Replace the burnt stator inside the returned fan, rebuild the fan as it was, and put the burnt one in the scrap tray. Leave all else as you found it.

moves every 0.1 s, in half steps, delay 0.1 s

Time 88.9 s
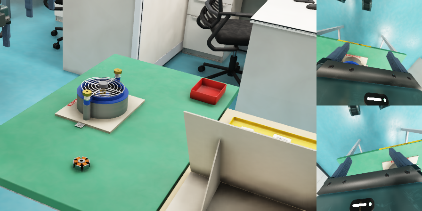C528 R390632556500600500542500591110e337590503 L410620620500600500541500591110e388578691

hold
B503501500
B510504500
B520507500
B530511500
B539514500
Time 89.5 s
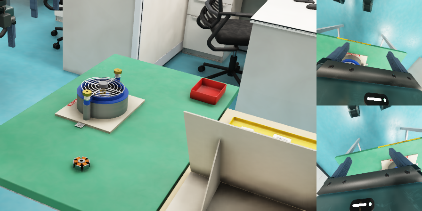C528 R396632556501600500542500591110e342590503 L416620620500600500541500591110e392578691

B547517501
B554519501
B558521500
B561523500
B563523500
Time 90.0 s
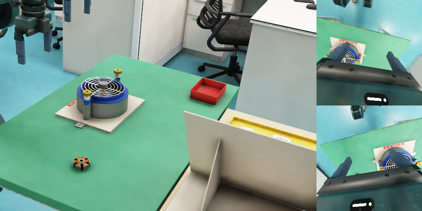C528 R425632554500600500542500591110e369590501 L446620618500600500541500591110e420578689

B564523501
B562522501
B558521500
B554520500
B548518500
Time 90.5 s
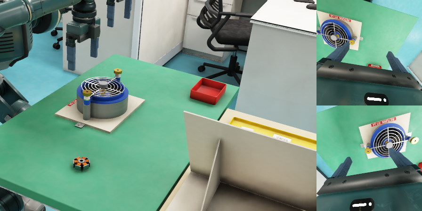C528 R458632552500600500541500591110e405590498 L478621616500600500541500591110e455578686

B540515501
B531511500
B522508500
B512504500
hold
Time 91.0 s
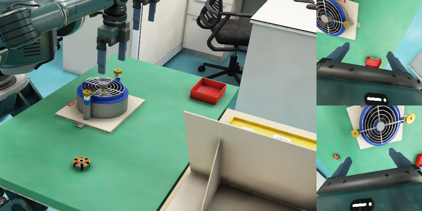C528 R480632550500600500541500591110e427590497 L501621614500600500541500591110e477578685

hold
hold
hold
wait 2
E499501
E488515
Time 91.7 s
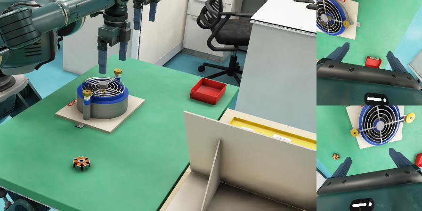C528 R480632550500600500541500591110e428590497 L500620614500600500541500591110e478578685

E469538
E453558
E452559
E466541
hold
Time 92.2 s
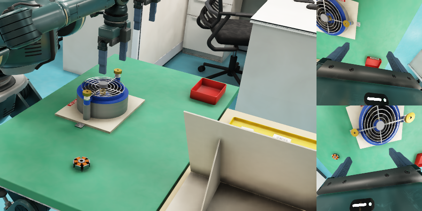C528 R480632550500600500541500591110e428590497 L500620614500600500541500591110e478578685

hold
hold
hold
hold
hold
R493500499500526500460 L491500491500526500460
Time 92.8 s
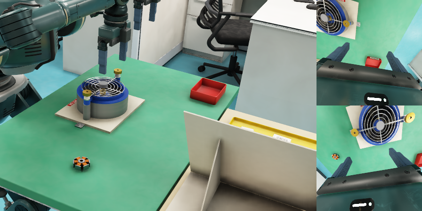C528 R480632550500600500541500591110e428590497 L500620614500600500541500591110e478578685

R486500498500554500460 L485500481500556500460
R479500496500578500460 L477500473500582500460e514504483
R476500495500594500468 L473500468500598500463e514502478
R473500494500604500500 L469500466500606500500e517504475
R473500493500606500500 L469500466500608500500e519508474
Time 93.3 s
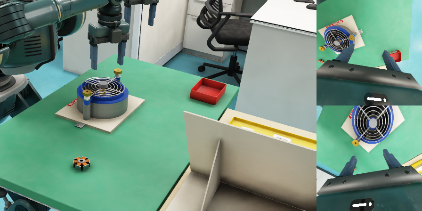C528 R475632549501600500587499549073e424587496 L495620608500600500588500547079e480579681

R472500495501606502500e466470498 L469500466500608500500e520508471
R472502495501604502500e467470499 L469500466500606500500e519508470
R473506494500604500500e469474499 L471502465500606500500e520510467
R476508495500606500500e470476500 L471506465498608501500e520512467
R476510495500606500500e470474502 L473516468498608501500e522518471
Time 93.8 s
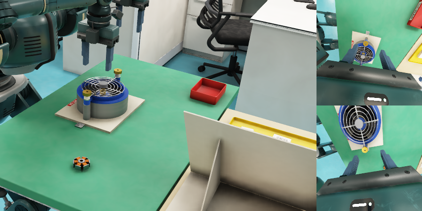C528 R468633548500600500589500454064e415580495 L487621599500600500587500450064e486581673

R477514497498604501500e472474506 L478526475500606500500e523524472
R480518496500604500500e474476510 L482534480500606500500e524530476
R483520497500604500500e476476511 L486540484500608500500e524534480
R486522498500604500500e480474513 L491544489500608500500e524538485
R487524499501606502500e482474519 L494546492500608500500e523540488
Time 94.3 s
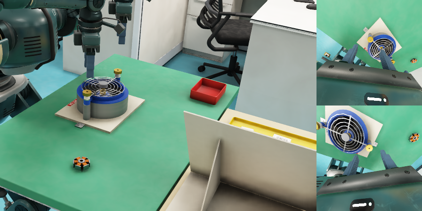C528 R463638547500600500512500401064e407573496 L482629593500600500504500400064e492588666

R490526498501606502500e484474523 L495546494498606501500e520542491
R492526497498604501500e490478522 L496544495498606501500e518542492
R495526498498604501500e499490512 L497544497500608500500e518542492
R496526500500602500500e506502499 L499546498500606500500e516542493
R497524499500592500500e505504498 L499542498500594500500e514538496
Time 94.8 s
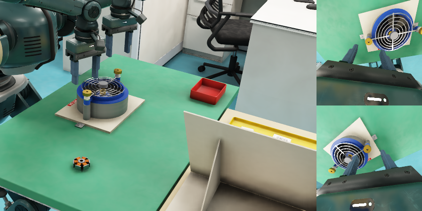C528 R461645546500600500424500435064e404567501 L480641591500600500418500442064e498599663

R498520501500580500500e507506497 L499534498500580500500e510532498
R498516501498566501500e507502501 L500528500500566500500e506526499
R500512500500552500500e506502499 L500522500500554500500e504520500
R500508500500530500500e504504498 L500512500500532500500
L500504500
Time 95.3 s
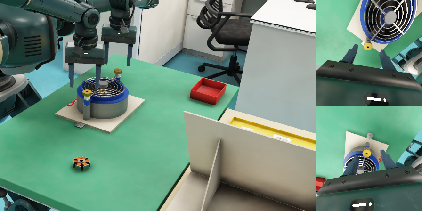C528 R460649546500600500400500492064e406568501 L480649591500600500400500503064e500608662

hold
R500498500500500500500
R502500499500500500472 L500502500500500500472
R509504500 L503518501
R514510502 L505536502498500501500
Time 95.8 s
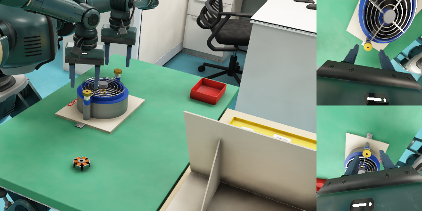C528 R460649546500600500400500494059e406569500 L480650591500600500400500505059e500608662

R512520503 L505538502
R505528502 L503528501
R500526500 L500514500
R498518501
R500510500
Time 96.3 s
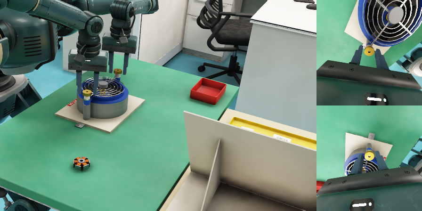C528 R462655547500600500400500494036e410570501 L481657591500600500400500505036e501613663

hold
R500500500
hold
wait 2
R500500500500500500478 L500500500500500500478
hold
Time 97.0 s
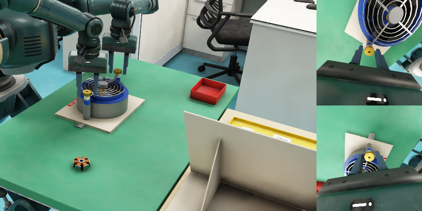C528 R462656547500600500400500494036e411570501 L481657591500600499400500505035e501613663

hold
R500500500
hold
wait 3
R500500500500450500500 L499500498502450499500
R500500500500402500500 L499500498502402499500e497482499
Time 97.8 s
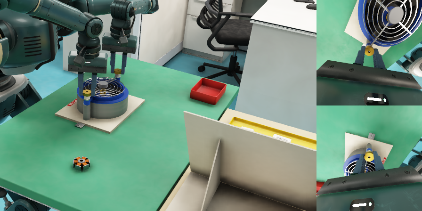C528 R462656547500600500401500490025e411570501 L481657591500600500400500501024e501613663

R500500500500382500500 L499500498500382500500
R500500500500380500500 L500500500500380500500e495480504
R500500500500380500500 L500500500500380500500
R500500500502380499500e508532479 L500500500500380500500
R500500500502380499500 L500500500500380500500
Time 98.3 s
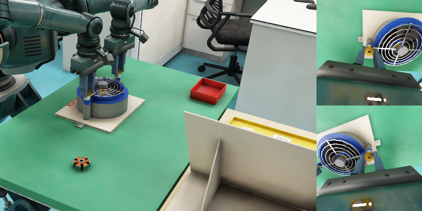C528 R462656547500600499463499407024e414580494 L481657591500600500453500412024e500608664

R500500500500382500500 L500500500500380500500e494480501
R500500500500380500500 L500500500500380500500
R500500500502380499500e507528486 L500500500500380500500e494476501
R500500500503380501500 L500500500500380500500
R500500500501380502500 L500500500500380500500
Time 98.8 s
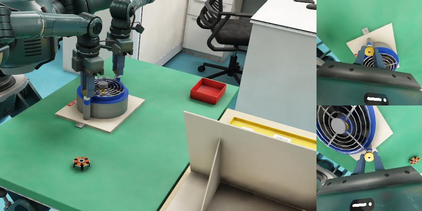C528 R462656547501600500567499426024e416588489 L481657591500600500559500419024e499603665

R500500500500380500500e507526490 L500500500500380500500e491476500
R500500500501382502500 L500500500500382500500
R500500500501382502500 L500500500500382500500
R500500500501380502500e506524493 L500500500500380500500e490476498
R500500500501380502500 L500500500500380500500
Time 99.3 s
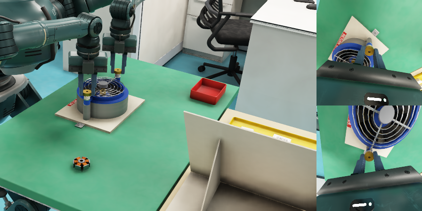C528 R462656547500600500596500527024e418595486 L481657591500600500599500516024e497598665

R500500500500380500500 L500500500500380500500
R500500500500380500500e506520495 L500500500500380500500e488474499
R500500500500382500500 L500500500500380500500
R500500500501382502500 L500500500500380500500e488472497
R500500500501380502500 L499500498500382500500
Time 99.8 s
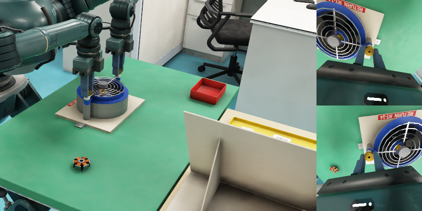C528 R462656547500600500529500596024e419601484 L481657591500600500539500592024e494591665

R500500500500380500500e505518498 L499498498500382500500e485472496
R500500500502388499500 L499498498498388501500
R500500500501430502500 L499498498498430501500
R500500500500474500500 L499498498500474500500
hold
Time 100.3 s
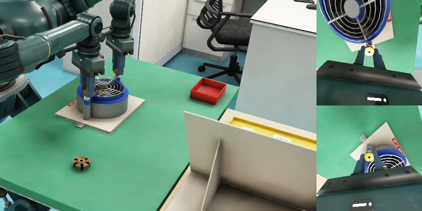C528 R462656547500600500437500577024e421606484 L481657592500600500446500584024e490585664

hold
R500500500500506500510 L499500498498508501510
R500500500500520500500 L499500498498520501500e500500500
R500500500500558500500 L500500500500558500500
R500500500500596500500e492478501 L500500500500596500500
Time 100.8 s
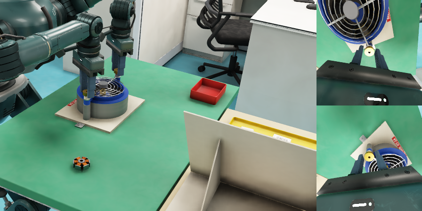C528 R462656547500600500441500581034e421606484 L481657591500600500450500587034e490585664

R500500500500614500500 L500500500500614500500
R500500500500618500500 L501500502500618500500e514528502
R500500500500618500500 L500500500500620500500
R500500500500618500500e493478503 L500500500500618500500e511522500
R500500500500618500500 L500500500500618500500
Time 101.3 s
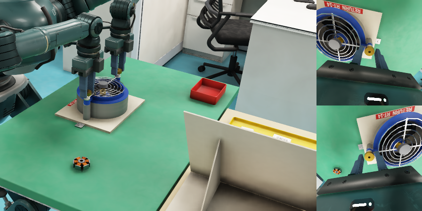C528 R462656547500600500546500589034e419601485 L481657591500600500556500583034e494592665

R500500500500618500500 L500500500500618500500
R500500500500618500500e492474508 L502500499500618500500e508520499
R500500500500618500500 L500500500500618500500
R500500500500618500500 L498500501499618498500
R500500500498618501500e494474511 L500502500499618498500e506520499
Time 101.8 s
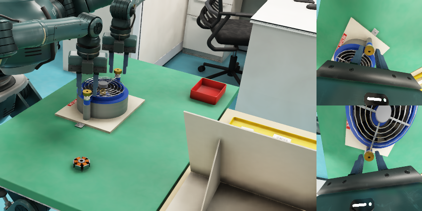C528 R462656547500600501600500499034e417595486 L481657591500600500599500488034e497598665

R500498500498618501500 L500500500500620500500
R500498500500618500500 L500500500500618500500
R500500500500620500500e492470512 L500500500500618500500e505518498
R500502500500620500500 L500500500500618500500
R500500500498618501500 L500500500500618500500e505516498
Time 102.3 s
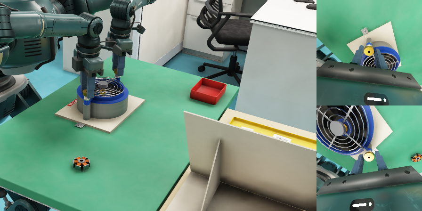C528 R462656547500600500553500415034e415588489 L481657591500600500544500410034e499604664

R500500500498618501500 L500502500500618500500
R500498500500618500500e490464522 L500500500500618500500e504516498
R498500501500618500500 L500500500500620500500
R500500500498618501500 L500500500500618500500
R500500500498618501500 L500502500500618500500e504514498
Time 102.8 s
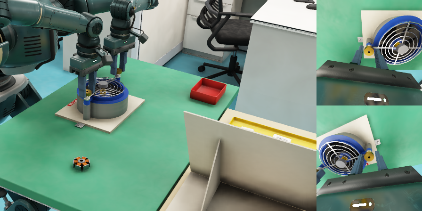C528 R462656547500600500440500420034e413579494 L481657591500600500431500427034e500609664

R500500500498618501500 L500500500498620501500
R498500501500610500500 L498500501500610500500
R500500500500570500500e491476524 L500500500500568500500
L500500500500526500500
hold
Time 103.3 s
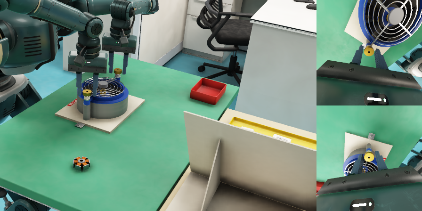C528 R462656547500600500400500494034e411571501 L481657591500600500400500504034e501613663

L500500500
R500500500500498500485 L500500500500498500485
R500500500500494500500 L500500500500494500500
R500500500500482500500 L500500500500482500500e498490501
R500500500500444500500 L500500500500442500500
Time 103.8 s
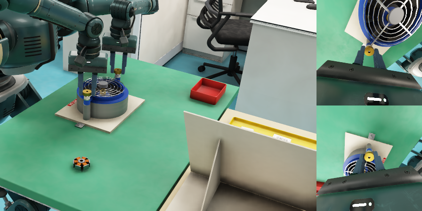C528 R462656547500600500400500490026e411571501 L481657591500600500400500502025e501613663

R500500500500404500500 L500500500500404500500
R500500500502384499493 L500500500500386500493e495482504
R500500500502382499500 L500500500500382500504
R500500500502382499504 L500500500500380500500
R500500500502382499500e508530479 L500500500500382500500e495480502
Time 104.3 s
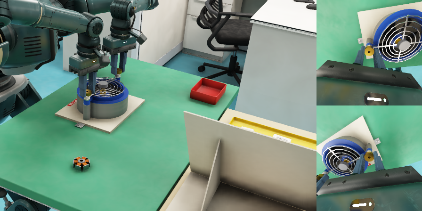C528 R462656547500600500448499415025e413579494 L481657591500600500438500421025e500609664

R500500500502382499500 L500500500500382500500
R500500500502382499500 L500500500500382500500
R500500500502382499500e506528484 L500500500500382500500e494480501
R500500500500382500500 L500500500500380500500
R500500500500382500500 L500500500500382500500
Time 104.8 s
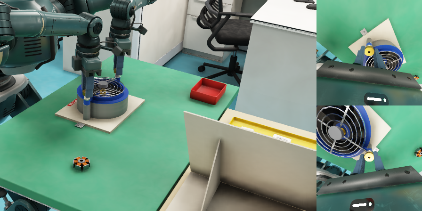C528 R462656547500600500552500415025e415587489 L481657591500600500542500409025e499604665

R500500500500382500500 L500500500500382500500e491476500
R500500500502382499500e505524491 L499500498500382500500
R500500500503382501500 L499500498500382500500
R500500500500380500500 L499500498500382500500
R500500500500382500500e508522494 L500500500500382500500e491478500
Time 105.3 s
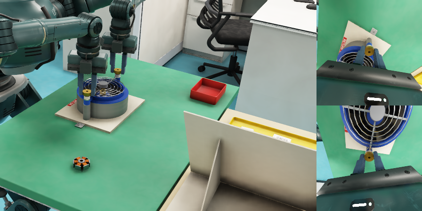C528 R462656547500600500600500497025e417594486 L481657591500600500599500486025e497598665

R500500500500382500500 L500500500500380500500
R502500499500382500500 L499498498500380500500
R502498499500382500500e506520495 L499498498500382500500e488474499
R502498499500382500500 L499496498500382500500
R502496499500382500500 L499496498500382500500e485470500
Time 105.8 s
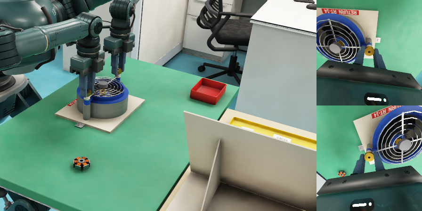C528 R462656547500600500538500592025e419600485 L481657591500600500548499588025e495592665

R502496499500382500500e505516498 L499494498498382501500
R502494499502382499500 L499494498500382500500
R502494499502390499500 L499492498500390500500
R502494499500430500500 L501492497500430500500
R502494499500474500500
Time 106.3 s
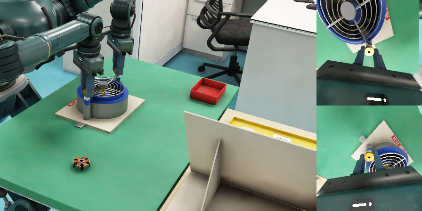C528 R462656547499600500440499580025e421606484 L481657591500600501449499586025e491585664

L501492497497496499500
hold
hold
R502496499499506498510 L500496500500506500510
R502498499499520498509e496488502 L500498500500520500509e500500500
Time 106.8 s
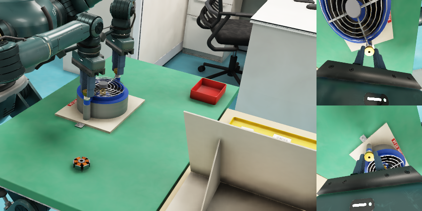C528 R462656547499600500436499577026e421607484 L481657591500600500445500584025e491585664

R500502500500558500500 L500500500500558500500
R498504501500596500500 L500502500500596500500
R501502502500614500500e493480503 L501502502500614500500e514526502
R500500500500618500500 L500502500500618500500
R498498501500620500500 L500502500500620500500
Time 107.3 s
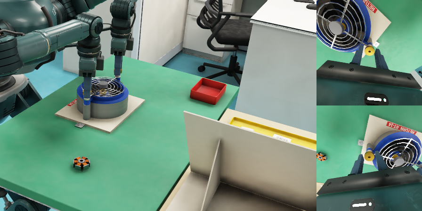C528 R463656547500600500504500600034e420603484 L481656591500600500515500599034e493589665

R500500500500620500500e493478503 L500500500500618500500e511524500
R500500500500618500500 L500500500500618500500
R498500501500618500500e492474506 L498500501500618500500
R500500500500618500500 L500502500500618500500e509520500
R500500500500618500500 L500500500500618500500
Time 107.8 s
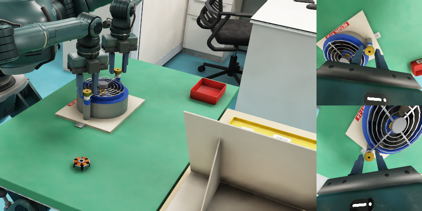C528 R462656547500600500591500541034e418597485 L481657591500600500595500531034e496596665

R500500500500618500500 L500500500500618500500
R500500500500618500500e493474510 L500500500500618500500e506520499
R500498500500618500500 L500500500500618500500
R498498501500618500500 L500500500499618498500
R500500500500618500500e493470514 L500500500499618498500e504518500
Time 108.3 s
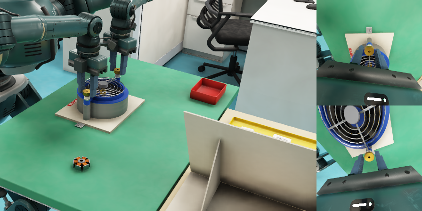C528 R462656547500600500584500446034e416591487 L481656591500600500578500438034e498601664

R500500500500618500500 L500500500500620500500
R500500500498618501500 L500500500500618500500e504514498
R500500500498618501500 L500500500500618500500
R500500500500618500500e489466520 L500500500500618500500
R500500500500618500500 L500500500500618500500
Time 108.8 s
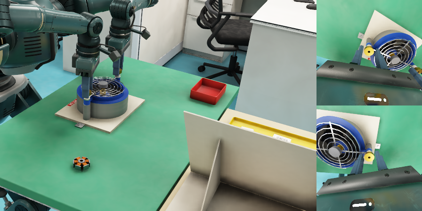C528 R462656547500600500480500402034e414583491 L481656591500600500469500405034e500606664

R500500500500618500500 L500500500500618500500e504514498
R500498500500618500500 L500500500500620500500
R498498501498618501500 L500500500500620500500
R500500500498610501500e491464533 L500502500500610500500e504514498
R500500500500570500500 L500500500500568500500
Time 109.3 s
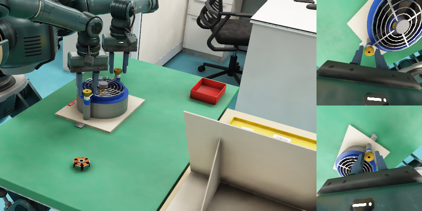C528 R462656547500600500404500473034e412574498 L481657591500600500401500485034e501612663

R500500500500526500500 L498500501500526500500
hold
L500500500
R500500500500498500485 L500498500500498500485
R500500500500494500500 L500500500500492500500
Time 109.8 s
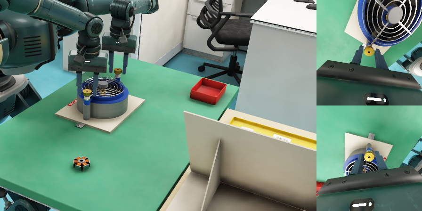C528 R462656547500600500400500494034e411571501 L481657591500600500400500505034e501612663

R500500500500482500500 L500500500500480500500
R500500500500442500500 L500500500500444500500
R500500500502404499500 L500500500500404500500
R500500500502386499492 L500500500500386500492e495480504
R500500500500382500500 L500500500500382500500
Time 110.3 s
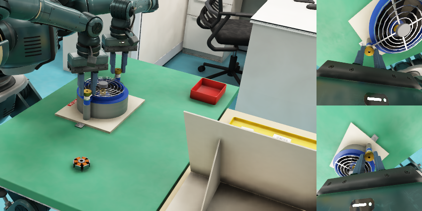C528 R462656547500600500416500446026e412575497 L481656591500600500411500455026e501611663

R500500500500382500500e510530478 L500500500500382500500
R502500499502382499500 L500500500500382500500
R502500499502382499500 L500500500500382500500e495480502
R502500499500380500500 L500500500500380500500
R502500499502380499500e504526485 L500500500500380500500
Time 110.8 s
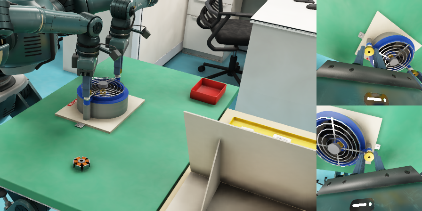C528 R462656547500600499510499401026e415584491 L481656591500600500499500400026e500606664

R502500499502382499500 L499500498500382500500
R500500500500382500500 L499500498500382500500e494478501
R501500502500382500500 L499500498500382500500
R501500502502382499500 L499500498500382500500e492476501
R501500502503382501500 L499500498500382500500
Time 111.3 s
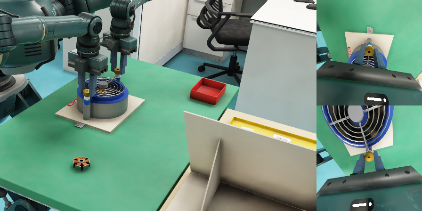C528 R462656547500600500594499465026e417592487 L481656591500600500589500454026e498601665

R501500502501382502500e508522494 L499500498500382500500
R501500502500382500500 L499500498500380500500
R500500500500382500500 L499500498500382500500e489474500
R500500500501380502500e506520495 L499500498500382500500
R500498500501380502500 L499498498500382500500
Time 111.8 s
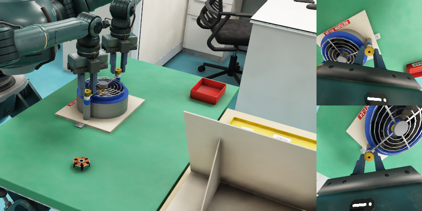C528 R462656547500600500581500559026e418599485 L481656591500600500587500549026e496595665

R500498500500382500500 L501498497500382500500
R500496500500382500500e505516498 L501496497500382500500e487472499
R500496500500382500500 L501496497500380500500
R500494500500382500500 L502494499500380500500
R500494500501390502500e504514498 L502494499500390500500e483470497
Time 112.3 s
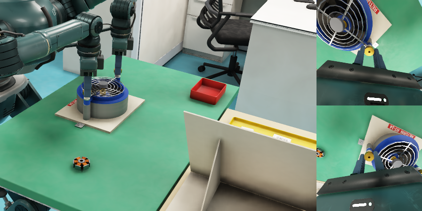C528 R462656547500600500473500596026e420604484 L481656591499600500484500599026e492588665

R500494500500430500500 L502494499499432498500
R500494500500474500500 L502494499499474498500
hold
hold
R500496500500506500510 L501496497499508498510
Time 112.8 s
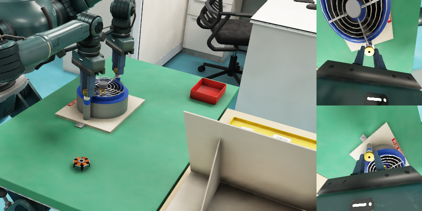C528 R462656547500600500436500577026e421606484 L481656591499600500445500583026e490584664

R500498500500520500508 L502498499499520498508
R499502498500558500500 L500500500500558500500
R500504500500596500500 L498504501502596499500
R500502500500614500500e493480503 L500502500502614499500e514522502
R498500501500618500500 L500500500500618500500
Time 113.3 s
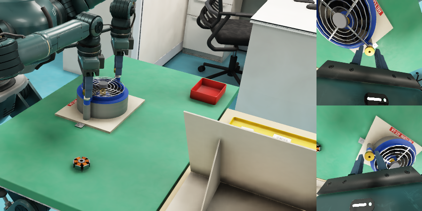C528 R462655547500600500483500598034e421605484 L481656591500600500493500600034e492588664

R498500501500618500500 L500500500500618500500
R500502500500618500500e493478503 L500502500500618500500e512524501
R500500500500618500500 L500500500500618500500
R500500500500618500500e492474506 L499498503500618500500
R500500500500618500500 L501500502500618500500
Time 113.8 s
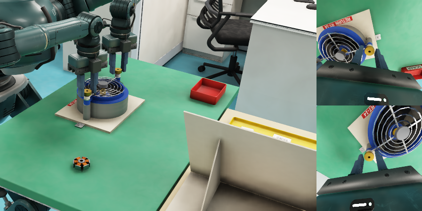C528 R462655547500600500580500560034e419599485 L481656591500600500586500551034e495594665

R500500500500618500500 L500502500500618500500e508520499
R500500500500618500500 L499500498500618500500
R500500500500618500500e493474510 L499500498500620500500
R500500500500618500500 L500500500500618500500
R498498501500618500500 L500500500500618500500e506518499
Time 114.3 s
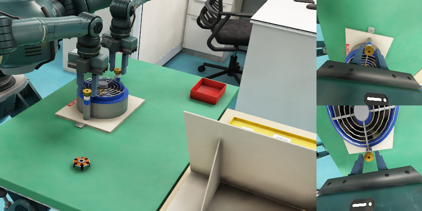C528 R462656547500600500590500456034e417593487 L481656591500600500584500446034e498601664

R500500500500618500500e493472514 L501500502499618498500
R500500500500618500500 L500500500499618498500
R500500500498618501500 L500500500500618500500e505518498
R500500500498618501500e491466519 L500500500500620500500
R500498500500618500500 L500500500500618500500
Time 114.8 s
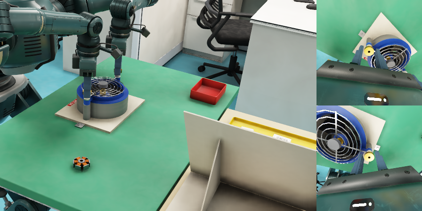C528 R462656547500600500502500400034e415585490 L481656591500600500490500400034e499606664

R500498500500618500500 L500502500500618500500e505516496
R500500500498618501500 L500500500500618500500
R500500500498618501500 L500500500500618500500
R500500500500618500500e489464529 L500500500500618500500e503516497
R500500500500610500500 L500500500500610500500
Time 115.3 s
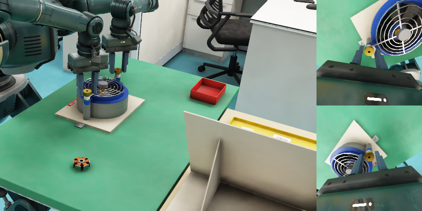C528 R462655547500600500411500453034e413576496 L481656591500600500407500464034e501611663

R498500501500570500500 L498500501500570500500
R500500500500526500500 L500500500500526500500
hold
L500500500500500500500
R500500500500498500486 L500500500500498500486
R500500500500494500500 L500500500500494500500
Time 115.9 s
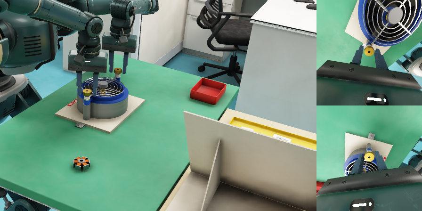C528 R462655547500600500400500494034e411572500 L481656591500600500400500505034e501613663

R500500500500482500500 L500500500500482500500
R500500500500442500500 L500500500500444500500e497488503
R500500500500404500500 L500500500500404500500
R500500500500386500492 L500500500500384500492
R500500500500382500500e509532476 L500500500500382500500e495480504
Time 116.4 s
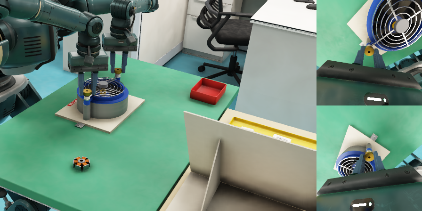C528 R462655547500600500411500455026e412576497 L481656591500600500406500465026e501611663

R500500500502382499500 L500500500500382500500
R500500500502382499500 L500500500500382500500
R500500500502382499500e509530481 L500500500500382500500e495480502
R500500500502382499500 L500500500500380500500
R500500500500382500500 L500500500500380500500
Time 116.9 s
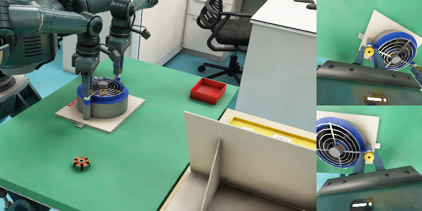C528 R462655547500600499499499400026e415584491 L481656591500600500488500401026e500606664

R500500500500382500500e508528488 L499500498500382500500e494480501
R500500500503380501500 L499500498500382500500
R500500500501380502500e507524490 L499500498500382500500
R500500500500382500500 L499500498500382500500e492476501
R500500500502382499500 L499500498500382500500
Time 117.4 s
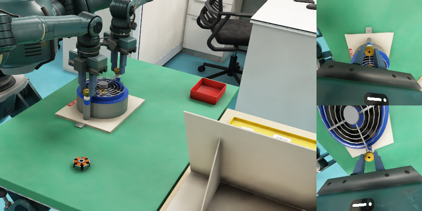C528 R462655547500600500589500455026e417592487 L481656591500600500583500445026e498601665

R500500500503382501500 L499500498500382500500
R500500500500382500500e508522494 L499500498500382500500e491476500
R500500500500382500500 L499500498500382500500
R500500500500382500500 L499500498500382500500
R500498500500382500500e505520498 L499498498500382500500e488474499
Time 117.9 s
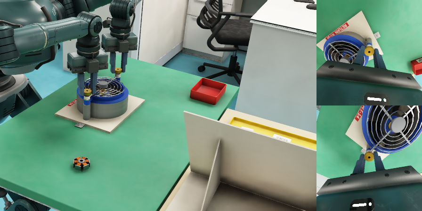C528 R462655547500600500581500559026e419599485 L481656591500600500587500549026e496595665

R502498499501380502500 L501498497500380500500
R502496499500382500500e505516498 L501496497500380500500e487470499
R502496499500382500500 L501496497500382500500
R502494499500382500500 L501494497500382500500
R502494499500390500500e504514498 L501494497500390500500e484470498
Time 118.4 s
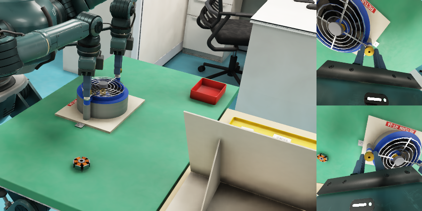C528 R462655547500600500484500599026e420604484 L481656591500600501495499600026e492588664

R502494499502430499500 L502494499499430498500
L502494499499474498500
R502494499500496500500
hold
R502494499500502500510 L502494499500502500510
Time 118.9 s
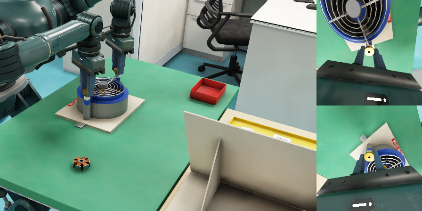C528 R462655547499600500436499577026e421607484 L481656591499600500445499584026e490584664

R502496499499506498508 L502496499500506500508
R500500500499520498500 L500500500499518498500
R498504501500558500500 L498504501499558498500
R500502500500596500500e494484501 L498504501500596500500e512522501
R500500500500614500500 L500502500500614500500
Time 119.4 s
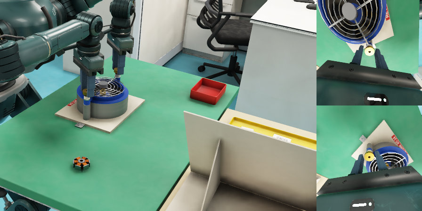C528 R462655547500600500453500588034e421606484 L481656591500600500463500593034e491586664

R500500500500618500500e493478503 L500500500500618500500
R500502500501618502500 L500500500502618499500
R500500500500618500500 L500500500502618499500e511520500
R500500500500618500500 L500500500500618500500
R498500501500618500500e492474506 L500500500500618500500
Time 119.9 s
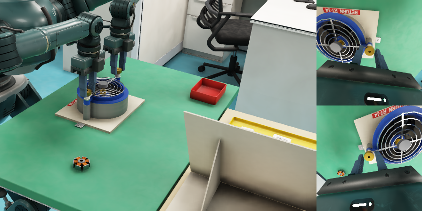C528 R462655547500600500556500583034e419601485 L481656591500600500565500576034e495593665

R500500500500618500500 L501502502500618500500
R500498500500618500500 L500500500500618500500e509520500
R500500500500618500500 L500500500500618500500
R500500500498618501500e493472510 L500500500500618500500
R500500500498618501500 L500500500500618500500e505518498
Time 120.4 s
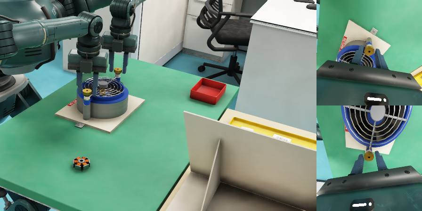C528 R462655547500600500599500488034e417594486 L481656591500600500597500477034e497599665

R501498502500618500500 L500500500500620500500
R500500500499618498500 L500500500500620500500
R500500500500618500500e490470513 L500500500500618500500e505516498
R498500501500618500500 L500500500500618500500
R498500501500618500500 L498500501500618500500
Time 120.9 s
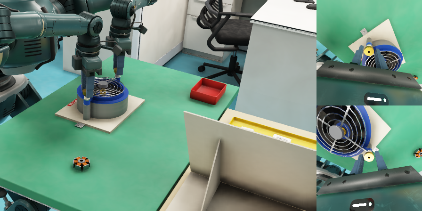C528 R462655547500600500534500406034e415587489 L481656591500600500523500403034e499605664

R500500500498618501500e491468519 L500500500500618500500e504516498
R500500500498618501500 L500500500498618501500
R500498500500618500500 L500500500498618501500
R500500500500618500500e491466524 L500502500500618500500e503514497
R500500500498618501500 L500500500499618498500
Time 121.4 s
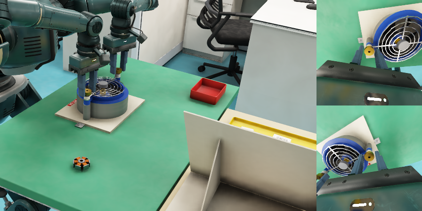C528 R462655547500600500431500427034e413579494 L481656591499600500424499436034e501610664

R500500500498610501500 L500500500499610498500
R500500500500570500500 L500500500500570500500
R500500500500526500500
hold
L500502500500500500500
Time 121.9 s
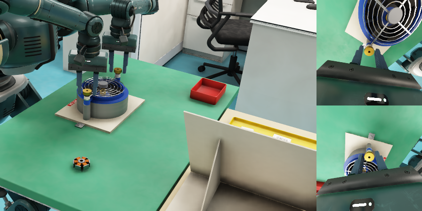C528 R462655547500600500400500494034e411572499 L481656591500600500400500505034e501613663

hold
R500500500500498500486 L500500500500500500486
R500500500500494500500 L500500500500494500500
R500500500500482500500 L500500500500480500500
R500500500502442499500 L500500500500442500500e497486503
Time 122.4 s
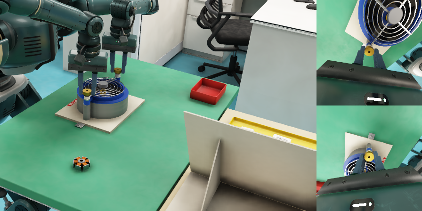C528 R462655547500600499400500492025e411573499 L481656591500600500400500503026e501613663

R500500500502404499500 L500500500500404500500
R500500500500386500494e509530476 L500500500500386500493
R502500499500382500500 L500500500500382500504
R502500499502382499500 L500500500500382500500e495478502
R502500499502382499500 L500500500500382500500
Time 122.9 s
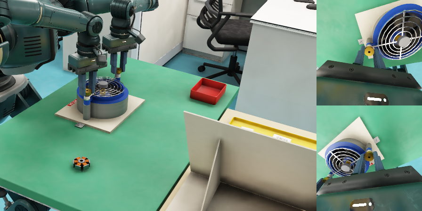C528 R462655547500600500438500421024e413580493 L481656591500600500430500429025e500610663

R502500499502382499500e508528483 L500500500500382500500
R502500499502382499500 L500500500500382500500
R502500499502382499500 L499498498500382500500e494478501
R503500501502382499500 L499498498500382500500
R503500501502382499500e506526489 L499498498500382500500
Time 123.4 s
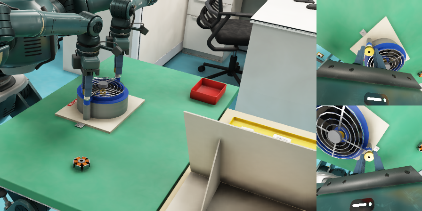C528 R462655547500600499542499409024e416588489 L481656591500600500532500405025e499604664

R503500501502380499500 L499498498500380500500
R501500502502382499500 L500498500500380500500e493476503
R501500502503382501500 L500498500498382501504
R501500502503382501500 L500498500500382500500e490474502
R501500502503382501500e506522493 L500498500500382500500
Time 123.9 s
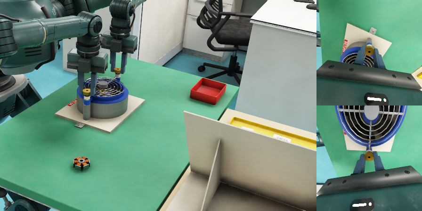C528 R462655547500600500600500497024e418595486 L481656591500600500599500486024e497599665

R501500502501380502500 L500498500500382500500
R501500502500380500500 L500498500500382500500
R500498500502382499500e505520496 L500498500500380500500e489476500
R500498500501382502500 L500496500500382500500
R500498500500382500500 L500496500500382500500e485472500
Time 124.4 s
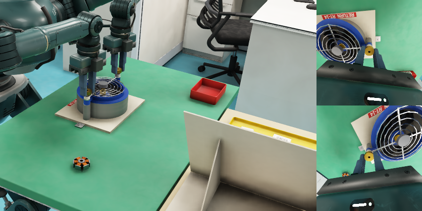C528 R462655547500600500548500588024e419601484 L481656591500600500557500582024e495592665

R500498500500382500500 L500498500500382500500
R500496500500382500500e506514499 L500496500500382500500
R500496500500388500500 L500496500500390500500
R500498500500430500500 L500498500500430500500
R500500500500476500500 L500500500500474500500
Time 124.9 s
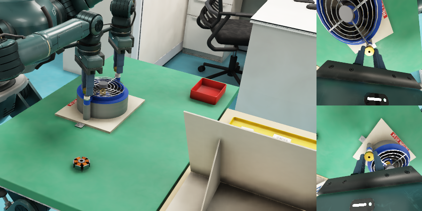C528 R462654547500600500445500584024e421606484 L481655591500600500455500589024e491585664

R500500500500496500500
hold
hold
R501478497500502500500 L499480503500498500500
R505460487500506500500 L500460511500496500500e484484518
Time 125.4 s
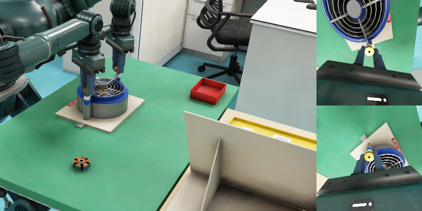C528 R462654547500600500436500577024e421607484 L481655591500600500445499584024e491585664

R513466461500510500500 L507466534500492500500e481490541
R524490437500512500500 L512488560500488500500e485508564
R530522421500514500500 L515524572500486500500e491526574
R530550421498516501500 L516558574500484500500e494538570
R523578435498518501500 L512584556500482500500
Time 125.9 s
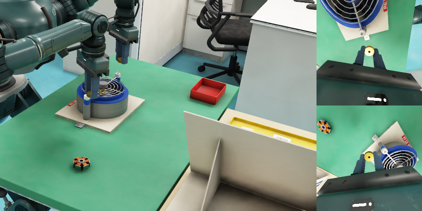C528 R468652532500600501445499583024e415607480 L484653605500600500437500578024e487586677

R517594455499518498500 L508596538502482499500
R508596474499516498500e491536491 L504592520502484499500
R504586489500514500500 L502580510500486500500
R501562497500508500500 L500560504
R499540498500504500500 L500538500500496500500
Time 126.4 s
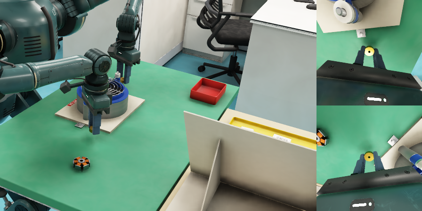C528 R471675523499600500458500591024e412618477 L485676612500600500426500568024e490596683

R500518500 L500516500
L500504500
R500500500
hold
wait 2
R500500500500500500516 L500502500500500500516
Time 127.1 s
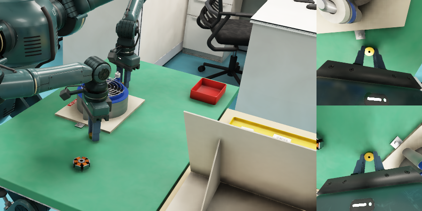C528 R471679523500600500458500591024e412620476 L485680612500600500425500567024e491598682

hold
hold
hold
R500488500 L500488500
R500466500 L500466500e489482505
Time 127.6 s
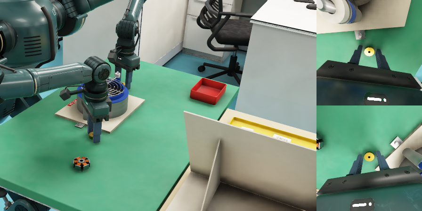C528 R471679523500600500458500591040e412620476 L485680612500600500426500567040e491598682

R499438503500496500500 L499440498500504500500e483472510
R498418505500488500500 L499420494500512500500e481468511
R494408516500484500500 L498410486500516500500e483466501
R491408528500484500500 L494410472500518500500e487462486
R484420547500484500500 L489420455500518500500
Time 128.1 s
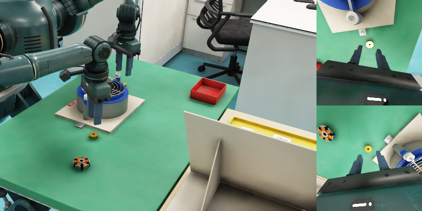C528 R470662525500600500452500588040e412613477 L485663611500600500430500572040e487591684

R475442566500484500500 L487438436500518500500
R471470577500484500500 L488462429500516500500
R472494576500484500500 L488490433500512500500
R479518560501488502500e529494520 L491518451500510500500
R487540534501492502500e517508508 L497542473500508500500
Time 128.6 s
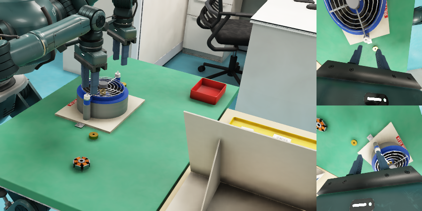C528 R464649542500600500439500579040e419606483 L482649595500600500442500581040e488583669

R495546513e510518502 L500548489498504501500
R497538503e503518497 L499540498
R499524503 L498524501
R500510500
hold
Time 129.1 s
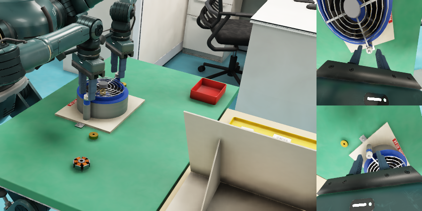C528 R462658547500600500436500577040e422609484 L481659591500600500445500584040e491586664

hold
R500500500
R500500500500500500471 L503500501500500500471
hold
R500502500
L500502500
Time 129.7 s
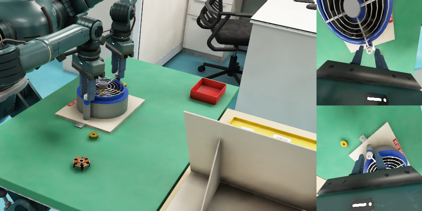C528 R462658547500600500436500577031e422609483 L481659591500600500445500584033e491586664

hold
hold
R500500500500500500494
L500502500500500500494
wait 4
R500476500 L500476500
R498452496 L501454502
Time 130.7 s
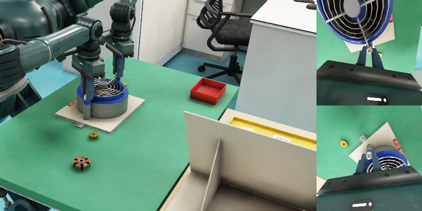C528 R462658547499600500436500577016e422609483 L481659591500600500445500584016e491586664

R499446483500504500500 L507446510500496500500e482480519
R501458462500508500500 L520456524500494500500
R501480434500510500500 L540478546500490500500
R501504410500514500500e440514463 L555506563500486500500
R501534403500516500500e438526464 L556538567502484499500
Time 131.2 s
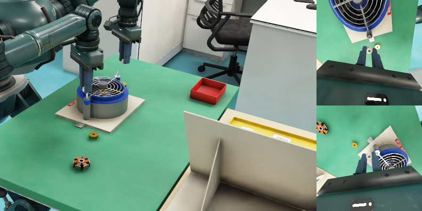C528 R462648536500600501441500581016e415606481 L487649599500600499440500580016e488584672

R500558412498516501500e444534468 L551562560502484499500
R500580432498516501500 L539582544502484499500
R501592453499514498500 L526594530500484500500
R499592474499512498500 L516590517500486500500
R499580487500512500500 L508576508500488500500e513522494
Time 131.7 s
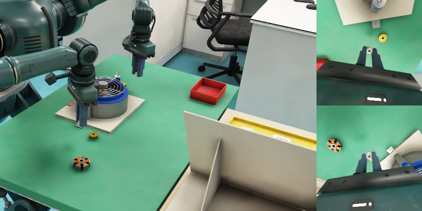C528 R462667517500600500454500589016e402616473 L498669611499600500429500570016e489595684

R500558496500508500500 L502556504
R501538497 L501536502499496498500
R500518500500502500500 L500518500
hold
hold
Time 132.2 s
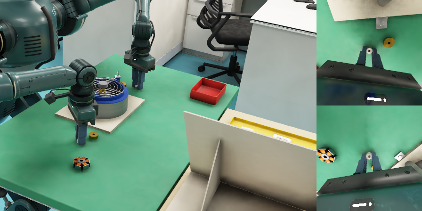C528 R462679516500600500458500591016e401622472 L499679612500600500425500567016e492600683

hold
R500500500500500500516 L500502500501500502526
hold
hold
hold
L500498500
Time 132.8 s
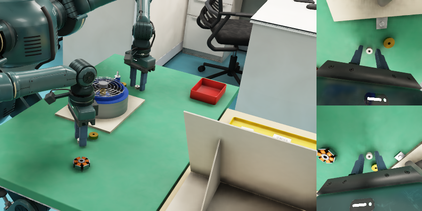C528 R462679516500600500458500591032e401622472 L499680612499600500425500566037e492600682

hold
L499484498500506500500
L499458498500518500500
L495430494500532500500
L488410483500546500500
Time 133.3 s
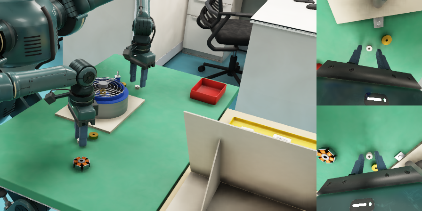C528 R462679516500600500458500591032e401622472 L498674611500600500432500573042e491598683

L479406468500554500500e489458481
L466414449500556500500
L456432432500556500500
L449456420500556500500
L443478412500556500500
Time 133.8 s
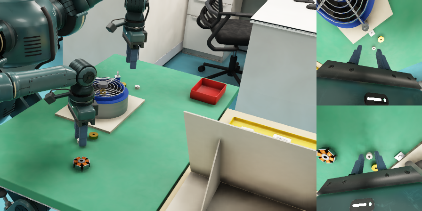C528 R462679516500600500458500591032e401622472 L490652599500600500476500597042e490589675

L441492408500556500500e509480402
L441500408500556500500e505486399
L442506410500554500500e502496401
L451516424498548501500e501506414
L467530447498538501500
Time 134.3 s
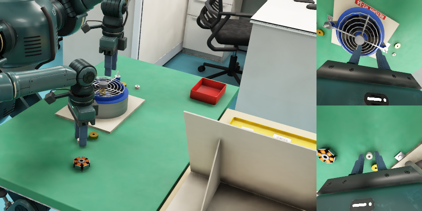C528 R462679516500600500458500591032e401622472 L474651574500600501527499596042e492584649

L482538471498524501500
L493538490
L499526498
hold
L501502502
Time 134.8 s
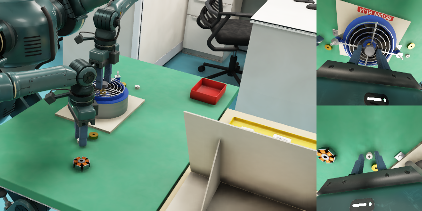C528 R462679516500600500458500591032e401622472 L471659569500600500541500591042e493589639

L501500502
hold
L500500500500500500476
hold
L501500502
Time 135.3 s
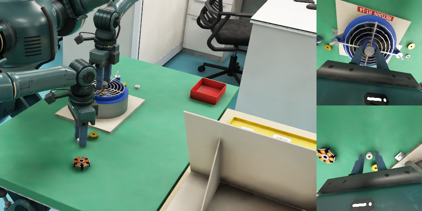C528 R462679516500600500458500591032e401622472 L471659569500600500541500591032e493589639

hold
hold
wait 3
R501476502500498500500 L498482501
R501450502 L498462501
R502424510500494500500e510464507 L500452500
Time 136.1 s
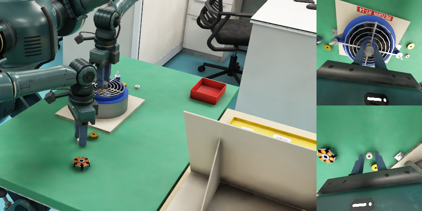C528 R462679516500600500458500591032e401621472 L471659569500600500541500591028e493588640

R503412523500490500500e518454512 L507452501500502500500
R509416544500488500500 L534460502500508500500
R512428562500490500500 L563470503500514500500
R516448580500490500500 L588482505500518500500e508512518
R519468592500488500500 L599490506500520500500
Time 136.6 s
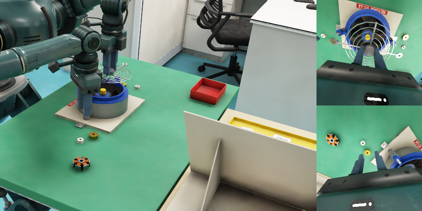C528 R464656525500600500451500587032e408611476 L478647570500600500546500589028e492587643

R519486597500488500500 L606496507499522498500
R520496598500490500500 L606502507499522498500
R519502601500490500500e569480557 L604512506501522497500
R518508599500488500500 L601526505501522497500
R517516591502490499500 L589548504499522498500
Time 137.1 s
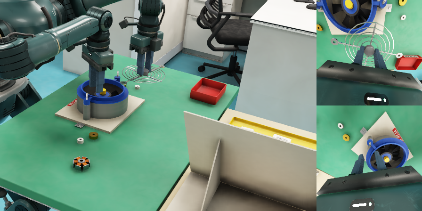C528 R469652549500600500443500582032e428605489 L503646571500600500561500579028e496593646

R516528580502490499500 L576568503500522500500e513540490
R512540552 L555586502499520498500e513542490
R504548524500496500500 L536594502499520498500e513544494
R501544506 L518592501499518498500
R499532503 L508578499500514500500
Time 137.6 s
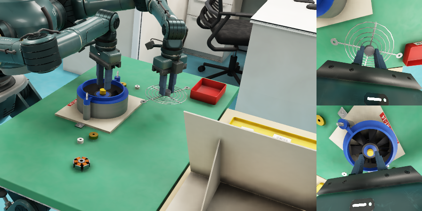C528 R472659569500600500437500577032e439607501 L523663572500600500575500566028e500605643

R500516500 L502556499500508500500
R499506498 L500534500
L500514500
L500504500
hold
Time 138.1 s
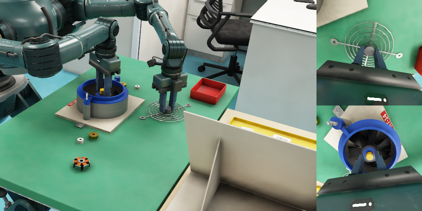C528 R472665569500600500436500577032e440610501 L525679572500600500581500559028e501612643

hold
R500500500500500500477 L500502500500500500513
hold
hold
hold
R502498499
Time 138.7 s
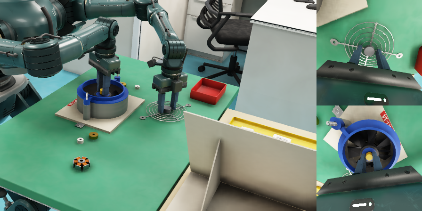C528 R472665569500600500436500577019e440610501 L525679572500600500581500559041e501612643

hold
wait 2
R502488499 L498472501500504500500
R502478499 L496442500500512500500
R502460499 L481416502500528500500e491454509
R498456496 L462410504500542500500
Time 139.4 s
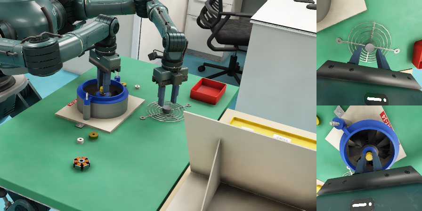C528 R472662569500600500436500577018e440609501 L524671572500600500585500553041e501609643

R486456478 L435422507500550500500
R473460455 L413442510500554500500
R461470432e443490442 L397466511502552499500
R450484417e427498430 L391484511502552499500
R447496410e416508426 L389496512501552502500
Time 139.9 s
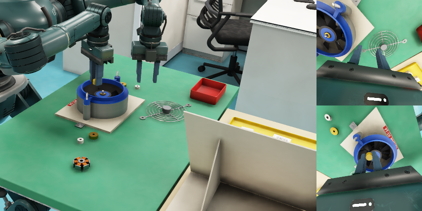C528 R466652558500600500436500577018e432604494 L503655575501600500600499509041e499600650

R446506408 L389500512501552502500
R448524414 L387502511501552502500e496488495
R454546422 L387502511501552502500e494486487
R463570438501500502500 L389504512501552502500e496490480
R474586457 L396510512501550502500e498494470
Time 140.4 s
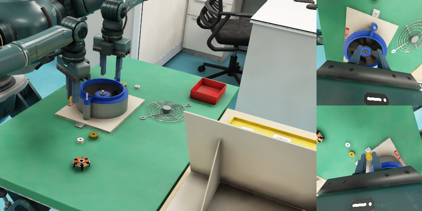C528 R452659535500600500436500577018e409611476 L473654578501600500592499461041e497596650

R485586476500500500500 L421522509501540502500
R493576490 L450536505501528502500
R498556496 L477540502501516502500
R500534500 L494534501
R501514502 L500520500
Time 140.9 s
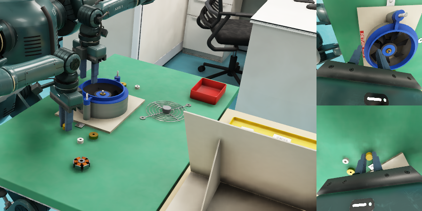C528 R449678530500600500436500577018e401621472 L458662580500600500577500436041e498598643

hold
R500500500 L500500500
hold
R500500500500500500540 L500500500500500500460
R500500500500500500540 L500500500500500500460
R500500500500500500540 L499502498500498500464
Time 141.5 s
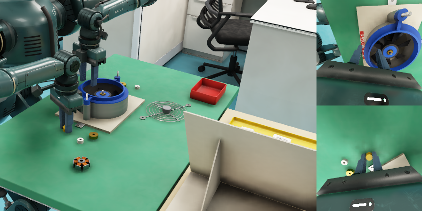C528 R449679530500600500436500577018e401622472 L458663580500600500577500437036e498599643

R500500500500500500540
R500500500500500500532
hold
hold
hold
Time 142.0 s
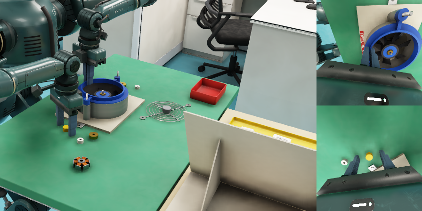C528 R449679530500600500436500577063e401622472 L458664580500600500578500437004e498599642

hold
R500474500 L500480500
R503446501 L500462500
R507422510 L500450500
R514410522e525452513 L501448502
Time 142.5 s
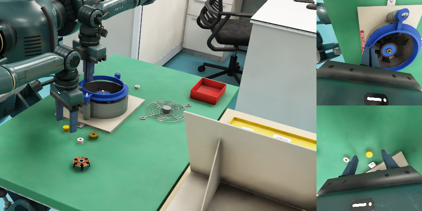C528 R450673530500600500436500577068e401620472 L458660580500600500578500437003e498598643

R525412541e549446526 L512454512e493478527
R535426559 L526462528
R544450574 L549472550
R548472584 L566484569
R551492589 L573494579
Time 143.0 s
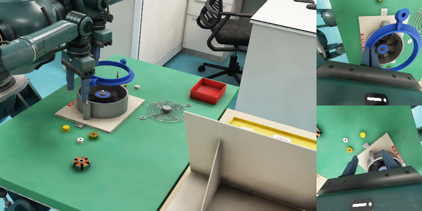C528 R456654541500600500436500577068e416608480 L461649584500600500578500437003e497594653

R553506590e581484569 L573498579e490528605
R551524585e572494569 L574498577e481526600
R544538574e561508563 L574498578e476530594
R528556549 L574500578e473532587
R513564525 L574502577499500498500e470534579
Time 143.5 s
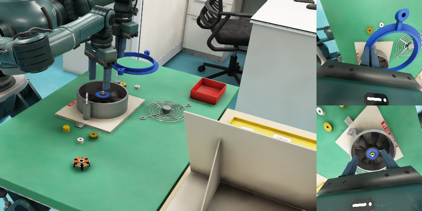C528 R470656566499600500436500577068e437606499 L483648607500600500578500437003e493603681

R503556507 L574508577e467532569
R501538502 L572518577
R500518500 L566536569
L557558560
L545580546500498500500
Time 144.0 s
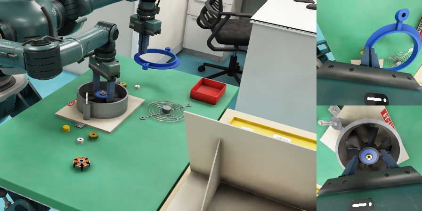C528 R472668570500600500436500577068e440611501 L503652627500600499578500437003e485612699

L532592532
L519590518
L509578509
L502556504
L500536500
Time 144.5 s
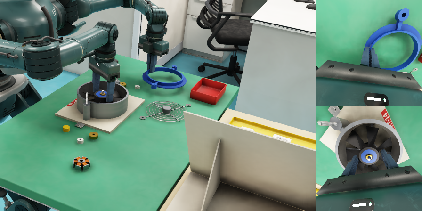C528 R472668569500600500436500577068e440611501 L510674635500600500578500438003e481621705

L500516500
L500504500
L500500500500500500500
hold
R500500500500500500477 L500502500500500500527
hold
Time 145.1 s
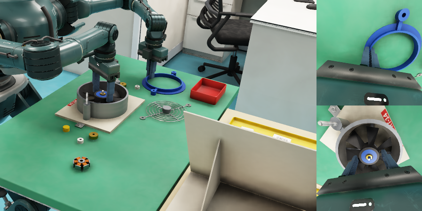C528 R472668569500600500436500577068e440611501 L510679636500600500578500438003e481622705

R502502499
hold
hold
hold
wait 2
R500494500 L501474497e501486497
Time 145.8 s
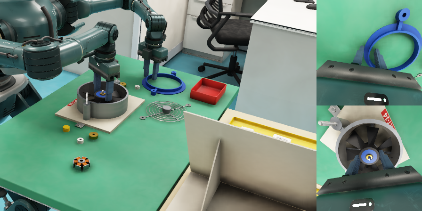C528 R472668569500600500436500577055e440611501 L510679636500600500578500438030e481622705

R500484500 L498446496
R500470500 L493420490
R502450499 L486408478
R502424499 L474412457
R504408498499502498500 L462430438e531460456
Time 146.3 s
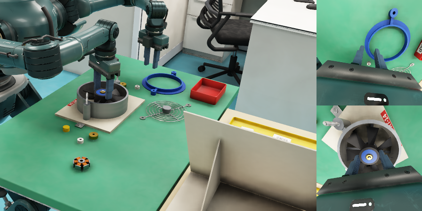C528 R472665569499600500436499577055e440610501 L509664633500600500578500438030e482617703

R507416490498508501500 L452454423
R520436480500514500500 L449474415
R539460459500516500500 L448488409
R555484441500518500500 L446496408
R567498429500520500500 L446500408e531472412
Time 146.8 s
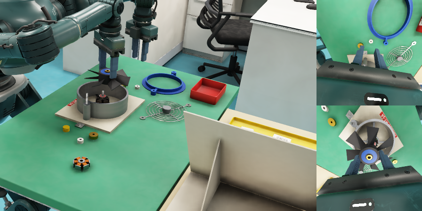C528 R477645565500600500443500582055e437601501 L497652613500600500578500438030e492608687

R571502424500522500500 L446502408e525470408
R571504423500522500500 L446500408e520476403
R571510423497522499500 L446502408e514480399
R568528426497522499500 L446506408
R563546435499522498500 L449514411
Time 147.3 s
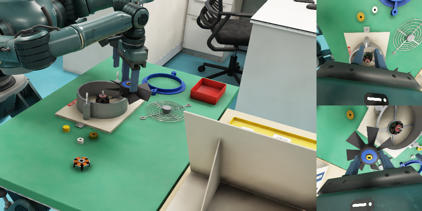C528 R495646544499600500460499592055e437604499 L482652588500600500578500438030e499601661

R551568447499522498500 L454528422
R537584464499522498500 L463542438
R520588482500518500500 L480556465e499520454
R509580491500514500500e504530498 L494564487e503522481
R503556497 L499554498
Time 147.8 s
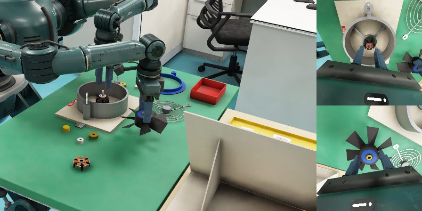C528 R507662532500600500478500598055e439614499 L471660570500600500578500438030e499603639

R500532500 L500536500
R498514501500502500500 L501518502
hold
R501500502500500500500
hold
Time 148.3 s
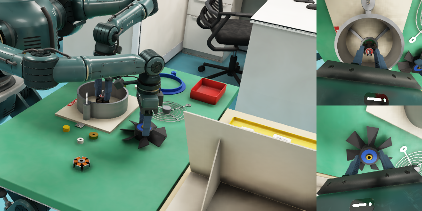C528 R507673531500600500483500599055e439617498 L471670569500600499578500438030e500607639

R500502500500500500513 L500498500502500499479
hold
L499498498
hold
hold
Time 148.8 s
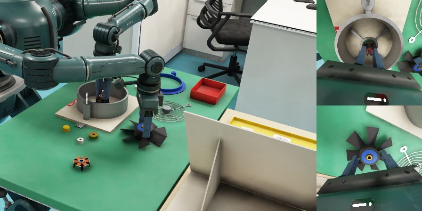C528 R508674531500600500483500599068e440617498 L471670569500600500578500438020e500607638

hold
R500482500 L500494500500452500500
R497464497 L500492500500402500500
R481462482500506500500 L500488500499382498500e494474501
R464472464500514500500 L500486500499382498500e492468501
R449480444500518500500 L500486500500382500500e492472501
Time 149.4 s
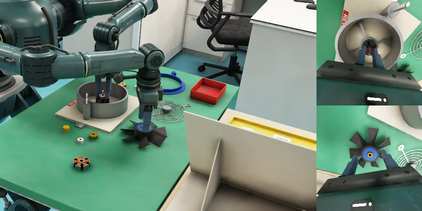C528 R506668530500600500485500599068e438614497 L471670569500600500600500490020e499604638

R438488434500520500500 L500488500500380500500e492474501
R431494430500520500500 L499490498499380498500e491474500
R429496429500520500500 L500490500499380498500e489470500
R431500430501522502500 L500490500500380500500e487468501
R431502430501522502500 L500490500500380500500e487470499
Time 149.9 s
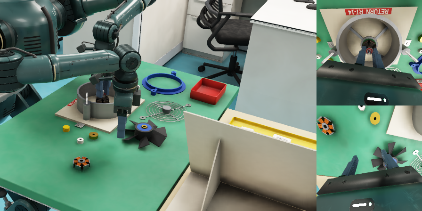C528 R490665512501600500503500600068e420613482 L471668569500600500553500585020e497597638

R431504430500522500500 L500490500500382500500e487470499
R431506430498520501500 L500492500499390498500e487470499
R438516436499520503500 L500492500499430498500
R447524445501518502500 L500494500500474500500
R466526463500512500500
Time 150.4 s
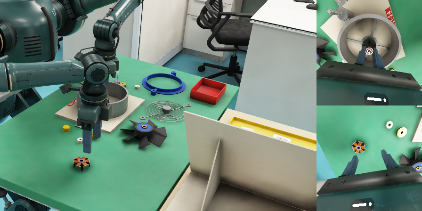C528 R472667493500600500523500597068e399615472 L471667569500600500462500592020e494591637

R483522481500508500500
R494514496
hold
R500500500
hold
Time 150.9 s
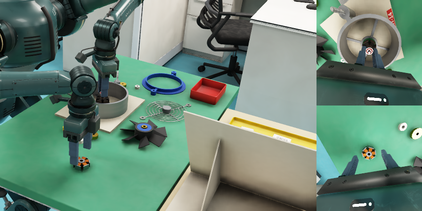C528 R467671488500600500530500596068e393618470 L471667569500600500460499592020e494591637

R502502499500500500488 L500494500500508500500
R504516498 L500492500500548500500
R503532497500502500500 L500488500500592500500
R501534497 L500486500500614500500e509518505
R500524500 L500486500500620500500e509518505
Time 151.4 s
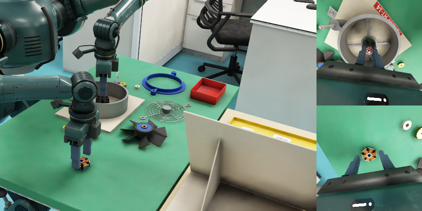C528 R467676488500600500530500595056e394619470 L471667569500600501504499600019e495594638

R500512500 L498486501500620500500e509518505
L498486501500618500500e508518503
L498484501500620500500e508518503
L498478501500620500500e505514502
L500478500500618500500e505516502
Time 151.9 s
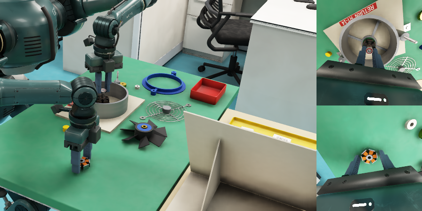C528 R468678487500600500530500595056e394620470 L471664569500600500592500540019e498599639

L500484500500618500500e505520498
L500494500500620500500e506520499
L498500501500612500500
L498500501500570500500
hold
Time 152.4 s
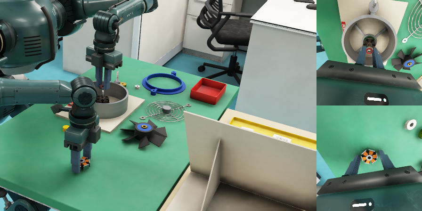C528 R467678488500600500530500595056e394620470 L471661569500600499581499441019e499604639

L500500500500504500500
hold
hold
R500500500500500500480 L500490500
L500480500e496486500
L500474500e494480501
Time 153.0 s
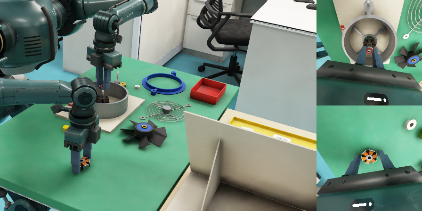C528 R467678488500600500530500595056e394620470 L471660569500600500578500437019e499605639

L502476505
R501500502 L519476522
L538474542
L556480561
R500500500500500500490 L566488574
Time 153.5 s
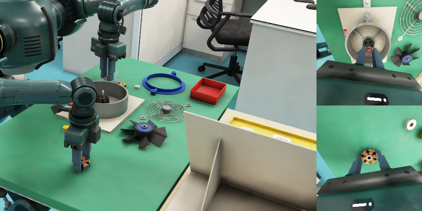C528 R467678488500600500530500595043e394620470 L475654574500600499578499438019e499602645

L570496578e499514590
L569502576e493512587
L561520569
L552544558
L538572540
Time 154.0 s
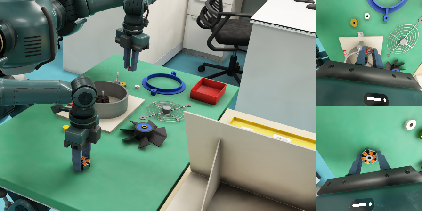C528 R467678488500600500530500595043e394620470 L493654593500600499578499438019e499606668

L525588526
L513590514
L505578506e502526504
L501556502e502518499
L501536502e501512497
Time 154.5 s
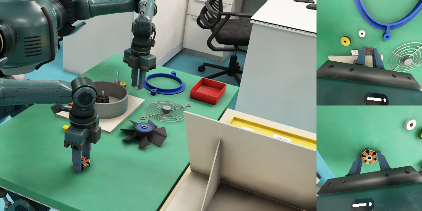C528 R467678488500600500530500595043e394620470 L499675600500600500578500437019e499617675

L501518502e500506500
Le500504500
hold
hold
L500500500500500500536
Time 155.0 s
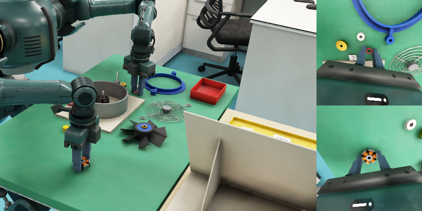C528 R467678488500600500531500595043e394620470 L499680600500600500578499437019e499618676

hold
hold
hold
hold
hold
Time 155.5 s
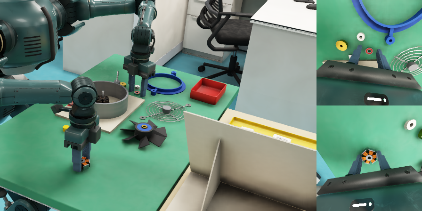C528 R467678488500600500530500595043e394620470 L499680600500600500578500437043e499619676

L500496500
L499476498
L499452498500502500500
L496426495500508500500
L491410491500512500500
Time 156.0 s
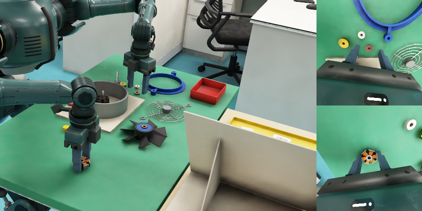C528 R467678488500600500530500595043e394620470 L499675600500600500578499437055e499617676

L482410480500512500500
L470420467501512502500e501452462
L457444453503512501500e505460447
L446470439500512500500e507472433
L439492431500510500500
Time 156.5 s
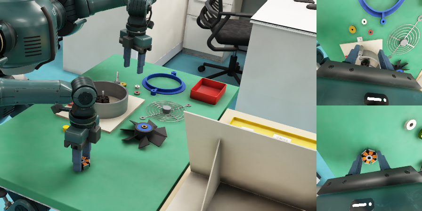C528 R467678488500600500530500595043e394620470 L492654593500600500570500429055e499606668

L434504426500510500500
L434516426500512500500
L438528429500512500500
L451544445498512501500e497508435
L468558464498510501500e500520456
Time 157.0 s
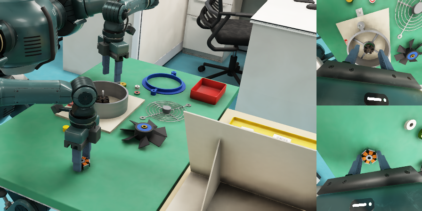C528 R467678488500600500530500595043e394620470 L475655574501600501562500422055e500604645

L486566484e504532474
L496568495500502500500e507534490
L500554500
L500534500
L501516502
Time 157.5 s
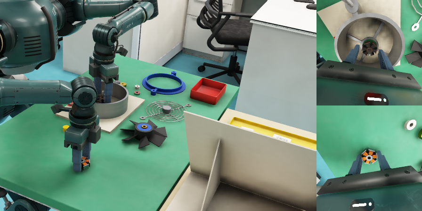C528 R467678488500600500530500595043e394620470 L471672569500600500558500419055e500610638

hold
L502500499
hold
L500498500500500500480
L500500500
L502500499
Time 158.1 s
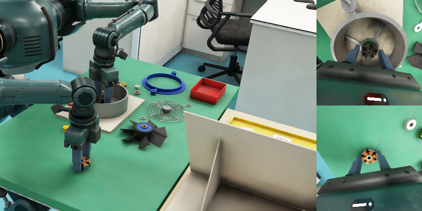C528 R467678488500600500530500595043e394620470 L471674569500600500558500419052e501612638

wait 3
L500500500500500500490
hold
hold
R500474500500496500500 L500474500
R500442504500490500500 L500446500
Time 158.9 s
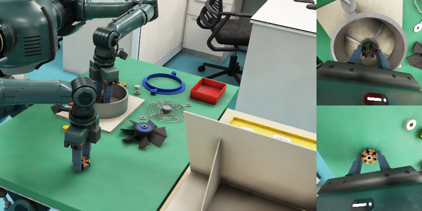C528 R467678488500600500530500595043e394620470 L471673569500600500558500419043e501612638

R500414515497482499500 L500430500
R502404530498474501500 L505432502
R504410553500470500500 L528446514500502500500e497472528
R506426576500470500500e533464514 L555462526500506500500
R505452594500472500500e539464518 L580478537500508500500
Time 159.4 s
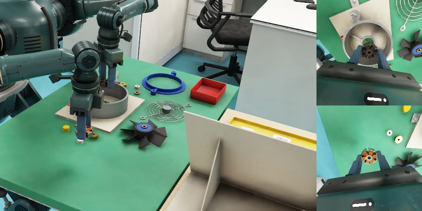C528 R468656497500600500509500600043e396613472 L475657571500600500558500418043e500604641

R506472602501472502500 L594488544500510500500
R506488607501470502500 L601496545500510500500
R508496610500470500500 L601498545500510500500
R508500610502472499500 L601500545499508498500
R507500609502472499500 L599500546499508498500e498508540
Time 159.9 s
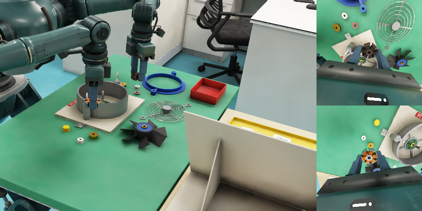C528 R470650525500600499482501598043e410607478 L501655582500600500550500413043e501607656

R505500609500472500500 L599500546500510500500e497504532
R507500609500472500500 L599498546500510500500
R507500609502470499500e565484558 L601498545499510498500
R506504607502470499500e563486562 L601498545501510497500
R506518596500474500500e557494560 L599500546501510497500
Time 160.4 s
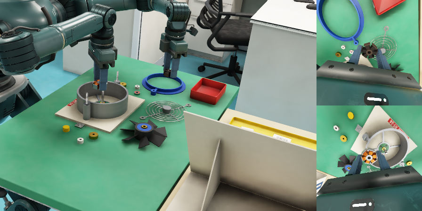C528 R471651555500600499456501590043e428603491 L528655595500600500542500409043e500610664

R506534578500476500500 L599502546499510498500
R503542547502482499500 L600508543500510500500
R502542519502490499500 L598516542500510500500
R499534503 L584534537501508497500
R500524500500498500500 L568550531501508497500
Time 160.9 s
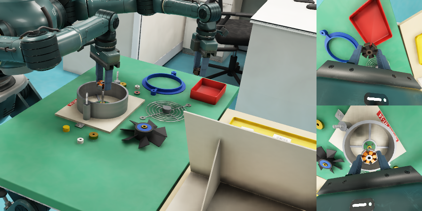C528 R472660569501600500442500581043e439605501 L555658607499600499534500406043e501612659

R500512500 L542548516
L520538504499504498500
L504520498
L499506498
hold
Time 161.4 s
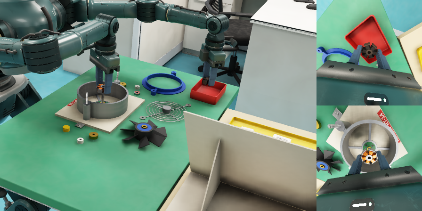C528 R472662569500600500442500581043e439607501 L563667610500600499530499405043e503618655

hold
hold
hold
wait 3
R500514500 L506510499
R500530500 L513522501
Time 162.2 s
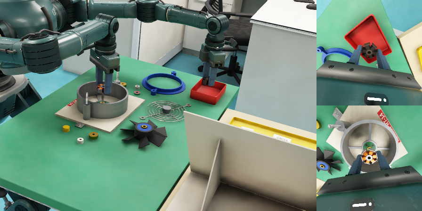C528 R472662569500600500442500581043e439607501 L563667610500600499530499405043e503618655

R500540500 L511540500
R500538500 L504548500502500499500e501518497
R500530500 L500540500e502514499
R500522500 L500526500e502510499
R500512500 L500512500e499506503
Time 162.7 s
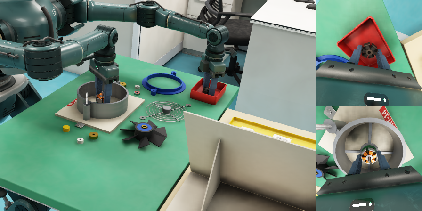C528 R472672569500600500442500581043e440611501 L564677610500600500530500405043e503622653

Le500496500
hold
hold
R500498500500500500525 L500502500500500500513
hold
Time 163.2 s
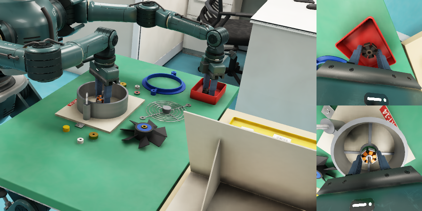C528 R472673569501600500442501581044e441613501 L564678610500600500530500405043e503622653

hold
hold
hold
hold
R500496500 L500494500
R500476500 L500474500
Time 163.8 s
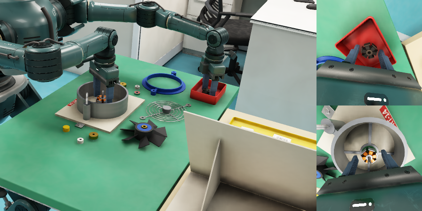C528 R472673569501600500442501581068e441613501 L564679610500600500530500405056e503622653

R500454500 L498452501
R501444497500502500500 L488438499500496500500
R508444492500504500500 L474438496500490500500
R526456471500510500500e488476492 L446450491500484500500
R547472448500518500500e485486485 L418466488500480500500
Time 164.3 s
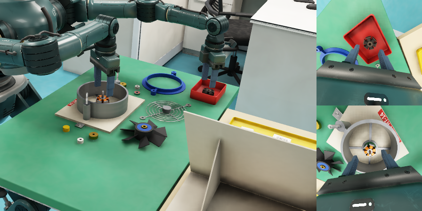C528 R473663569501600500442501582068e439607501 L563668610500600500532500405056e502617656

R562488433501522502500e486498482 L401480485499476503500
R569496428500522500500 L394492484499476503500
R571500424500522500500 L394498484501476502500
R571502423498524501500 L392500485501476502500
R569508423497524499500 L394502484499476503500e491494528
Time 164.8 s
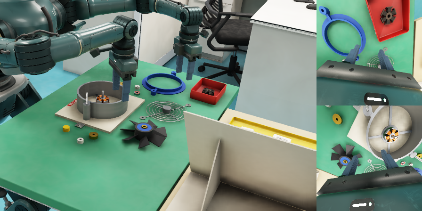C528 R489657551500600500459500591068e436607497 L536661606501600500552500415056e500614671

R569516428499522498500 L394506484499476503500
R561530436499522498500 L394514484501476502500
R551542447499520498500 L398524482501476502500
R532540468499514498500 L413542486501478502500
R514532487499508498500 L432556489499480503500
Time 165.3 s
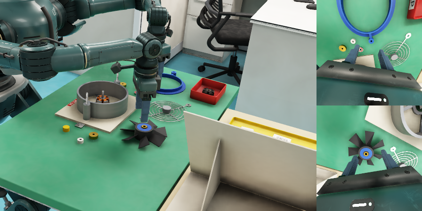C528 R506663533500600500479500598068e439612498 L508664602501600500570499428056e498613676

R505516498 L460552494499484503500
R502506499500502500500 L484538498501490502500e502508499
L497520499
hold
hold
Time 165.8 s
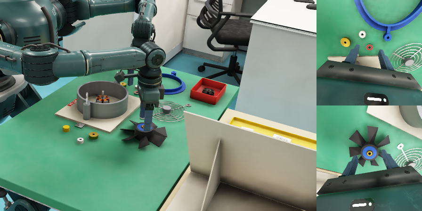C528 R508668531500600500483500599068e439614499 L499674600500600500578500437056e499617675

hold
R501514502 L500514500498500501474
R501526502 L500526500
R498528501 L501526502
R500522500 L500520500
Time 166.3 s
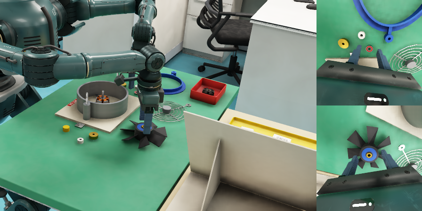C528 R508671531500600500483500599068e440615499 L499678600500600500578500437041e499618675

R500512500
hold
L500500500
hold
R500500500500500500477 L500500500500500500480
L501500502
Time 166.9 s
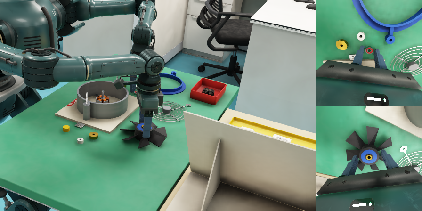C528 R508673531500600500483500599067e440617499 L499680600500600500578500437030e499619675

hold
hold
hold
hold
hold
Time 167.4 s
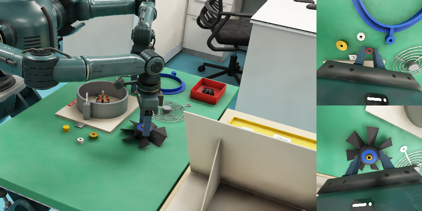C528 R508673531500600500483500599055e440617499 L499680600500600500578500437020e499619676

hold
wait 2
L500474500
L499444498
L494416492
L484404483e499452478
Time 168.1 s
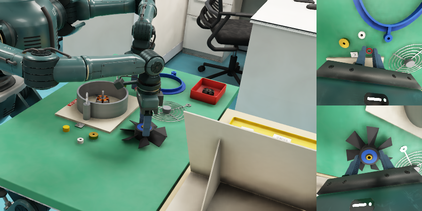C528 R508673531500600500483500599055e440617499 L499676600500600500578500437019e499617676

L467408465e503448462
L451424445e506454440
L439452431e508464424
L432478421e506472410
L428496416e502480403
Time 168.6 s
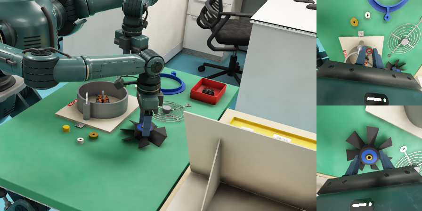C528 R508673531500600500483500599055e440617499 L489653589500600500578500437019e499605663

L429508420500500500500e497486405
L441524432
L456538452
L477544473
L494542492
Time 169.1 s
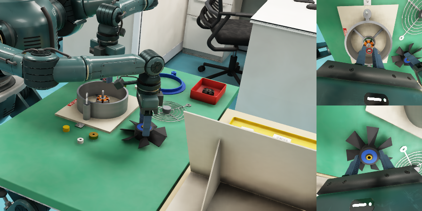C528 R508673531500600500483500599055e440617499 L472657570500600501578500437019e499603640

L500534500
L500524500
L500514500
hold
hold
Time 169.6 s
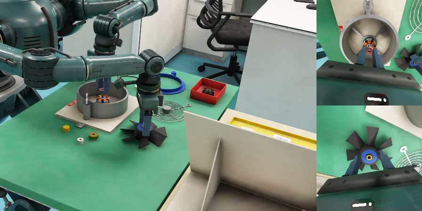C528 R508673531500600500483500599055e440617499 L471664569500600500578500438019e500607639

L500504500500500500510
L500500500500500500509
hold
L500494500
L500490500
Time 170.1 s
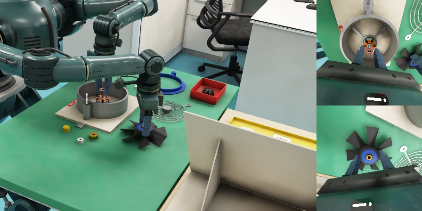C528 R508673531500600500483500599055e440617499 L471664569500600500578500438028e500607639

L500484500
L500488500
hold
hold
L500500500500500500484
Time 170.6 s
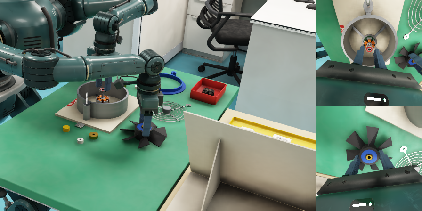C528 R508673531500600500483500599055e440617499 L471662569500600500578500437028e500606639

hold
hold
hold
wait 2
L500510500
L500518500
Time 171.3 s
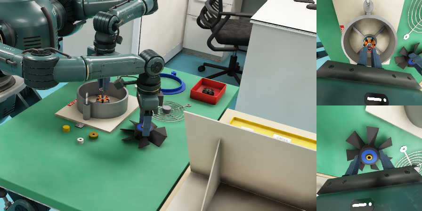C528 R508673531500600500483500599055e440617499 L471662569500600500578500437012e500606639

L500524500
L500530500
L501538502e501508497
L501540502e501508497
L500536500e503516497
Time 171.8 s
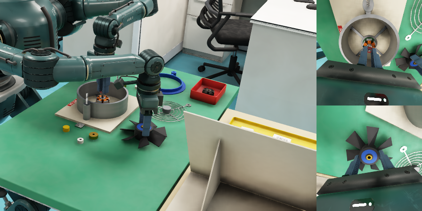C528 R508673531500600500483500599055e440617499 L471666569500600499578499438012e500607639

L501534502
L501526502
L501520502
L501512502503500501500
L501504502
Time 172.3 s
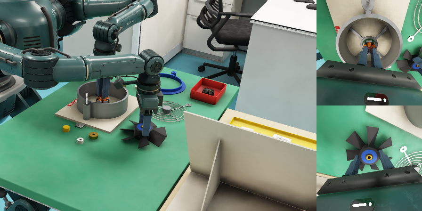C528 R507673531500600500483500599055e440617499 L471669569500600499578499438012e500609639

L501502502
hold
hold
R500474500 L500476500500500500507
R500446500500498500500 L502450504
R496416506500490500500 L507436515
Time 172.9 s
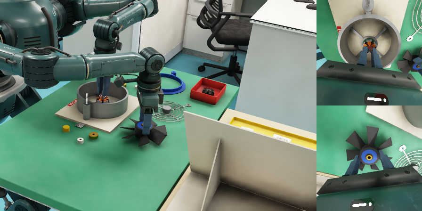C528 R508670531500600500483500599055e439616499 L471665569500600500578500438017e500608638

R487404515500480500500 L516440530
R472404530500476500500e491448504 L532454556
R457418546500478500500e485450500 L546470578
R444440562500478500500 L554484592
R433462571500476500500 L556492596e491512607
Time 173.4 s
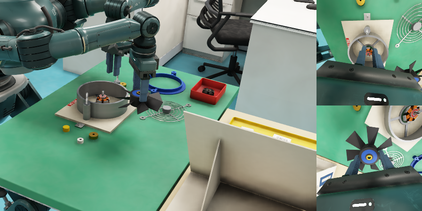C528 R500647539501600500466500594055e437604499 L479653583500600500578500438019e500603652

R429480576500476500500 L556498596e484514606
R426494579501478502500 L555500594e479520599
R426500579501478502500 L555502594e473522595
R427508576501478502500 L555502594
R438524567501480502500 L555504594
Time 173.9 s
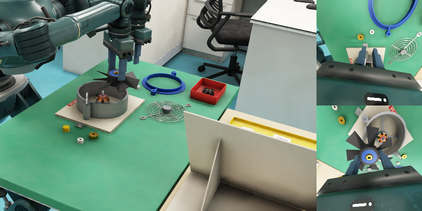C528 R481643560501600500446501584055e435599500 L494652609500600500578500438019e495608681

R451544552501482502500 L555512594
R472564530500486500500 L553530588
R490576511500492500500 L547548580
R499566503 L535568559
R500546500 L524578540500502500500
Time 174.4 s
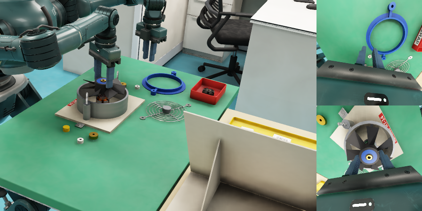C528 R472656569500600499436501577055e439604502 L507658630500600500578500438019e484617701

R498528501 L513564520
R500518500 L505544506
R500510500 L500520500
L500506500
hold
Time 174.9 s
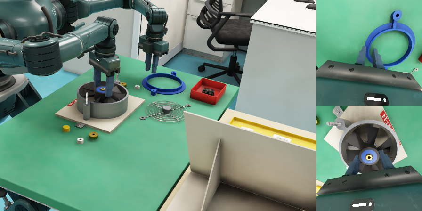C528 R472664569500600500436501577055e440609501 L510673636500600500577500437019e481622705

hold
R500512500e500502500 L500514500
R500522500e499504498 L500530500e500500500
R500530500 L500532500
R500534500 L502522499
R500534500 L502514499
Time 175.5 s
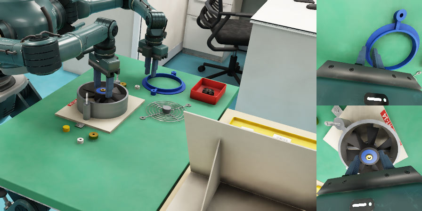C528 R472666569501600500436501577055e440608501 L510677636500600500577500437019e481622705

R500532500
hold
hold
R500510500
R500502500
hold
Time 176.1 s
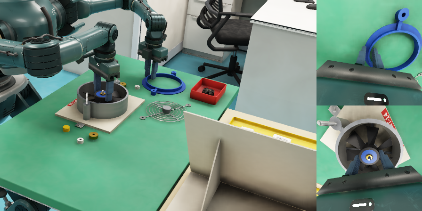C528 R472669569501600499436501577055e440610501 L510679636500600500577500437019e481622705

R500500500
hold
hold
R500502500501500502513 L500500500502500499480
hold
L500500500500500500500
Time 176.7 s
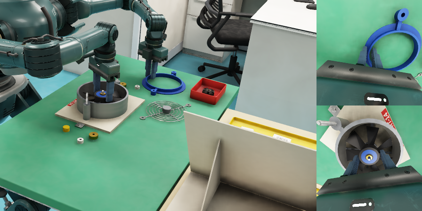C528 R472669569500600500436500577066e440610501 L510679636500600500577500437011e481622705

hold
hold
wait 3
R500478500
R499454498
R494438487500502500500
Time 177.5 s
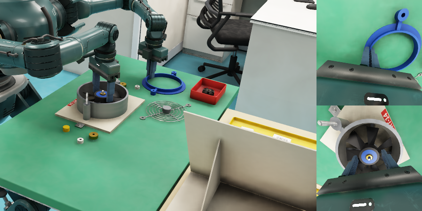C528 R472668569500600500436500577068e440610501 L510679636500600500578500437003e481622705

R484438474500506500500
R472448451500510500500
R460464430500512500500e439482442
R453480418500512500500
R449492415500512500500
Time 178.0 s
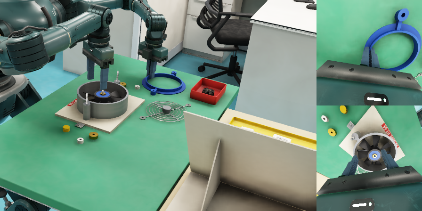C528 R468654562500600500440500580068e431603493 L510679636500600500577500437003e481622705

R449506415500512500500
R453520418498512501500
R457538427499512503500e422528454
R463556438499512503500e431532463
R473570455500510500500e449540474
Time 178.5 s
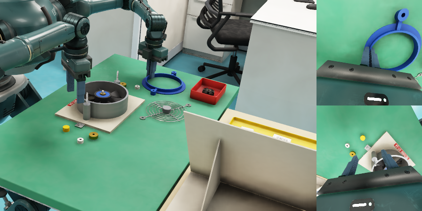C528 R453656537500600500451500587068e409608477 L510679636500600500577500437003e481622705

R483574472500510500500e468538483
R492558488e489524494
R498536496500504500500
R500516500
R500506500
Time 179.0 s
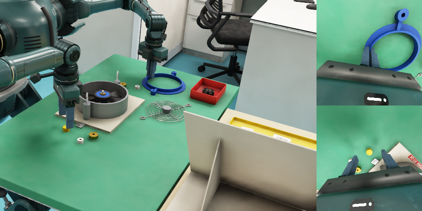C528 R449672530500600500457500590068e401616472 L510679636500600500578500437003e481622705

hold
hold
R500514500500500500464
R501528502
R500532500
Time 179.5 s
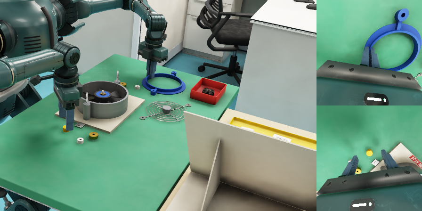C528 R449674530500600500458500591068e401617472 L510679636500600500577500437003e481622705

R500524500
R500512500
hold
hold
hold
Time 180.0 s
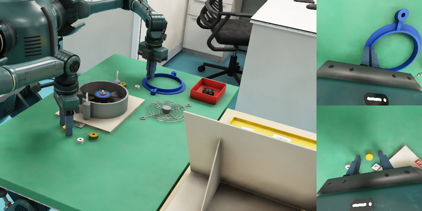C528 R450679530500600500458500591047e401620472 L510679636500600500577500437003e481622705

hold
hold
R500500500500500500477
hold
R500502500
hold
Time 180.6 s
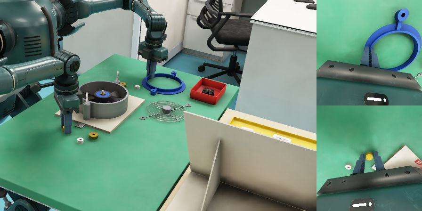C528 R450679530500600500458500591022e401620472 L510679636500600500577500437003e481622705

hold
hold
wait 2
R500480500500502500500 L499474498
R499454498500504500500 L497444497
R498428495500508500500 L492418492
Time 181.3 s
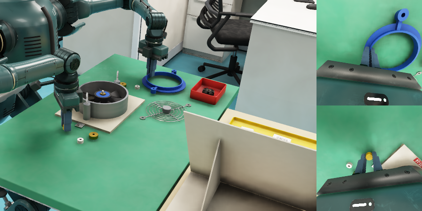C528 R450677530500600500458500591019e401619472 L510677636500600500577500437003e481622705

R497414488498512501500 L485406485
R497410477498512501500e478460499 L474404470
R493414464500512500500e466468498 L461414456
R487428447500512500500e454482494 L446436443
R484444430500512500500e444494492 L437456432
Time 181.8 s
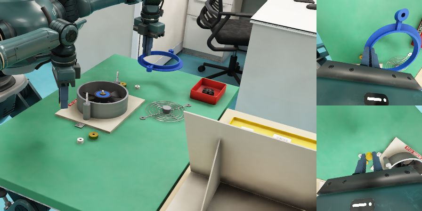C528 R448653524501600500468500595019e396610472 L503652628501600500578500437003e485615700

R484466424501512502500 L429476424e531462442
R483484427500510500500 L428492423
R486496445498508501500 L428498423
R493500466498506501500 L427500421
R497502484 L427500421
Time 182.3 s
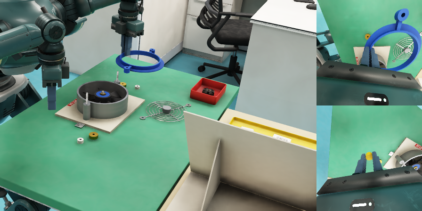C528 R444647507500600500477500597019e381612470 L486647610501600501578500437003e493606683

L426500423e518466407
R500500500 L426502423500498500500e511464401
L428506423e505470397
L435512428e499480404
L444516439
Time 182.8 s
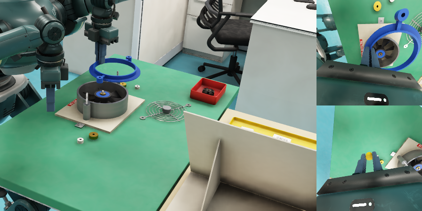C528 R444647505500600500478500598019e380612470 L464648587501600501578500438003e498597656

L465522461
L483524481
L496514495
hold
L500500500
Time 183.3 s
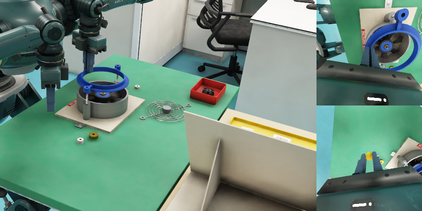C528 R444647505500600500478500598019e380612470 L458653580500600501578500438003e497597643

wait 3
L500500500
L502504499
L502508499497500499500
L500512500
hold
hold
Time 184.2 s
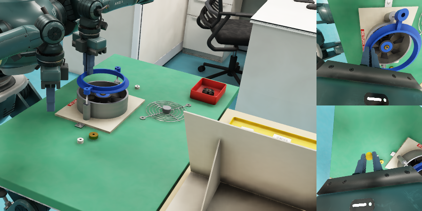C528 R444647505500600500478500598019e380612470 L458655580501600500578499437003e498598643

hold
L500512500
L500526500
L500532500
L500530500
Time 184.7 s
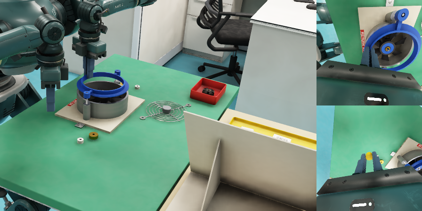C528 R444647505500600500478500598019e380612470 L458658580500600500578499437003e498599643

L500526500
L500518500
L500508500500500500500
L500502500
hold
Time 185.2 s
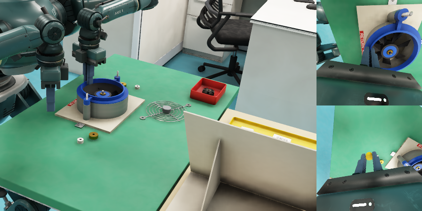C528 R444647505500600500478500598019e380612470 L458664580500600500578500438003e499602642

hold
L500500500500500500538
hold
hold
hold
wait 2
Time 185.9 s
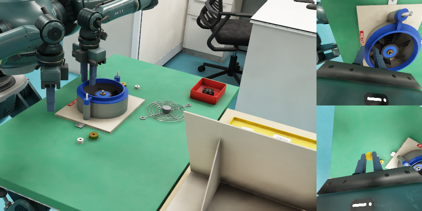C528 R444647505500600500478500598019e380612470 L458664580500600500578500438031e499602642

hold
hold
R506500513500498500500 L500490500
R515502535500492500500 L500472500
R527504560500488500500 L514462498500490500500e494476511
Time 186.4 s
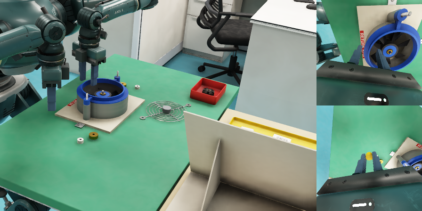C528 R445647507500600500477500597019e381612470 L457662580500600500578500438041e499602642

R536506580500484500500 L541464495500476500500e495478522
R542506593500480500500 L569474493500464500500
R543508597502480499500e592476529 L591484492500456500500
R542506595502482499500e591476536 L601490490500452500500
R542506595502482499500e592480544 L604496488500450500500
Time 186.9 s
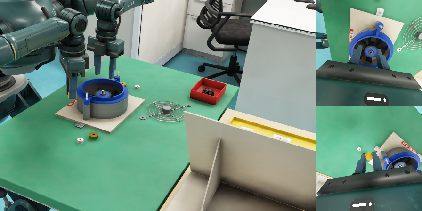C528 R454648528500600499463500593019e402607474 L471655578500600500591500458041e498599648

R542506595502480499500e591484551 L606500488500450500500
R544506594500480500500e588484559 L605500490500450500500
R544510594500480500500e584488565 L605502490499450498500
R542514595502480499500 L604506488499452498500
R538524586502482499500 L602516487499452498500
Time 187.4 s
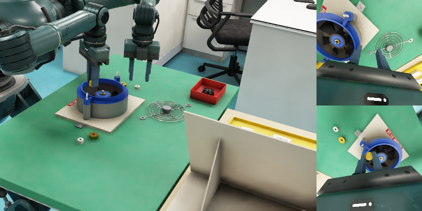C528 R466651556499600499445500583019e427602490 L502655575500600500600500509041e499601650

R530534568501484497500 L595532488499450498500
R520540544501488497500 L581550490499452498500
R509538520 L559568491500454500500e505528478
R502534504500498500500 L536568493502462499500
R500526500 L516550497501474497500
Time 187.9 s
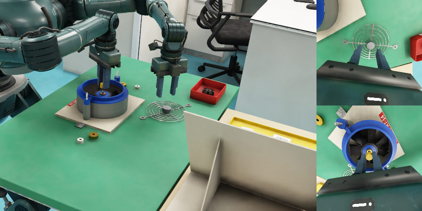C528 R472660569500600500436500577019e439606501 L524667573499600500586501551041e501607644

R498518501 L504530498499486498500
hold
hold
hold
hold
R500510500 L500516500
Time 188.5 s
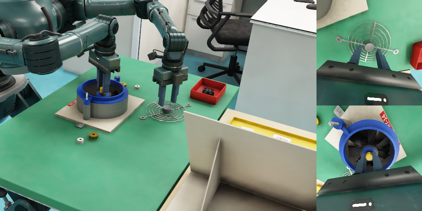C528 R472663569500600499436501577019e440608501 L525672572500600500581500559041e501610643

R500520500 L500530500
R500524500 L500532500
R500526500 L502524499
R500528500 L502514499
R500526500
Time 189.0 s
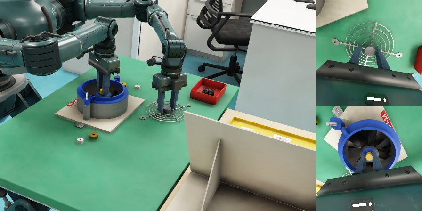C528 R472665569501600500436501577019e440609501 L525678572500600500581500559041e502613643

R500518500
R500508500
R500500500
R500494500
hold
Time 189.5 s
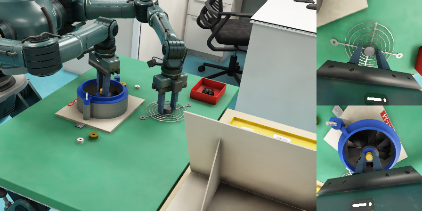C528 R472665569500600500436500577019e440609501 L525679572500600500581500559041e502614643

hold
R500500500
hold
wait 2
R500500500500500500513 L498500501500500500477
hold
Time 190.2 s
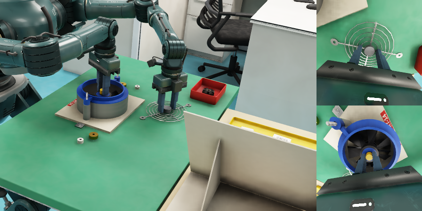C528 R472665569500600500436501577019e440609501 L525679572500600500581500559041e502614643

hold
hold
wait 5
L501500502
hold
hold
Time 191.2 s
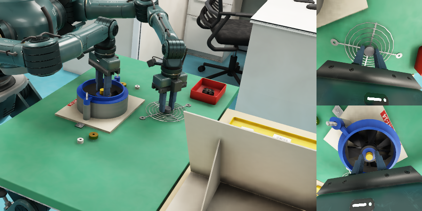C528 R472665569500600500436501577032e440609501 L525679572500600500581500559028e502614643

hold
R500474500 L500474500500498500500
R498448496 L498444501500494500500
R494444476500504500500 L491416500500488500500
R491454451501508502500 L479404498500482500500
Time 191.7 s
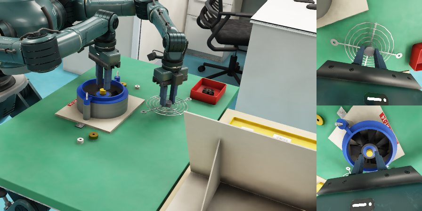C528 R472659569501600500436501577032e439606501 L525673573500600500580500560028e501611644

R485470423501510502500 L461404496500478500500e486446504
R481482403500512500500 L441416496500478500500e484444507
R480492395500512500500 L421436496500478500500
R481498394500512500500 L408456495501478502500
R480506395498512501500e424514447 L399478495501478502500
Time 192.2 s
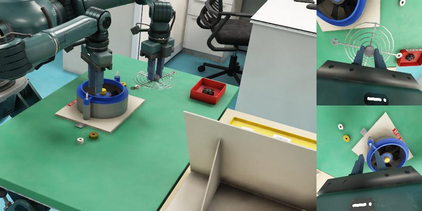C528 R468652545500600501444500583032e425606487 L510649572501600500565499576028e498598646

R480516397498512501500e424518453 L396492492500478500500
R482534405498512501500e427524458 L394500493498478501500
R484554415500512500500 L394504493499480503500
R488572438500510500500 L401512494501480502500
R492580462498510501500 L414516494501482502500e488482477
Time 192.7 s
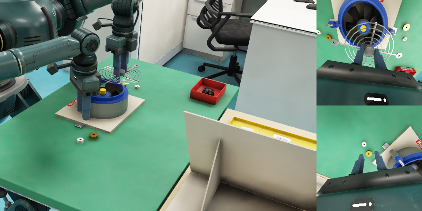C528 R463661520500600500454500589032e405612474 L481648570501600500549500587028e495592645

R496566482498508501500 L444522497501486502500
R499542494500504500500 L473522499500492500500
R501520497500502500500 L491514500
R500506500 L498504501
L500500500
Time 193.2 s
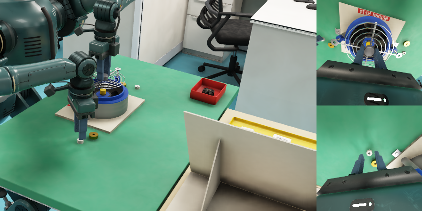C528 R462673516500600500459500591032e401619472 L471652570500600500541500591028e494590641

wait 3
L500502500
L501504497
L501508497
L500512500
hold
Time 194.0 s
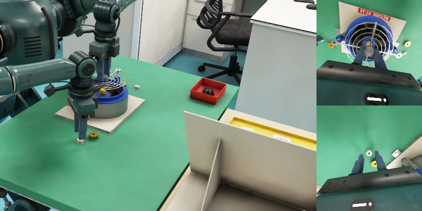C528 R462673516500600500459500591032e401619472 L471653569500600500541500591028e494590640

hold
L500500500
hold
L500502500
L500512500
L500520500
L500520500
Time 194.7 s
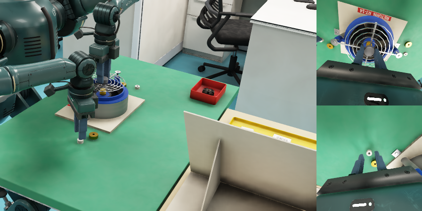C528 R462673516500600500459500591032e401619472 L471656569500600500541500591028e494591640

L500516500
hold
L500502500
L500500500
hold
L500500500500498500513
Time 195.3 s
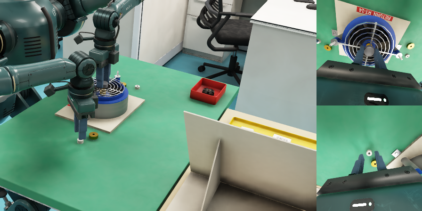C528 R462673516500600500459500591032e401619472 L471659569500600500541500591028e495593640

hold
hold
hold
L500498500
L500482500
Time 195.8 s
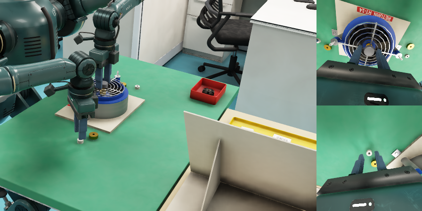C528 R462673516500600500459500591032e401619472 L471659569500600500541500591041e495593640

L503464503500496500500
L514462522498482501500
L529470546500468500500
L544480568500454500500e498486580
L552488582500446500500e494492595
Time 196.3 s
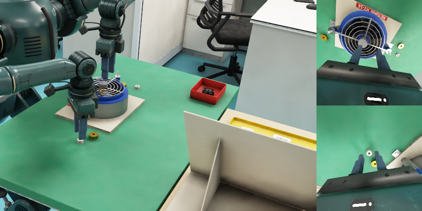C528 R462673516500600500459500591032e401619472 L475651576500600500525500597041e494590646

L556494587501444502500e491502598
L556502587501444502500
L556512587500444500500
L555526583502442499500
L548546573502442499500
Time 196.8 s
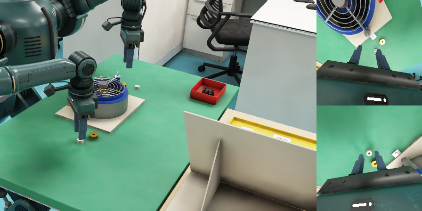C528 R462673516500600500459500591032e401619472 L490652599500600499472501596041e492592672

L539566559502444499500
L528580542500448500500e498530534
L518582525500452500500
L508562512500464500500
L502540504502478499500
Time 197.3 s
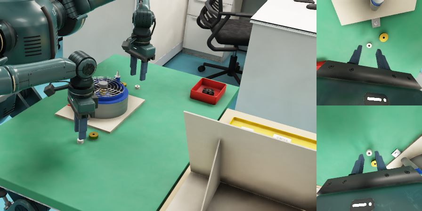C528 R462673516500600500459500591032e401619472 L498671611500600500430500571041e491600685

L501518502502490499500
hold
hold
hold
R502514499500500500497 L501514497499500498488
R502526499500500500497 L501526497
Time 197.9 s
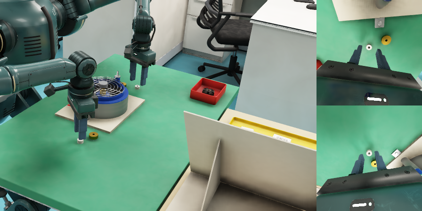C528 R462673516500600500459500591032e401619472 L498674612500600500425500566041e492602685

R500526500 L500528500
R500518500 L500520500
R500512500 L500510500
L500504500
hold
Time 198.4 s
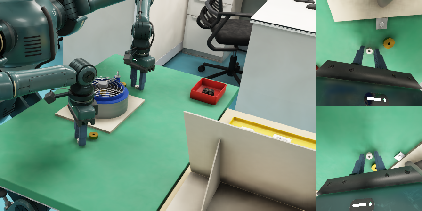C528 R462679516500600500458500591029e401621472 L499680611501600500425500566029e493605684

hold
R500498500500500500482 L500500500498500501481
hold
hold
hold
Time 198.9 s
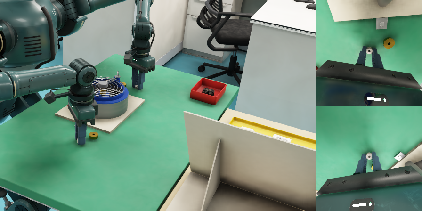C528 R462679516500600500459500591016e401621472 L499680611500600499425501566017e493605684

hold
R500500500500500500494 L500500500500500500494
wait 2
R500474500500498500500 L500474500500504500500
R499446503500494500500 L499448498500506500500
R500420509500490500500 L494422496500510500500e487466499
R501406517500486500500 L489408490501514502500e487460495
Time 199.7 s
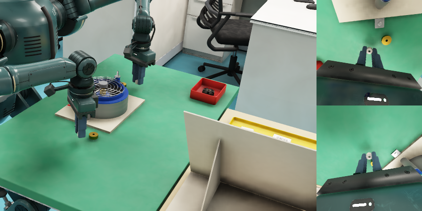C528 R462671516500600500456500590016e401619472 L498672611500600499427501569016e492603685

R501402532500486500500 L482404480501516502500e489458485
R500412550500486500500e530452519 L473412468500516500500
R499434572500484500500e545456526 L456430452500516500500
R501456590500484500500e556464532 L446452439500514500500
R500484594500486500500e563476538 L445482435500514500500
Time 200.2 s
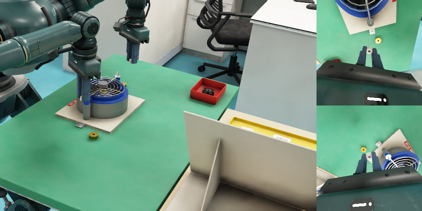C528 R462649530500600500444501583016e408608476 L490650602500600500438500579016e489592680

R500506588502488499500e556484536 L449506440500512500500
R499522562503490501500e538500522 L465524461500510500500
R501530532503494501500 L482530480498506501500
R501530513 L495528494
R499522503 L499522498
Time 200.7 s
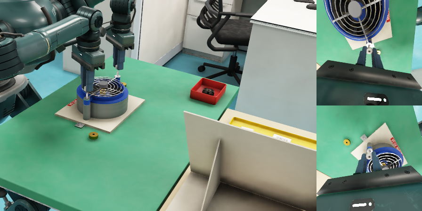C528 R462652547500600500437499577016e420605484 L481653591500600500445500584016e492587666

R499512498 L501512502
hold
hold
R500500500 L500500500
R500502500 L500502500
R500510500 L500510500
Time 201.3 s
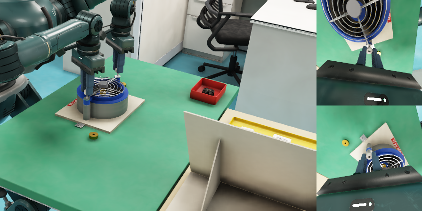C528 R462654547500600501437500577016e421607484 L481656592500600499445501584016e492589665

R500518500 L500518500
R500518500 L500520500
R500514500 L500514500
R500508500 L500508500
R500504500
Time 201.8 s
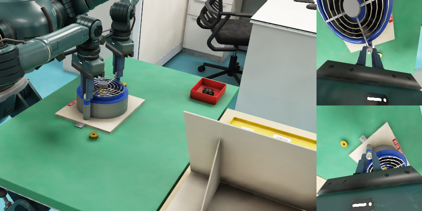C528 R462658547500600501437499577016e421609483 L481659592500600499445501584016e493590665

hold
hold
R500500500500498500524 L500500500500500500524
hold
hold
hold
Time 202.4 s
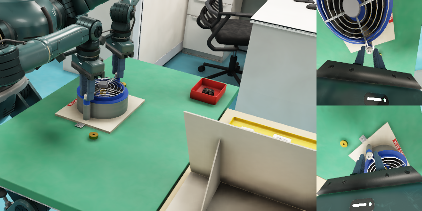C528 R462658547500600500436500577031e421609483 L481660592500600499445501584029e493590665

hold
hold
R500496500 L500496500
R500476500 L500476500
R501456497499502498500 L501456502
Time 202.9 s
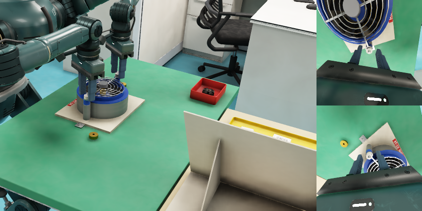C528 R462658547500600501436499577040e421609483 L481659592500600499445500584040e493590665

R507452482500506500500 L501450513500496500500
R515462460500510500500 L503458527500492500500
R525486434500514500500e470500483 L511484554501488502500
R531510416498516501500e465512476 L516514574501484502500
R530542421498518501500e470526476 L516548574500482500500
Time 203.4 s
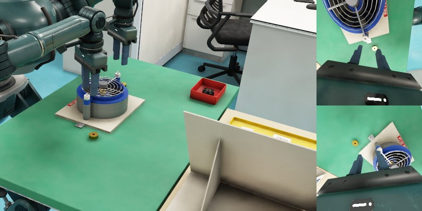C528 R466649536500600500443500582040e417606481 L483650600499600499439500579040e490589673

R524570437500518500500e478538479 L512572560502480499500
R516588458500516500500e487538486 L506586539502482499500
R507588477500516500500 L504584520502484499500
R502568490499512498500 L502564510500488500500
R501542497499508498500 L500540504500492500500e505508498
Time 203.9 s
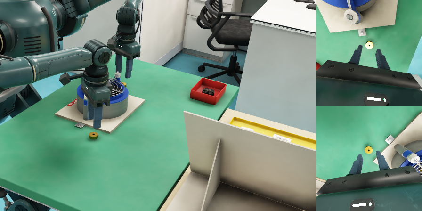C528 R471669523500600500456499590040e412615477 L485670612500600500427500569040e490599685

R500520500 L500518500
hold
L500500500
hold
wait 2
R500516500 L500516500
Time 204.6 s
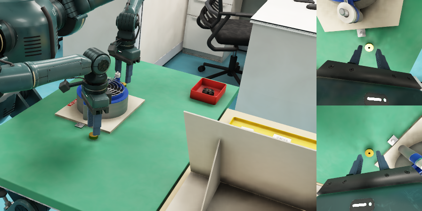C528 R471673523500600500458500591040e411617476 L485673612500600500426500567040e491600685

R500530500 L500530500
R498532501 L500532500
R498522501 L500522500
R500512500 L500512500
hold
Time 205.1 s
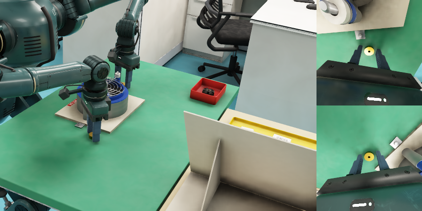C528 R471679523500600500458500591040e412620476 L485679612500600500426500567040e492602684

hold
hold
R500500500500500500479 L500500500500500500479
hold
hold
hold
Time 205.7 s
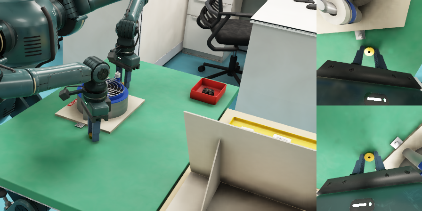C528 R471679523500600500458500591025e412620476 L485680612500600500426500567025e492603684

hold
hold
R500500500500500500494 L500500500500500500494
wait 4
R500476500500496500500 L500476500500502500500
R499450503500494500500 L499450498500506500500
R499422507500490500500 L498426495500510500500
R497408512500486500500 L498410490500514500500e483462501
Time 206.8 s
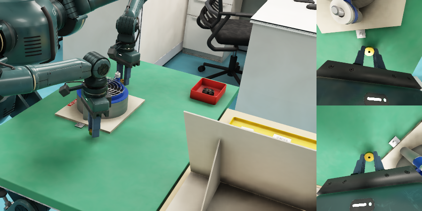C528 R471674523500600500456500590024e411618476 L485674612500600500427500568024e491601685

R491404524500484500500 L496404480500516500500e486456489
R486410537501484502500 L492410468500516500500e492456473
R480430557499484503500 L491430449500516500500
R474454573500486500500 L488452433500516500500
R471484577500486500500 L488482429500514500500
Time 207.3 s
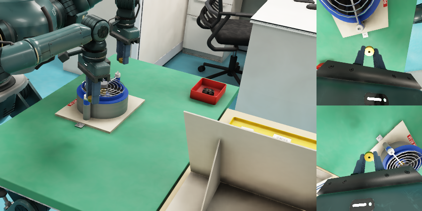C528 R468650532500600500444500583024e415607480 L483652605500600500437500578024e489590680

R474508569500488500500e529488522 L489508437500512500500
R485524546500492500500e519496513 L493526459500508500500
R494530520503494501500 L496532482
R498528505 L500528496498502501500
R500522500 L500520500
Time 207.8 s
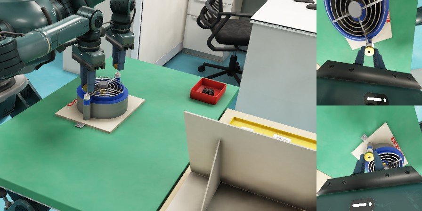C528 R462651546500600499437500577024e421605484 L481652591500600500445500583024e492588665

R500512500 L501510502
L500506500
hold
hold
R500502500500550500500 L500500500500548500500e502504499
R500502500500600500500 L499502498500598500500
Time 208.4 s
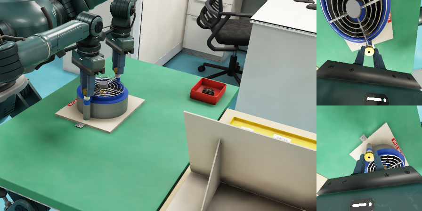C528 R462655547500600500436499577024e421607484 L481656591500600500445500584024e493589665

R500502500498618501500 L499502498500618500500
R500502500498618501500e495478504 L499502498500620500500e512522501
R500502500500620500500 L500502500500620500500
R500502500500620500500e494476505 L499502498500620500500
R500502500498620501500 L499502498500620500500
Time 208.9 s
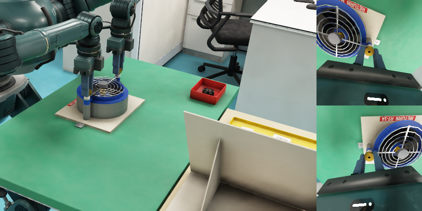C528 R462655547500600501532499595024e419602484 L481656591500600500543500590024e495595665

R500502500498620501500 L499502498498620501500
R500502500498620501500e494476507 L499502498498620501500e507522501
R500502500498618501500 L499502498500620500500
R500502500498618501500e495474509 L499502498500620500500
R500502500500620500500 L499502498498620501500
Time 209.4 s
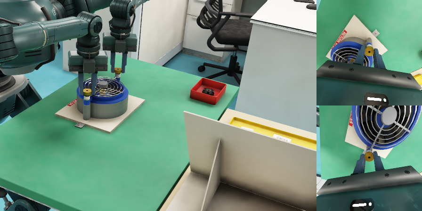C528 R462655547500600500599500513024e418596486 L481656591500600500600500502024e498601664

R500502500500620500500e493472510 L499502498498620501500e504520500
R500502500498620501500 L499502498500620500500
R500502500498620501500 L500502500500618500500
R500502500501620502500e493472514 L500502500498620501500e504518498
R500502500500620500500 L500502500500620500500
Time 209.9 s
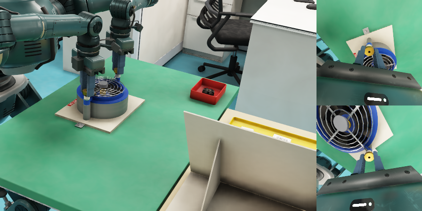C528 R462655547500600500555500417024e416589488 L481656591500600500546500411024e500607664

R500502500498618501500 L499502498500620500500
R500502500501618502500e493468518 L500502500501620502500e503518497
R500502500500620500500 L500502500500620500500
R500502500498620501500 L500502500500620500500
R500502500498620501500 L500502500501620502500e503516497
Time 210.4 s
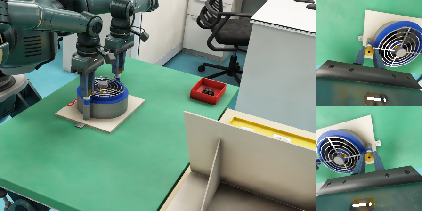C528 R462655547500600500450500413024e413581493 L481656591501600500440500420024e501611663

R500502500498620501500 L500502500500620500500
R500502500499612503500e492464530 L500502500500612500500
R500502500501570502500 L500502500501570502500
R500502500500526500500 L500502500500524500500
L500502500500504500500
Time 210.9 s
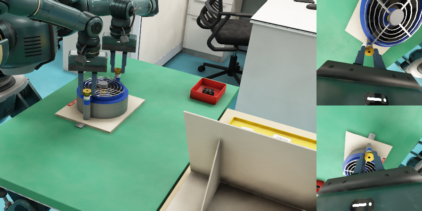C528 R462655547500600500400500492024e411573499 L481656591500600500400500503024e502615662

hold
hold
R500502500500492500510 L500502500500494500510
R500500500500480500500 L500500500500480500500
R500500500500442500500 L500500500500442500500e498490501
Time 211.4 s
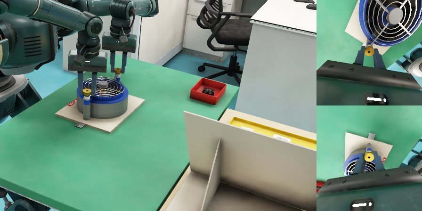C528 R462656547500600500400500491030e411572499 L481656591500600500400500502029e502615662

R500498500500402500500 L500500500500404500500
R500500500500384500500 L500500500500386500500e496482502
R502500499500382500500 L500500500500382500500
R500500500500382500500 L500500500500382500500e495480504
R500500500500382500500e507530482 L500500500500382500500
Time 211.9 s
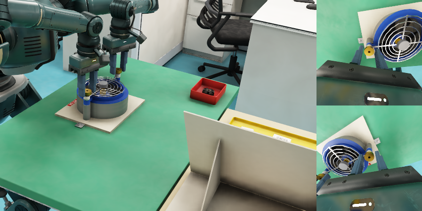C528 R462655547500600500448500415034e413580493 L481656591500600500438500421034e501612663

R500500500500382500500 L500498500500380500500
R500500500502382499500 L500498500500380500500
R500500500502382499500e506528484 L500500500500382500500e495480502
R500502500500382500500 L500502500500382500500
R500500500500382500500 L500500500500382500500
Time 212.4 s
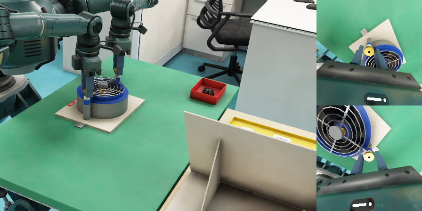C528 R462655547500600500552500415034e415589488 L481656591500600500542500409034e500607664

R500500500500382500500e507524490 L500500500500382500500e495480502
R499500498500382500500 L499498498500382500500
R500500500500382500500 L500500500500382500500
R500502500501382502500e506522493 L500500500500382500500e493478503
R500502500500382500500 L500500500500382500500
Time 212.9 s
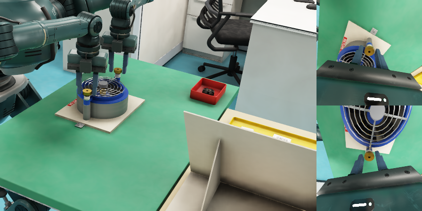C528 R462655547500600500600500508034e418596486 L481656591500600500600500497034e498602664

R500500500502382499500 L500500500500382500500
R500500500500382500500e506522495 L500500500500382500500e492476501
R500500500500382500500 L500500500500382500500
R501500502500382500500e508518499 L500500500498382501500
R502500499500382500500 L500500500498382501500e487476501
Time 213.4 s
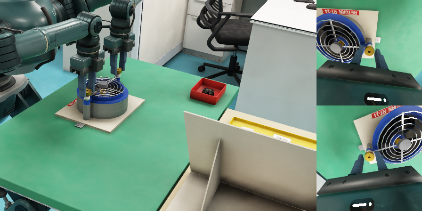C528 R462655547500600500538500593034e419602484 L481656591500600500548500588034e496596665

R500500500500382500500 L500500500500382500500
R500500500500380500500e505518498 L499498498500382500500
R500500500500390500500 L500500500500390500500
R500500500500430500500 L500500500500430500500
L500500500500474500500
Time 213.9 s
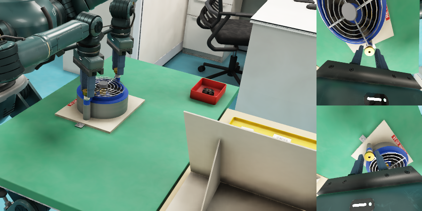C528 R462655547500600500440500580034e421607484 L481656591500600500449500586034e493590665

hold
hold
R500500500500506500485 L500500500500506500485
R500500500500518500500 L500500500500520500500e500500500
R500500500500558500500 L500500500500558500500
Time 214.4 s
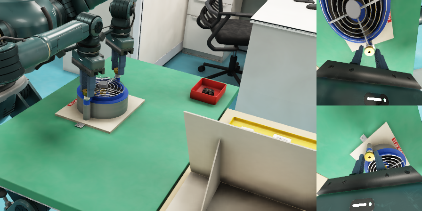C528 R462655547500600500439500579026e421607484 L481656591500600500448500585030e493589665

R502500499500596500500e495480502 L500500500500596500500
R500500500498614501500 L500500500500614500500
R502500499498618501493 L502500499500618500492e510522502
R502500499500618500500 L502500499500618500500
R502500499500618500504e493478503 L502500499500618500500
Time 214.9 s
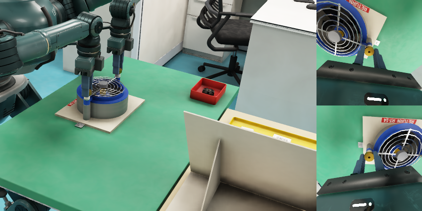C528 R462655547500600500526500597025e420603484 L481656591500600500537500593025e495594665

R502500499498620501500 L501500497500618500500
R502500499497620499500 L501500497500618500500e508520499
R500500500499618498500 L499500498500618500500
R500500500500618500500e492474506 L499500498500620500500
R500500500500618500500 L499500498500620500500
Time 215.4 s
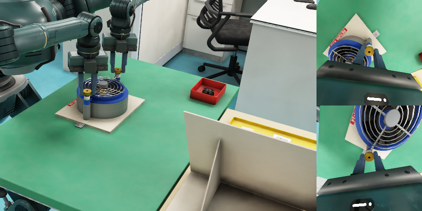C528 R462655547500600500595500531025e418598485 L481656592500600500598500521025e498600665

R500500500500618500500 L499500498500618500500e505516498
R500500500500618500500e491472510 L499502498500618500500
R499500498498618501500 L499502498500620500500
R499500498498618501500 L499502498500618500500
R499500498498618501500e492472512 L497502499500618500500e505516496
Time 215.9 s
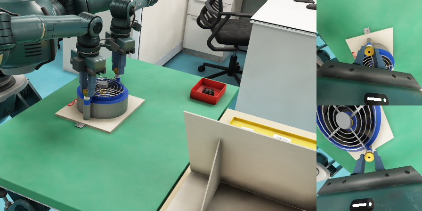C528 R462655547500600500563500422025e416591487 L481656591500600500553500415025e499606664

R500500500500618500500 L497502499501618502500
R500500500498618501500 L497502499501618502500
R500500500498620501500e491466519 L497502499500620500500e505516496
R500500500498620501500 L497502499500620500500
R500500500498618501500 L498502501500620500500
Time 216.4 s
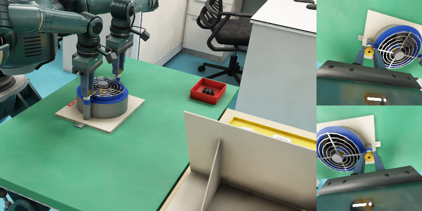C528 R462656547500600500458500409025e414583491 L481656591501600500449500414025e501610663

R500500500498618501500e491464524 L498502501501618502500e503514497
R500500500498618501500 L498502501501618502500
R500500500498610501500 L498502501500610500500
R500500500500570500500 L498502501500570500500
L498502501500526500500
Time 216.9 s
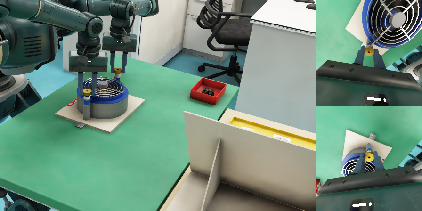C528 R462656547500600500401500489025e412574497 L481656591500600500400500500025e502615662

hold
R500500500500500500500
R500500500500500500510 L498502501500498500510
R500500500500494500509 L498502501500494500508
R500500500500482500500 L498502501500482500500
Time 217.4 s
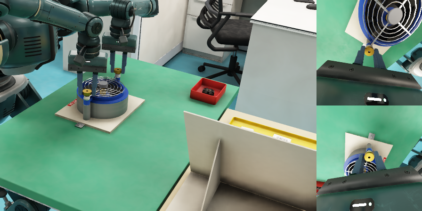C528 R462656547500600500400500493034e411574498 L481656591500600500400500504025e502616662

R500500500500442500500 L498502501500442500500e497484503
R500500500500404500500 L498502501501402502500
R500500500500386500500e508528479 L502498499500384500500
R500500500500382500500 L502500499500382500500
R500500500500382500500 L500500500500382500500
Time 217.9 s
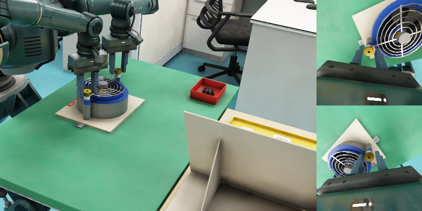C528 R462656547500600500430500428034e413579494 L481656591500600500422500437033e501613663

R499500498502382499500 L500500500500382500500e495480504
R500500500502382499500 L500500500500382500500
R500500500500382500500e510526487 L500498500500380500500
R500502500500382500500 L500500500500382500500
R500500500500382500500 L500500500500382500500e495480502
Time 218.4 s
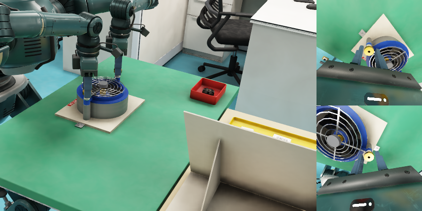C528 R462655547500600500532500405034e415587489 L481656591500600500522500402033e500608664

R500500500500382500500 L500500500501382502500
R500500500500382500500e508522492 L501500502501382502500
R500500500500382500500 L500500500500382500500
R500500500500382500500 L500500500502382499500e492474501
R500502500503382501500 L500500500500382500500
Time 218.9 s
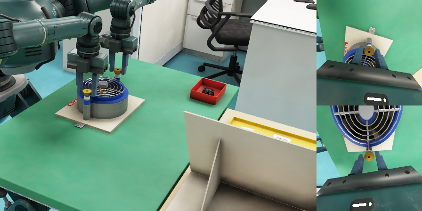C528 R462655547500600500599499486034e417594486 L481656591500600500597500475033e499604665

R500500500501382502500e506520495 L500498500500380500500
R500500500500382500500 L500500500500382500500
R501500502500380500500 L500500500500382500500
R500502500500380500500e506520495 L499500498500382500500e491476500
R500500500500382500500 L499500498500382500500
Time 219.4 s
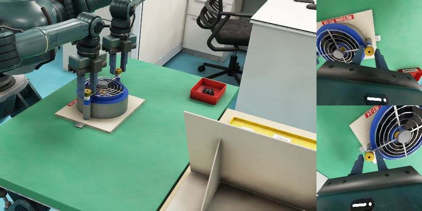C528 R462656547500600500566500575034e419601484 L481657591500600500574500567033e497598665

R500500500500382500500 L500500500500380500500
R500500500500382500500e505518498 L501500502500382500500e487476501
R500500500500382500500 L500498500500382500500
R500500500500390500500 L500498500498390501500
R502500499501430502500 L502500499498430501500
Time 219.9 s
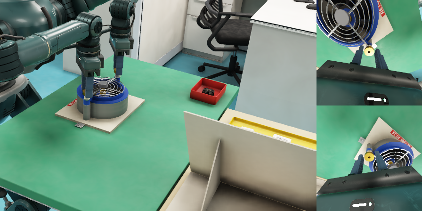C528 R462656547500600500463500593034e421606484 L481656591500600500473500596033e494591665

L500502500500474500500
R498500501500496500500
L500500500
R500500500
R500500500500502500485 L500500500500502500486
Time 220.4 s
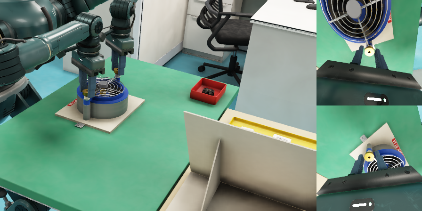C528 R462656547500600500436500577034e421608484 L481657591500600500445500584033e493590665

R500500500500506500500 L500500500500506500500e497494499
R500500500500518500500 L500500500500518500500
R502500499500558500500e496486502 L500500500500556500500
R500500500500596500500 L500500500500596500500
R500500500500614500492e493478503 L500500500500616500492
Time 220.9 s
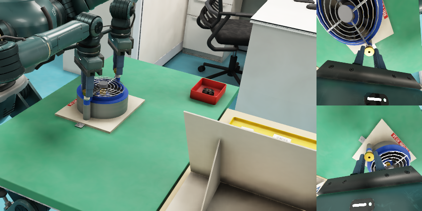C528 R462656547500600500461500592026e421607484 L481657591500600500472500596026e493590665

R500500500500618500500 L500500500500618500500e509522500
R502500499500620500500 L500500500500618500500
R502500499498620501500 L499500498500618500500
R502500499498618501500e494476505 L499500498500618500500e511520500
R500500500498618501500 L499500498500620500500
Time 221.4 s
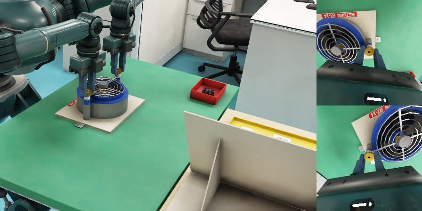C528 R462656547500600500556500583026e419602484 L481657591500600500564500576026e497598665

R500500500498618501500 L499500498500620500500
R500500500498618501500e492474508 L499500498500618500500e507516497
R500500500498618501500 L499500498500618500500
R500500500498618501500 L499500498500618500500
R500500500500618500500e493474510 L499500498500618500500e505518498
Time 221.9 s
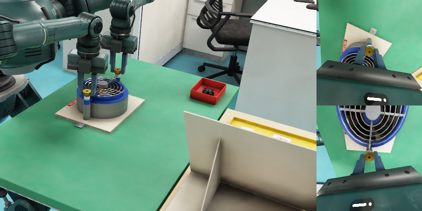C528 R462656547500600500597500477026e418595486 L481657591500600500594500466026e499603664

R500500500500620500500 L499500498500620500500
R499500498500618500500 L499500498500620500500
R499500498498618501500e492472512 L499500498500618500500e505516496
R500500500498618501500 L497500499501618502500
R500500500498618501500 L497500499501618502500
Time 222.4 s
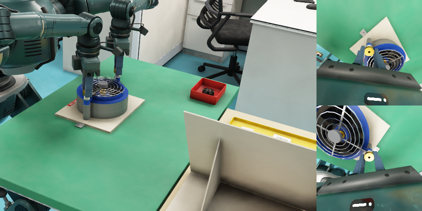C528 R462656547500600500534500406026e415588488 L481657591500600500523500403026e500608664

R500500500498618501500e491466519 L497500499500618500500e503514497
R500500500498618501500 L497500499500620500500
R500500500498620501500 L498500501500620500500
R500500500498618501500 L498500501501618502500e503512497
R500500500498618501500 L498500501501618502500
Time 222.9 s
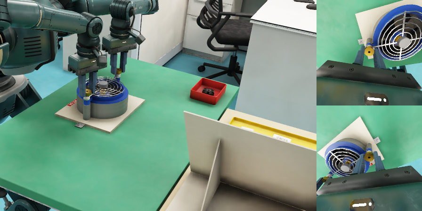C528 R462656547500600500424500435026e413580493 L481657591500600500417500444026e501613663

R500500500498610501500e492464530 L498500501500610500500
R500500500498570501500 L498500501500570500500
L498500501500526500500
hold
hold
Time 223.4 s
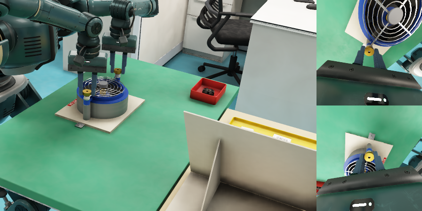C528 R462656547500600500400500494026e411574498 L481657591500600500400500505026e502616662

R500500500501494502510 L498500501500494500510
R500500500501482502508 L498500501500480500508
R500500500500442500500 L500500500500442500500
R500500500500404500500 L500500500500404500500e497482503
R499502498500386500500 L500500500500384500500
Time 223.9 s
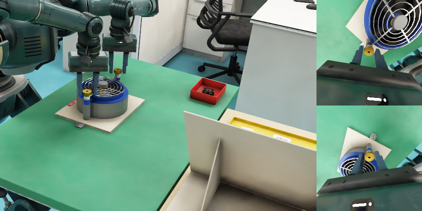C528 R462656547500600500404500474034e412576496 L481657591500600500401500485034e502615662

R500500500500382500500 L500500500500382500500
R500500500500382500500e507530482 L500500500500382500500e497484503
R500500500502382499500 L502500499500382500500
R500500500502382499500 L500500500500382500500e495480504
R500500500500382500500 L500500500500382500500
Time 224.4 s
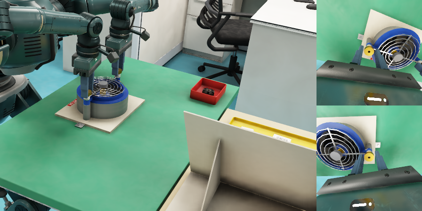C528 R462656547500600500489500401034e414585490 L481657591500600500478500403034e501611663

R500500500500382500500e509524490 L500500500500382500500
R500500500500382500500 L500500500500382500500
R500500500502382499500 L500500500500382500500e495480502
R500502500502382499500 L500500500500382500500
R500500500500382500500e508522492 L500498500500382500500
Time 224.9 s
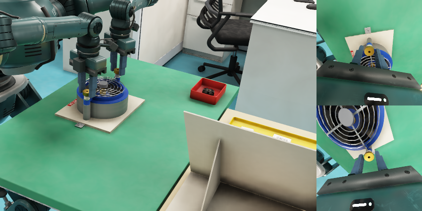C528 R462656547500600500584500445034e417592487 L481657591500600500577500436034e499606664

R500500500500382500500 L500500500500382500500
R501500502500382500500 L500500500500380500500e493478503
R500502500500382500500 L500500500500382500500
R500500500500382500500e505516498 L500498500500382500500
R500500500500382500500 L500500500498382501500
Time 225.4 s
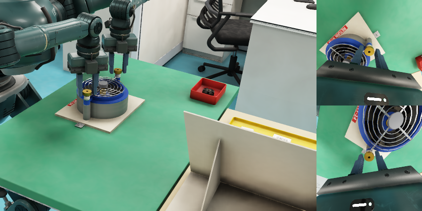C528 R462656547500600500592500540034e419599485 L481657591500600500596500529034e498600665

R500500500500382500500 L500500500500382500500e490474502
R500500500500382500500 L500500500500382500500
R500500500500382500500 L499500498500382500500
R500500500500382500500e505516498 L500500500500382500500e489476500
R500500500500382500500 L502500499500382500500
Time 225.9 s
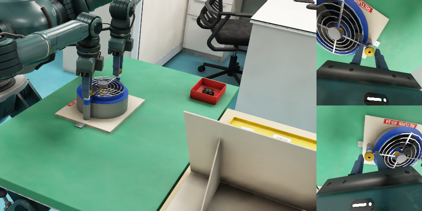C528 R462656547500600500506500600034e420605484 L481657591500600500517500598034e495595665

R500500500500390500500 L500500500498390501500
R500502500500430500500 L500500500498430501500
R500500500500474500500 L501498502500474500500
L500500500
hold
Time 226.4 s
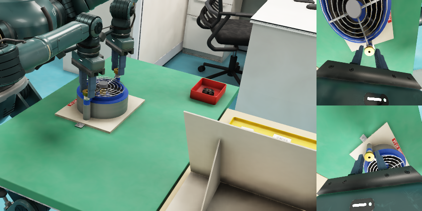C528 R462656547500600500436500577034e421609483 L481657591500600500445500584034e493590665

hold
hold
R500500500500506500486 L500500500500506500486e497494499
R500500500500518500500 L500500500500518500500
R500500500500556500500e496486502 L500500500500558500500
R500500500500596500500 L500500500500596500500
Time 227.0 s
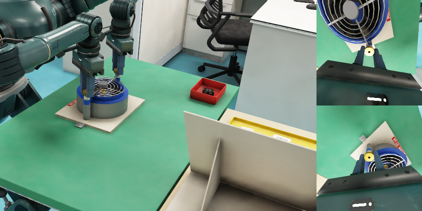C528 R462656547500600500445500584026e421608483 L481657591500600500455500589025e493590665

R500500500498614501500 L502500499500614500500
R500500500498618501492e495478504 L502500499500618500494e510520502
R502500499500620500500 L502500499500618500500
R502500499500618500500e493476503 L502500499500618500500
R502500499500618500500 L501500497500618500500
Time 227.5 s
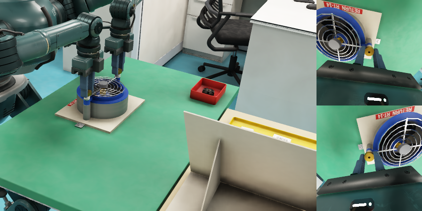C528 R462656547500600500546500589026e420603484 L481657592500600500556500583024e496596665

R500500500500618500500 L501500497500618500500
R500500500500620500500e492476506 L501500497498618501500e506520499
R500500500498618501500 L499500498498618501500
R500500500498618501500 L499500498498620501500
R500500500498618501500e492474508 L499500498500620500500e507518497
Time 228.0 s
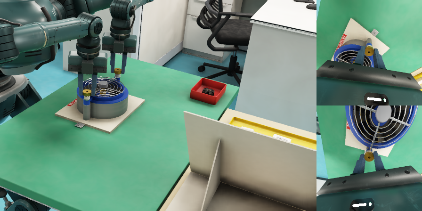C528 R462656547500600500600500499026e418597485 L481657592500600500599500488024e498602665

R499500498498618501500 L499500498500618500500
R499500498500618500500 L499500498498618501500e504516500
R499500498500618500500 L499500498500618500500
R500500500498620501500e493470514 L497500499500620500500
R500500500498620501500 L497500499501620502500
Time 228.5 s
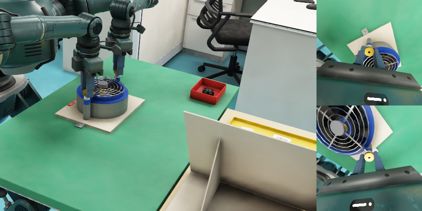C528 R462656547501600500544500410026e416591487 L481657591500600500534500406024e500607664

R500500500498618501500 L497500499501618502500e504514494
R500500500500618500500 L497500499501618502500
R500500500500618500500e491466519 L497500499500618500500
R500500500498618501500 L498500501500620500500
R500500500498618501500 L498500501501620502500e502512495
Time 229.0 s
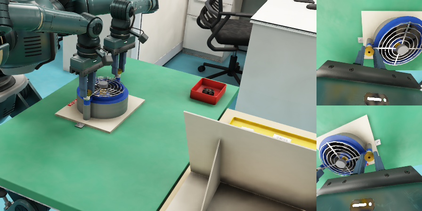C528 R462656547500600500440500420026e414582492 L481657591500600500432500427024e501612663

R500500500498618501500 L498500501501618502500
R500500500498610501500 L498500501500610500500
R500500500498570501500 L498500501500570500500
L498500501500526500500
R500500500500504500500
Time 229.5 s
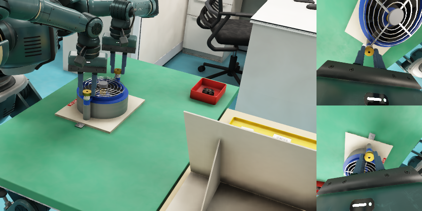C528 R462656547500600500400500493026e412575497 L481657591500600500400500505024e502616662

hold
hold
R500500500500494500510 L498500501500494500510
R500500500500482500508 L498500501500480500500
R500500500500442500500e504512489 L500500500500442500500e497486503
R500500500500404500500 L502500499500404500500
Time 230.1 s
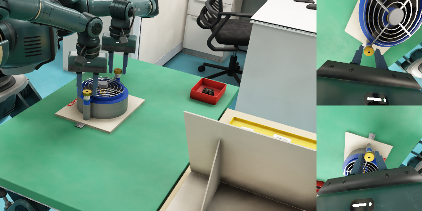C528 R462656547500600500401500488033e412575497 L481657591500600500400500499034e502616662

R500500500500386500500 L503500501500384500500
R500500500500382500500 L500500500500382500500e496480506
R500500500500382500500 L500500500500382500500
R500500500500382500500e508528483 L500500500500382500500
R500500500500382500500 L500500500500382500500
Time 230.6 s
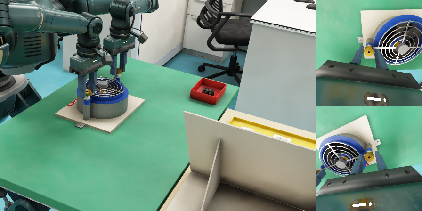C528 R462656547500600500457500410034e414584491 L481657591500600500447500415034e501611663

R500500500500382500500 L500500500500382500500
R500502500501382502500e507528486 L500500500500382500500e495482502
R500500500501382502500 L500500500500382500500
R500500500502382499500 L500500500500380500500
R500500500502382499500e504524489 L500500500500380500500e495478502
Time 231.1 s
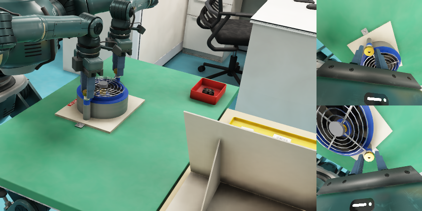C528 R462656547500600500561500421034e417591488 L481657591500600500552500414034e500607664

R500500500500380500500 L500500500500382500500
R500500500500382500500 L500498500500382500500
R500500500500382500500e506522493 L500500500501382502500e494480501
R500500500500382500500 L499500498500382500500
R500500500500382500500e505518496 L500500500500382500500
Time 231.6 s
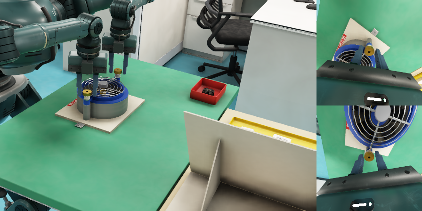C528 R462656547500600500598500519034e418598485 L481657591500600500600500508034e498602664

R500502500501382502500 L500500500500382500500
R500500500500382500500 L500498500500382500500e490474502
R500500500502382499500 L500500500500382500500
R500500500500382500500e505518498 L500500500500382500500
R500500500500382500500 L500500500500382500500
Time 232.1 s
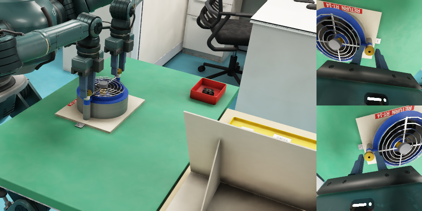C528 R462656547500600500538500592034e420604484 L481657591500600500548500588034e496596665

R500500500500380500500 L500500500500382500500e487472501
R500500500500390500500 L500500500500390500500
R500500500500430500500 L500500500500430500500
L500500500500474500500
hold
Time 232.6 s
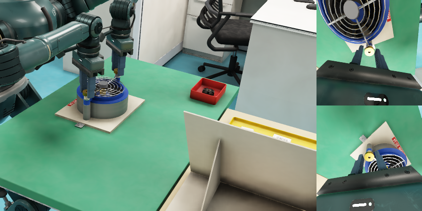C528 R462656547500600500437500578034e421609483 L481657591500600500447500585034e493590664

hold
R500500500500506500480 L500500500500506500480
R500500500500518500500e498490501 L500500500500518500500
R500500500500554500500 L500500500500554500500
R500500500500588500500 L502500499498590501500
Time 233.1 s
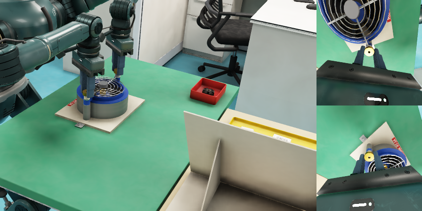C528 R462656547500600500441500581025e421608483 L481657591500600500450500587026e494590664

R500500500498606501500e495482502 L502500499498606501500e508522503
R500500500498608501500 L502500499499608498500
R500500500500610500500 L502500499499610498500
R500500500500610500500e495478502 L502500499500610500500e509520500
R500500500500610500500 L501500497500608500500
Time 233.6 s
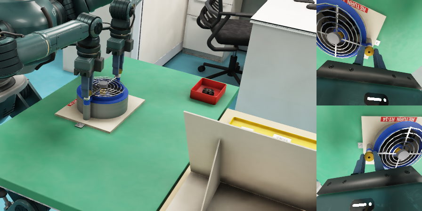C528 R462656547500600500529500596024e420604484 L481657591500600500540500592025e496596665

R500500500500608500500 L501500497498608501500
R500500500498608501500e494478507 L501500497498610501500e506518499
R500500500498610501500 L501500497500610500500
R500500500500610500500 L499500498500610500500
R500500500498608501500e496478506 L499500498498610501500
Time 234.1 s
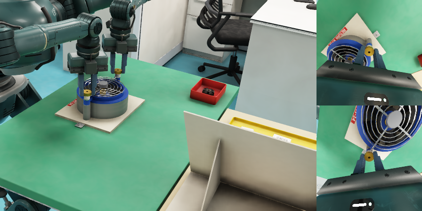C528 R462656547500600500597500526024e418598485 L481657592500600500599500515025e498601665

R500500500498610501500 L499500498498610501500
R500500500500610500500e493472510 L499500498500608500500e505514498
R499500498500608500500 L499500498500608500500
R499500498500608500500 L499500498500610500500
R500500500500610500500e494474511 L497500499500610500500e504514498
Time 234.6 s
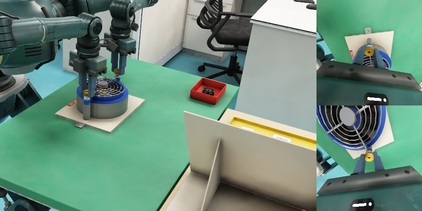C528 R462656547501600500573500432024e417592487 L481657591500600500565500424025e500607664

R500500500501610502500 L497500499501610502500
R500500500501610502500 L497500499501610502500
R500500500500604500500e493472514 L497500499500604500500e501512497
R500500500500478500500 L500500500500478500500
hold
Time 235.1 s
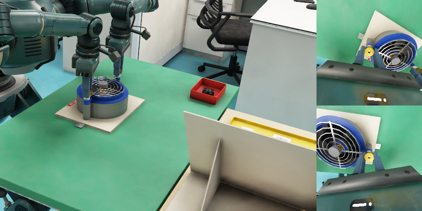C528 R462656547500600500483500401024e415586490 L481657591500600500472500404025e501611663

hold
hold
hold
R500500500500530500500 L502500499500530500500
R500500500500560500500 L502500499500560500500
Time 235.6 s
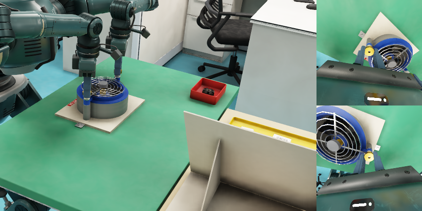C528 R462656547500600500509500400024e415588489 L481657591500600500498500400024e500610663

R500500500500550500500 L500500500500550500500
L500500500
hold
hold
R500500500500504500516 L500500500500506500516
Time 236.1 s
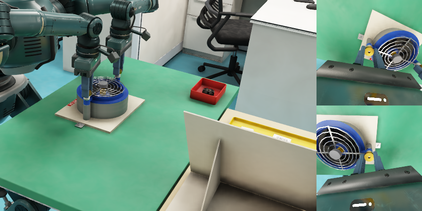C528 R462656547500600500482500402024e415586490 L481657591500600500472500404024e501611663

hold
R500500500500504500500
hold
R500486500 L500484500
R500458500 L500458500
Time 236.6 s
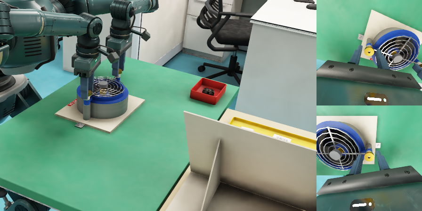C528 R462656547500600500481500402040e415586490 L481657591500600500469500405040e501611663

R494432492 L500432509
R485414481e456472495 L502414525e487458519
R471420465 L506418548e477450546
R454442446 L510442572e470464575
R451470443 L511472574e474490575
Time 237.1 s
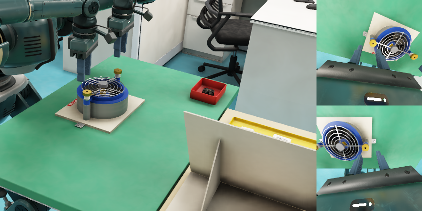C528 R460641544501600500480500402040e406581488 L482641595500600500469500405040e498602668

R463490457 L507490556
R480500474 L504498533
R491502489
hold
hold
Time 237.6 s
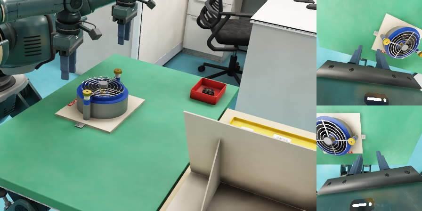C528 R450635533501600500480500402040e394584482 L484636609500600500469500405040e493602681

hold
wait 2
L501500502
hold
L500500500
hold
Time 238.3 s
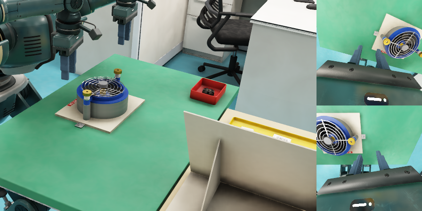C528 R451635533500600500480500402040e395584482 L484636609500600500469500405040e494602681

hold
hold
hold
hold
hold
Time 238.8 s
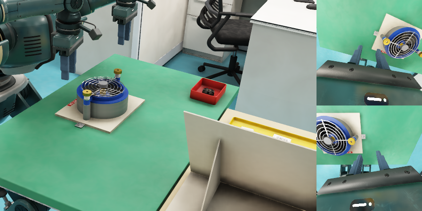C528 R451635533500600500480500402040e395584482 L484636609500600500469500405040e494602680

done
